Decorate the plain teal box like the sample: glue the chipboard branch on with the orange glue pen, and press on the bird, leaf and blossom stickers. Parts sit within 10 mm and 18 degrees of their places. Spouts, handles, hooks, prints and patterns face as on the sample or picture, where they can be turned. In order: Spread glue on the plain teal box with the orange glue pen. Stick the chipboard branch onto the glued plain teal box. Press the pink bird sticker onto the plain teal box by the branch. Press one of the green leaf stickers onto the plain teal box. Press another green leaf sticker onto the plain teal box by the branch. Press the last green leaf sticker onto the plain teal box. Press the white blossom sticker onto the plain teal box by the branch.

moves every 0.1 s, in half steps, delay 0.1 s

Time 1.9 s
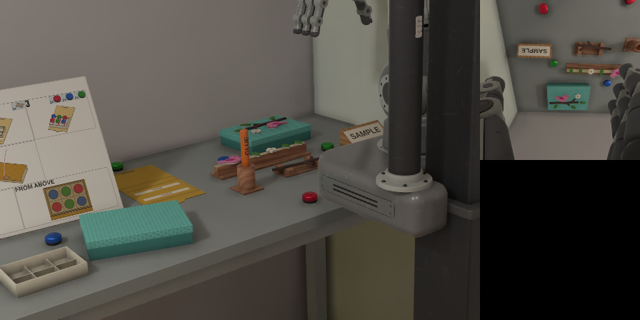C518 R556573711500600500416500445152t500408676i530590678m500590678r470590678e573492615

hold
Ri500503499r500503499
Ri500513494r500513494
Ri500520490r500520490
Ri500528482r500528482
Ri500522485r500522485
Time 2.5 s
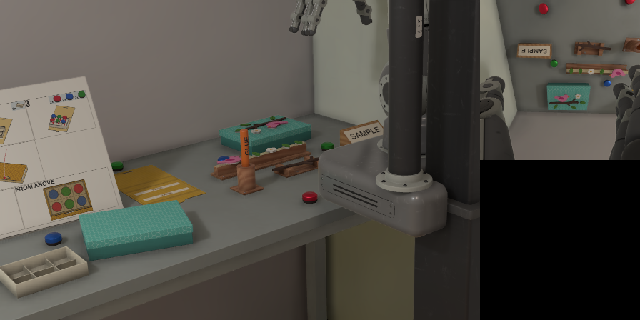C518 R556573711500600500416500445152t500408676i530605672m500590678r470605672e573492615

Ri500515489r500515489
Ri500508494r500508494
hold
Rt500501500m500499500
R488504490500496500500t500509500m500491500
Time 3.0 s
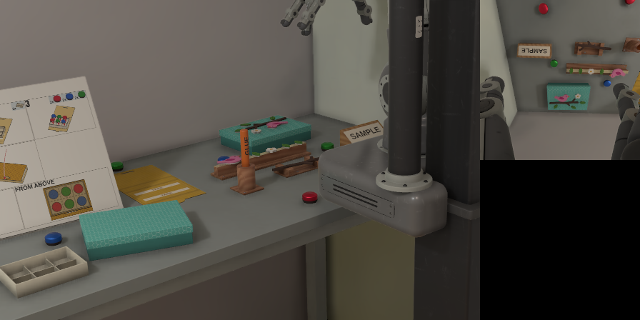C518 R556573711500600500416500445152t500407676i530624658m500590678r470624658e573492615

R470512477500490500500t500512500m500488500
R448524459500482500500t500511500m500489500
R430538444500476500500t500509499m500490499
R422546437500472500500t500508499m500489499
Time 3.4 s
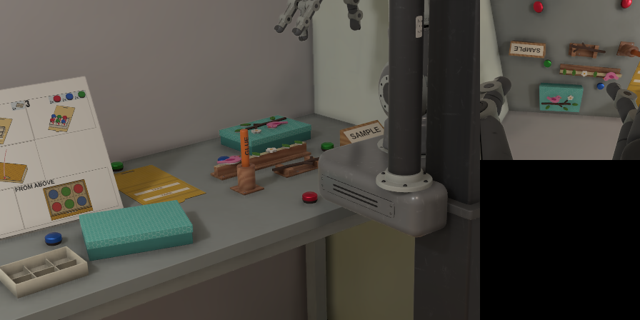C518 R549576706500600500421500439137t500418676i530624658m500579679r470624658e574491612

R421550436500472500500t500507500m500489500
R419552437500474500500t500507500m500488500
R419554437499474502500t500507500m500488500
R419554437499472502500t500508500m500488500
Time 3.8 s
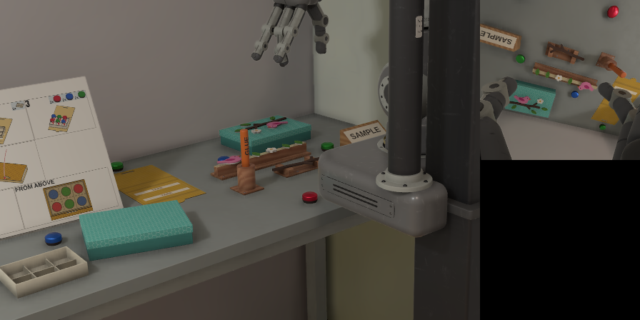C518 R532587692501600500436501423116t500426676i530624658m500566678r470624658e573491607

R422556437499472502500t500508500m500488500
R422556437499472502500t500508499m500488499
R424558438500474503500t500509500m500488495
R428558442502476501500t500509500m500488489
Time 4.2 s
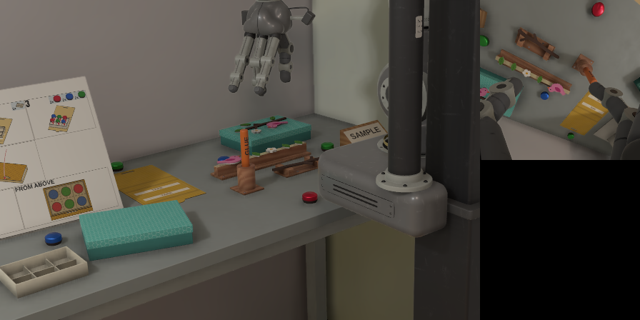C518 R514600678501600500454500411093t500434676i530624658m500551678r470624658e570491608

R436554449500478500500t500510500m500486483
R451546462499482502500t500510500m500489487
R470536477500490503500t500510500m500497493
R486520488500494503500t500511493m500497498
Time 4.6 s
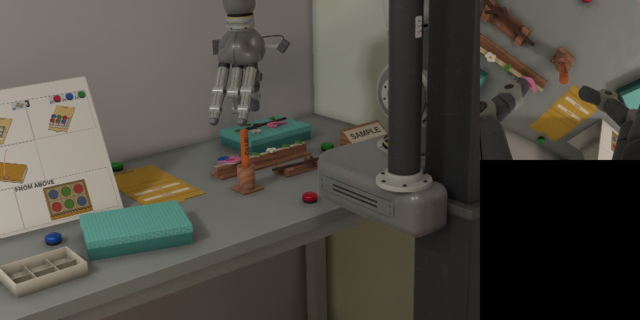C518 R500612667501600500469500405066t500445676i530624658m500534662r470624658e564492612

Rt500512488
Rt500512484
Rt500512487
Rt500509497i500499500m500492497r500499500
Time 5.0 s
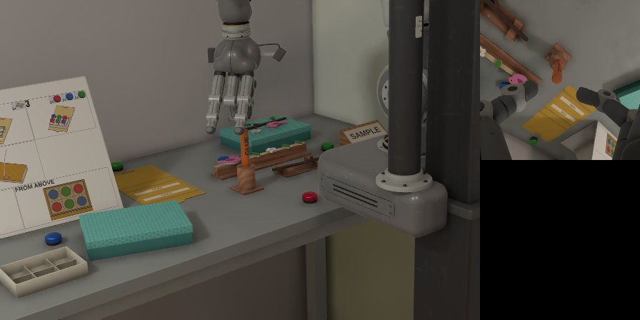C518 R498615665500600500472500404049t500459666i530624658m500531660r470624658e563493613

R500508503t500497502i500501499m500495500r500501499
R502528504t500505498m500495500
R503548505t500506497m500498501
R503562503t500509496
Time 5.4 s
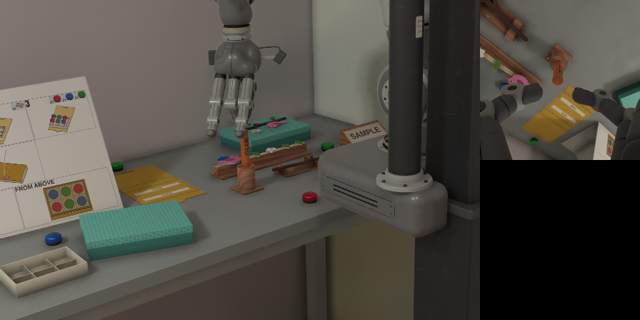C518 R498617666500600500472500404038t500464661i530621660m500526660r470621660e562493614

R502568501t500501498i500502498m500495499r500502498
R500564500t500499500i500502498m500499500r500502498
R500552500t500500499m500498499
R501538498t500500501i500503497m500502501r500503497
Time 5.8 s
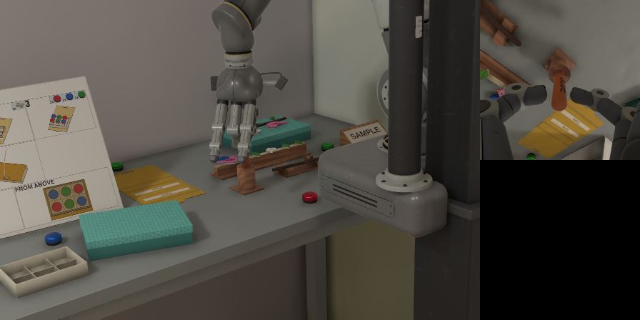C518 R498632666500600500472500404029t500470657i530622660m500523659r470622660e555496621

R501524498t500503500i500504496r500504496
R500512500
R500502500i500505496r500505496
hold
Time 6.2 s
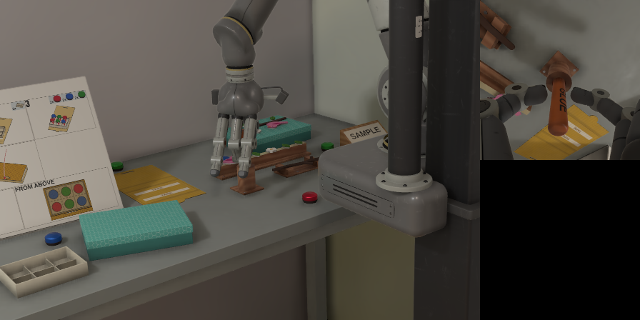C518 R498638666500600500472500404029t500472658i530621660m500524660r470621660e552497624

Rt500505500i500503497m500495500r500503497
hold
Rm500495500
Rt500503500m500495500
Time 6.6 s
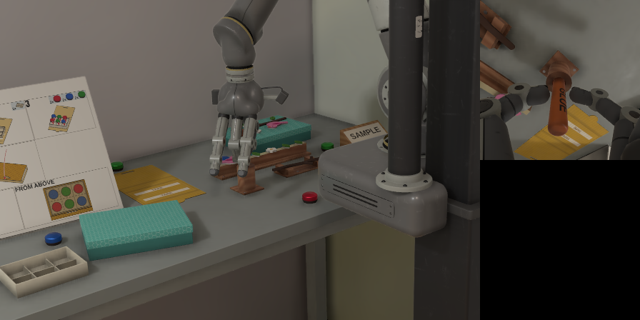C518 R498638666500600500472500404023t500475658i530625657m500521660r470625657e553497624

Rt500503500m500495500
Rt500503500m500495500
Rt500501500m500495500
Rt500501499i500499501m500496498r500498501
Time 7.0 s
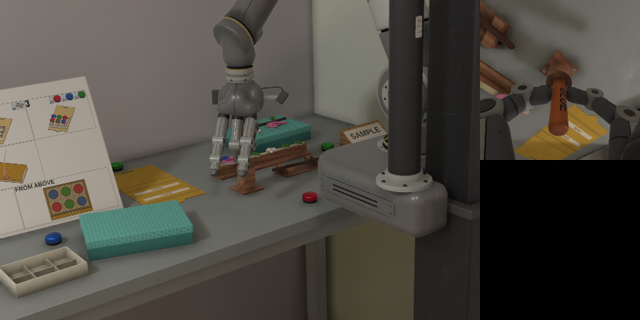C518 R498638666500600500472500404015t500478658i530625657m500516661r470625657e553497624

Rt500505497i500493506m500491495r500493506
Rt500508495m500487491r500493506
Ri500493506m500487492r500492506
Rt500509496i500492506m500486493r500492506
Ri500492506r500492506
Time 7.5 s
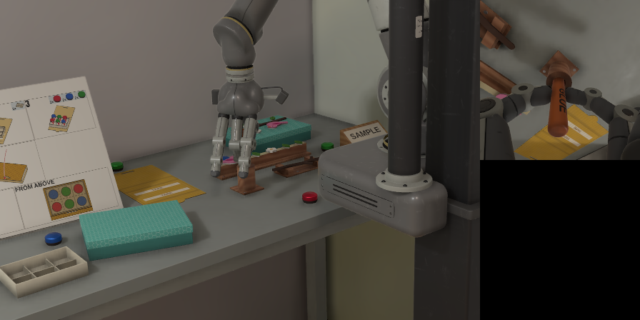C518 R498638666500600500472500404012t500479657i530619662m500515659r470618662e553497624

Ri500492506r500492505
Ri500492505r500492505
R500496500i500492505r500492505
R500484500i500493504r500492505
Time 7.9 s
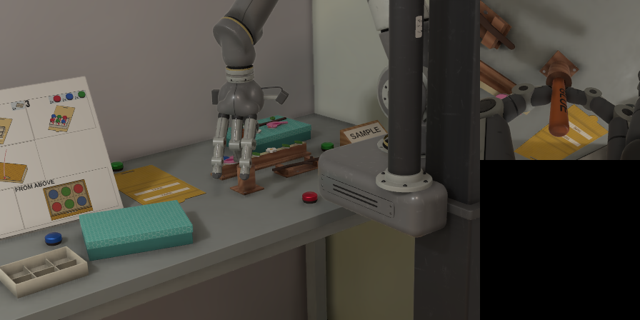C518 R498638666500600500472500404012t500479657i530610669m500515660r470608669e553497624

R500468500i500492504r500492505
R500452500r500492504
R498446499i500494503
R492454494i500495502
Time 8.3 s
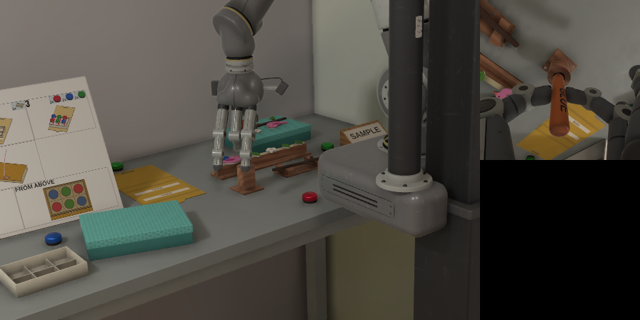C518 R498631666500600500472500404012t500480657i530600674m500515660r470599675e556496621

R480468480i500495502r500498501
R455482457
R437488439
R427492428
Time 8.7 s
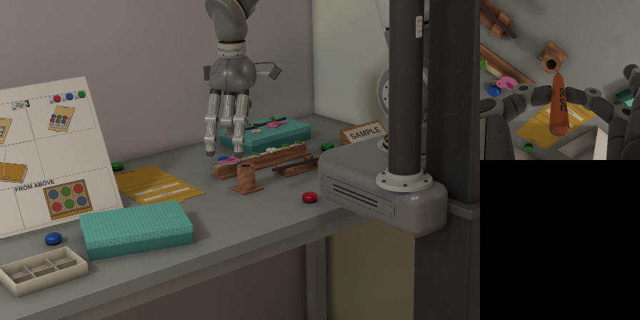C518 R493623661500600500472500404012t500480657i530595676m500515660r470595676e558494616

R424494423
R422496422
R421496423
R421496423
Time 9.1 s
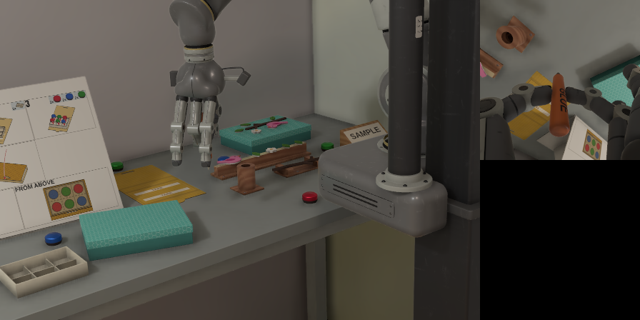C518 R476622644500600501472501404012t500480657i530595676m500515660r470595676e551496615

R422496424
R422498424
R422500424499500502500
R422500424
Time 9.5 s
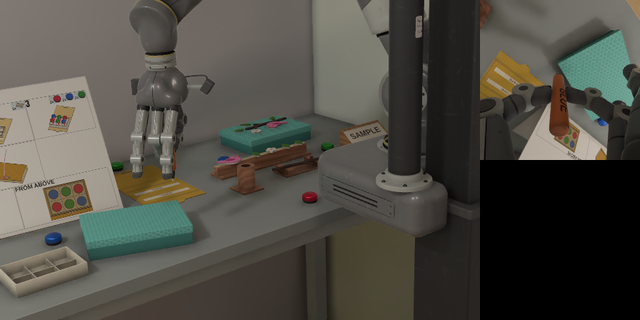C518 R458621627500600500472501404012t500480657i530595676m500515660r470595676e541499615

R422502422e442526482
R422504422
R425504424
R432508435
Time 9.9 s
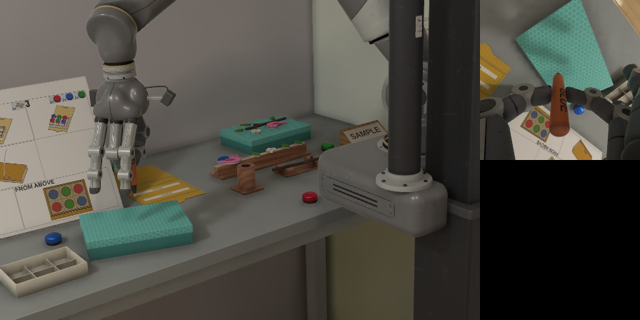C518 R441622609501600500471500404012t500480657i530595676m500515660r470595676e527506612

R441510445
R460512461
R480512478
R492506494
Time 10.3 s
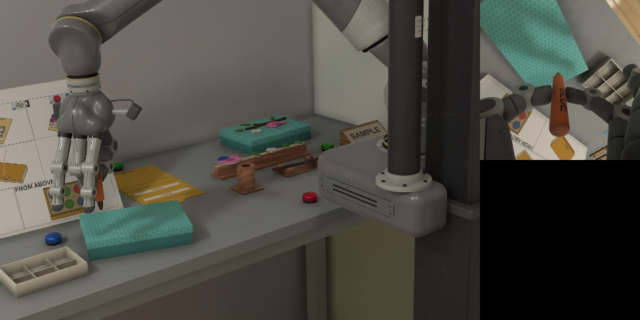C518 R428624597501600500471500404012t500480657i530595676m500515660r470595676e516513608

hold
hold
hold
R497516497
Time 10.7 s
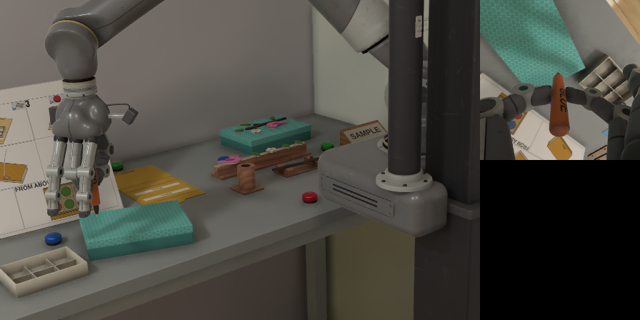C518 R427625596500600500472500404012t500480657i530595676m500515660r470595676e515514608

R495532496
R501530498
R512516502
R524506509
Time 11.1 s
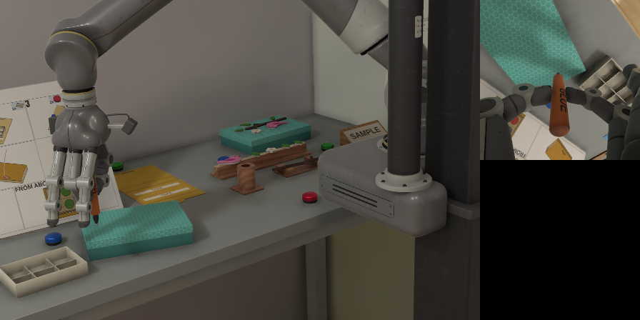C518 R426630595500600500471500404012t500480657i530595676m500515660r470595676e513515608

R532502511
R535500511
R535498511
R535498511
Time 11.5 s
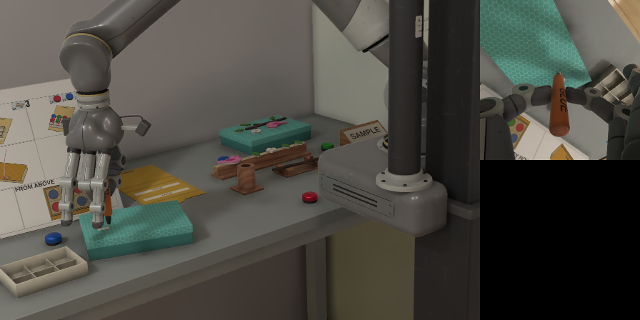C518 R433631598500600500471500404012t500480657i530595676m500515660r470595676e518512609

R536500510
R536500510
R536500510
R534498513
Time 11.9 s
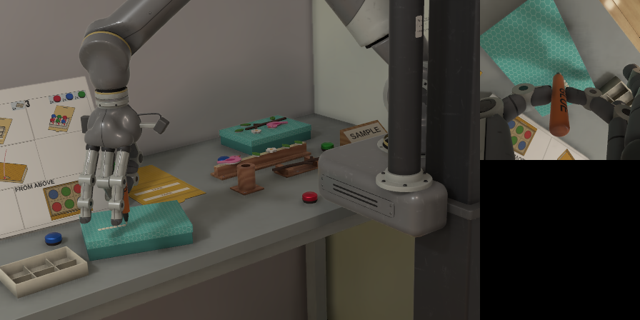C518 R441631600500600500472500404012t500480657i530595676m500515660r470595676e523508610

R534498516
R535500514
R534500513
R529494512
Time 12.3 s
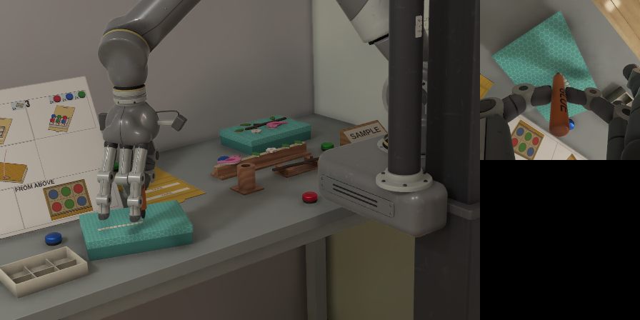C518 R448631603500600500472500404012t500480657i530595676m500515660r470595676e529504610

R525486513
R528476526
R532468540
R529474540
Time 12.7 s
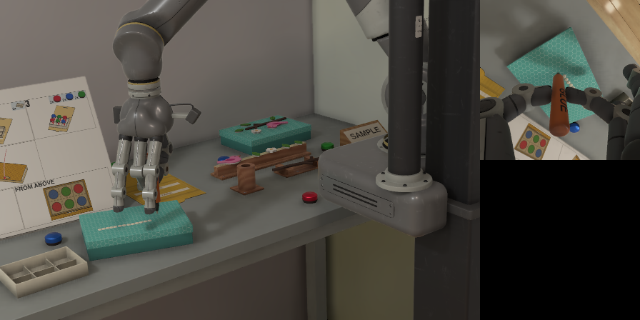C518 R455628607500600500472500404012t500480657i530595676m500515660r470595676e535501611

R522484529
R511492515
hold
hold
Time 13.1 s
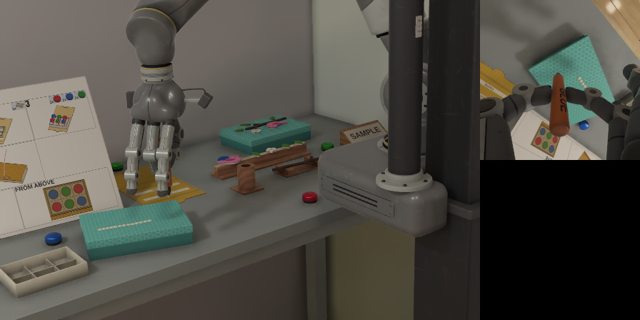C518 R460624613500600500472500404012t500480657i530595676m500515660r470595676e541498611

hold
R511496517
R527492539
R545494561
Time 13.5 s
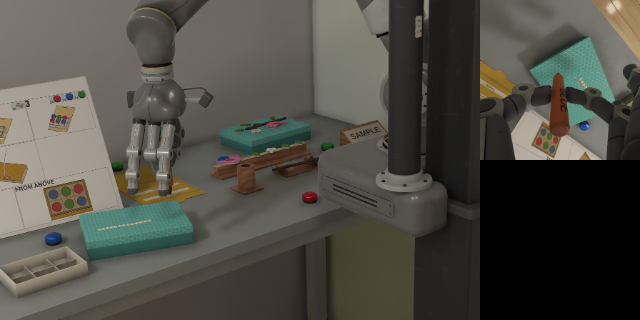C518 R460623615500600500472500404012t500480657i530595676m500515660r470595676e542498611

R556498576
R561500583
R564500585
R564502585
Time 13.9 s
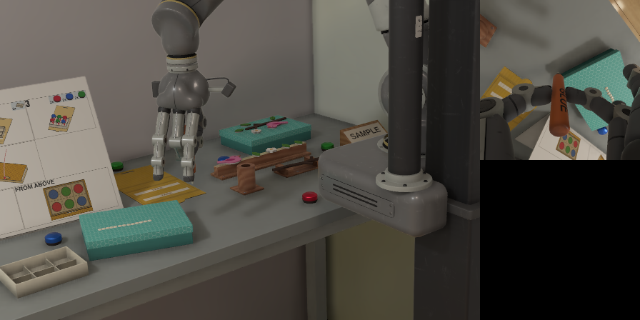C518 R472623631500600500472500404012t500480657i530595676m500515660r470595676e550495613

R561502586
R561504586
R561504583
R556504576
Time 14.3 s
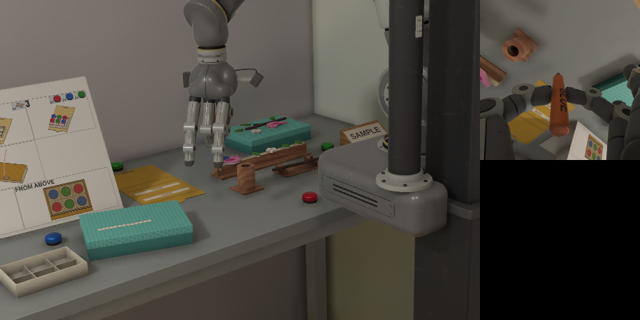C518 R486623650499600499472499404012t500480657i530595676m500515660r470595676e556494615

R548502567
R535502548
R522502529
R510500513
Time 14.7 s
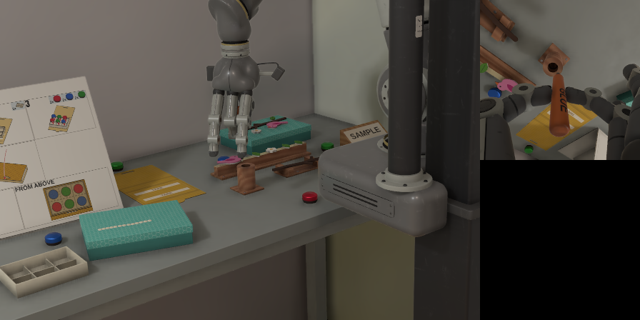C518 R497624664500600499472499404012t500480657i530594676m500515660r470595676e559494617

hold
hold
hold
R498514499
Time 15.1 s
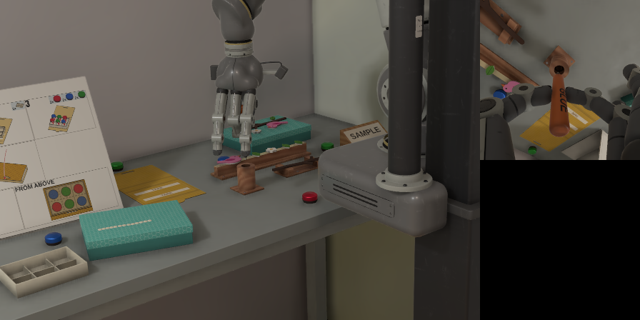C518 R498624666500600500472500404012t500480657i530594676m500515660r470595676e559494618

R498530499
R500536500
R500536500
R502536501e480508512
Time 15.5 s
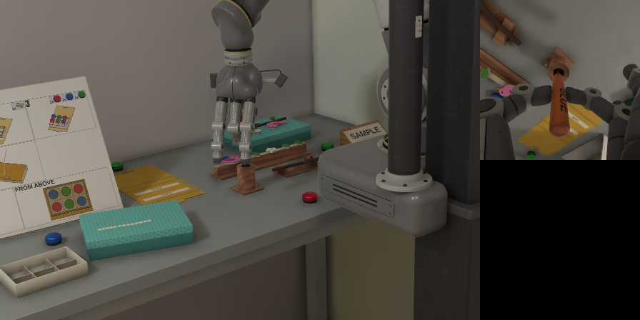C518 R498630666500600500472500404012t500480657i530594676m500515660r470595676e557495621

R503534500
R501524498
R503524500t500505499m500489495
R499512502t500502499m500496498
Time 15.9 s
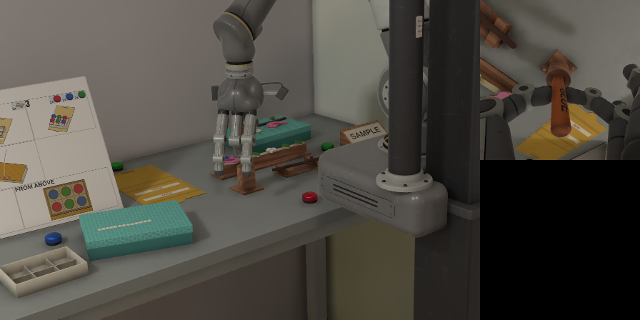C518 R498636666500600500472500404012t500480657i530594676m500515660r470595676e553497623

Rt500500499m500500499
Rt500498499m500502500
Rt500497499m500503499
Rt500496500m500503500
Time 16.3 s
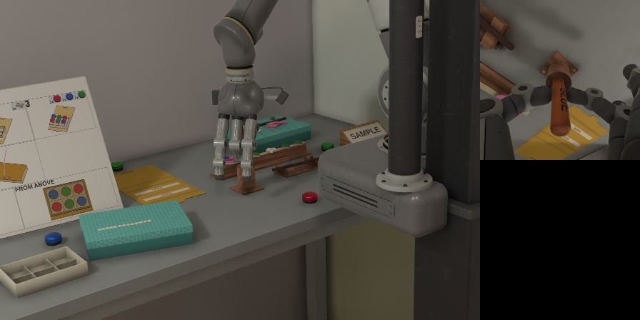C518 R498638666500600500472500404015t500478657i530594676m500517660r470595676e552497624

Rt500492502i500514493m500509500r500514492
Rt500495501i500517491m500507501r500519489
Rt500498500i500517490r500520488
Ri500516489r500518488
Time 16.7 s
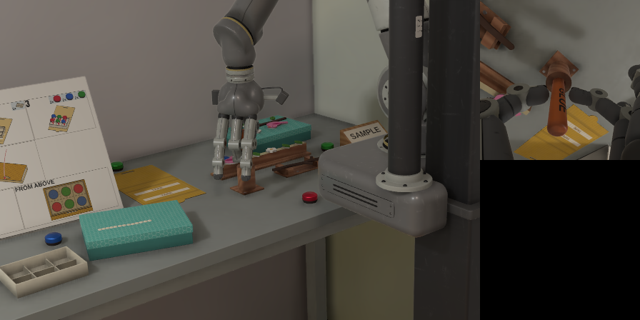C518 R498638666500600500472500404028t500473658i530604671m500523660r470605671e552497624

Rt500501500i500514490r500512491
Ri500511492r500508493
Rt500500501i500506495
Rr500502498
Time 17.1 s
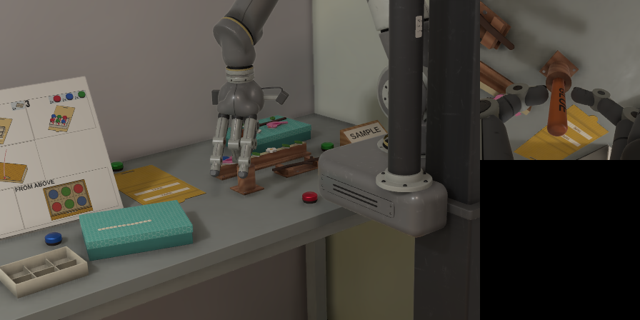C518 R498638666500600500472500404029t500473657i530622659m500525660r470622659e552497624

hold
R500496500i500502498
R500472500
R502446501i500503497
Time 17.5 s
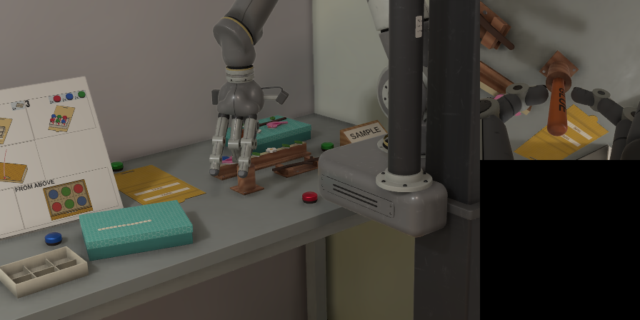C518 R498638666500600500472500404029t500473658i530622659m500525660r470624657e553497624

R502424501
R503420503t500504500i500502498m500496500
R517442511500492500500t500505500m500495500
R535474527498482499500m500495500
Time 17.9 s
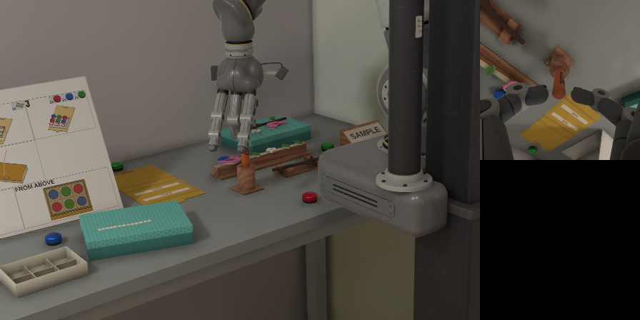C518 R499622666499600500472500404028t500473658i530622659m500524660r470624657e560494616

R558512546498472499500t500501500m500498499
R578540560500464500500t500505498i500500499m500491496r500495504
R583556562500462500500t500499499i500503497m500498499r500500501
R580562560501462498500t500504498i500501499m500492497r500496503
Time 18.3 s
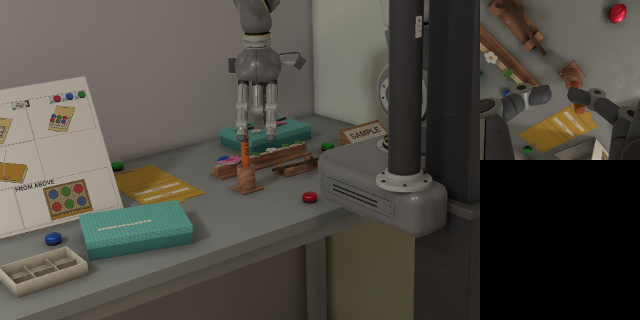C518 R511623676499600500492500400018t500477658i530621660m500519659r470624657e563493618

R571566555501464498500t500500501i500505496m500504502r500503498
R561562546500470500500
R542550530502480501500
R523536516503490500500i500504496m500502501e509512533
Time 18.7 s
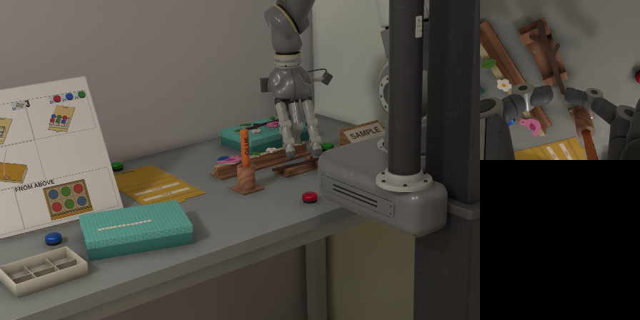C518 R527638688500600499519499402015t500479657i530621660m500517659r470625657e562497630

R509518505501496498500
hold
Ri500504496
hold
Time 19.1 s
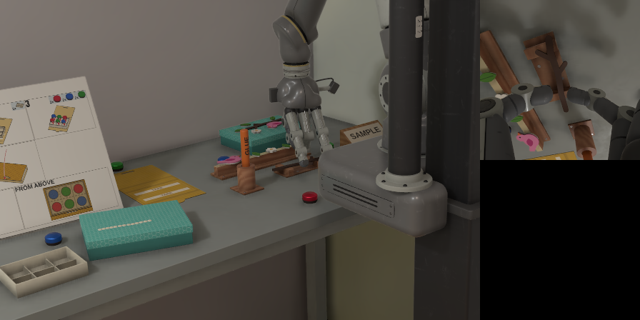C518 R530643690500600499524500403018t500478658i530621660m500519660r470625657e564499635

R500504500
R500518500e501506517
R500532500e504512529
R499534502e505514531
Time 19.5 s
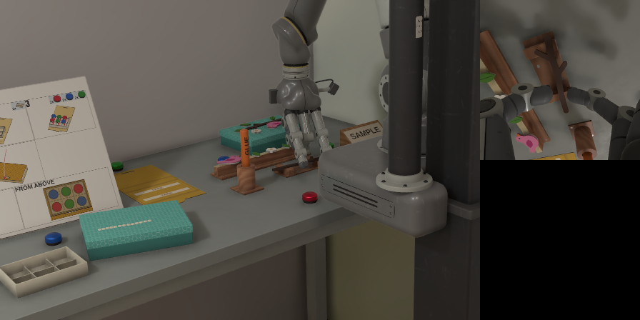C518 R530644690500600500524500403018t500478658i530621660m500519660r470625657e564499636

R498528499e507512526
R498522499e506510521
R500516500e504506517
Re502502507
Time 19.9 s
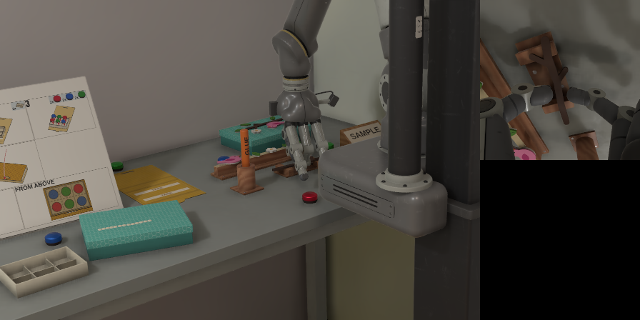C518 R530651690500600500524500403018t500478658i530621660m500519660r470625657e565502643

R500502500
Rt500504500i500503497m500496500
Rt500505500m500495500
Rt500505500m500495500
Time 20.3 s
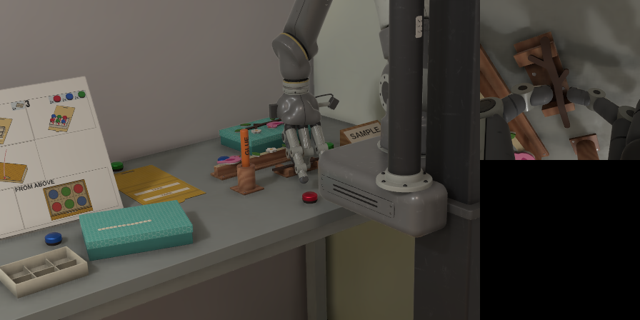C518 R530652690500600500524500403017t500479658i530621660m500519660r470625657e565503644

Rt500504500m500495500
Rt500503500m500495500
Rt500503500m500495500
Rt500500499m500499499
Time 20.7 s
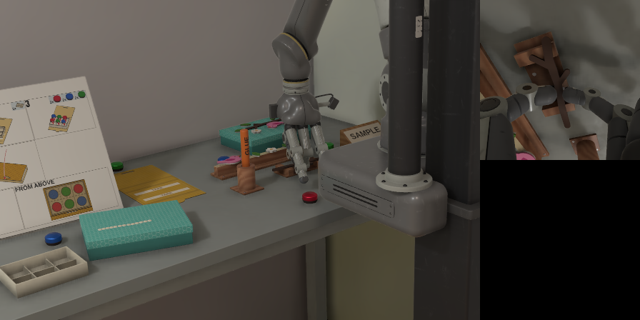C518 R530652690500600500524500403006t500484658i530620661m500513660r470625657e565503644

Ri500502498r500498502
Ri500501499r500497503
Rt500501499i500501499m500498499
Ri500501499r500497502
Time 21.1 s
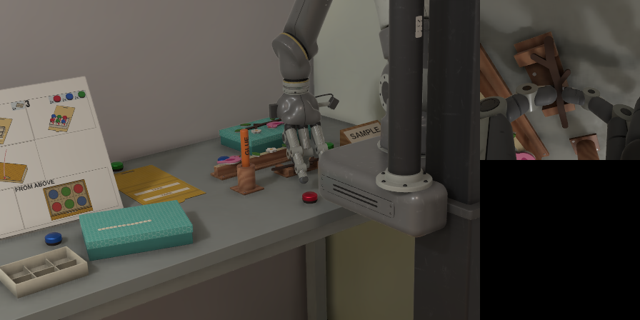C518 R530652690500600500524500403006t500483658i530619662m500513660r470623658e565503644

hold
Rr500498501
R500498500r500497503
R500486500e512494495
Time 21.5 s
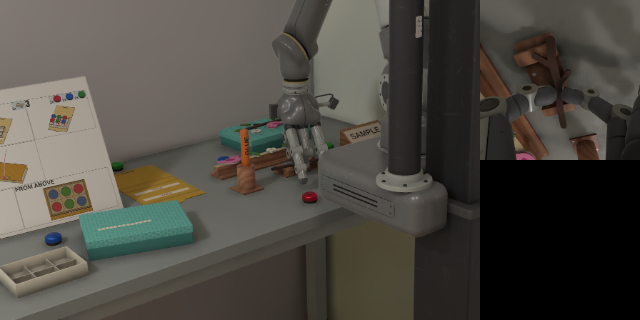C518 R530652690500600500524500403005t500484657i530617663m500512660r470620661e565503644

R500476497e522490487
R500470479m500499500r500501499e514484470
R495470454e507476451
R485472422500502500500t500504501i500508493m500496501r500507494e502472436
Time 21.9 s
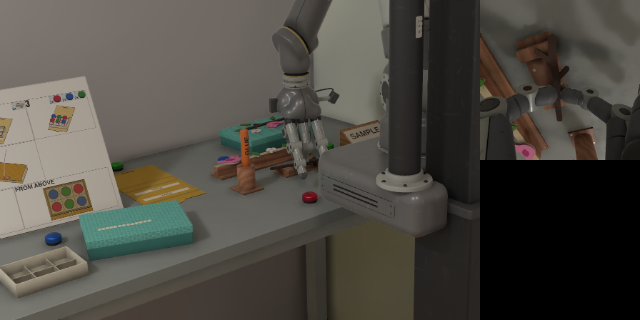C518 R530647688500600500524500403003t500484657i530617664m500511659r470618663e568501640

R478476398500504500500e499470423
R473478389500504500500t500504501e498474422
R466482388500504500500t500505500
R461484391498504499500t500501499i500502498m500497499r500500499
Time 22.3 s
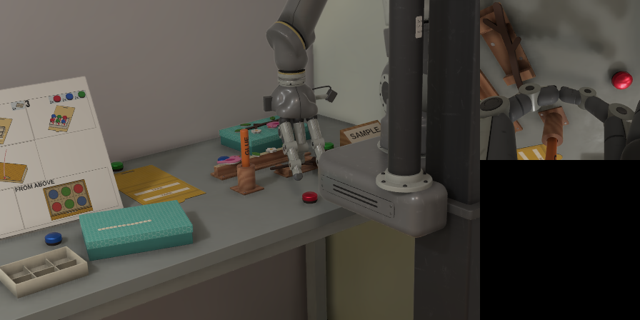C518 R525642667500600501522501402000t500487658i530622659m500508661r470623658e568494624

R473490430497504500500t500501499i500499500r500498501
R490498478i500499501r500498502
Ri500499500r500495504
R499502502i500501499
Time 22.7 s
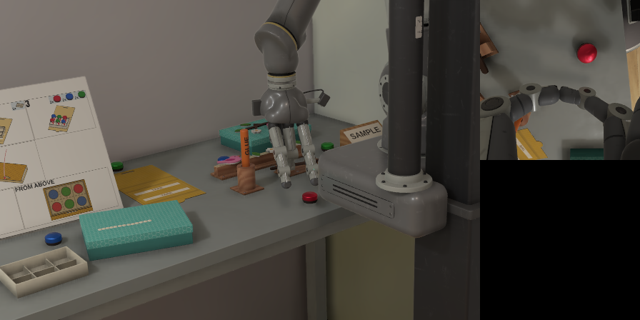C518 R520639652500600501519501402000t500488658i530619662m500508661r470623659e567492614

Rr500496503
Ri500497502r500498502
hold
R504498511t500500499i500498502m500499499r500499500
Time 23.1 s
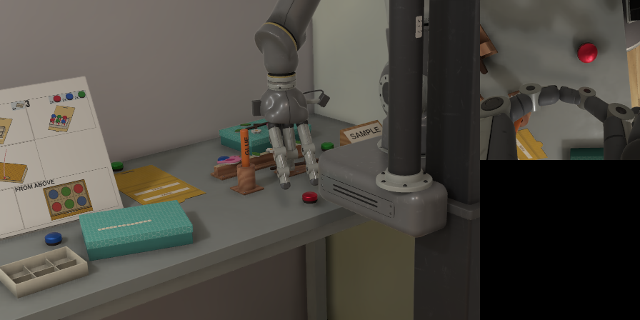C518 R520640652500600500519500402000t500488658i530620661m500508661r470618662e567492615

R508494531500496500500t500496499i500503497m500504499r500503497
R516496558500494500500t500492500i500507495m500510499r500507494
R523502582500492500500t500492500i500506494m500511500r500508494
R526508593500490500500
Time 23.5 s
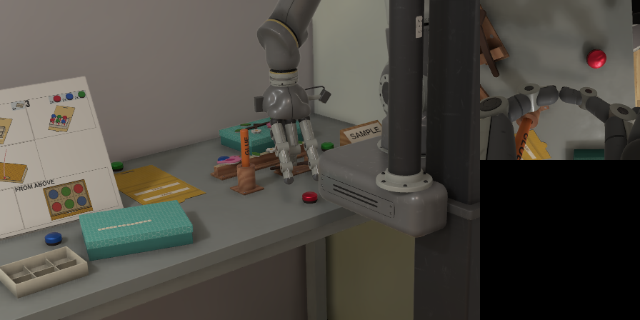C518 R521639659500600500522500402003t500485658i530620661m500511660r470620661e568493618

R528510597500490500500
R526510590501492498500
R521510581503492500500i500501500
R517508561503494500500
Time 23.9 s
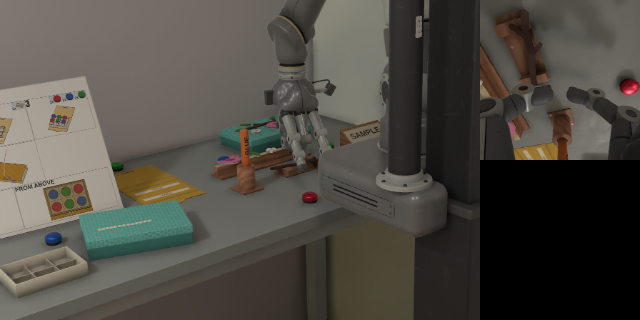C518 R527641680500600499529499404016t500479658i530624657m500519660r470625657e569497631

R512506542500496500500e513512532
R505502522e515508520
R502500507503500500500e508502506
Re501498498
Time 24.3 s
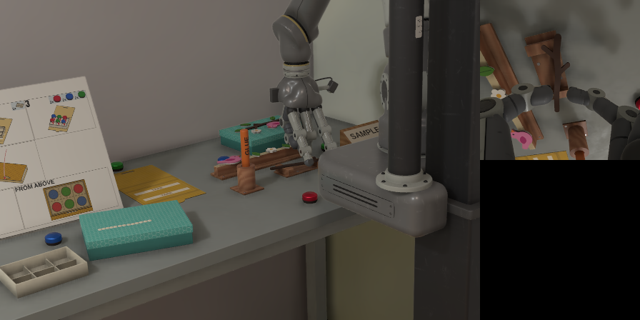C518 R530642690500600499532499405017t500479658i530625657m500519660r470625657e571500639

hold
hold
R499512502
R497530500500502500500
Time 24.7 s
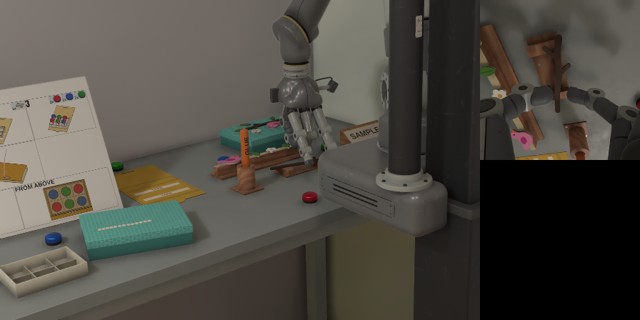C518 R530642690500600500532500405017t500479658i530625657m500519660r470625657e571499638

R497538500500504500500
R497532500
R498524499
R500518500
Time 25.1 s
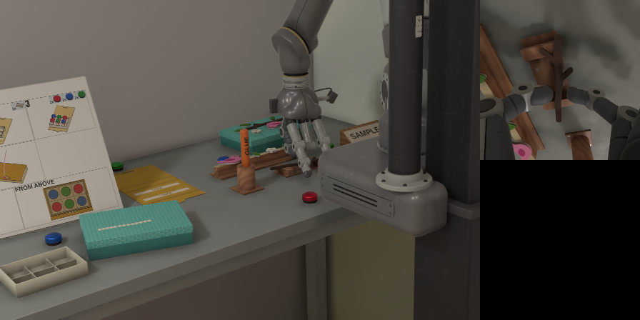C518 R530649690500600500531500405017t500479658i530625657m500519660r470625657e569502644

R500512500
hold
hold
Rt500505500m500495500
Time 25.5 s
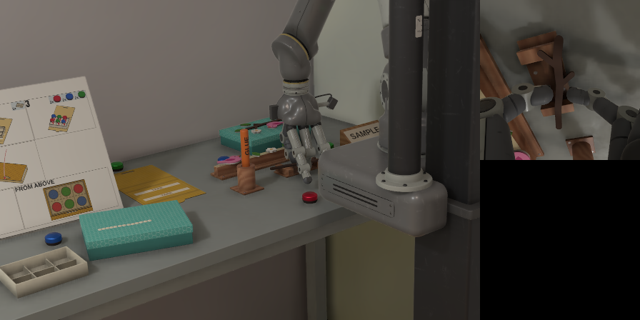C518 R530652690500600500531500405017t500479658i530625657m500519660r470625657e569503646

hold
Rt500505500m500495500
Rt500504500m500494500
Rt500503500m500495500
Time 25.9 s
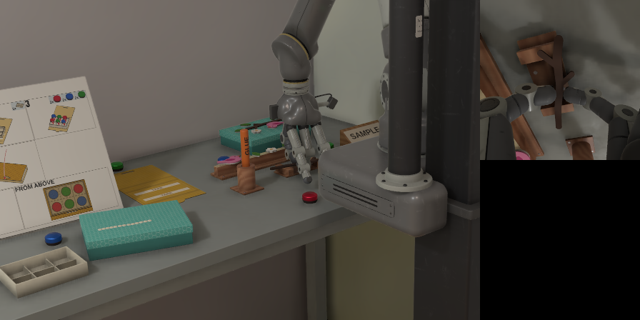C518 R530652690500600500531500405008t500483658i530625657m500514660r470625657e569503646

Rt500501500m500498500
Rt500500499i500498501m500498498r500498501
Ri500496503r500496503
Rt500502499i500496504m500496498r500496504
Ri500493505r500493505
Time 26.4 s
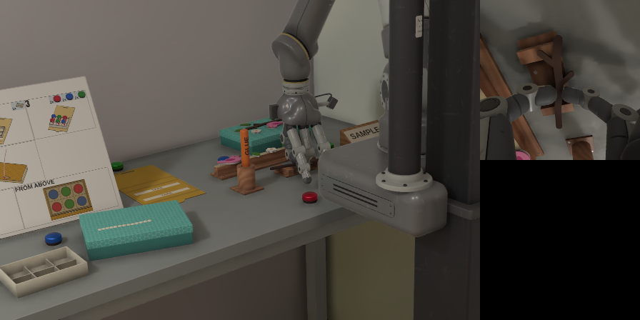C518 R530652690500600500531500405005t500484658i530622659m500512660r470622659e569503646

hold
Ri500494504m500497499r500494504
Ri500497503r500497503
R500498500
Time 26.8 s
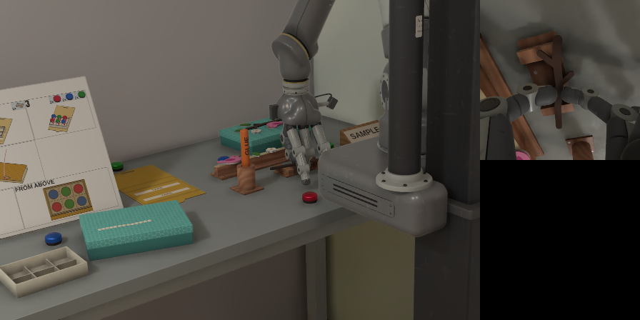C518 R530652690500600500531500405004t500484658i530615664m500512660r470615664e569503646

R500490500
R500480500
R500472500i500501499r500501499
R500472500m500497499
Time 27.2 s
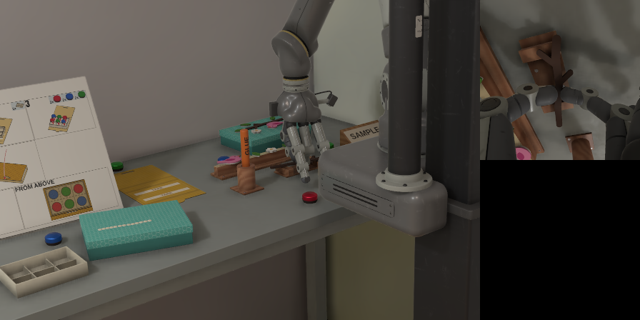C518 R530650690500600500531500405003t500485658i530614666m500511660r470614666e569502644

R502484501
R500496500i500499500r500499500
hold
hold
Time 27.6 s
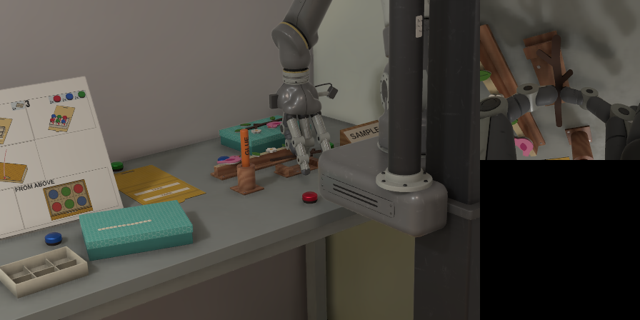C518 R530646690500600500531500405003t500485658i530615665m500510660r470615665e570501641

R497488476
R493476450
R487474419500502500500
R481478398
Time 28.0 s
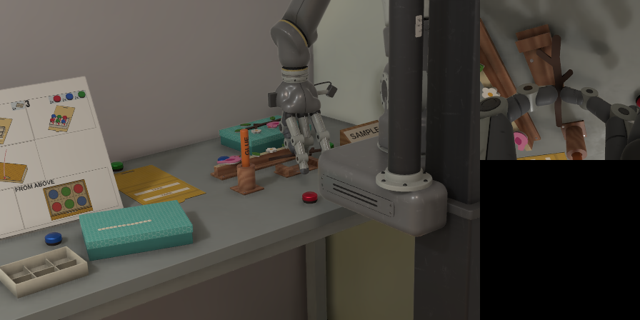C518 R529643685500600500531500405003t500485658i530613666m500510660r470613666e570498636

R475482390
R466484388
R459486390
R454486393497502500500
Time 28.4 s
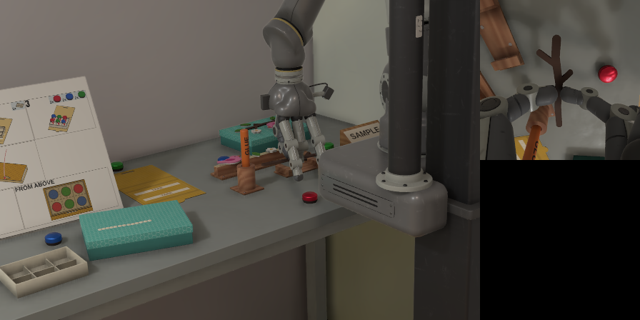C518 R523639661500600501530501405003t500484658i530613666m500510660r470613666e569493619

R446488397
R437490400
R429490407
R423490412
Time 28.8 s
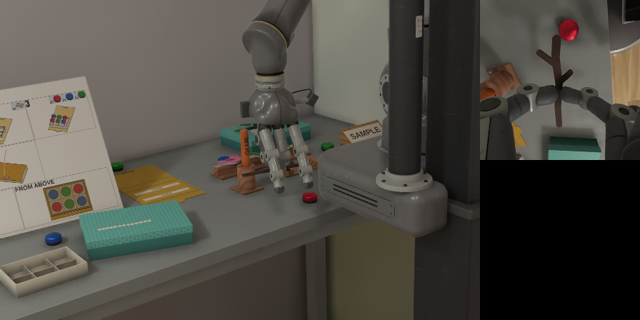C518 R511636637500600501529501404003t500485658i530613666m500510660r470613666e568491608

R415492418
R408494423497502500500
R402496430
R398496438
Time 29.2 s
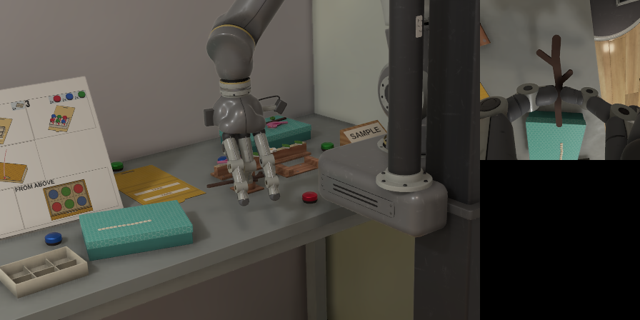C518 R493634619501600501528500404003t500484658i530613666m500510660r470613666e560493613

R393496447
R392496454
R389498461500502503500
R389500467
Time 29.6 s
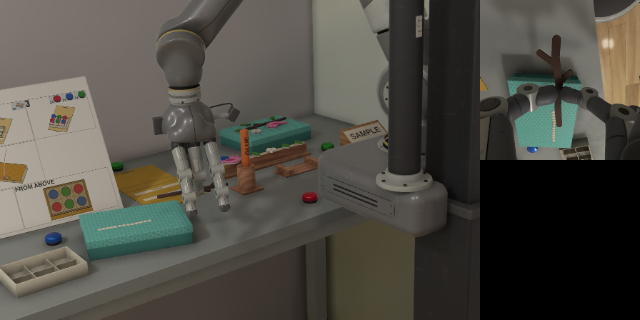C518 R470633607501600500528500404003t500484658i530613666m500510660r470613666e543500621

R396504475
R406506481
R431508489
R458510494
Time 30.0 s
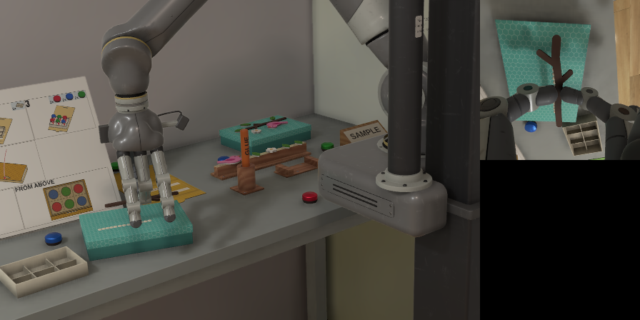C518 R446634600501600500527500404003t500484658i530613666m500510660r470613666e525510624

R483506499
hold
hold
hold
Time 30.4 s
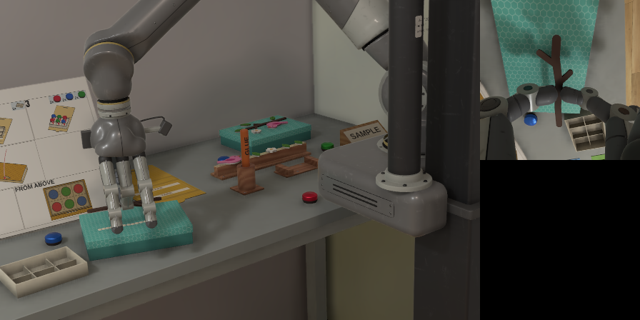C518 R441636599500600500527500404003t500484658i530613666m500510660r470613666e520513624

R499520502499502502500
R499540502500504500500
R500542500500504500500
R500532500
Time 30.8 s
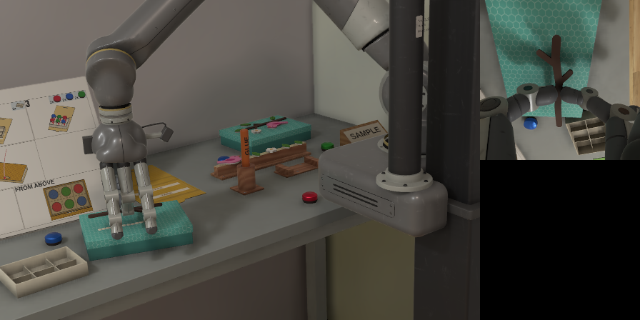C518 R440640600500600500525500403003t500484658i530613666m500510660r470613666e519515624

R502522501
R500518500m500498499
Rt500501500m500499500
R500502500t500499500m500501500
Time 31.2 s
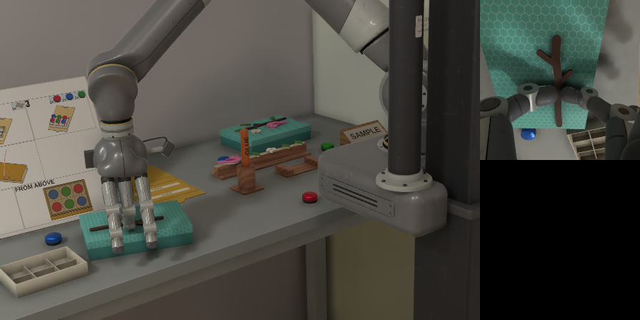C518 R440646600500600500524500403003t500484658i530613666m500511660r470613666e516518625

Rt500498500m500502500
Rt500496500m500504500
Rt500495500m500505500
Rt500493500i500505496m500508500r500505496
Rt500494500i500508494m500508500r500508494
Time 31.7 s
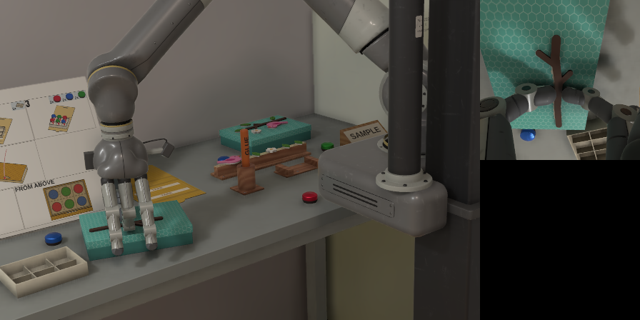C518 R440646600499600500525500403008t500482658i530613666m500513660r470613666e516518625

Rt500495500i500508494m500507500r500508494
Rt500496501i500506495m500504501r500506495
Rt500498501i500504497m500501501r500504497
Rt500503500m500499500
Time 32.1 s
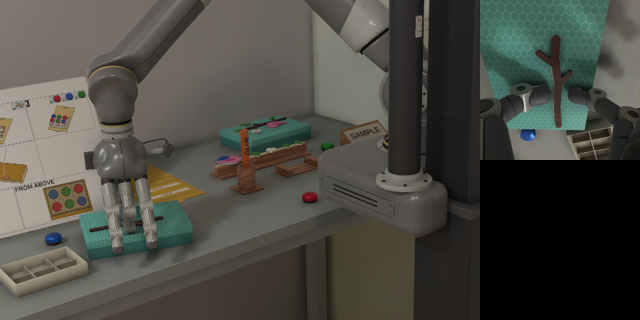C518 R440646600499600500525500403021t500476657i530621660m500521660r470621660e516518625

Ri500498502m500498499r500498502
Rt500504499i500494505r500493505
Ri500493506r500493506
R500498500t500502500i500493505r500494505
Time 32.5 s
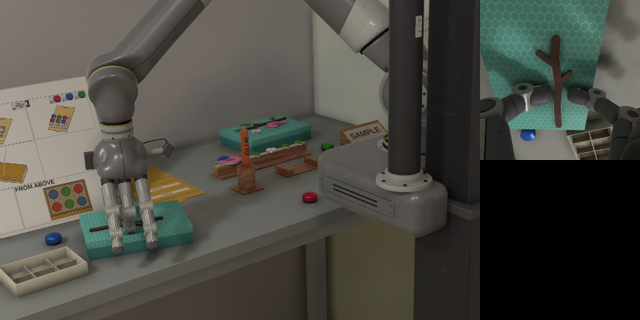C518 R440646600499600500525500403017t500479657i530620661m500519659r470619661e516518625

R500492500i500495504r500496504
R501486498i500496503r500496503
R501486490r500498501
R500492482t500499500i500510492m500500501r500509492
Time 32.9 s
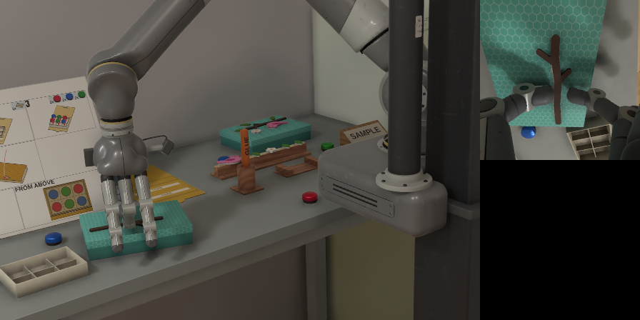C518 R440644599499600500525500403016t500480657i530614665m500519659r470614666e517517625

R500500482t500501500i500506495m500499500r500507495
R500504487t500499500i500510492m500499501r500510492
R500508494
R501510498m500500501
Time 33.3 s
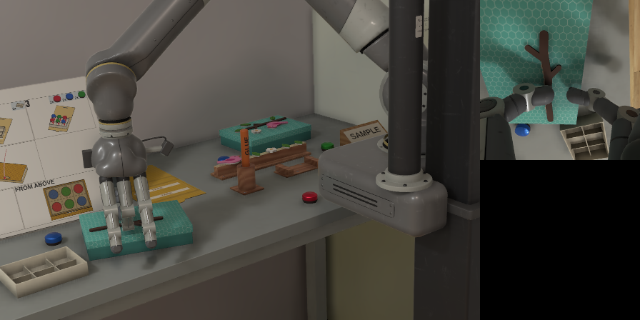C518 R440644596499600500525500403015t500480657i530623659m500519660r470623659e516517623

R500508500r500501499
R500506500
Rt500499501
hold
Rt500499502
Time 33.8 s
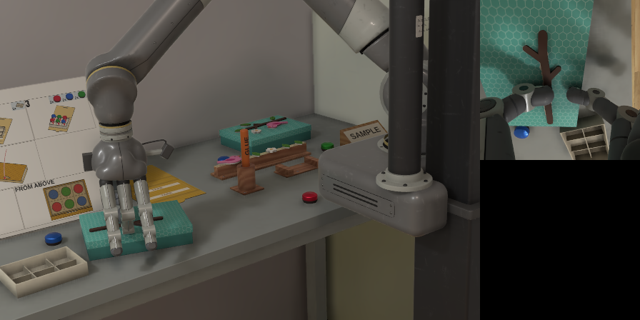C518 R440645596499600500524500403015t500480656i530625657m500519660r470625657e515517623

hold
Rt500499503
R502502501t500496503m500502500
R502490501
R502478504498504499500t500495503
R510468522498522499500t500498501
R519468542500542500500t500500499
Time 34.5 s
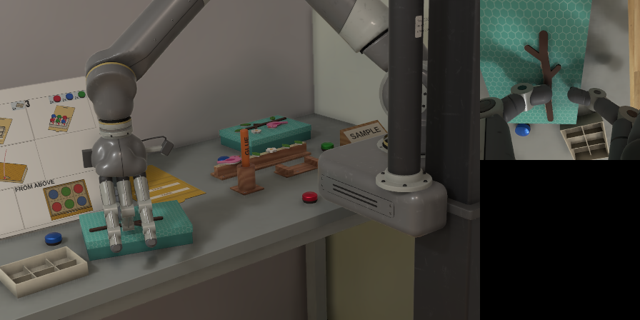C518 R440643596500600500523500403020t500477659i530625657m500520660r470625657e517516623

R528472560500556500500
R533476570500566500500
R533480575500570500500
R533482575500570500500
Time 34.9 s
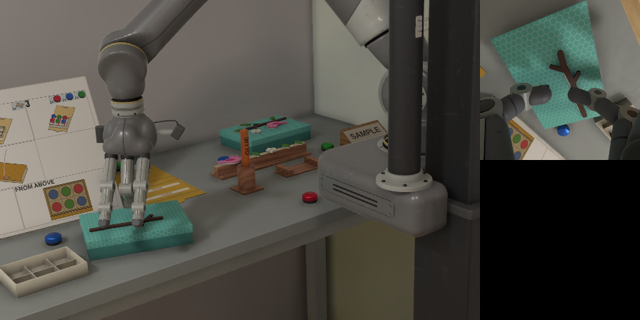C518 R446637608499600500482500402020t500477658i530625657m500521660r470625657e526510623

R533484572500570497500
R533486572500570497500
R533490575500570500500
R533490575500570500500
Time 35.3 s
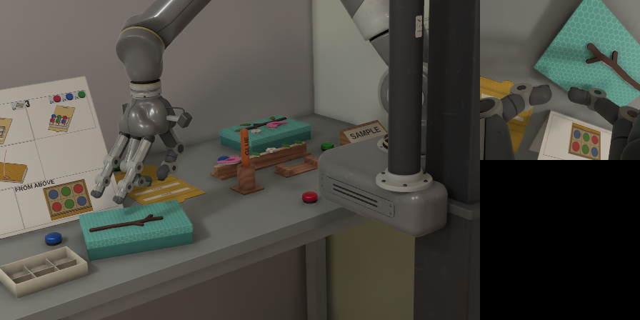C518 R454633625500600500433500426020t500477658i530625657m500521660r470625657e533505624

R535490574500570500500
R533492572501570498500
R533492572501570498500
R532494574500570500500
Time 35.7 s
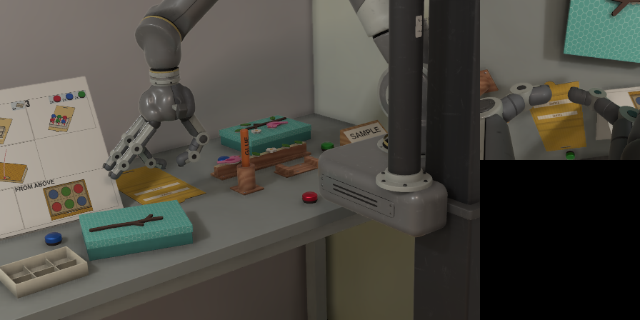C518 R461631641499600500404499473020t500477658i530625657m500521660r470625657e539502624

R535496574500570500500
R533496572500570500500
R532498574500570500500
R533500575500570500500
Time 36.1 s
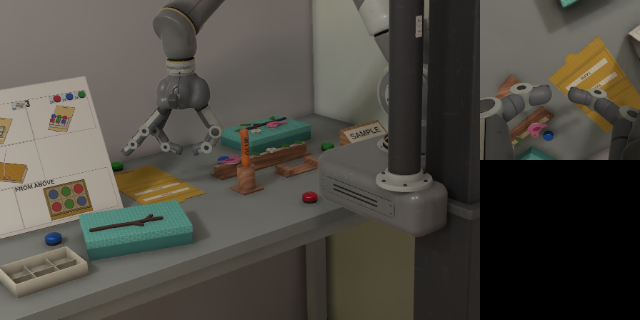C518 R469630658499600500404499528020t500477658i530625657m500521660r470625657e541502626

R535502574500570500500
R533504572501570498500
R533506572501570498500
R532512571500568500500
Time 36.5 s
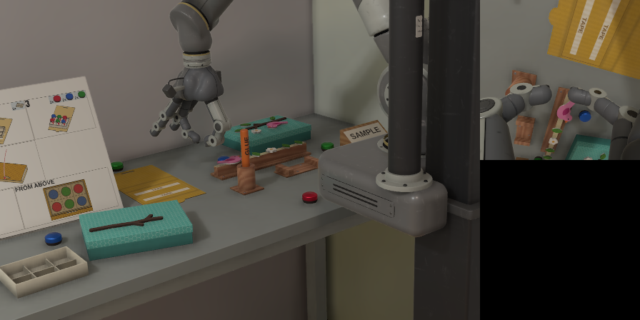C518 R476630675500600500433500574020t500477658i530625657m500521660r470625657e541503629

R530520567500564500500
R528526560500558500500
R518530541500540500500
R510528522502520501500
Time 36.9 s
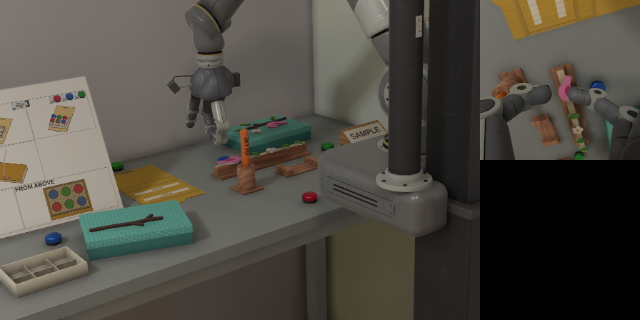C518 R483634690500600499478501598020t500477658i530625657m500521660r470625657e539506634

R504516508503508500500
R502504501
hold
hold
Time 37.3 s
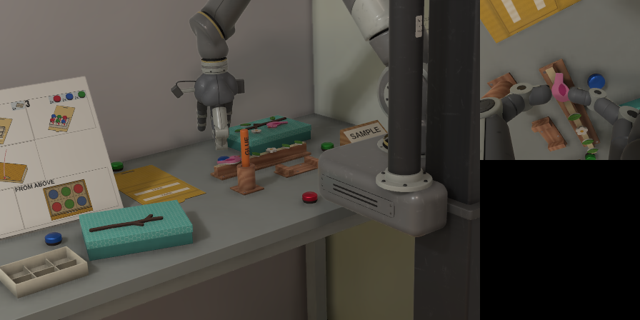C518 R484638693500600500488500599020t500477658i530625657m500521660r470625657e537508636

R503518500500498500500
R504536501
R503540503
R502532501
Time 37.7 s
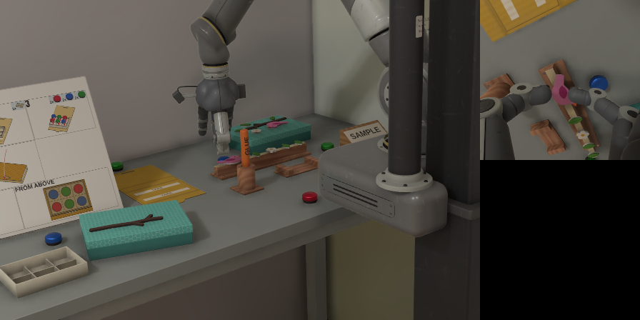C518 R485642693500600500487500599020t500477658i530625657m500521660r470625657e536509638

R501526498
R500518500
hold
hold
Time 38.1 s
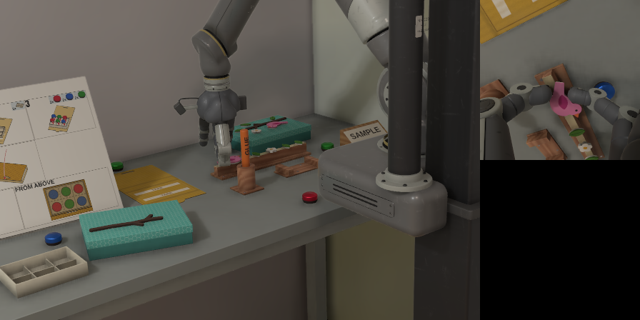C518 R485648693500600500487500599020t500477658i530625657m500521660r470625657e534512640

R500500500t500505500m500496500
Rm500495500
Rt500505500m500495500
Rt500504500m500495500
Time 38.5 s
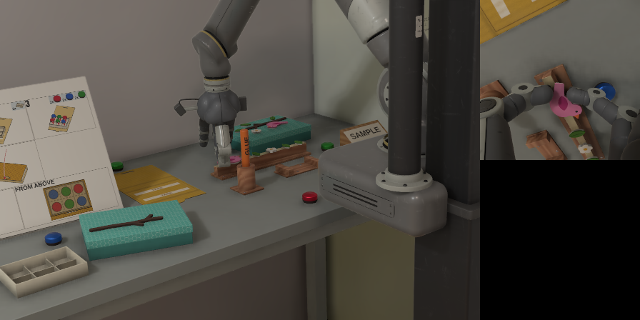C518 R485649693500600500487500599015t500480658i530625657m500518660r470625657e534512640

Rt500504500m500495500
Rt500499500m500495500
Rt500500499m500499499
Ri500498502m500499499r500497502
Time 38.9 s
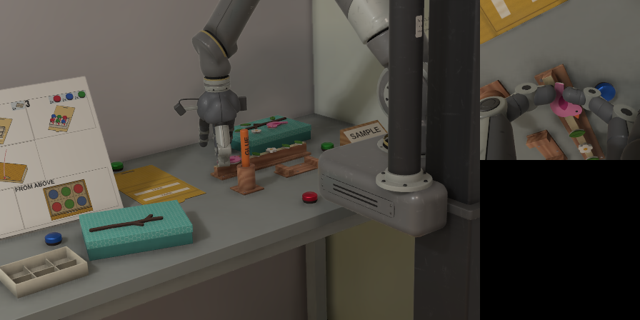C518 R485649693500600500487500599008t500482659i530625657m500513661r470625657e534512640

Ri500497503r500496503
Rt500502499i500496503m500498499r500495504
Rr500496503
Rr500497503
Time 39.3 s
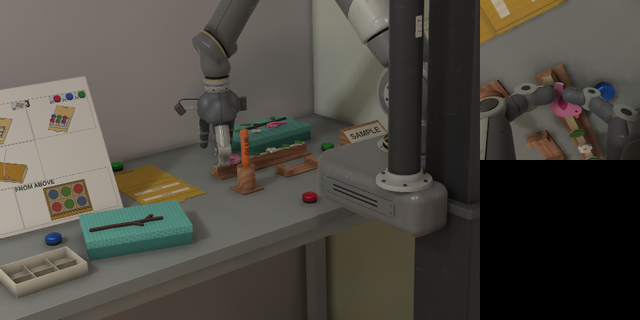C518 R485649693500600500487500599008t500482658i530621660m500513660r470620660e534512640

Ri500497502
Ri500497503
R500498500
R500496500
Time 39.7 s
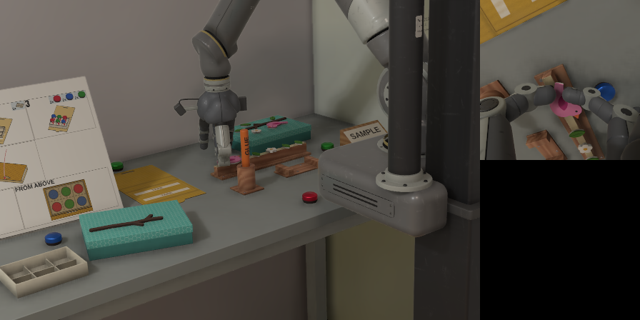C518 R485649693500600500487500599007t500482658i530619662m500513660r470618662e534512640

R500496500
R500494500i500501499
R500490500
R500486500
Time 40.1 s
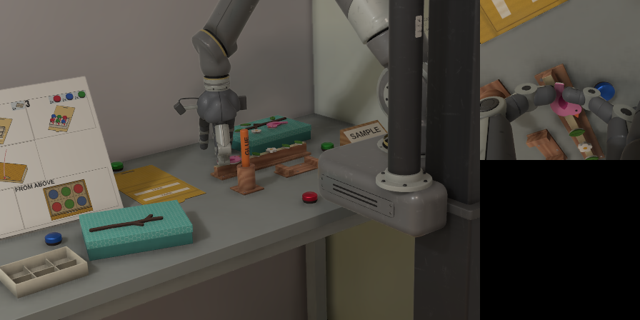C518 R485648693500600500487500599007t500483658i530618663m500513661r470618663e534512640

R498476496i500499500m500497498
R490472484
R469470453497504500500
R454470425497508500500
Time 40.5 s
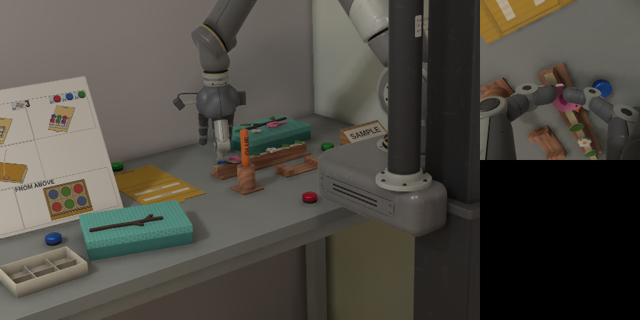C518 R484644691500600500487500599006t500483658i530617663m500513660r470618663e535510638

R446480412498510499500t500501500
R442484407498512499500t500503501i500508494m500498501r500507494
R438484403497512500500t500504501m500496501
R438484403497512500500t500505500
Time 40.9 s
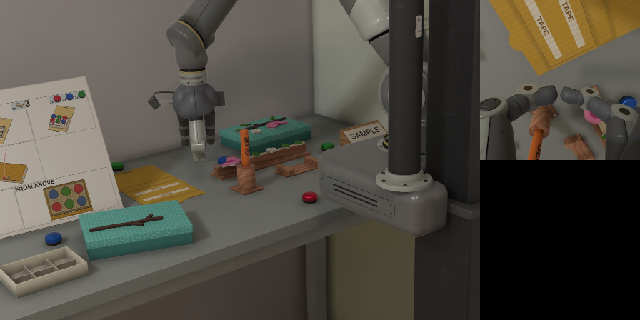C518 R471639671500600499496501600002t500485658i530622660m500510660r470621660e533507628

R439486404496510499500t500505500i500501499m500497500r500502498
R439488404497510500500t500501499i500499501m500498499
R457492430497508500500t500501499i500498502m500497499r500498502
Ri500497502r500496504
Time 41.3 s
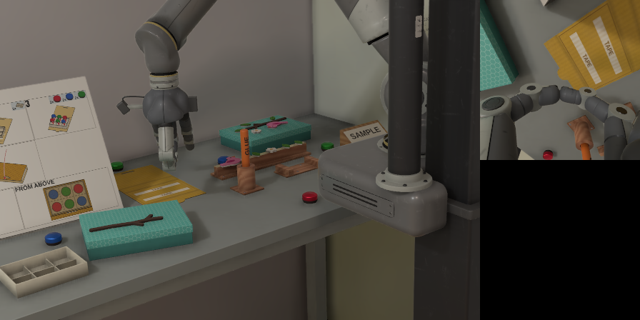C518 R458636650500600497504503600000t500488658i530625657m500508661r470624657e529506619

R498500499i500497503
Rr500498502
Ri500496503
R499498510500496500500t500501499i500496503m500499499
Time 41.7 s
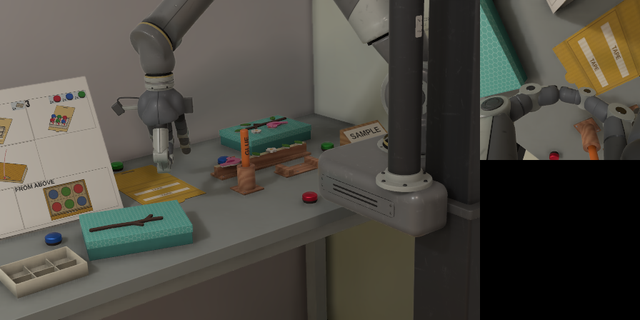C518 R457636648500600496505504600000t500488658i530622660m500508661r470621660e528507618

R497494534500490500500t500497499i500499500m500504499r500501499
R500494562500480500500t500492500i500505496m500510500r500503497
R506498589503470500500t500490500i500507494m500512500
R520502603503462500500i500505496r500505496
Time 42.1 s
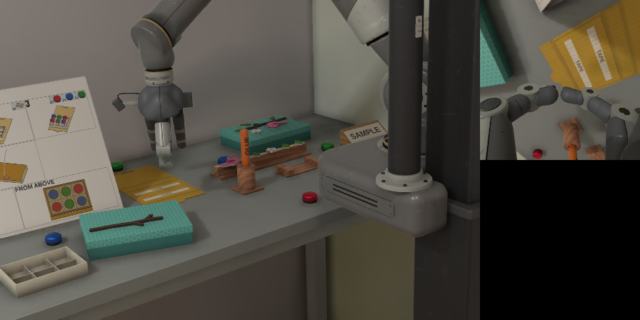C518 R456635658500600497493503600006t500484658i530621660m500513660r470621660e527508621

R537506602502458501500
R559508591502456501500
R579508574502456501500r500501499
R587506555504458501500
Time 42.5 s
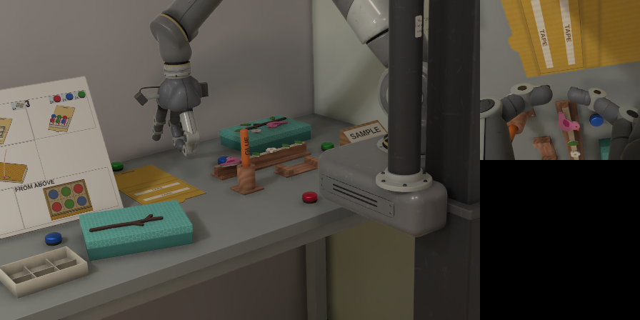C518 R467637680501600498461502592019t500478658i530625657m500520660r470625657e530510632

R588506538504464501500
R576504525502474501500
R554504514500484500500
R532502506501490498500
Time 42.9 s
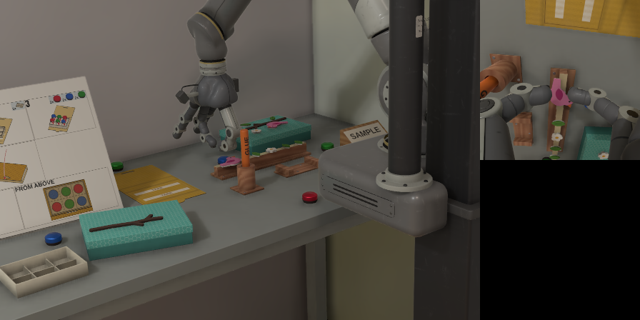C518 R485638688499600500439500580020t500477658i530625657m500520660r470625657e540506636

R513502500
R503500500
hold
hold
R497518503498510499500
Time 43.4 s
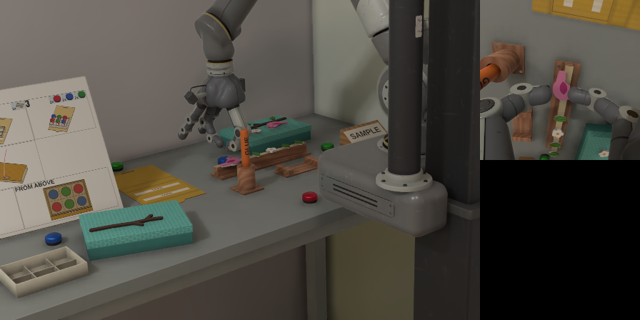C518 R487638688500600501437500578020t500477658i530625657m500520660r470625657e542505636

R496536505498518499500
R496542505500516500500
R499534502502510501500
R500524500
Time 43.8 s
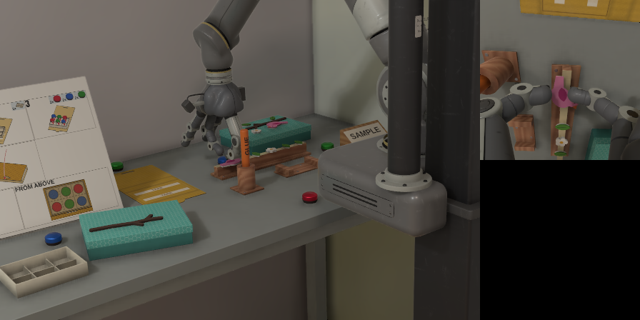C518 R487644689501600500445501583020t500477658i530625657m500520660r470625657e539508638

R500516500
R500508500
hold
hold
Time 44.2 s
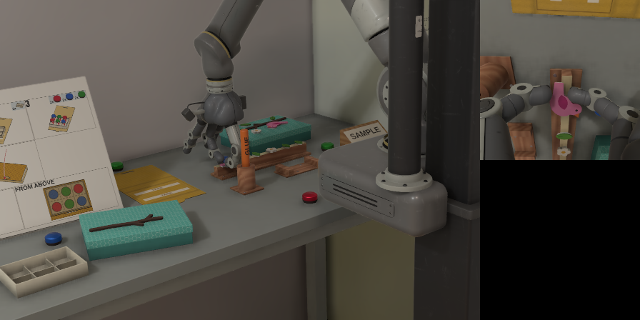C518 R487648689500600500446500584020t500477658i530625657m500520660r470625657e537510640

Rt500506500m500494500
hold
hold
Rt500504500m500494500
Rt500503500m500494500
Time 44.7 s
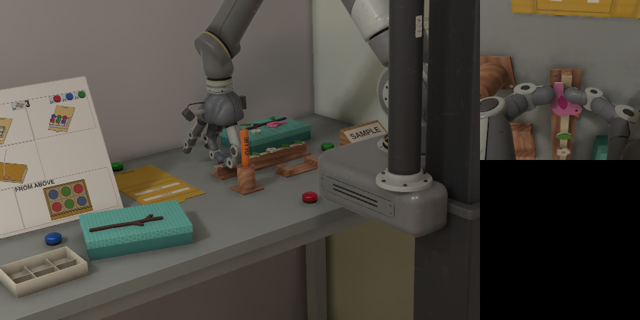C518 R487648689500600500446500584010t500482658i530625657m500515661r470625657e537510640

Rt500503500
Rt500500499i500498501m500498498r500498501
Ri500496504r500496503
Ri500494505r500494505
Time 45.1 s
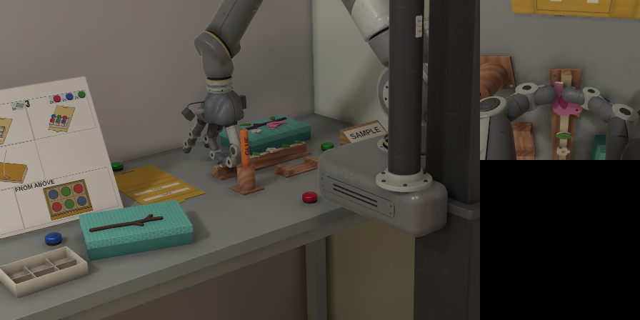C518 R487648689500600500446500584006t500483659i530624657m500513661r470624657e537510640

Ri500494505
Ri500498502r500496504
Rr500497503
Ri500505496
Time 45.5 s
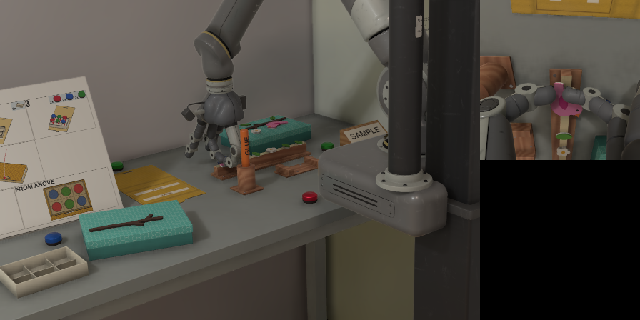C518 R487648689500600500446500584007t500483658i530615665m500513660r470619662e537510640

Rr500501499
hold
R501498498
R501496498
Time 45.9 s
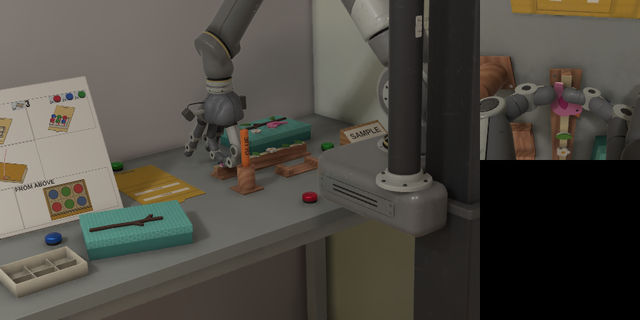C518 R487648689500600500446500584007t500483658i530618663m500513660r470617664e537510640

R500494500m500498499
R499494502
R500494500
R500494500t500501499
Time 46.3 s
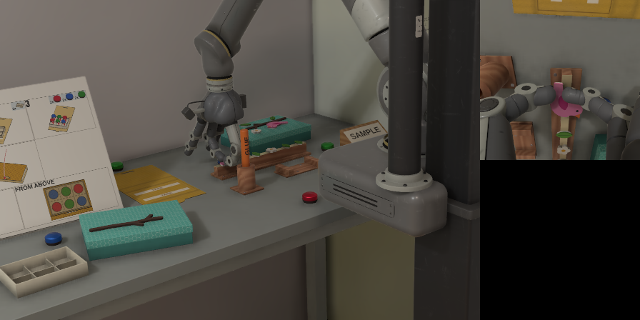C518 R487648689500600500446500584007t500482658i530618663m500513660r470616664e538509639

R500492500
R500488500
R500488500
hold
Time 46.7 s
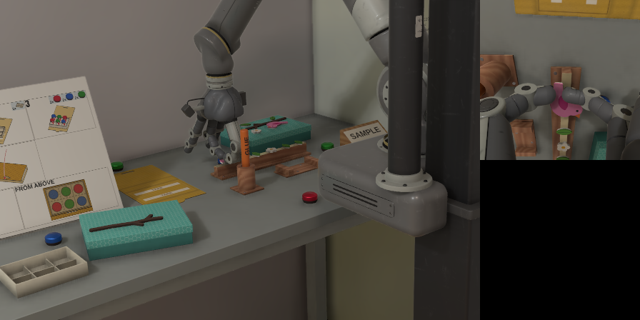C518 R487646689500600500446500584007t500482658i530618663m500513660r470616664e538509638

hold
hold
R481490489498508499500
R458480472497518500500
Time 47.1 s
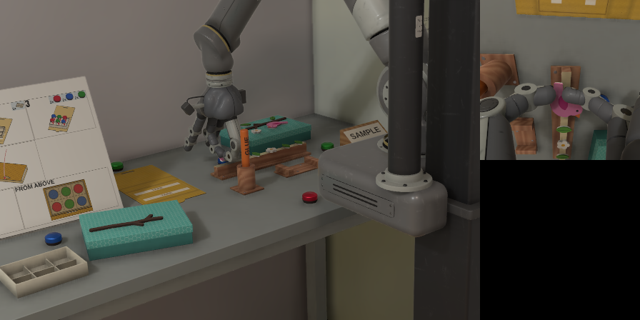C518 R486645688500600500447500585007t500482658i530618663m500513660r470616664e539508638

R435476456497528500500
R420474443497536497500
R415474434497536497500
R416474429497536500500
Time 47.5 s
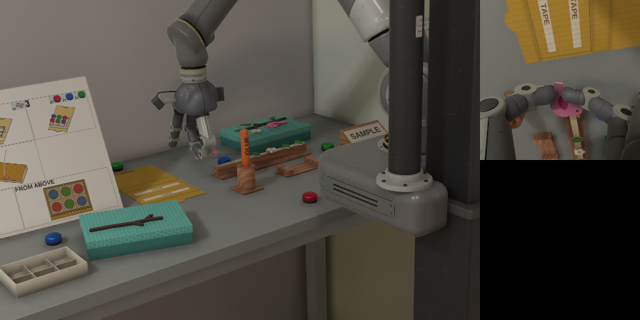C518 R471639677501600498468503595007t500482658i530618663m500513660r470616664e533509633

R423476427497534500500
R425478421497530500500
R427480415497528500500
R434480411497526500500
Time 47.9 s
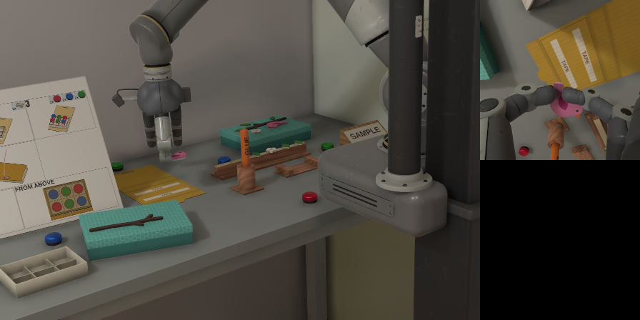C518 R453634660501600496493504600007t500482658i530618663m500513660r470616664e526510625

R441482409497524500500
R445482407497522500500
R450486401499518502500
R456490397499514502500
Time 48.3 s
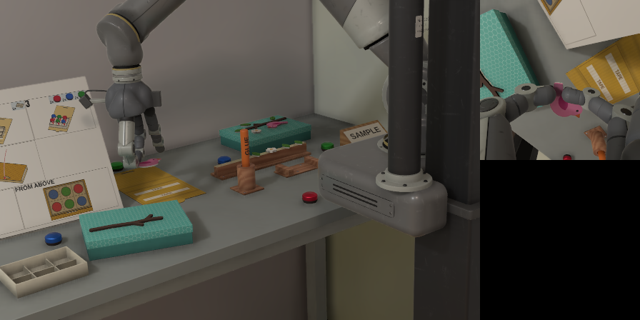C518 R440630639500600494512506599007t500482658i530618663m500513660r470616664e521511616

R463494395499512502500
R467500396499510502500
R475510403497506500500
R481520416497504500500
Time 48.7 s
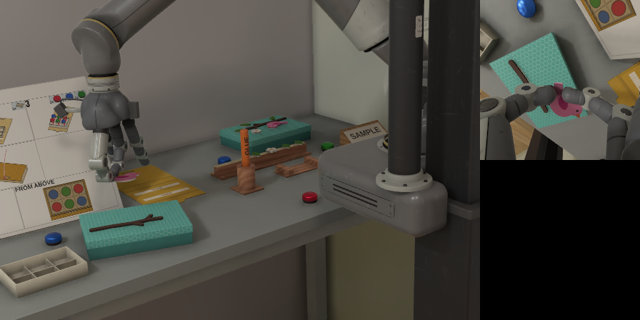C518 R432629616499600494520506598007t500482658i530618663m500513660r470616664e518511606

R490528447
R496526473
R499516492
hold
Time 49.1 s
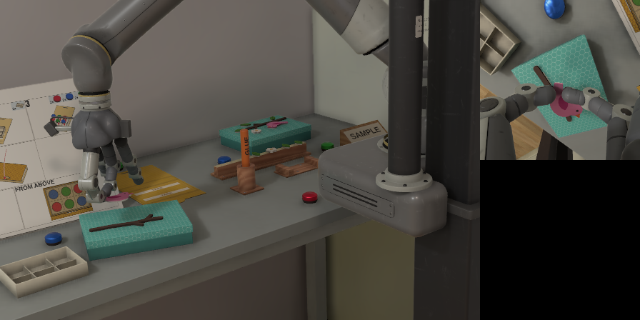C518 R430635605499600493522507597007t500482658i530618663m500513660r470616664e514514602

hold
hold
hold
R500516503500502500500
R499534504
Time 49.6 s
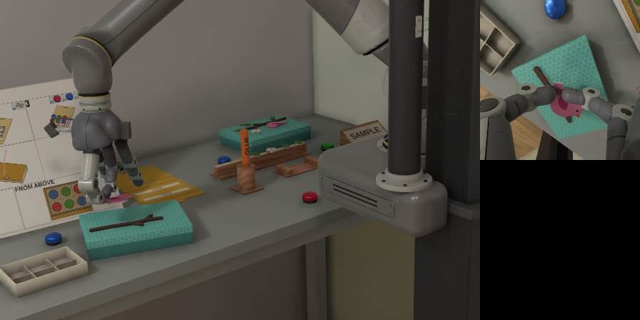C518 R430635605499600493522507597007t500482658i530618663m500513660r470616664e514514602

R499542504
R497536503
R500526503
R502518501
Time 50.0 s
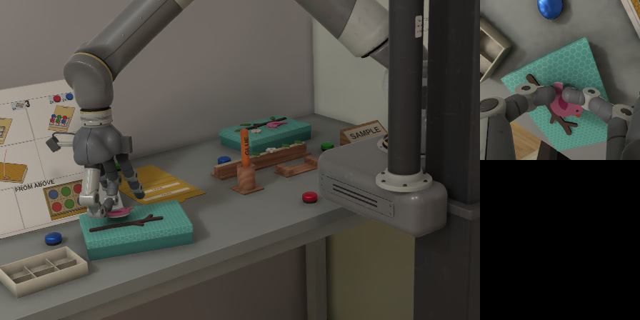C518 R429643606499600493523507597007t500482658i530618663m500513660r470616664e511517602

R500514500
R500512500i500501499m500499500r500503498
R500510500r500501499
Rt500499501i500501500m500501501r500499500
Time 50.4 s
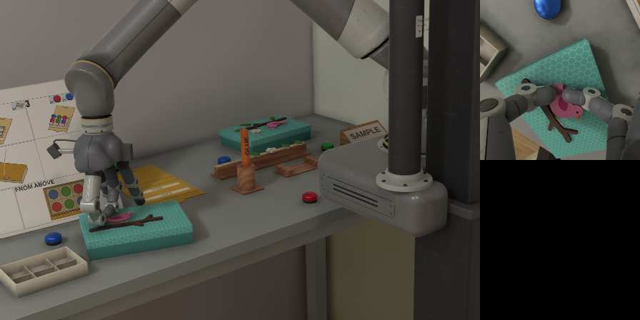C518 R429646606498600493522507597007t500482657i530618663m500513659r470616664e509519603

Rt500498501i500501499m500502501r500499501
Rt500496501m500504501r500498502
Rt500495501m500505501r500497502
Rt500495501m500506502r500499500
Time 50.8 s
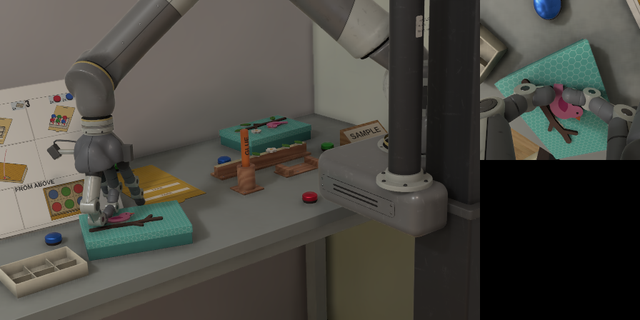C518 R429646606498600493523507597009t500481657i530617663m500513659r470617664e509519603

Rm500507502r500501499
Ri500500501m500507503r500500501
Rm500508503
Ri500500501m500507504r500499501
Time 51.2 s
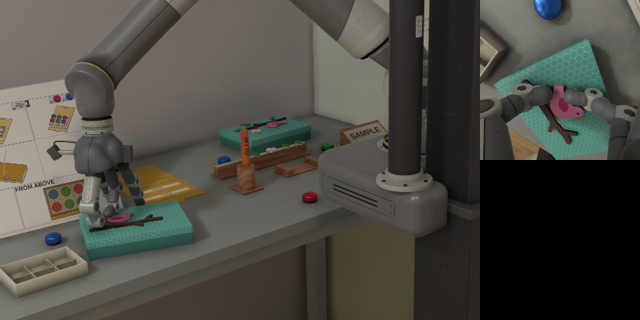C518 R429647606498600493522507597014t500477657i530618663m500515657r470616665e509519602

Rt500498501m500508505r500501499
hold
Ri500501499m500508505
Rm500508505
R502502501
R502492501m500509506
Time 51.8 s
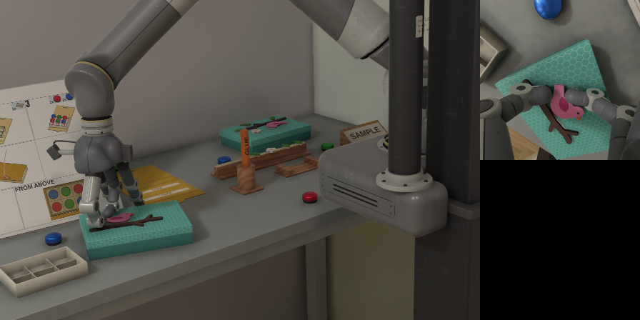C518 R429646606498600493522507597017t500476658i530617663m500517658r470613667e509519602

R502482501t500501500
R508484496
R518490491t500502500i500503498m500499499r500507495
R522494487i500505496m500495497r500509492
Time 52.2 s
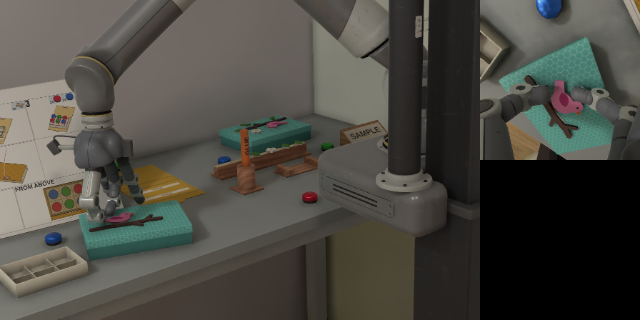C518 R430644606499600493523507597025t500476658i530618663m500525664r470613667e511517602

R522498487i500505495r500509492
R517502489i500504496m500496498r500507494
R511504491i500502498r500505496
R505506497i500505496m500499499
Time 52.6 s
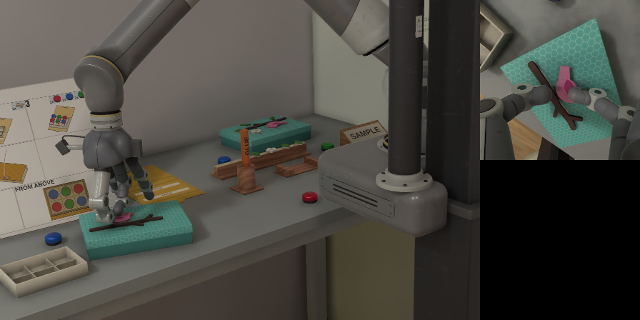C518 R434643603498600493523507597020t500478658i530620661m500521661r470621660e514514601

R503510500r500501499
R500510500
hold
R501506498
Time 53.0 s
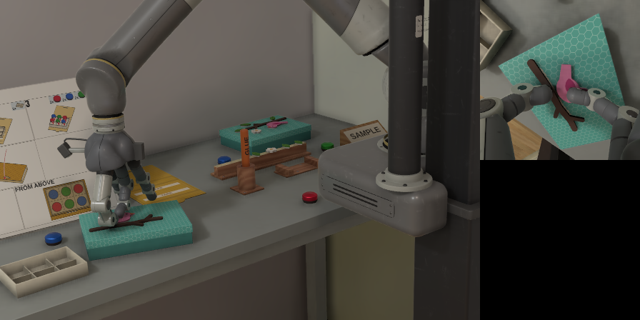C518 R435645603498600493523507597018t500478658i530624657m500519659r470624657e513515601

Rm500501502
Rm500502502
Rm500502503
R500504500m500502502
R500492500t500502499i500498502m500499501r500498501
R500480503500500500500t500501500i500499500m500501502r500501500
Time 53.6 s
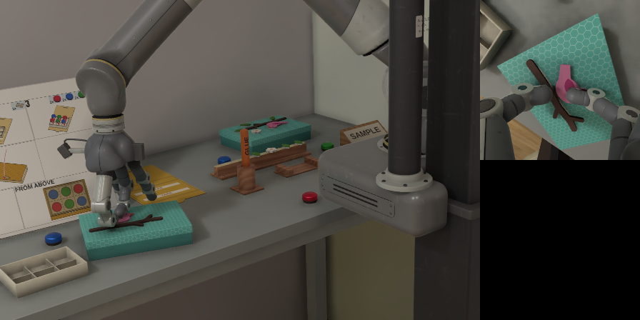C518 R435645603499600493523507597017t500478658i530625657m500518659r470624657e513515601

R509470523500490500500
R520466548500478500500
R533468575500466500500i500505496
R542470593501456498500i500505496
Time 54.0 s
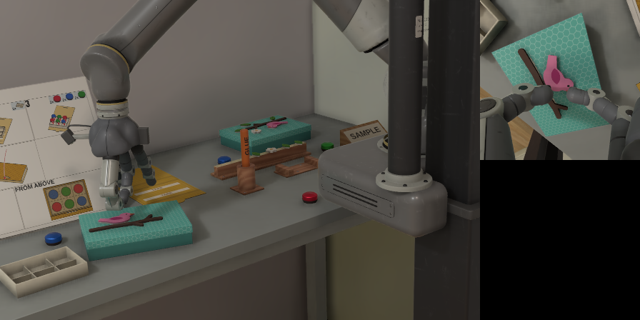C518 R438638610499600493511507599017t500479658i530620661m500519660r470625657e517512603

R548474601501452498500
R551478601500452500500
R553480599502450501500
R555482599503450500500
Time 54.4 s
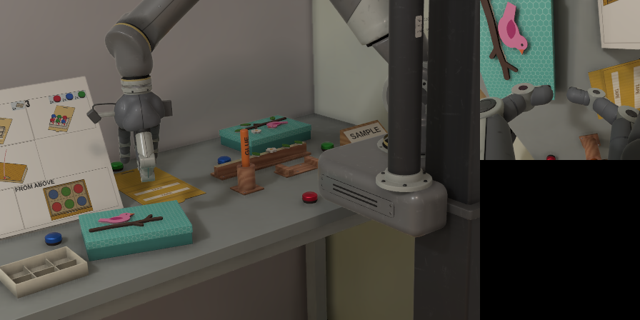C518 R449633633501600494474506596017t500479658i530624657m500519660r470625657e525507613

R558484596501450498500
R561484596501450498500
R564486595503448500500
R566488592503448500500
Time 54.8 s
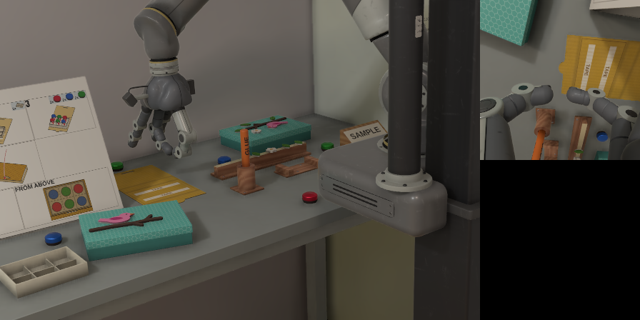C518 R462629654502600496439504579017t500479658i530625657m500519660r470625657e533504622

R567488591502450501500
R572490589500450500500
R574494586501448498500
R574494586502448501500
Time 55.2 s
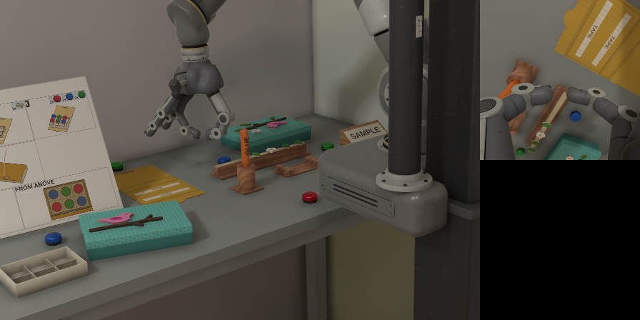C518 R478627675503600498413503549017t500479658i530625657m500519660r470625657e542502628

R578496584502450501500
R582498582502450501500
R582500580500448500500
R583502578500450500500
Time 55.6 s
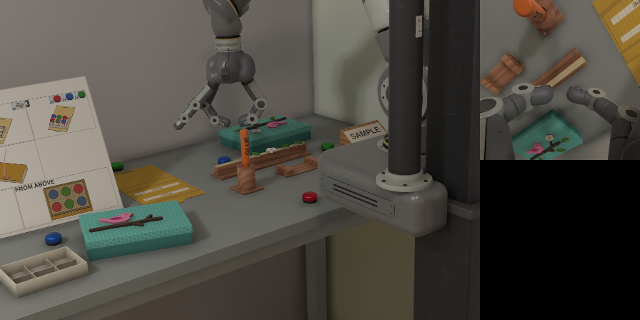C518 R496626693501600499401502511017t500479658i530625657m500519660r470625657e551501634

R585508576502450501500
R587512573502450501500
R588518569500450500500
R587526568500452500500
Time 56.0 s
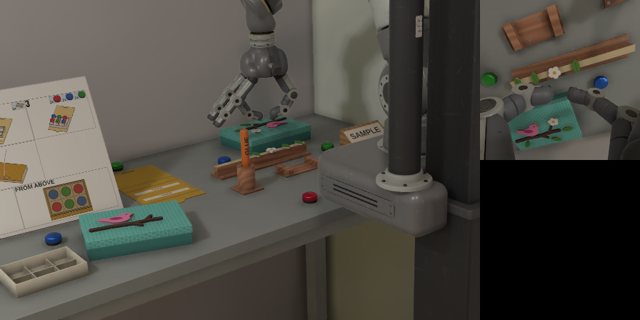C518 R515628710501600500404501472017t500479658i530625657m500519660r470625657e558503641

R577540557500458500500
R564548546502466501500
R539546528502480501500
R519536511501492498500
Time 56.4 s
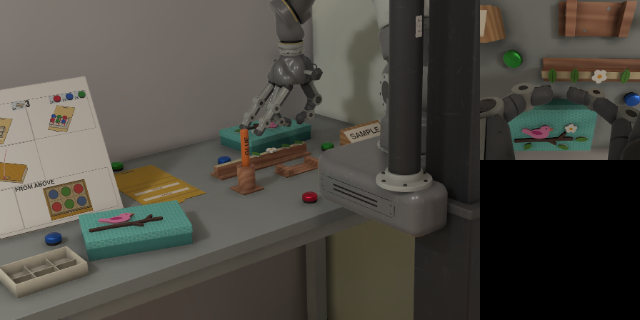C518 R531637722500600499417499445017t500479658i530625657m500519660r470625657e565507651

R506520502
hold
R500500500
hold
R498502499
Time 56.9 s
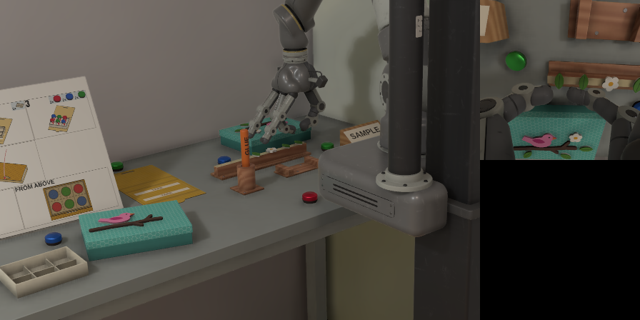C518 R532641723500600500418500443017t500479658i530625657m500519660r470625657e566509654

R500512500
R499524502
R499528502
R499524502
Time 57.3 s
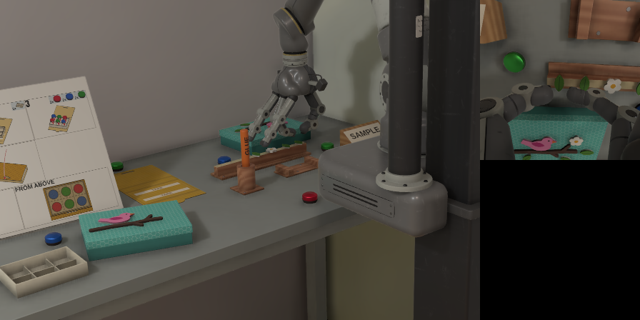C518 R532644723501600500418500443017t500479658i530625657m500519660r470625657e565510655

R500516500
R500514500
hold
hold
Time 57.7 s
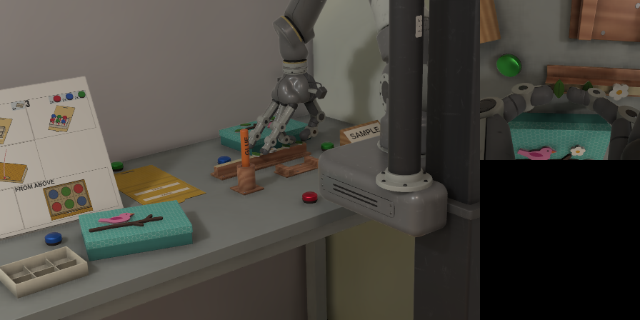C518 R532648723501600500418500443017t500479658i530625657m500519660r470625657e564512658

Rt500503500m500497500
Rt500505500m500495500
Rm500495500
Rt500504500m500495500
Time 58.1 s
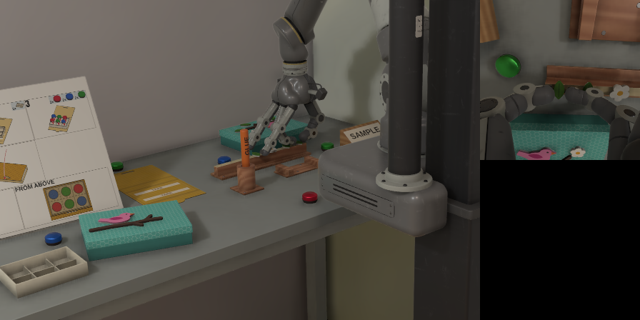C518 R532648723500600500418500443011t500482658i530625657m500516660r470625657e564512658

Rt500504500m500495500
Rt500499500m500495500
R498502499t500500499m500498499r500499501
Ri500498502m500498498r500496504
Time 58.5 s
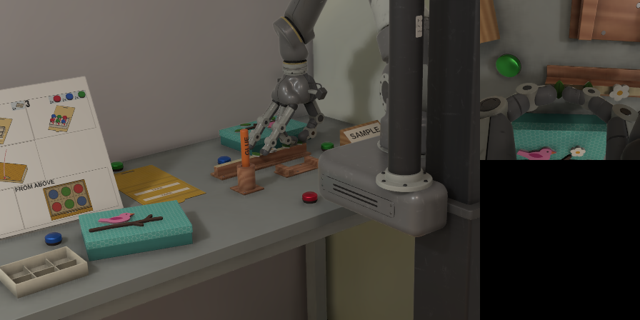C518 R532648723500600500418500443006t500483659i530625657m500513661r470625657e564512658

Ri500497503r500495505
Ri500496503m500499499r500494505
Ri500497503r500497503
R500500500
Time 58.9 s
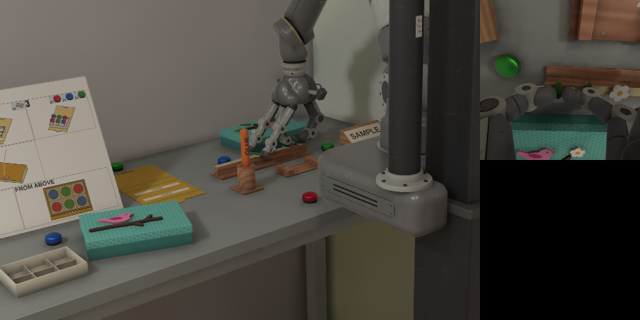C518 R532648723501600500418500443006t500483658i530621660m500512660r470619662e564512658

Ri500496503r500498501
Ri500498502r500499501
hold
R500498500i500498501r500498501
Ri500501499r500501499
R500496500
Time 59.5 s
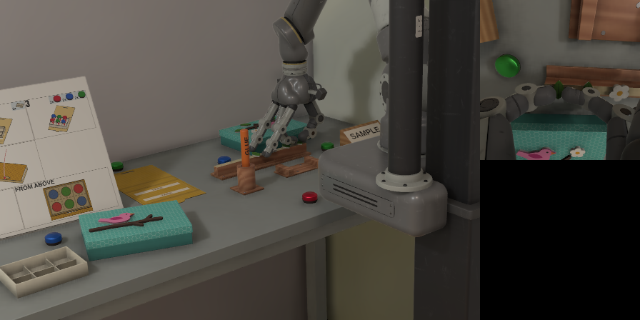C518 R532648723501600500418500443006t500483658i530618663m500512660r470618663e564512658

R500496500i500499501r500499500
R500496500
R500496500
R500494500i500499500
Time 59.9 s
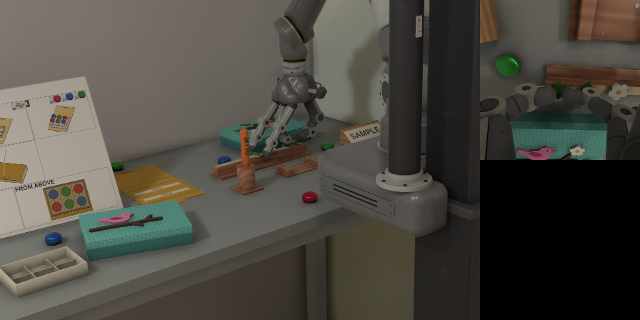C518 R532648723500600500418500443006t500483658i530617663m500512660r470616664e564512657

R500490500
R500486500
R500488500
hold
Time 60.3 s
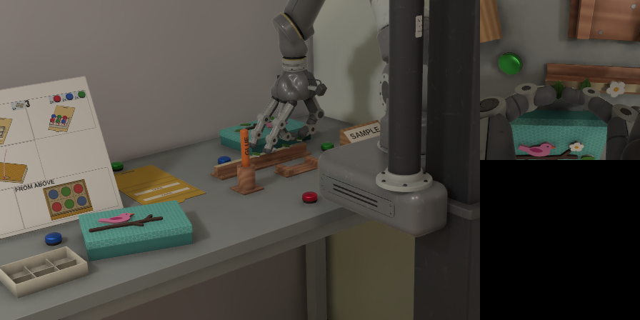C518 R532645723500600500418500443006t500483658i530616664m500512660r470615664e565511656

hold
hold
R481490492500506500500
R456478481500516500500
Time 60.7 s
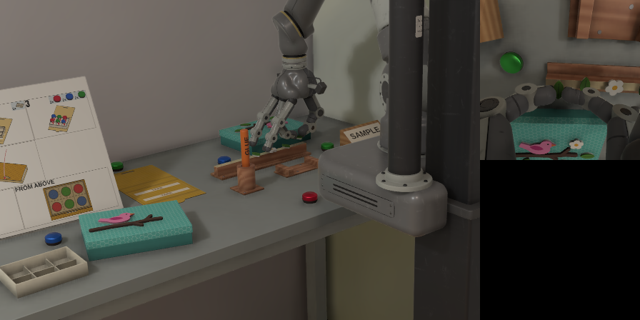C518 R532645723500600500417500444006t500483658i530616663m500512660r470615664e565511656

R429474466500526500500
R411478454501534498500
R402484446501540498500
R403486442501542498500
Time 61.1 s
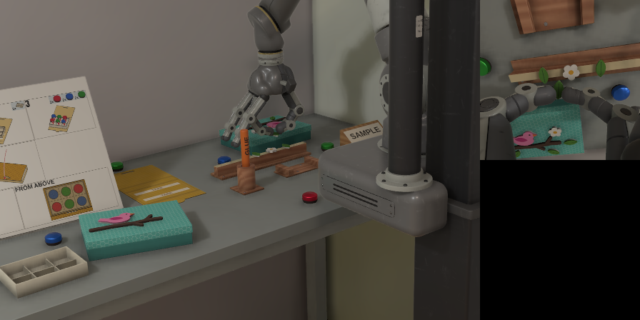C518 R515639714501600501407501464006t500483658i530616663m500512660r470615664e558508651

R407486437498542499500
R410486432498544499500
R414488428500544500500
R418490420500544500500
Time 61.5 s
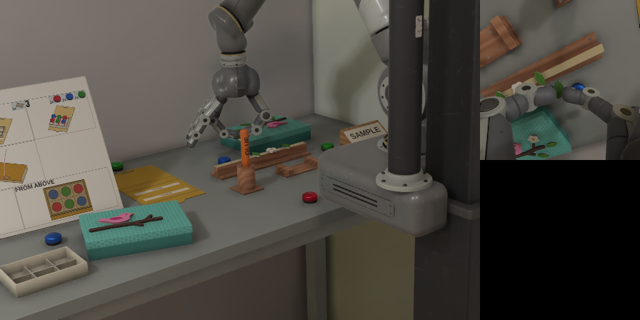C518 R494636700502600500400502497006t500483658i530616663m500512660r470615664e547507644

R425492416498546499500
R430492412498546499500
R437492408498546499500
R443492403498546499500
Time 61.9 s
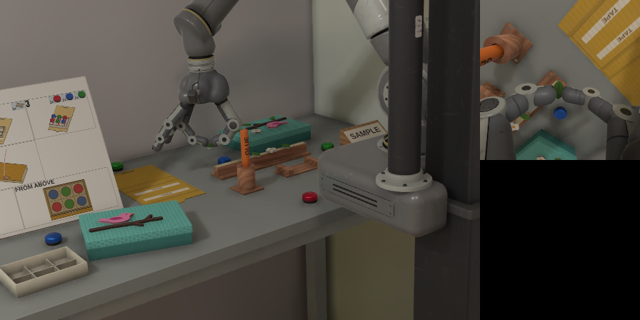C518 R477634681503600499405503532006t500483658i530616663m500512660r470615664e539506635

R450494401500546500500
R456494397500546500500
R463494395497546500500
R471496392496546499500
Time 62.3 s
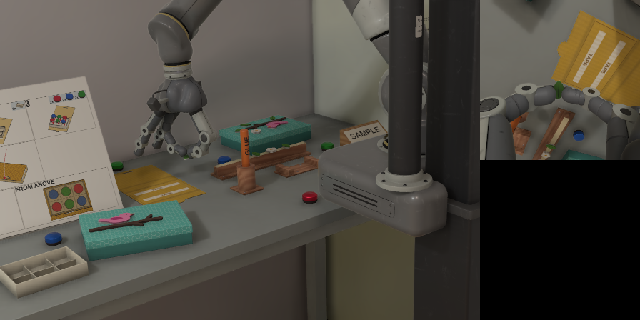C518 R466633658503600498423504564006t500483658i530616663m500512660r470615664e534505624

R478498390498544499500
R482498388498544499500
R487500388498544499500
R495502391498542499500
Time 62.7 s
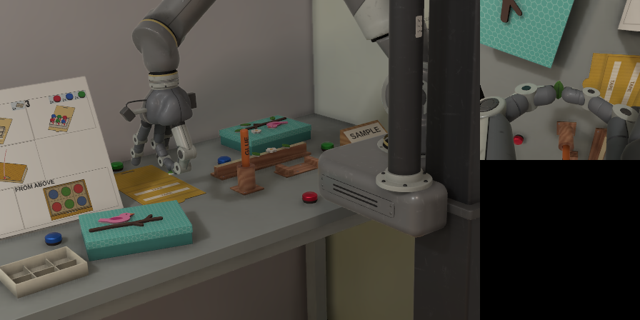C518 R461633633503600495450506586006t500483658i530616663m500512660r470615664e533503614

R498504397497538500500
R503506409497532500500
R503508434497522500500
R504510461499514502500
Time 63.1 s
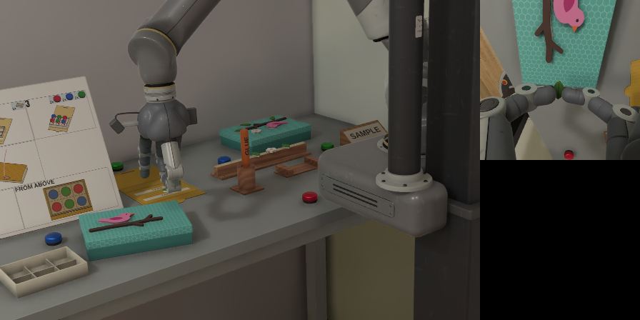C518 R461634611502600494475506597006t500483658i530616663m500512660r470615664e534501605

R501506483
hold
hold
hold
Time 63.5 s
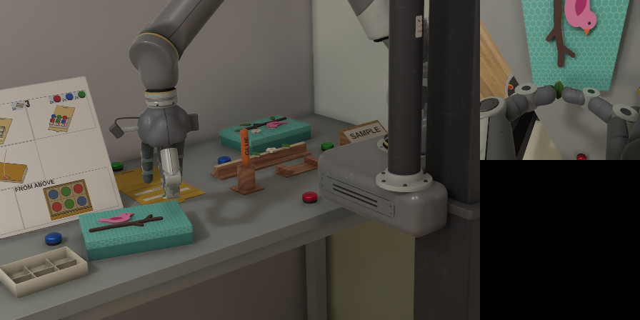C518 R461635607501600494479507598006t500483658i530616663m500512660r470615664e534501603

hold
R502518501
R503536500
R501540498
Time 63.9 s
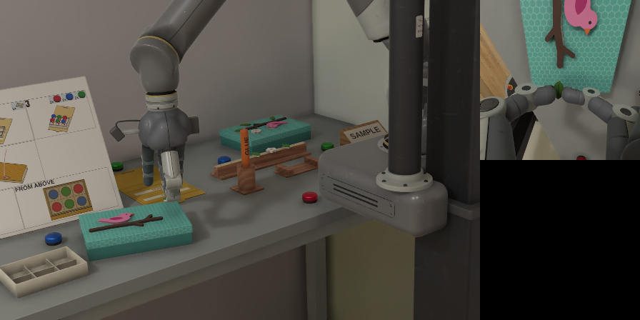C518 R462638607501600493479507598006t500483658i530616663m500512660r470615664e533501603

R500536500
R500526500500500500500
R502518501
R500514500
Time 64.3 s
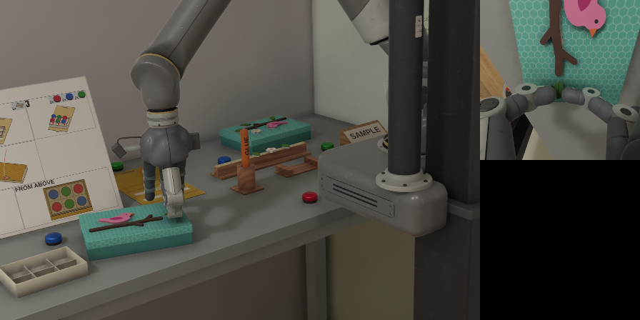C518 R462645607502600493479507598006t500483658i530616663m500512660r470615664e528504604

R500512500i500500501
R500510500i500500501m500500501
Rt500499500i500499500m500501501
Rt500498500i500502498m500503501
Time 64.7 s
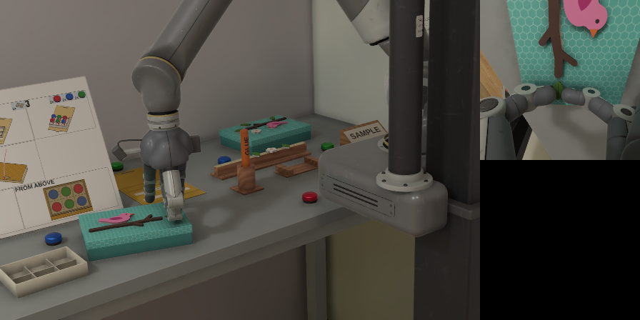C518 R462646607501600493479507598007t500482657i530617663m500512659r470615664e527504604

Rt500496500m500504501
Rt500495501i500503498m500505501
Rt500495502i500507494m500508502r500504497
R503504500t500498501i500508493m500509503r500507495
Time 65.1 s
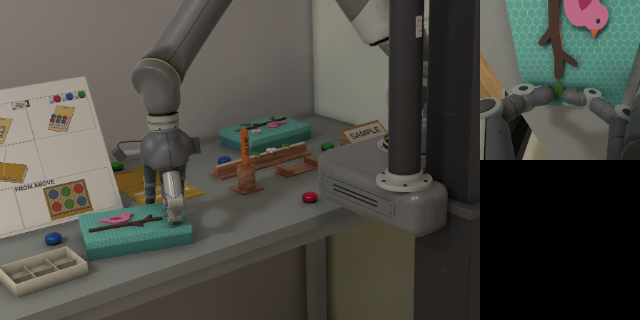C518 R461646607501600493479507598011t500479657i530615665m500514658r470616664e527505604

Ri500505495m500509504
R502504501i500505496m500509504r500505496
Ri500503497r500503498
Rm500509504r500502498
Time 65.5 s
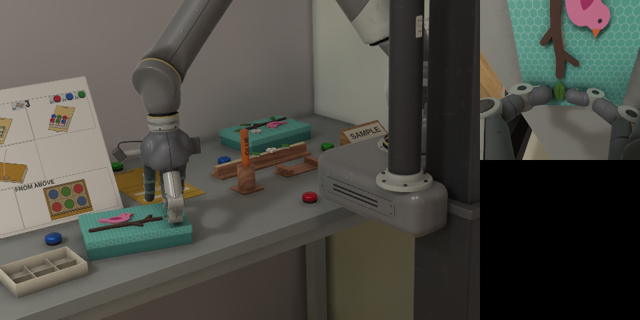C518 R462646607501600494479507598017t500478658i530623658m500517658r470623659e527505604

hold
Rt500501500i500505496m500509505
Ri500505496
R500502503
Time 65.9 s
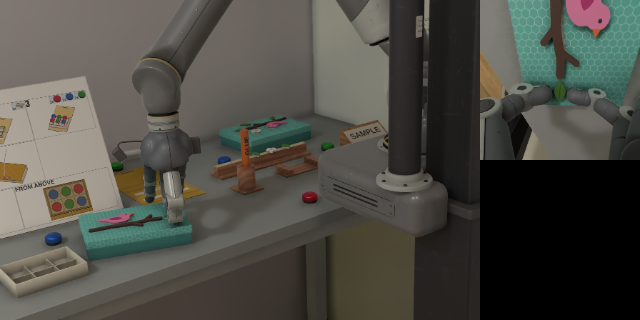C518 R462646607501600494479506598018t500478658i530621660m500519658r470624657e527505604

R500492503m500508506
R502484501
R505484491
R505490481m500497499
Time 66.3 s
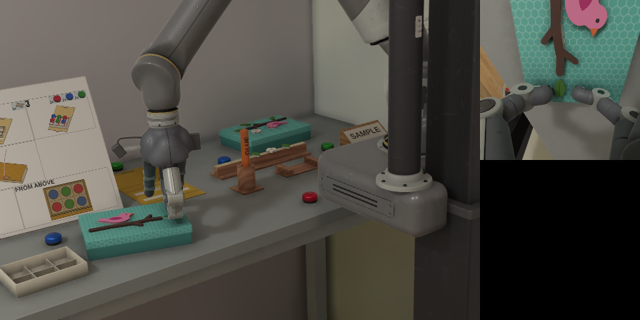C518 R462644607501600494479507598025t500478658i530624657m500526664r470624657e529504604

R504498483m500494496
R502504488m500494496
R501508493
R500510497m500498499
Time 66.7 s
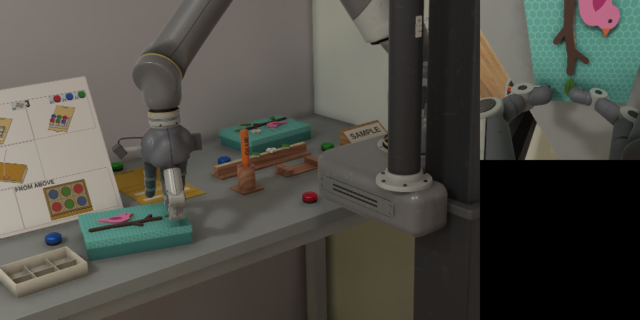C518 R463644604501600493479507598020t500478658i530625657m500521661r470624657e530503603

R500508500
R500508500
hold
Rm500501502
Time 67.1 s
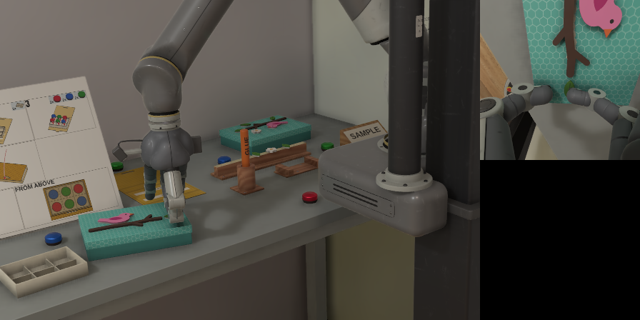C518 R462645604501600494479506598017t500478658i530625657m500519658r470624657e529504603

Rm500501503
hold
R503502500m500503503
R503492500t500502499i500499501m500499501r500499501
R500482506498498499500t500501500i500500499m500501502r500501500
R497478531500488500500
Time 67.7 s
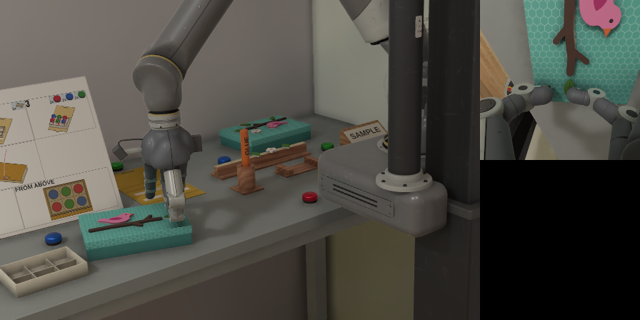C518 R463644604501600494479507597016t500479658i530624657m500519660r470624657e529503603

R491480563500478500500
R491484592500468500500t500499500i500505496
R491484610500460500500i500505496
R499486617503456500500
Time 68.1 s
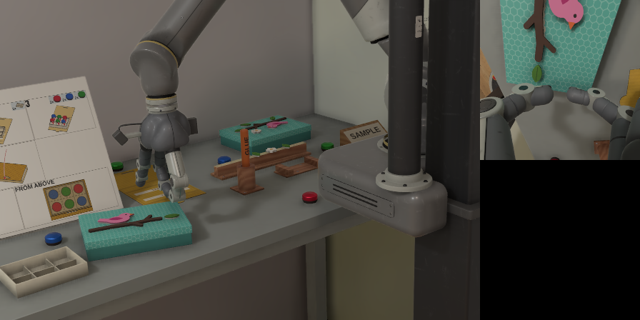C518 R461639619502600494460506591016t500479658i530621660m500519660r470625657e531503608

R503486618503454500500
R510486616502452501500
R519488618502452501500
R528490615502452501500
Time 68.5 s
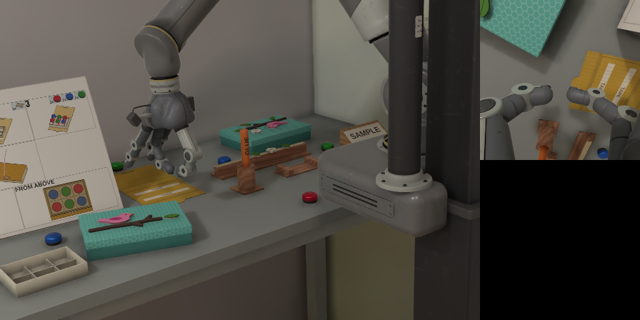C518 R462636646504600496430505571017t500479658i530625657m500519660r470625657e531505619

R534490612502450501500
R544490610502448501500
R552492606503448503500
R560494600503448503500
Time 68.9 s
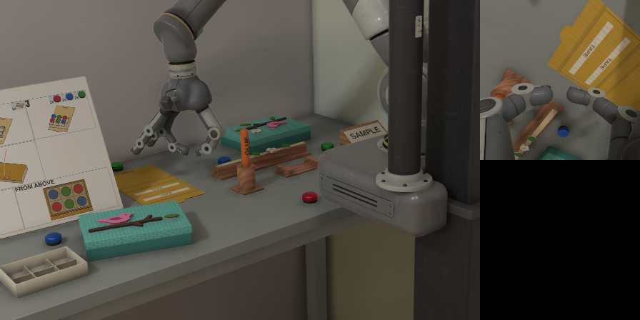C518 R471634671503600498408504538017t500479658i530625657m500519660r470625657e535506630

R566494595502450501500
R575496592502450501500
R583498585500450500500
R588500579500452500500
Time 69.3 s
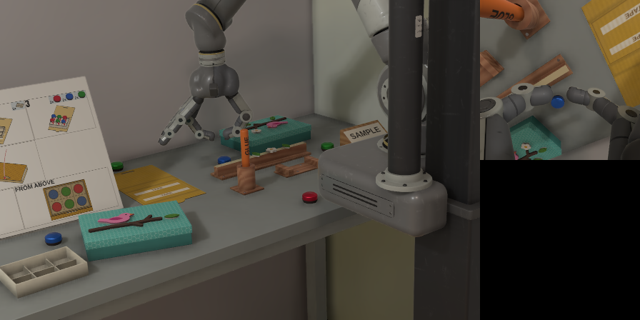C518 R487633692502600500400502500017t500479658i530625657m500519660r470625657e544506638

R592504574500452503500
R597508568500454503500
R599510562500456500500
R594518553500460500500
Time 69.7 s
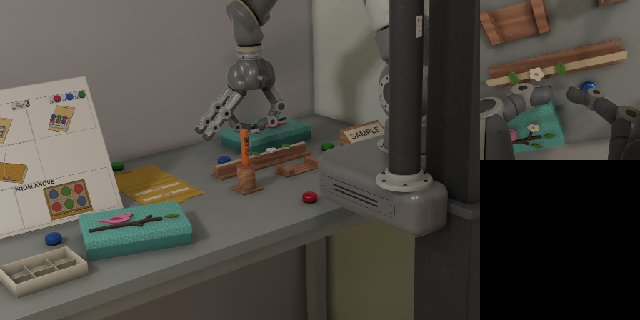C518 R508634709500600500407500463017t500479658i530625657m500519660r470625657e555506645

R582526543500466500500
R555528528500478500500
R528526513500490500500
R512516505
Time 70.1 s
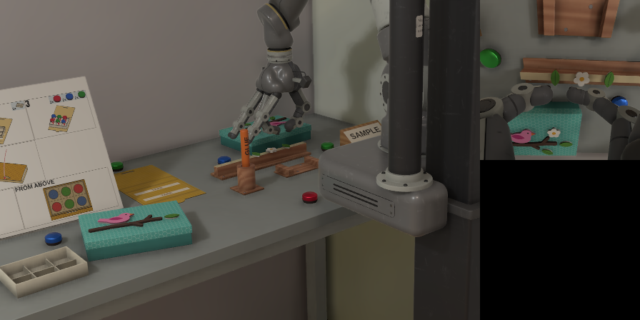C518 R523640717500600499417500444017t500478658i530625657m500519660r470625657e563508651

hold
hold
hold
R500514500
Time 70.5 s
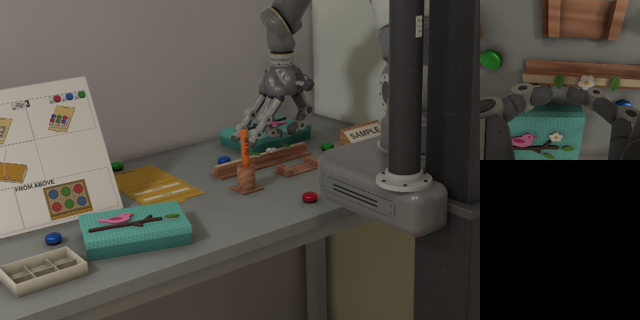C518 R524641717500600500418500443017t500478658i530625657m500519660r470625657e563508652

R499528502
R499528502
R500522500
R500516500
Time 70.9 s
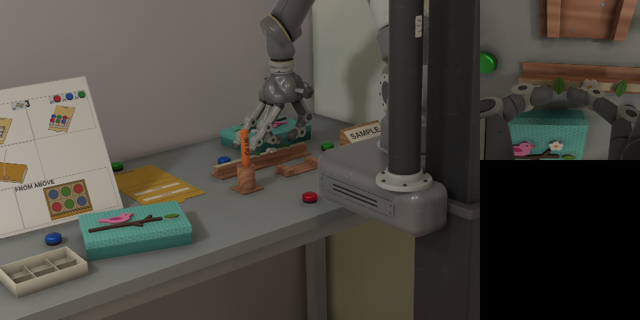C518 R524646717500600500417500444017t500478658i530625657m500519660r470625657e562510655

R499512502
R500506500
R501502498500498500500
hold
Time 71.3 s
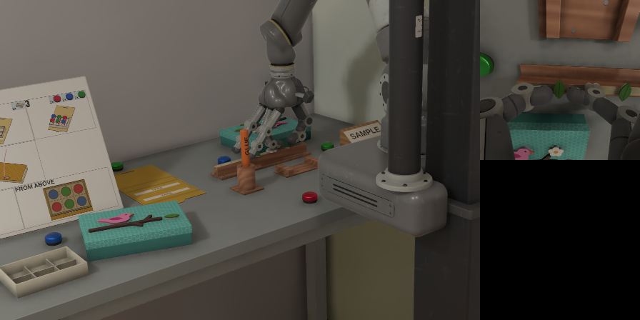C518 R524648717500600500418500443017t500478658i530625657m500519660r470625657e562512656

Rt500504500m500495500
Rt500505500
Rt500505500m500495500
Rt500504500m500495500
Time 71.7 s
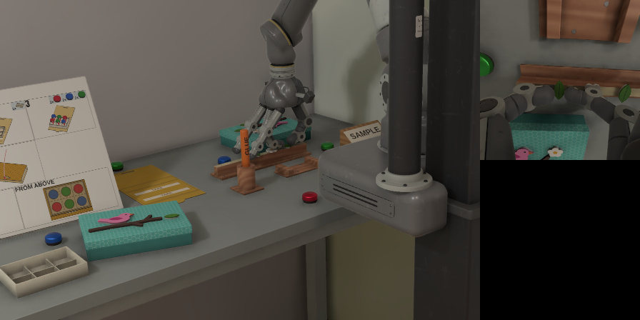C518 R524649717500600500418500443010t500482658i530625657m500515660r470625657e562512656

Rt500503500m500495500
Rt500499500i500499501m500498499r500498501
Rt500499499i500497503m500498498r500496503
R500502500i500496503r500495505
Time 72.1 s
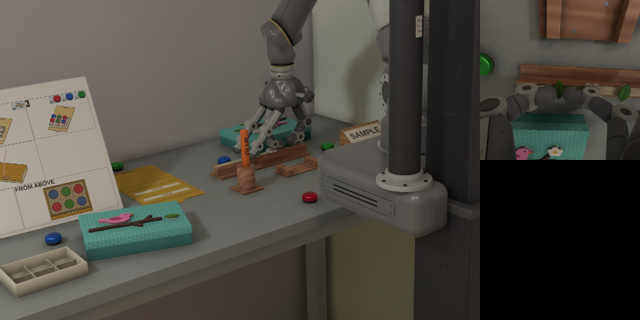C518 R524648717500600500418500443007t500483658i530625657m500513661r470624658e562511656

Ri500496503r500496504
Rr500495504
Ri500496503r500497502
Ri500496503
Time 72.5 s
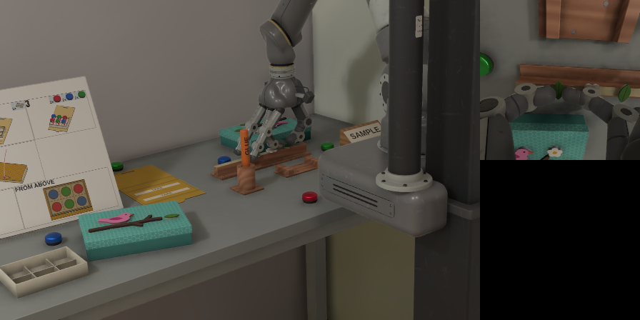C518 R524649717500600500418500443007t500482657i530620661m500513660r470618663e562512656

Ri500496503r500499501
R500498500
hold
R500496500t500501500m500498500
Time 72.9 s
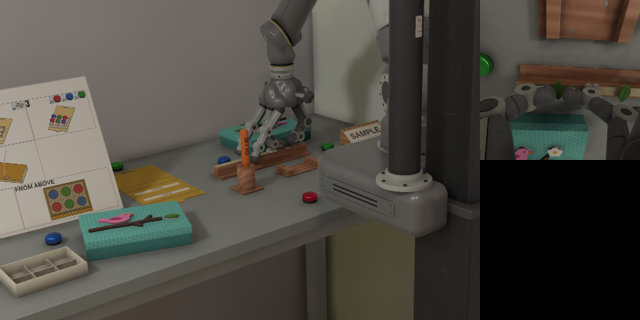C518 R524648717500600500418500443007t500482657i530616663m500513660r470617663e562511656

hold
R500496500
R500494500
R500492500t500502500m500498499
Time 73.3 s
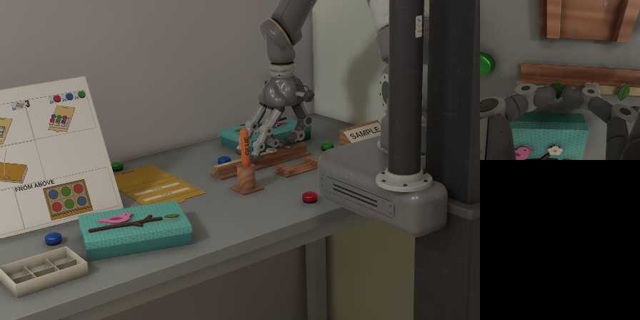C518 R524648717500600500418500443007t500482658i530616664m500512660r470616664e562511656

R500488500
R500486500
R500490500
hold
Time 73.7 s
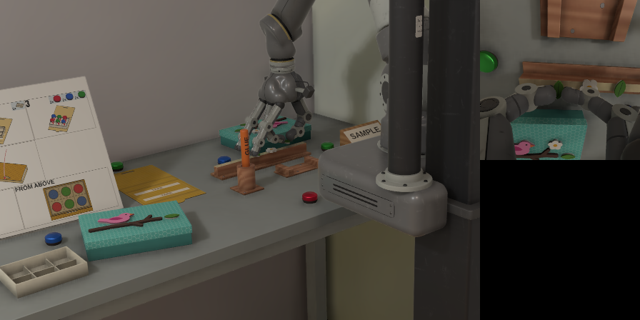C518 R524645717500600500418500443006t500483658i530616664m500512660r470616664e562510655

hold
R479488490500510500500
R454478477500522500500
R427476462500534500500e458490470
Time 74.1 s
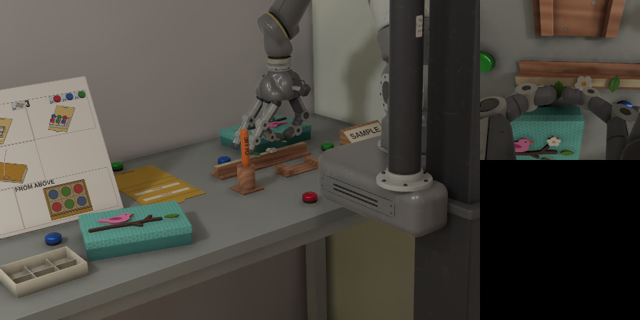C518 R521643716500600500415500448006t500483658i530616664m500512660r470616664e562510654

R409480452500544500500
R401482443500550500500
R404484437499552502500
R408486433500554503500
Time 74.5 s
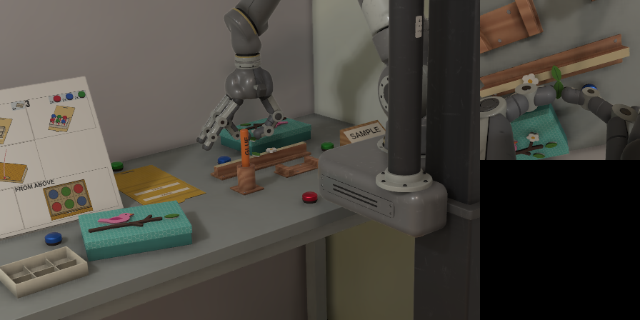C518 R500639704500600500402500480006t500483658i530616664m500512660r470616664e551508646

R411488428502556501500
R414490422500556503500
R418490418500556503500
R424490413499558502500
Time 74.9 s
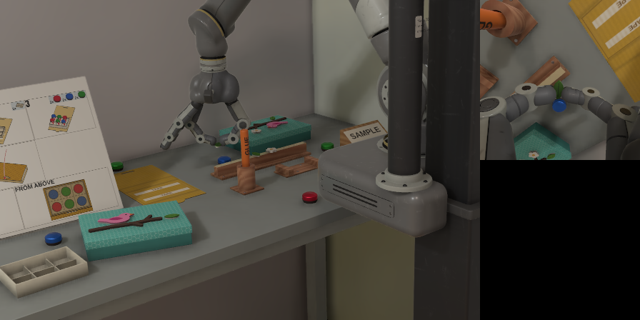C518 R481636688498600501403498523006t500483658i530616664m500512660r470616664e542506638

R429492407499558502500
R436492402500558503500
R443492400502558501500
R451494396502558501500
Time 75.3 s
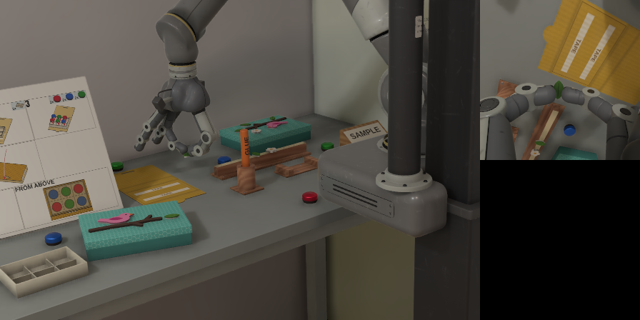C518 R465634667498600502423497564006t500483658i530616664m500512660r470616664e535505626

R455496392500558503500
R462496390499558502500
R471496389500558500500
R477498387500556500500
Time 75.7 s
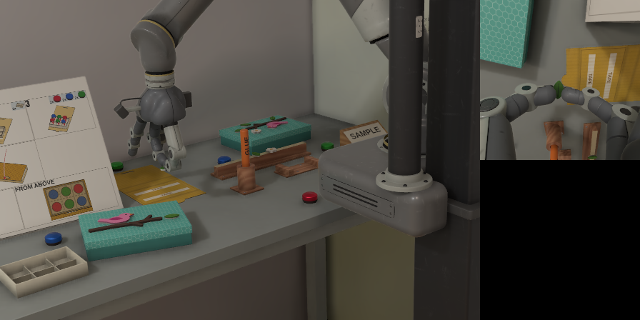C518 R456633642498600503459497591006t500483658i530616664m500512660r470616664e531504614

R482498385502556501500
R487500385502554501500
R494502386500552500500
R501504393500548500500
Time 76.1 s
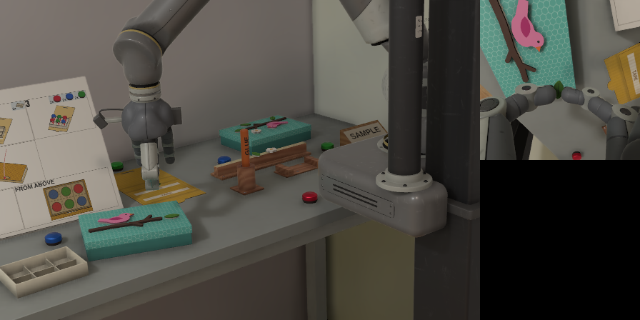C518 R452633616500600505500495600006t500483658i530616664m500512660r470616664e529503601

R503506406500542500500
R503510432501532498500
R504512459501518498500
R501506480498508499500
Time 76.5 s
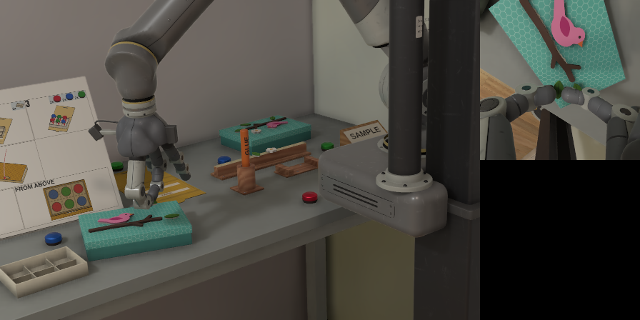C518 R453635598502600506529494596006t500483658i530616664m500512660r470616664e529504591

hold
R502500501499500502500
hold
R500500500
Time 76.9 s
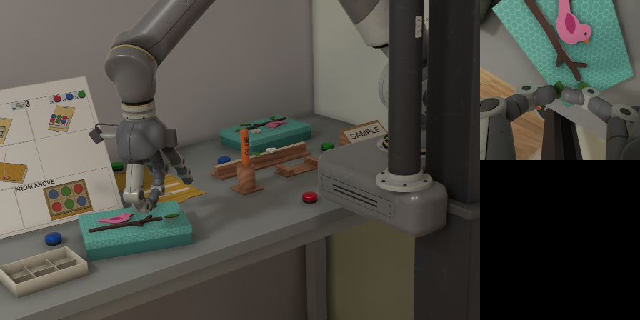C518 R453636597502600505531494595006t500483658i530616664m500512660r470616664e528504590

R499502502
R500516500
R501532498500502500500
R501538498
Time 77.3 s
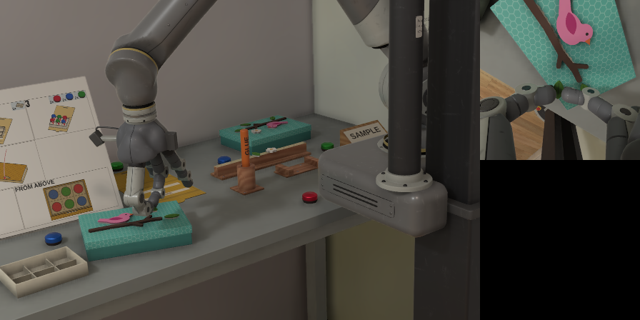C518 R453638596502600505531495595006t500483658i530616664m500512660r470616664e528505590

R502534501500502500500
R502526501
R500518500
R500512500
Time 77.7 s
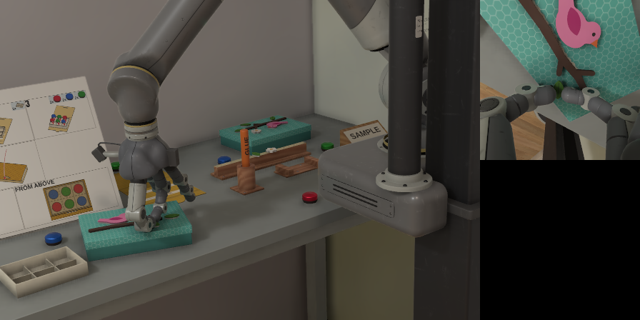C518 R453645596502600505532495594006t500483658i530616664m500512660r470616664e523507589

R500512500t500501499m500499500
R500514500t500501500m500499500
Rt500499501m500500501
Rt500497501m500502501
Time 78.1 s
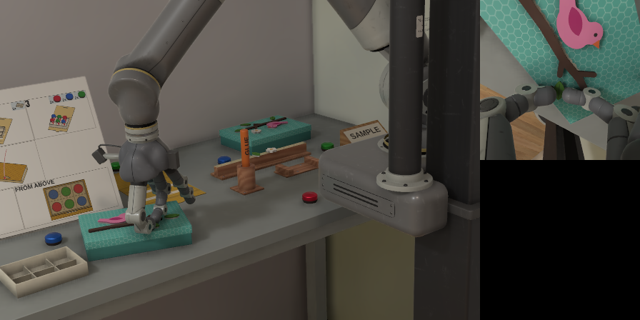C518 R453646596501600505532495594007t500483657i530616664m500513659r470616664e523508589

Rt500495501m500503501
Rt500494501m500505501
Rt500494502i500504497m500507502r500504497
Rt500493503i500506495m500506501r500506495
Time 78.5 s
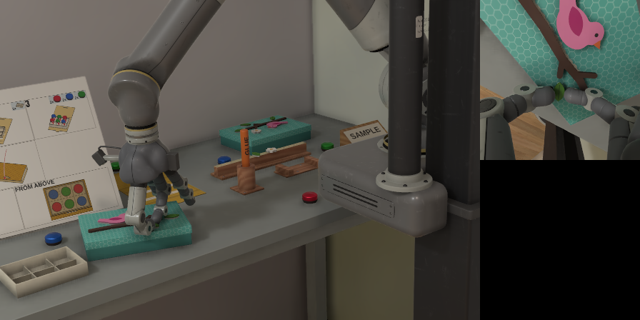C518 R453646596501600505532495594011t500481655i530616664m500516659r470616664e522508589

Rt500493503i500507495r500506495
Rt500493504i500505496m500505502r500505496
Rt500493504
Ri500501499m500504502
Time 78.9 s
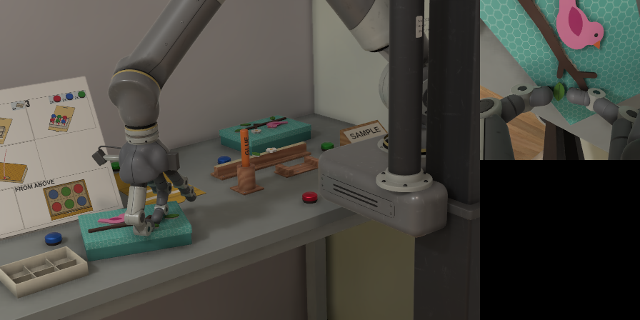C518 R453646596501600505532495594017t500478656i530624658m500519659r470624658e522508589

Rt500494504i500503497m500504502r500501499
Rt500494505
Rt500494505r500502498
R500504500t500494505
R501496498m500503502
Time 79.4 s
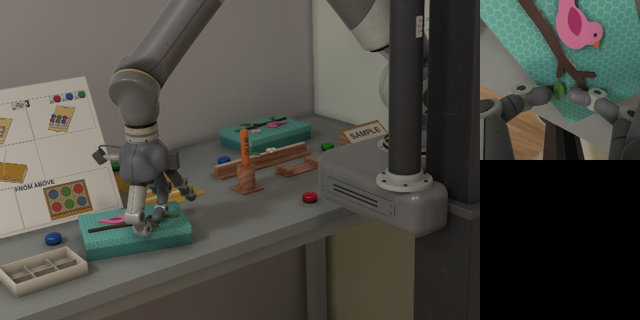C518 R453646597501600505532495594020t500477657i530622659m500520660r470623659e523508589

R502486501r500503497
R505484509m500499500
R506490518503500500500t500502499m500498499
R506498518t500505498m500497499
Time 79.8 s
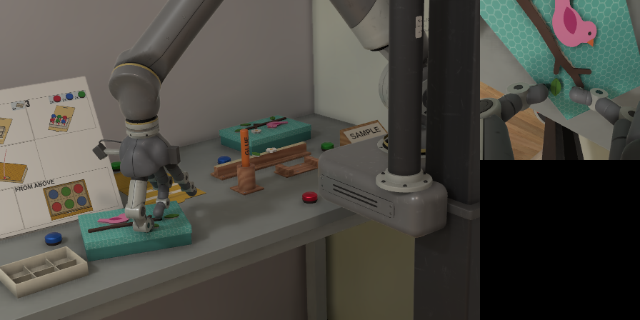C518 R454643598502600505532494594027t500472661i530622659m500522661r470622659e524507590

R505504512501500498500t500506497m500498499
R505508507
R502510501
R500508500
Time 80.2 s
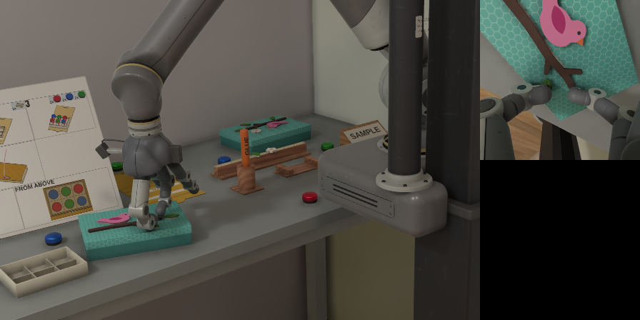C518 R455644600502600506532494594019t500477658i530622659m500520660r470622659e524507590

R502508501
R502508501
hold
hold
R502494501t500500502i500502498m500499500r500502498
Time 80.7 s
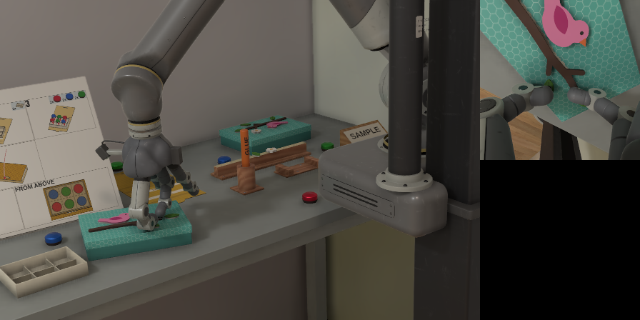C518 R455645600502600506532494594017t500479656i530622659m500520660r470622659e524507590

R499482507501498498500t500498501m500496498
R493480530500484500500t500502498i500499501m500490496r500498501
R487484562500470500500t500501500i500504496m500499500r500504496
R484490591500456500500m500502501
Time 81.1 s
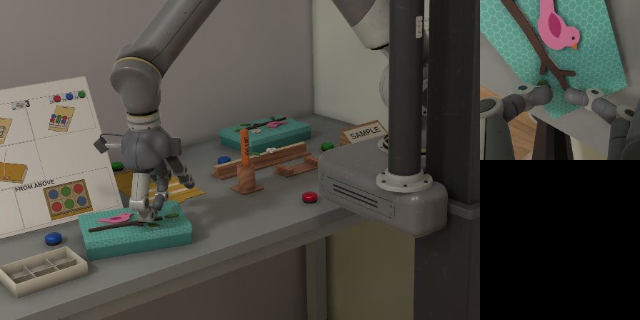C518 R454642605502600506524493597012t500479657i530621661m500514658r470619662e525506592

R482492608497444500500t500500501i500504496m500505502r500503497
R489492616496438499500i500505496r500503497
R496492620497434500500r500503497
R506494617497432500500i500504496r500503497
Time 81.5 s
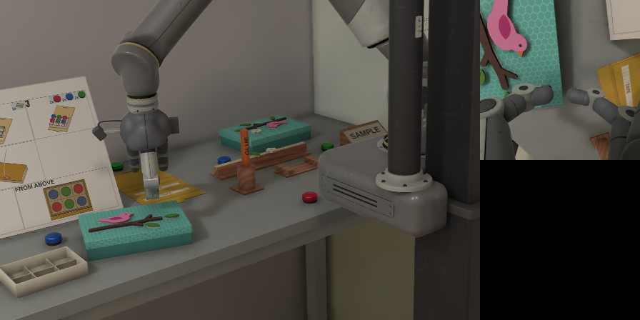C518 R450640629500600505480495598016t500479658i530623659m500518660r470618663e524507605

R513494618497432500500i500501499r500503497
R523496616498430499500
R534496612498428499500r500504497
R545496605498428499500r500505496
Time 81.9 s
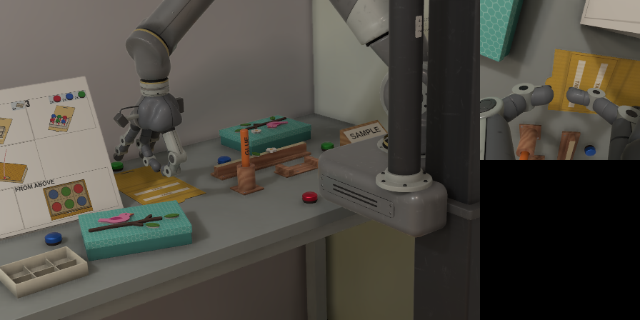C518 R454639655499600502432498574016t500479658i530625656m500519660r470616664e526508621

R553496602498430499500
R564498595498430496500r500505496
R572500592500428497500r500505496
R578500584500430497500
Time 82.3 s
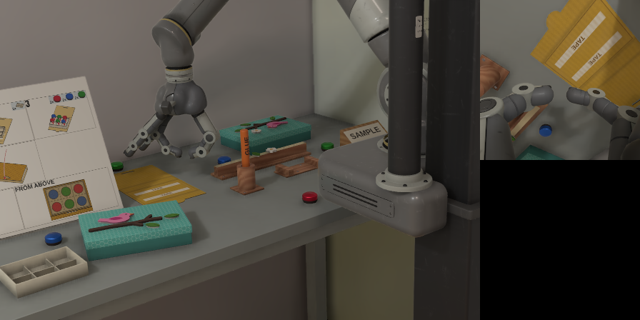C518 R467638677500600500404500527016t500479658i530625656m500519660r470621660e533509635

R587500576500432497500
R593502570501434496500
R597504565501438496500
R593506554501444498500
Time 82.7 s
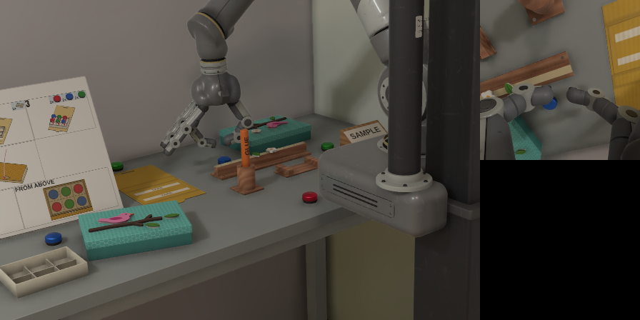C518 R487638695502600500403502475016t500479658i530625656m500519660r470625657e544509644

R586510544501452498500
R564512530503466497500
R537512518501480498500
R515506507500490497500
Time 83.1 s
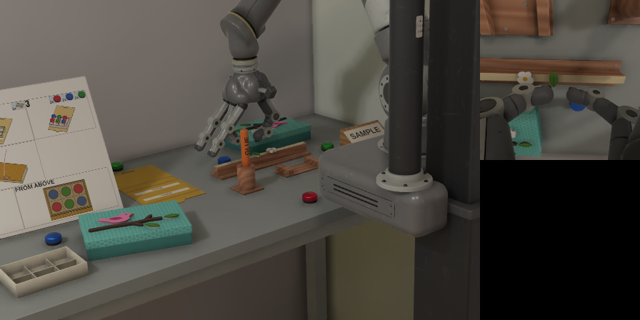C518 R504641703502600502417503445016t500479658i530625657m500519660r470625657e554508648

R504502501
hold
hold
R499514502
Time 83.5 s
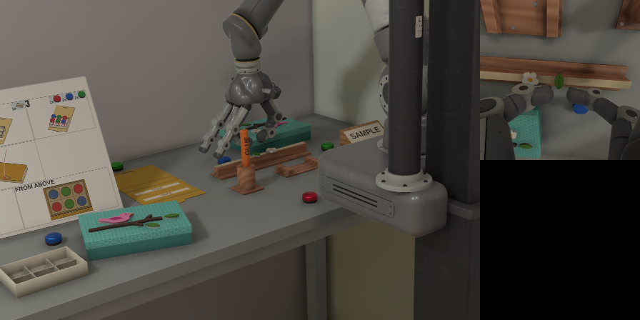C518 R505641704503600502418504443016t500479658i530625657m500519660r470625657e555508648

R499526502
R499528502
R502522501
R502516501
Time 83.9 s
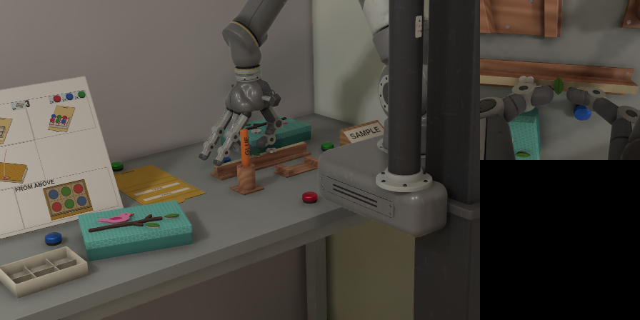C518 R505646704504600502418504443016t500479658i530625657m500519660r470625657e553510651

R500512500
R500506500
R500502500
hold
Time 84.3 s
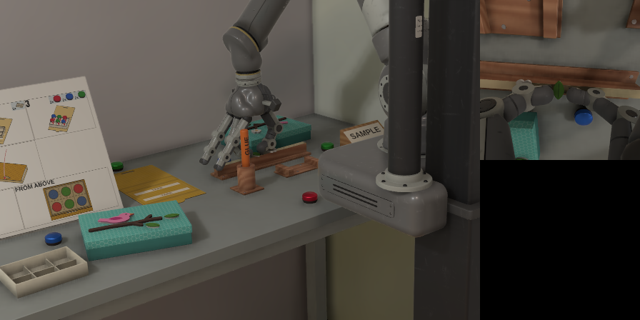C518 R505649704503600502418504443016t500479658i530625657m500519660r470625657e552511652

Rt500505500m500496500
hold
Rm500495500
Rt500499500m500495500
Rm500495500
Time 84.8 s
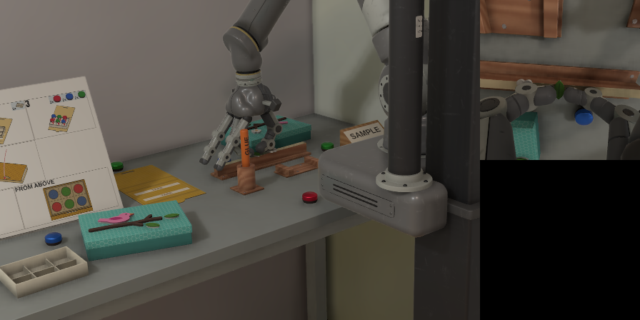C518 R505649704503600502418504443008t500483658i530625657m500514660r470625657e552511652

Rm500499500
Rt500501499i500497502m500499499r500498502
Ri500495504r500496504
Ri500494505
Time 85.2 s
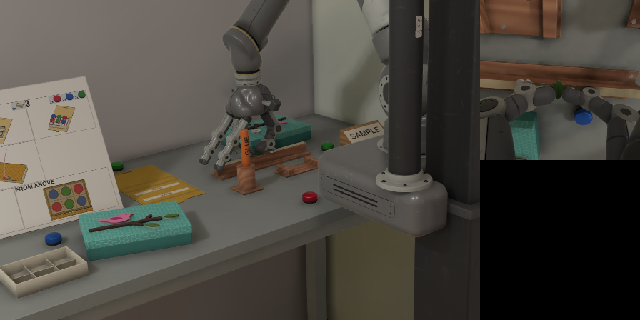C518 R505649704503600502418504443007t500482657i530623658m500513660r470624657e552511652

Rt500502500i500495504
Ri500496504
Rr500499501
Ri500498502
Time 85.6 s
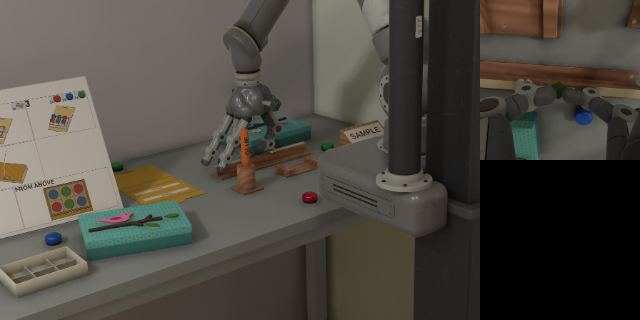C518 R505649704503600502418504443007t500483658i530618662m500513659r470621660e552511652

Ri500501499r500499501
hold
R500498500
Ri500499500
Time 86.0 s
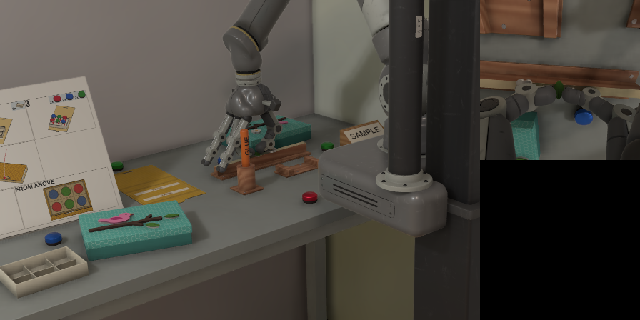C518 R505648704503600502418504443006t500483658i530618662m500513659r470620661e552511652

R500496500
R500496500i500497502m500498500
R500496500
R500494500
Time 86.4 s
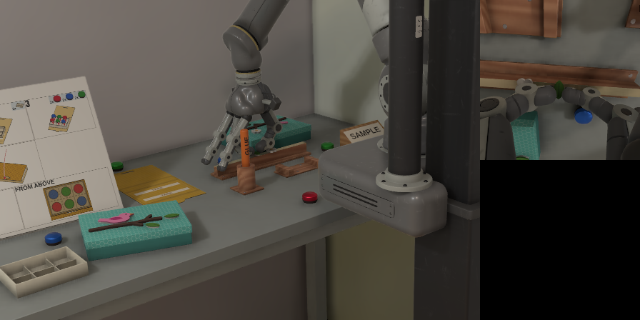C518 R505648704503600502418504443006t500483658i530616663m500513660r470620661e553511652

R500490500
R500486500
R500488500
R500494500
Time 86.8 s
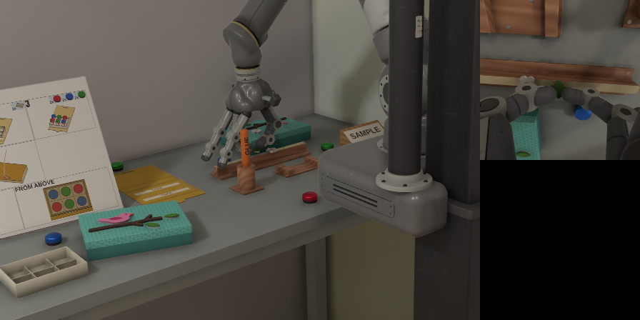C518 R505645704503600502418504443006t500483658i530616664m500513660r470620661e553510651

hold
hold
R496478492
R489454483
R472442458502502501500
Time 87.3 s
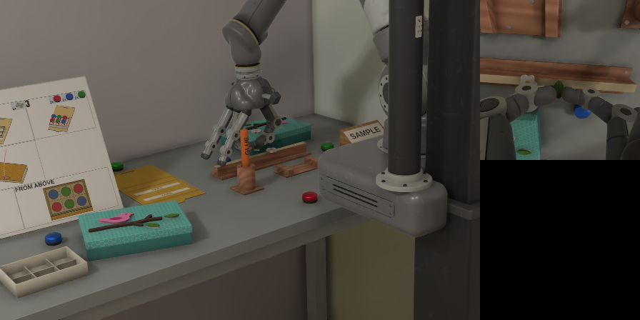C518 R504643704503600502418504443006t500483658i530616664m500513660r470620661e554509649

R456444434499504502500
R448456419500506500500
R443468413498508499500
R440478410497510500500
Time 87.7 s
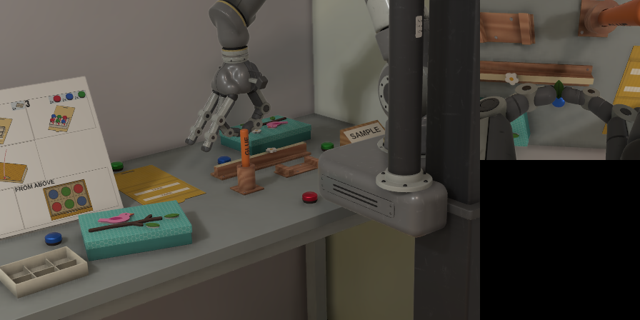C518 R496631691502600503416503445006t500483658i530616664m500512660r470620661e554502638

R440484410499510502500
R441488409499512502500
R441490409499516502500
R440496410499518502500
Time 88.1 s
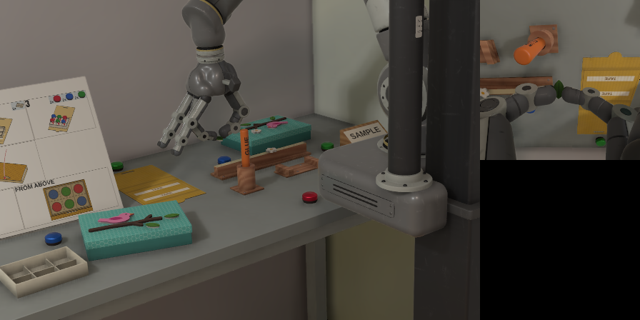C518 R482627670502600502412503453006t500483658i530616664m500512660r470620661e550500630

R440498410499518502500
R439500407497520503500
R439500407497522503500
R440502410499524502500
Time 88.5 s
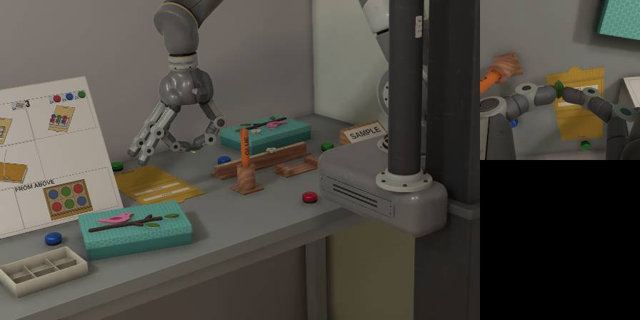C518 R469627649501600501406502466006t500483658i530616664m500512660r470620661e545500625

R438506409497526503500
R439506407499528504500
R441508409499530504500
R441508409499532504500
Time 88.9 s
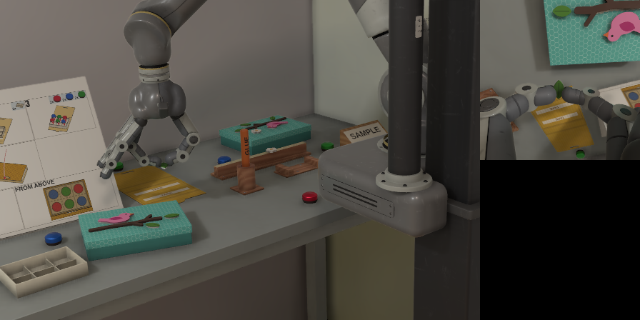C518 R455628629500600500401500486006t500483658i530616664m500512660r470620661e536503620

R440512410499534504500
R440514410499536504500
R443514410500536506500
R449516418502534504500
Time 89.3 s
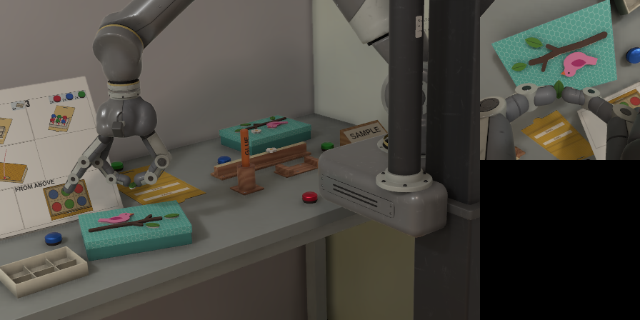C518 R441630608498600500401498513006t500483658i530616664m500512660r470620661e525507613

R456518429502530504500
R467518452499522504500
R480516470500514503500
R492508488
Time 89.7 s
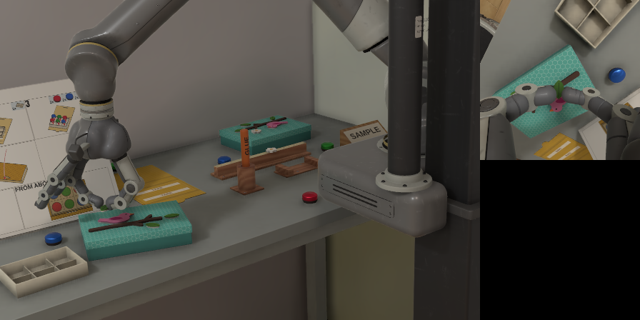C518 R431634593496600502407495535006t500483658i530616664m500512660r470620661e517512605

R497502497499502502500
hold
hold
R503516500
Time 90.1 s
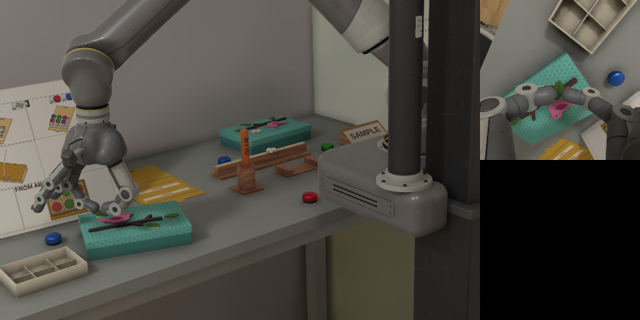C518 R430635591495600502408495539006t500483658i530616664m500512660r470620661e515513604

R506532502
R505538504
R503534503
R502526501
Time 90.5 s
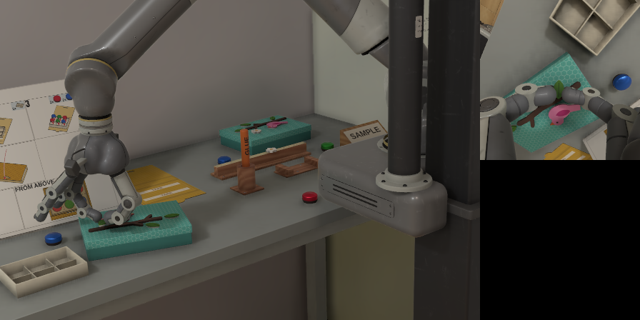C518 R431641592495600502408495538006t500483658i530616664m500512660r470620661e513515604

R500518500
R500514500
R500512500
R500512500m500499500
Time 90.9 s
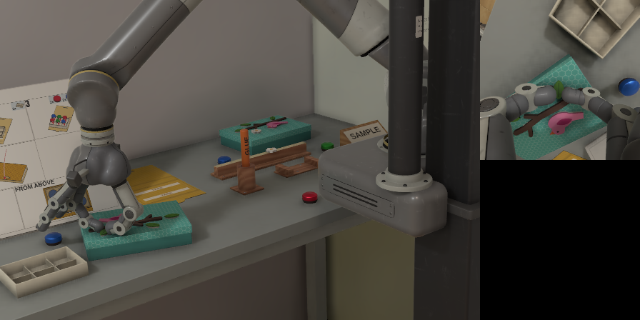C518 R431645592495600502408495538006t500483657i530616664m500512660r470620661e512517605

Rt500499501m500501501
Rt500498501m500502501
Rt500496501m500504501
Rt500494501m500505501
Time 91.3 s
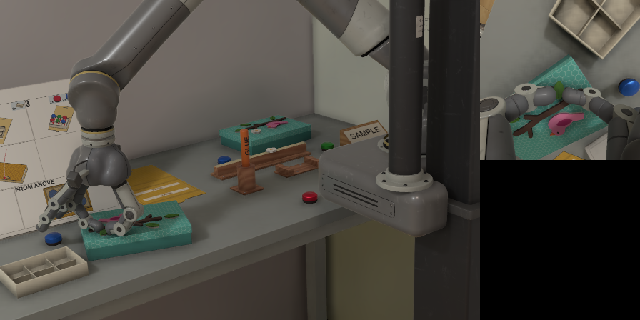C518 R431646592495600502408495538008t500482657i530616664m500514659r470620661e511517605

Rt500494501i500504497m500507501r500502498
Rt500493502i500507495m500508502r500504497
Ri500507494m500508502r500504496
Rt500494503i500505496m500508503
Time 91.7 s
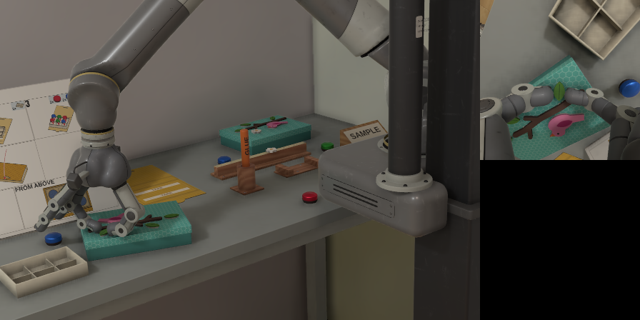C518 R431646591495600502408495538014t500479656i530621660m500516658r470621660e511517605

Ri500502498m500508503r500503497
Ri500505496m500508504
Rt500495504i500503497m500508504
Rm500508504
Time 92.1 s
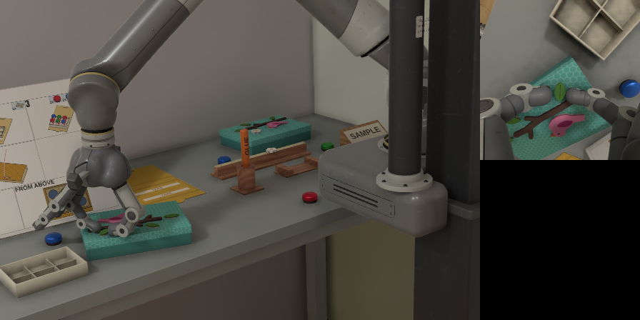C518 R431646591495600502408495538017t500477656i530624658m500518658r470624657e511517605

Rt500495504m500508504
R500504503m500508504
R500496503t500495504m500509504
R497486503t500496504
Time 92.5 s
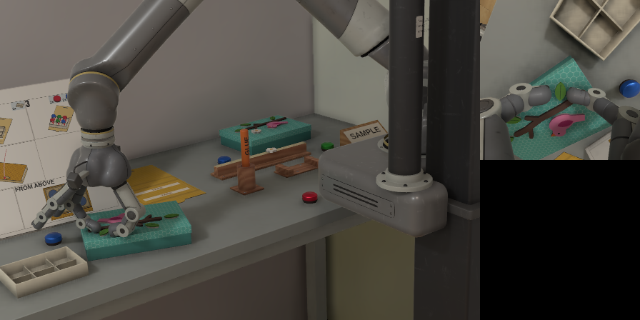C518 R431646591495600502408495538020t500476658i530625657m500519660r470624657e511517605

R489484507502500501500
R482488509500500503500t500502499m500499500
R484498507500500503500t500505498m500495498
R486504507t500505497m500493497
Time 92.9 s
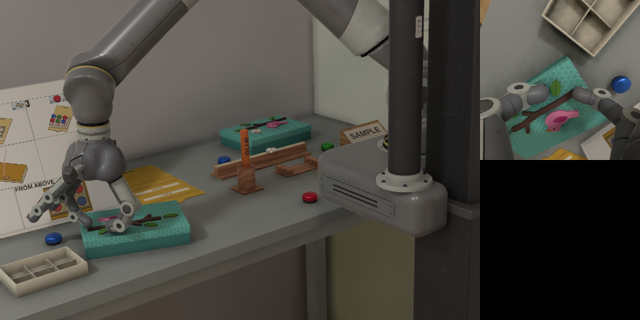C518 R428643593494600502408494538029t500474660i530625657m500526663r470624657e512517605

R492506504m500495498
R499510502
R503510500
hold
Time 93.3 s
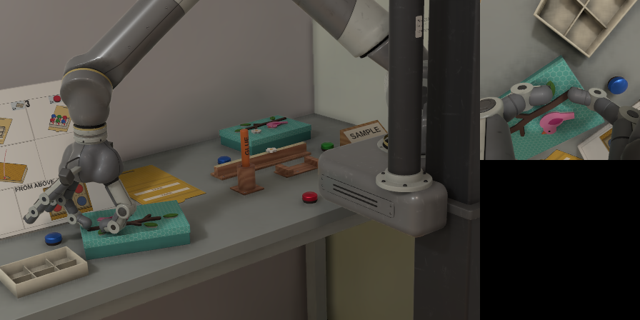C518 R427645593494600502408493538019t500478657i530625657m500520660r470624657e510518605

R500508500
hold
Rt500499502
hold
R500504500t500493503m500505500
R502494501t500491503
R505480504502498501500t500490503
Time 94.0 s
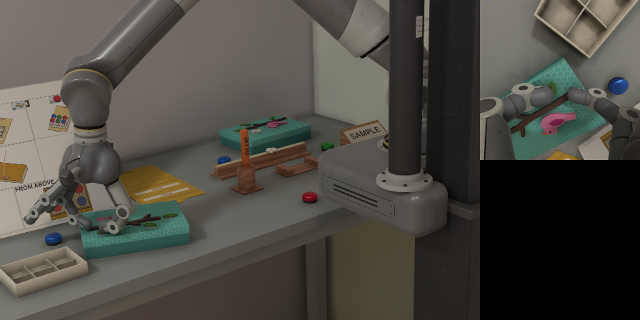C518 R427645593494600502408493538018t500479656i530625657m500521660r470624657e510518605

R517466520502494501500t500494501
R531460541500488500500t500499500
R545460564498482499500t500502499
R559462579498478499500
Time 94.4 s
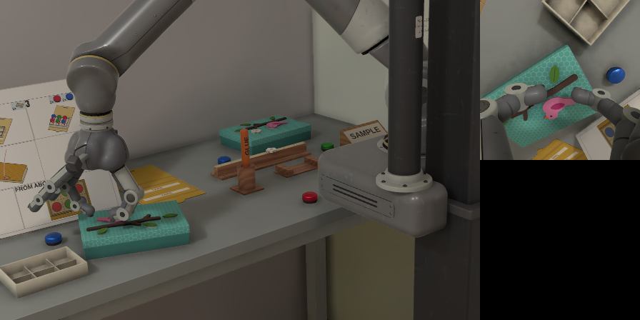C518 R430639598493600503406493533031t500471659i530625657m500525660r470624657e516513607

R564464585500476497500
R564468588500476497500
R563472587500478497500
R564474588500480497500
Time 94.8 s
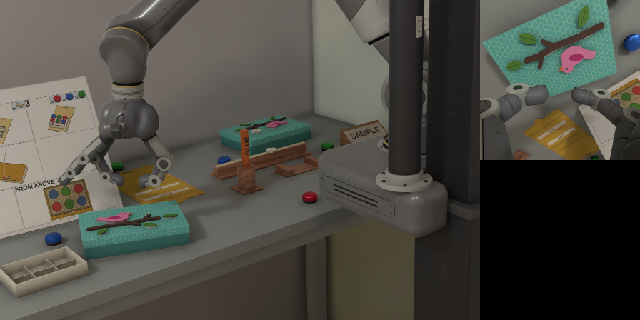C518 R444631616493600501401493516029t500473658i530625657m500525660r470624657e530505615

R566476587500480497500
R566478587500480497500
R566480589500482497500
R566480589500484497500
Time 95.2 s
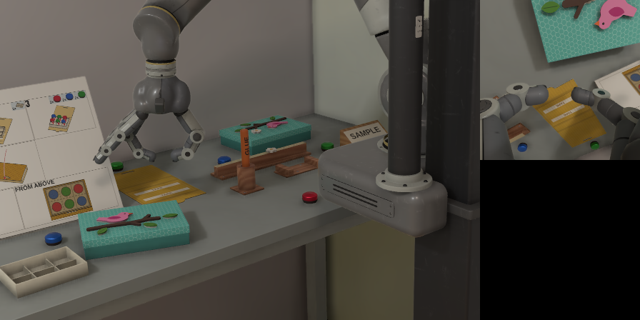C518 R459625636494600500400494500029t500473658i530625657m500525660r470624657e542500620

R566482589501486498500
R566486589501486498500
R566490589500486497500
R566490589500488497500
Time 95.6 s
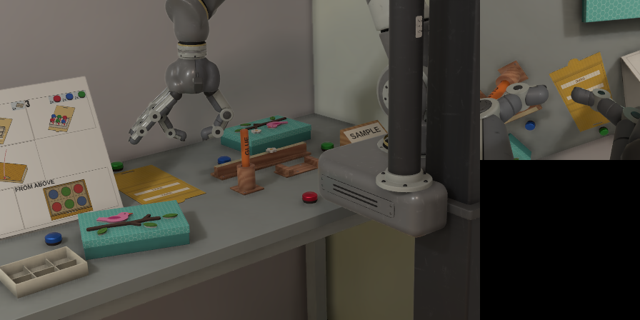C518 R474621656495600499401495487029t500473658i530625657m500525660r470624657e552497622

R566492589501488498500
R566498589501490498500
R566504589501492498500
R566508589501492498500
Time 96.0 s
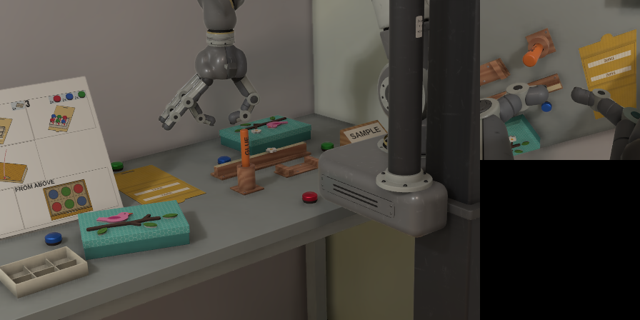C518 R489620676496600499402495478029t500473658i530625657m500525660r470624657e557497626

R566512589501494498500
R564522588501494498500
R563536584
R558550575501498498500
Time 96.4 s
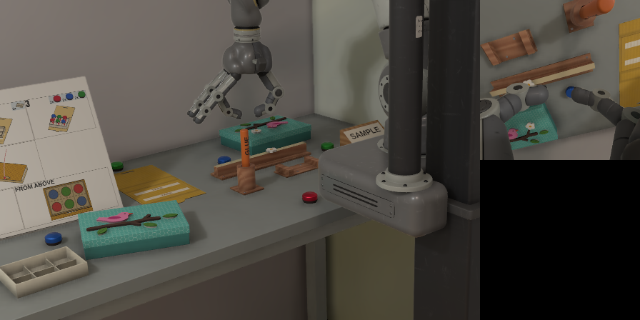C518 R503623696496600499404496473029t500473658i530625657m500525660r470624657e560499635

R545562559
R529568540
R515558520502500501500
R505540507
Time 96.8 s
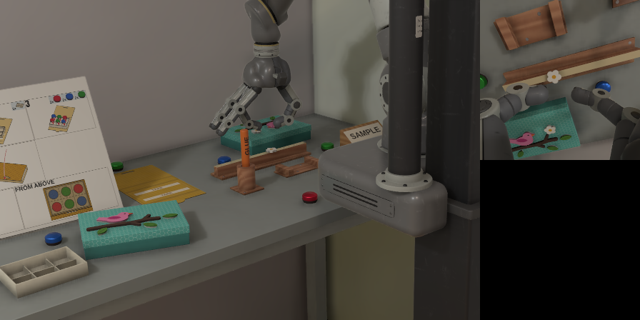C518 R514636710497600498404497472029t500473658i530625657m500525660r470624657e560506647

R502518501
R500504500
hold
hold
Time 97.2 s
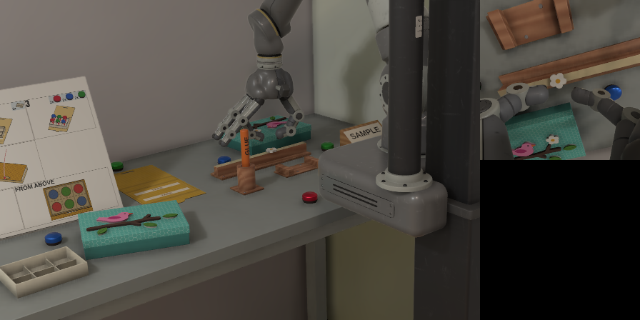C518 R514641711496600499404496472029t500473658i530625657m500525660r470624657e559508650

R500514500
R499526502
R499528502
R500520500
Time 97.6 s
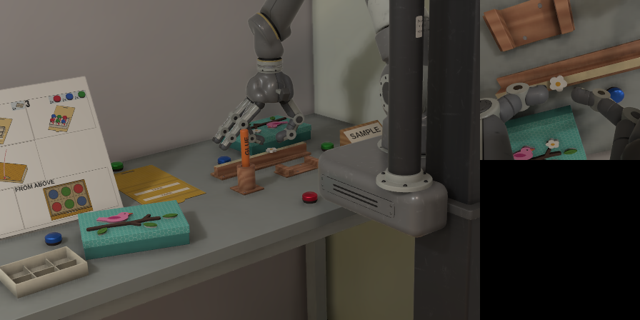C518 R514644711496600499404496471029t500473658i530625657m500525660r470624657e558509652

R501516498
R500514500
hold
hold
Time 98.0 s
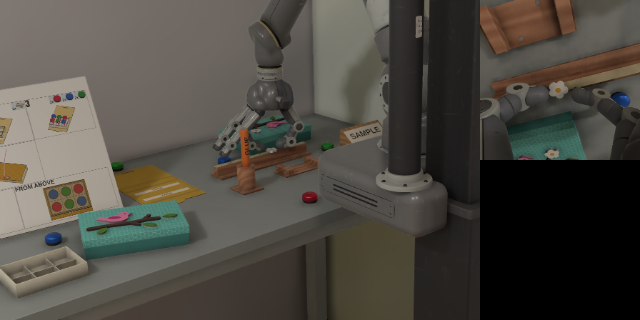C518 R514649711496600499404496472029t500473658i530625657m500525660r470624657e558511654

Rt500504500m500495500
hold
R502500501t500504500m500495500
Rt500504500m500495500
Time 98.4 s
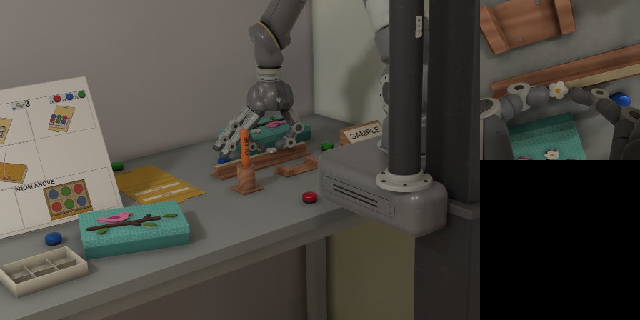C518 R514649711496600499404496472024t500475658i530625657m500522660r470624657e557511654

R500500500m500495500
Rt500498500m500495500
Rt500500499i500499501m500498498r500499501
Rt500500499i500496504r500496504
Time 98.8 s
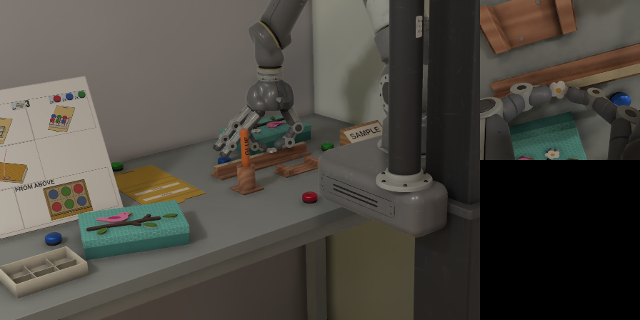C518 R514648711496600499404496472018t500477658i530625657m500518661r470624657e558511654

Ri500494505r500494505
Rt500502500m500498500r500494505
Ri500498502r500497502
Ri500497502m500498500r500497502
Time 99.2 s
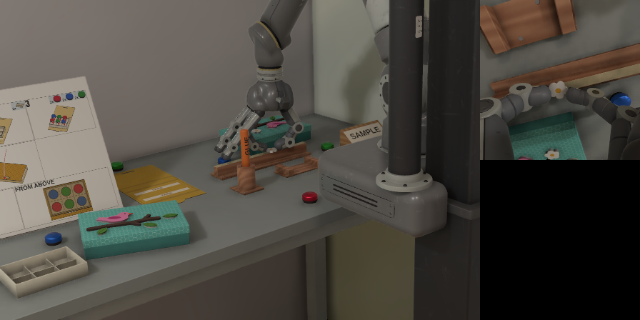C518 R514649711496600499404496472018t500476658i530619662m500518659r470619662e558511654

hold
Rt500501499i500498501
Ri500499501
R500500500
R500498500
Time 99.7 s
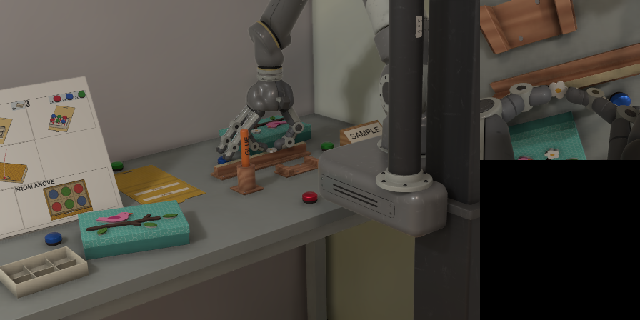C518 R514648711496600499404496472017t500477658i530617663m500518660r470616663e558511654

hold
R500496500t500501500m500498499
R500494500
R500494500
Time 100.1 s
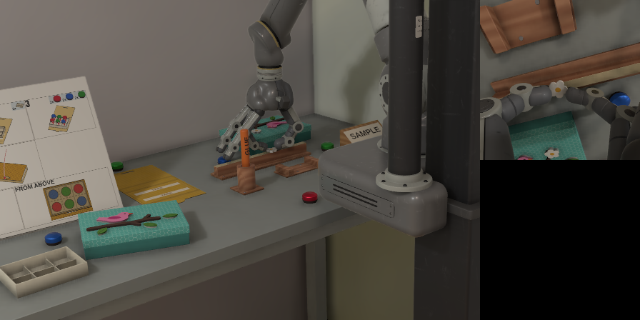C518 R514648711496600499404496471017t500477658i530616664m500517660r470616663e558510653

R500494500m500498499
R500488500
R502482501
R502484501t500501499m500499499
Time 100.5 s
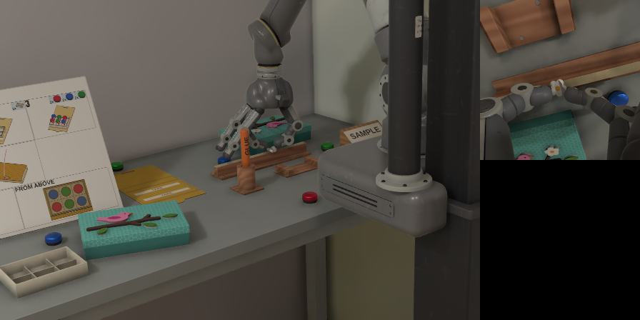C518 R514647711496600499404496472014t500478658i530616664m500515660r470616664e558510653

R503490500
Rt500501500m500499500
hold
Rt500505501i500509493m500496501r500508493
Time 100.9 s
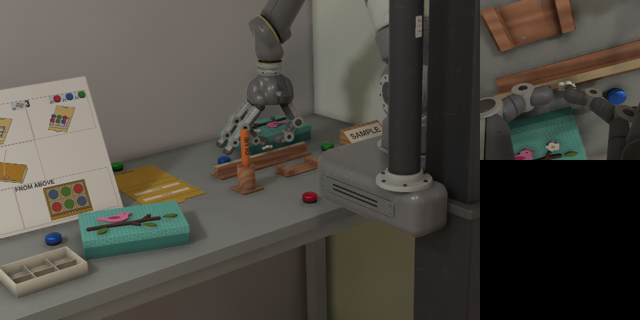C518 R514645711496600499404496472012t500479657i530616664m500515659r470616664e558509652

hold
Rt500505501m500496501
Rt500505500m500495500
Rt500505500m500495500
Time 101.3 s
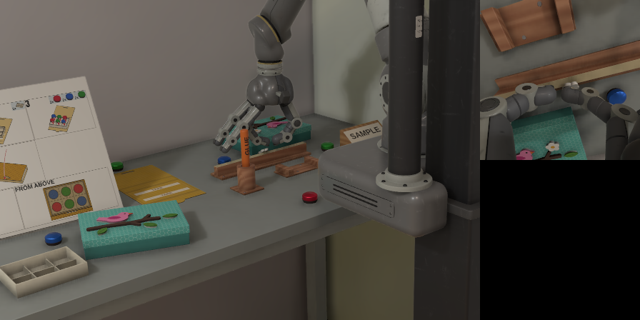C518 R514645711496600499404496471004t500484658i530624658m500511660r470624657e558509652

Rt500499500m500505500
R496494502493492496500t500489500m500515500
R489486504481484495500t500487500m500516500
R482488509469476490500t500489500
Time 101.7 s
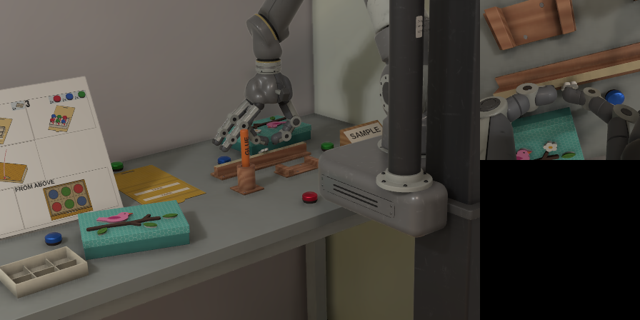C518 R514644711498600495406497467012t500481658i530624657m500517660r470624657e558510653

R478494510463468485500
R477498509461466481500
R475502508463466479500
R478504505467470480500t500499500
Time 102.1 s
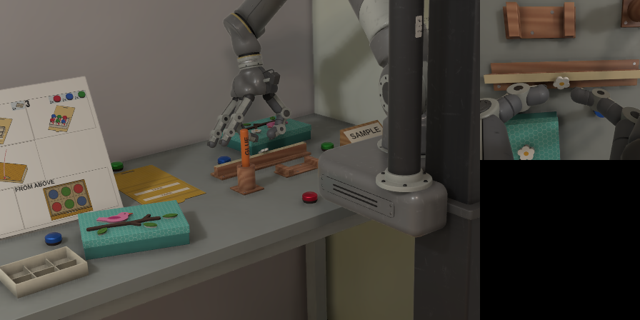C518 R510642713514594469415495447028t500473658i530624657m500524660r470624657e552522665

R483504504477478484500
R490502502488488490500
hold
R500500500498498499500
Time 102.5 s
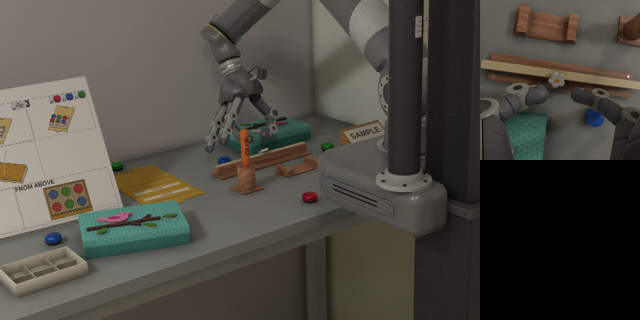C518 R507643713528587459423495436029t500473658i530624657m500524660r470624657e542537672

hold
hold
R505514497491498498500
R512528495481498497500
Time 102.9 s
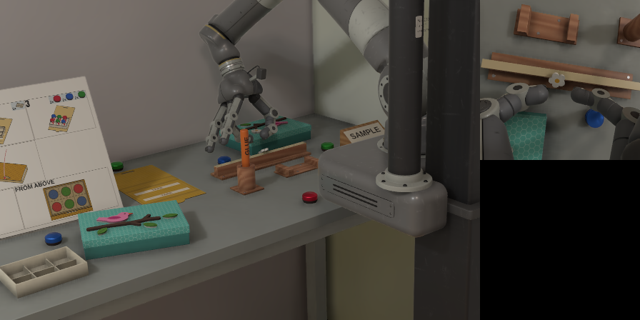C518 R507643713529586458424494436029t500473658i530624657m500524660r470624657e541538672

R512530495483498496500
R508520494490498497500
R505512491496500499500
R505512494
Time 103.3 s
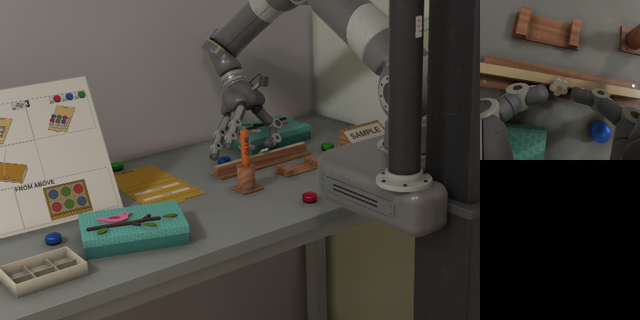C518 R509648711531581450424489435029t500473658i530624657m500524660r470624657e540545676

hold
hold
Rt500505500m500495500
Rt500506500
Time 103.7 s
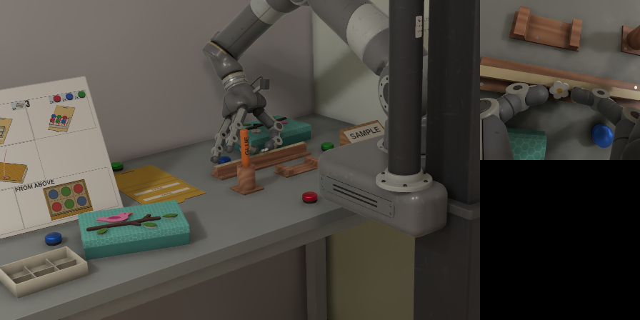C518 R510649711531580449424489436028t500473658i530624657m500524660r470624657e540546677

R501500498m500495500
Rt500504500m500495500
Rt500498500m500495500
Rt500499499i500499501m500498499r500500501
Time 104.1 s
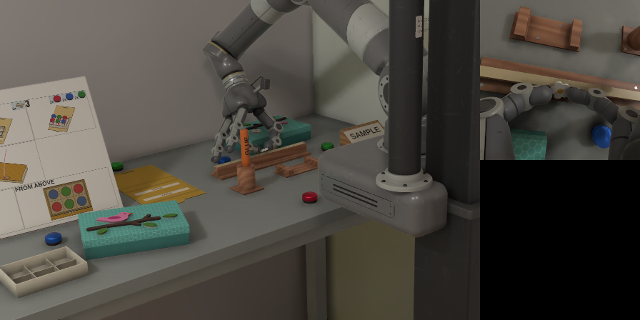C518 R510649711531580449424489436019t500477658i530624657m500519661r470624657e540546677

Ri500496503r500499502
Ri500496504r500496504
Rt500502499i500496504m500498499r500495504
Rt500502500i500496503
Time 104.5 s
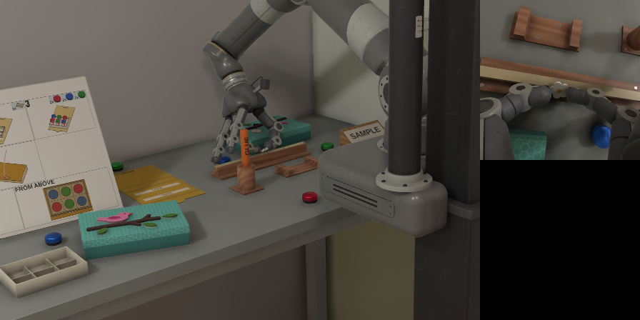C518 R510649711531580449424489436018t500476657i530621660m500518660r470623659e540546677

Ri500499501r500497503
Rr500497502
R500500500505500504500
R501500498510500506500
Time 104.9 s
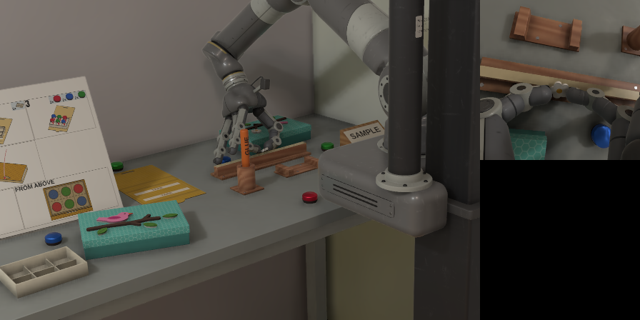C518 R510649711531581450424489436017t500477658i530619662m500518660r470618662e540546677

R503498497518500510500
R503498497524500515500
R501496496529500519500
R502498494532500521500
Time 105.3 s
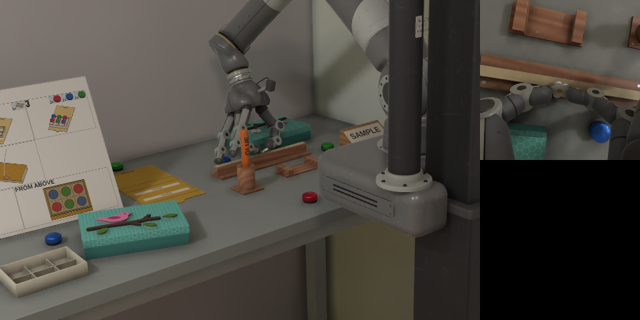C518 R510649711523590463425492434017t500477658i530620661m500518660r470617663e545536673

R502498494533500520500
R504498495531500519500
R503500497530500520500
R503500497527500518500
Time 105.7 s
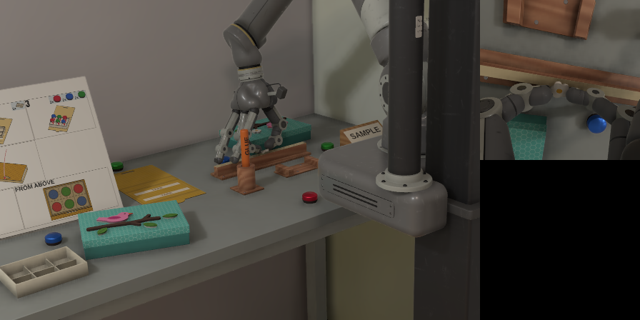C518 R510649711509599486426497433017t500477658i530620661m500518660r470617663e553520663

R503500497520500514500
R503500497514500509500
hold
hold
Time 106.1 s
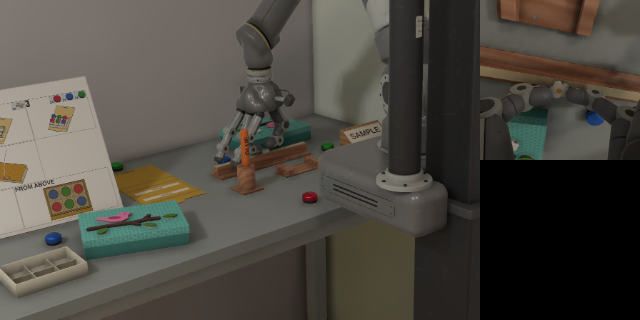C518 R510649710500600500426500433017t500477658i530620661m500518660r470617663e558512656

hold
R501502498
R503502497
R505502494
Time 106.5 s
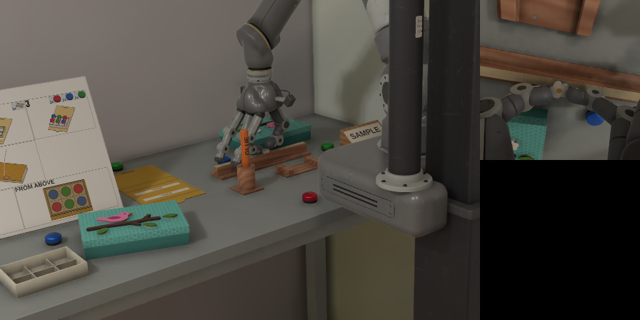C518 R510649710500600500426500433017t500477658i530620661m500518660r470617663e558512656

R506502492
R506504492500500500500
R505504491
hold
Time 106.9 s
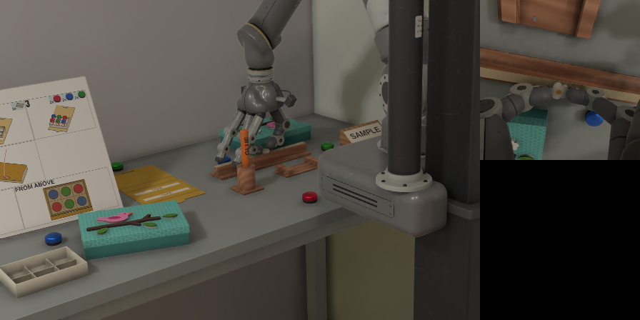C518 R511648710500600501426500432017t500477658i530620661m500518660r470617663e558512655

hold
R504504495
R500504500
R497504503
R496504505
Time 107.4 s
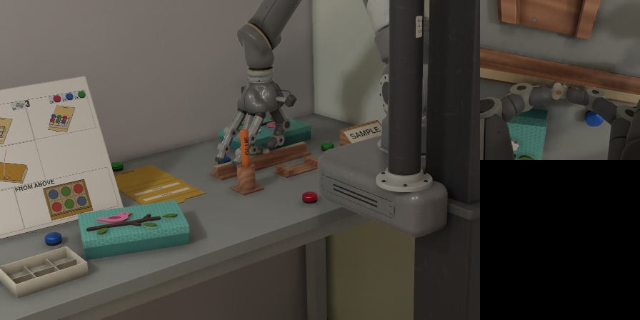C518 R511649710500600500426500432017t500477658i530620661m500518660r470617663e558512655

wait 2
R499502502
R500502500
hold
R500500500
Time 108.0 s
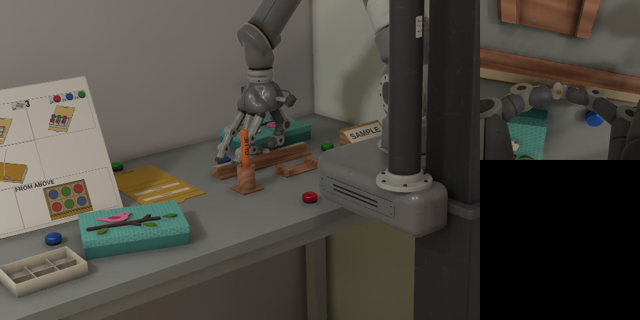C518 R511649710500600500426500433017t500477658i530620661m500518660r470617663e558512655

hold
R500498500
hold
hold
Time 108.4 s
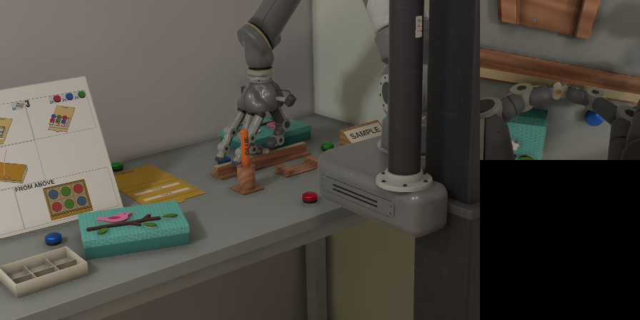C518 R511648710500600500426500433017t500477658i530620661m500518660r470617663e558512655

R500498500
hold
R500498500
hold
hold
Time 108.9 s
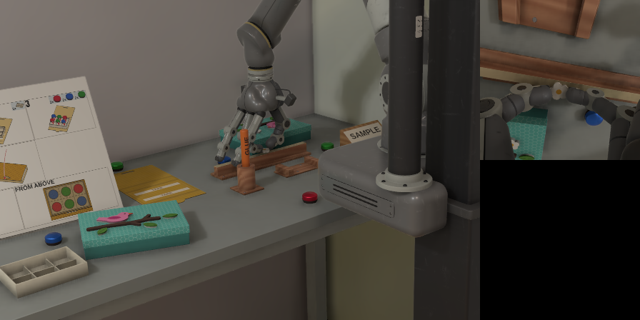C518 R511648710500600500426500433017t500477658i530620661m500518660r470617663e558511655

hold
R500498500
hold
R500498500
R500496500
R501496498
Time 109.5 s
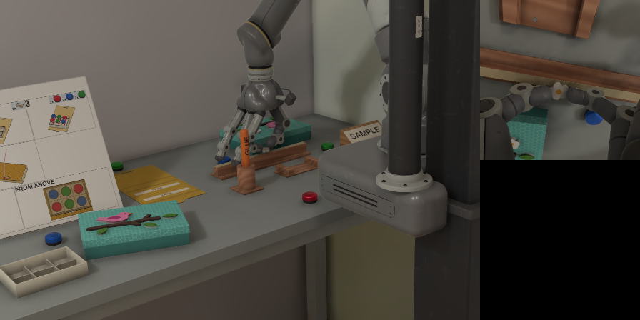C518 R511648710500600500426500433017t500477658i530620661m500518660r470617663e558511655

R503496497
R503496497
R504494495
R504494493
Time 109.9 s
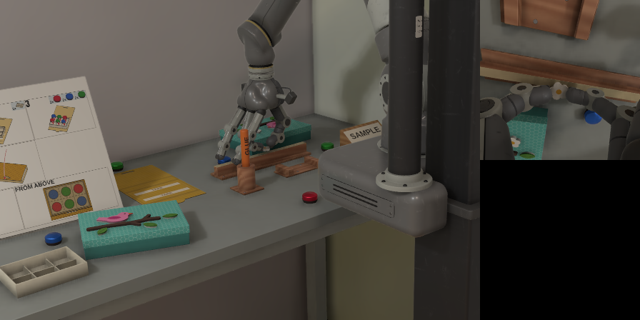C518 R511647709500600500426500433017t500477658i530620661m500518660r470617663e559511654

hold
R501500498
hold
hold
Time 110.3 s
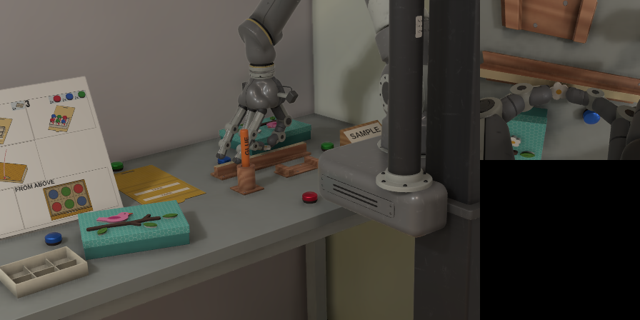C518 R511646708500600500426500433017t500477658i530620661m500518660r470617663e559510653

R498492499
R491486495
R470482477
R444482458499500502500
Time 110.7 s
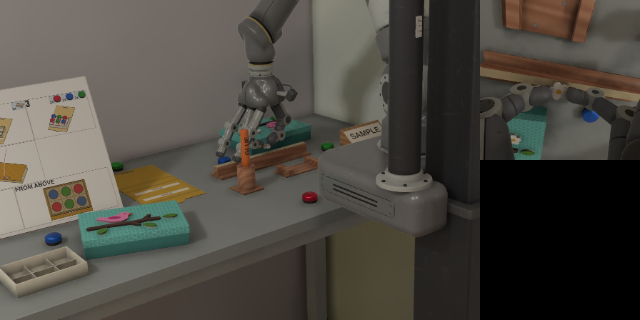C518 R511644708500600500426500433017t500477658i530620661m500518660r470617663e559509652

R427484441499502502500
R417484430
R415486421499502502500
R418486418497502503500
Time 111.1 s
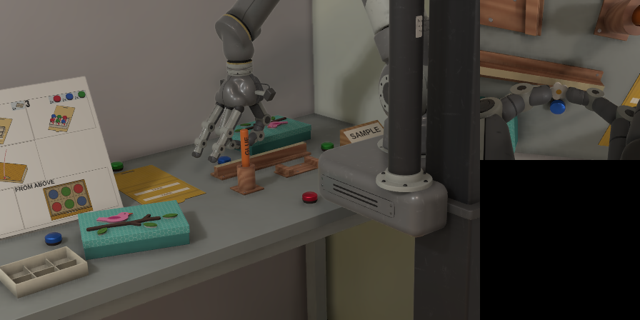C518 R496641695499600500426499433017t500477658i530620661m500518660r470617663e553507647

R423486414497502503500
R427486413497502503500
R432488406
R438490403499502502500
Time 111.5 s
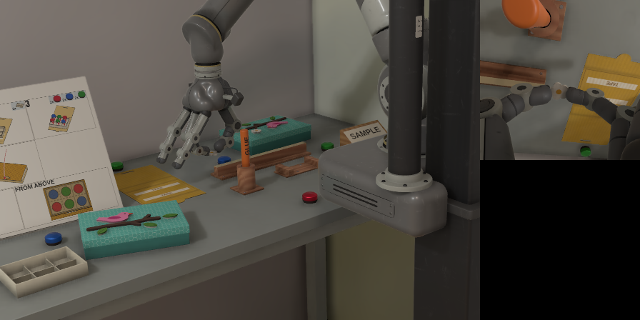C518 R478637676497600498424497435017t500477658i530620661m500518660r470617663e547506640

R442490401497502503500
R446490400497502503500
R451490396
R457492393497502503500
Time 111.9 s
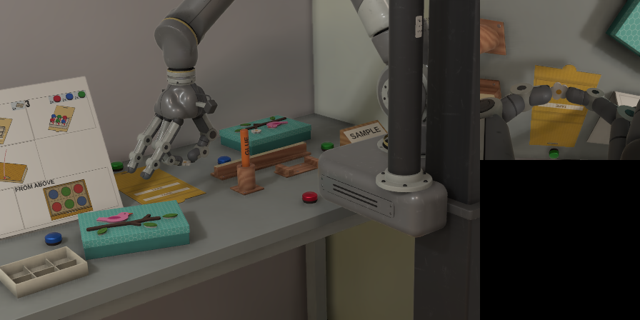C518 R464635654496600497423495436017t500477658i530620661m500518660r470617663e541505633

R461494391
R466496391496502502500
R473498396
R479502410499502502500
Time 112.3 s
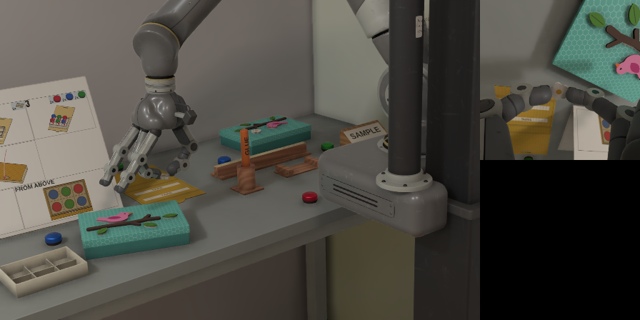C518 R455634629495600496422493437017t500477658i530620661m500518660r470617663e536504625

R487506434
R495510459
R497508482499500502500
Rm500499500r500500501
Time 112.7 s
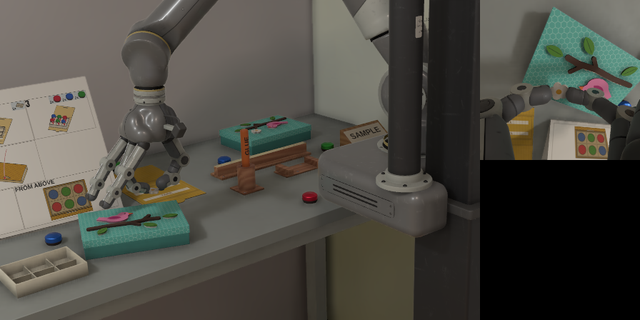C518 R452635614494600496422493438017t500477658i530620661m500518660r470617663e533504620

hold
R502500501
R502502501r500501499
R500518503500502500500r500502498
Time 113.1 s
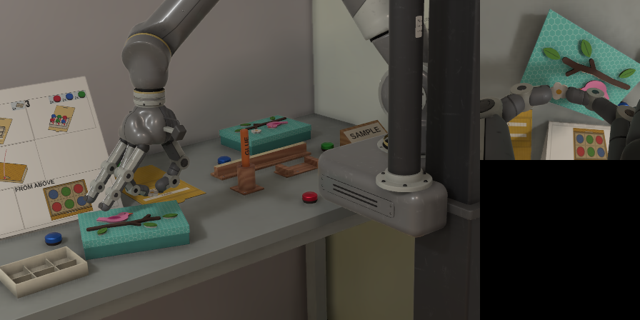C518 R452636613494600495422492438017t500477658i530620661m500518660r470618663e533504620

R499534504501504498500
R499538504
R499534502500502500500
R500526500
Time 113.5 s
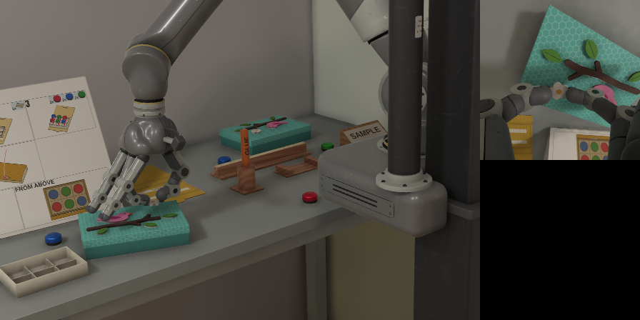C518 R452642614495600496421493440017t500477658i530620661m500518660r470616665e529507621

R500518500
R502514501
R500514500r500503497
R500514500m500499500r500501499
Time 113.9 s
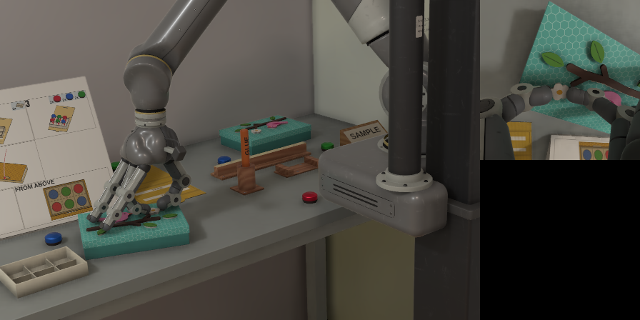C518 R452646614494600496420493440017t500478657i530620661m500519660r470616665e527508622

Rt500499501m500500501r500501500
Rt500497502m500501501
Rt500495502m500503501
Rt500494502m500505501r500501500
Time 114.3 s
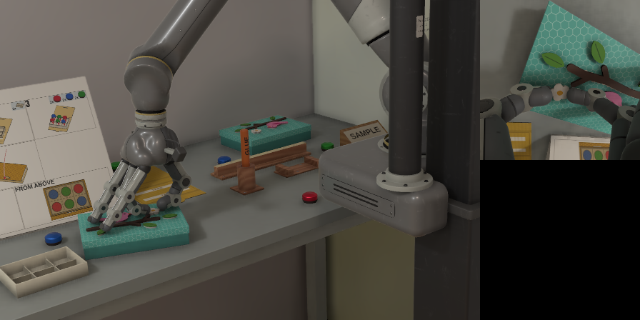C518 R452646614494600496420493440018t500478656i530620661m500519659r470614666e527509622

Rt500493503m500505501r500498502
Rt500492503m500505501r500498502
Rt500492504m500504501r500499500
Rt500492504m500503501r500502499
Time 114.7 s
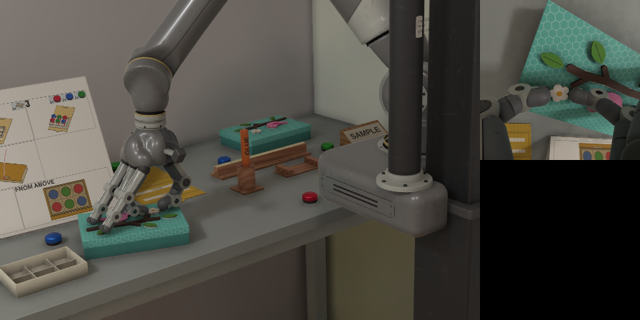C518 R452647614494600496420493440024t500476655i530620661m500523660r470614666e526509622

Rt500492505
Rt500492505m500503501
Rt500492505
Rt500492505m500502501r500499501
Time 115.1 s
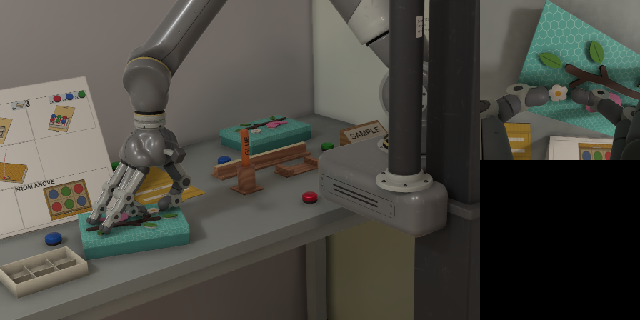C518 R451646614494600496420493440028t500474655i530620661m500525660r470615665e526509622

Rt500491506r500501500
R506506502m500500501r500499501
R506494502t500491506r500500499
R502484501m500498500
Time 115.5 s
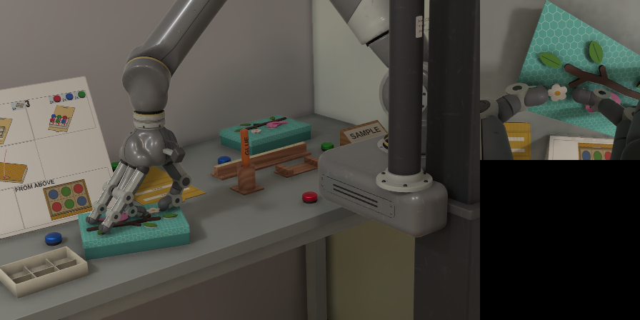C518 R451646614495600496420494440030t500472656i530620661m500526661r470616665e526509622

R488484495r500501499
R476490488t500503499i500501499m500499499r500506496
R478498486t500507497i500503497r500510492
R484504491i500504497r500510492
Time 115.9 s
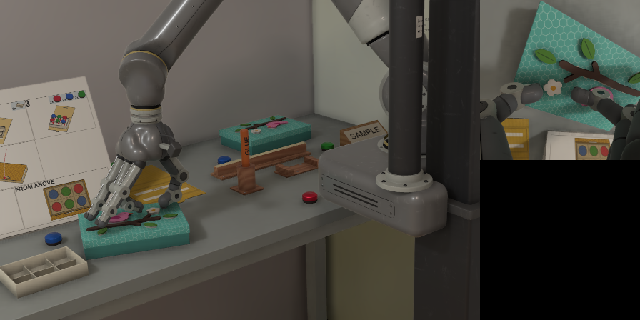C518 R449643613495600496420493440036t500465661i530620661m500525661r470612667e526509621

R493508496t500506497r500507494
R497510500t500503499i500504496r500504496
R499508502r500502498
R500508500t500501500r500503497
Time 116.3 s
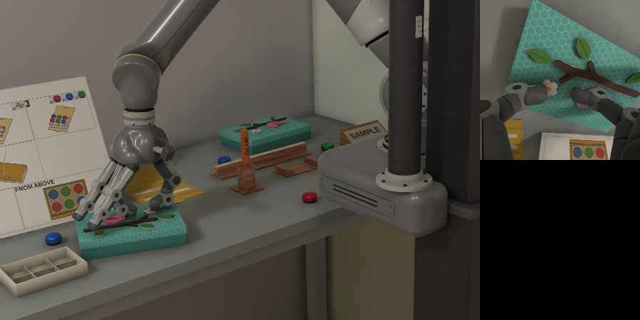C518 R447644612495600496420493440029t500472657i530623659m500525660r470622660e524510621

R498508499t500501501
hold
hold
R498494499t500490503m500509500r500505496
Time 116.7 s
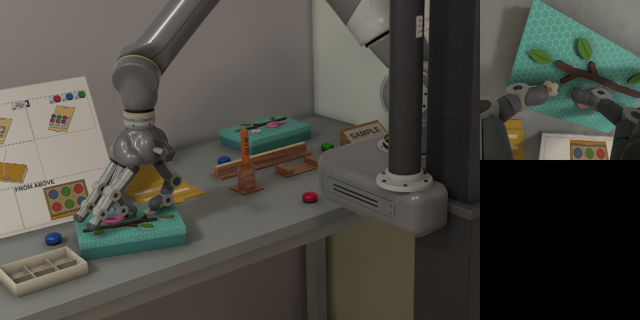C518 R447645612495600496420494440028t500473657i530624657m500525660r470621661e524510621

R498478499t500487503i500501500m500510500
R498450499500500500500t500489501
R498424499501500498500t500495499r500501499
R498406496504500495500t500500499
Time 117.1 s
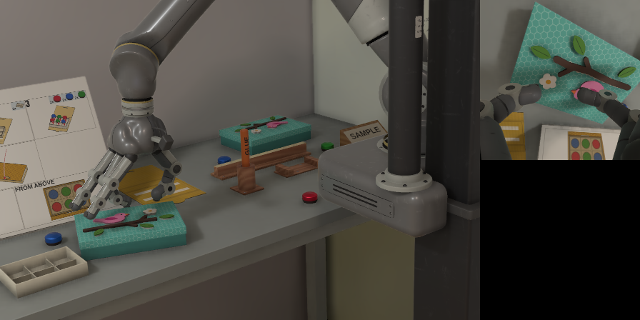C518 R447637611495600496420494440048t500463659i530625657m500534660r470625657e527508620

R497400495504500493500
R497404495502500494500t500501500
R495416496502500494500
R497440497
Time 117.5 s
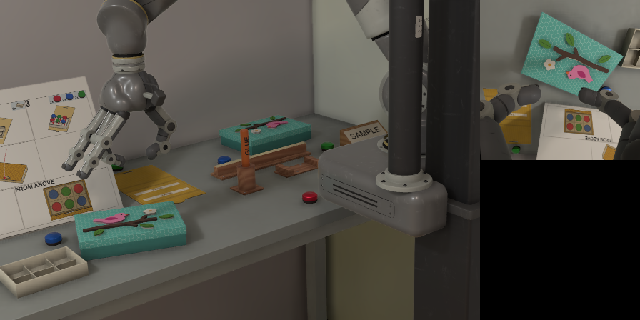C518 R446616610498600499420498440048t500463658i530625657m500534660r470625657e535502616

R497464497503500497500
R500484500
R500494500
hold
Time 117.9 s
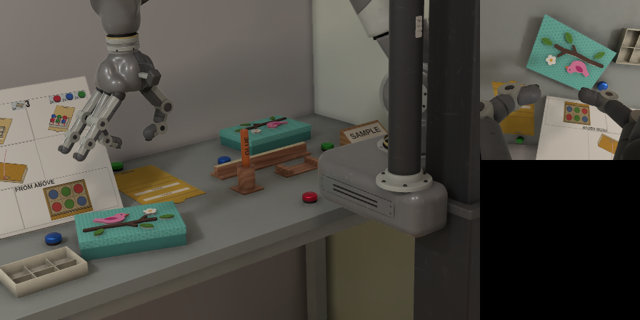C518 R446608610500600500420500440048t500463658i530625657m500534660r470625657e537501614

hold
hold
hold
hold
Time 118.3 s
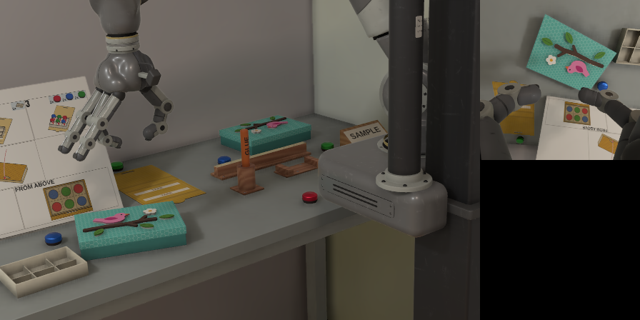C518 R446608610500600500420500440048t500463658i530625657m500534660r470625657e537501614

hold
hold
hold
hold
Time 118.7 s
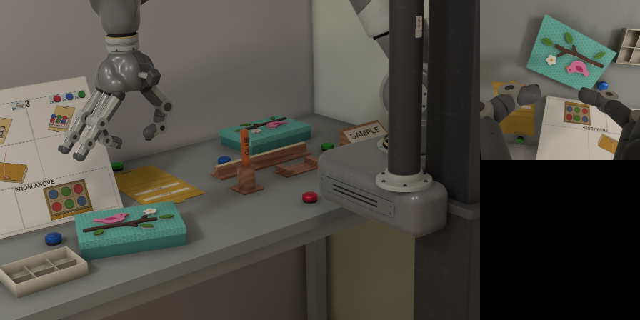C518 R446608610500600500420500440048t500463658i530625657m500534660r470625657e537501614

done
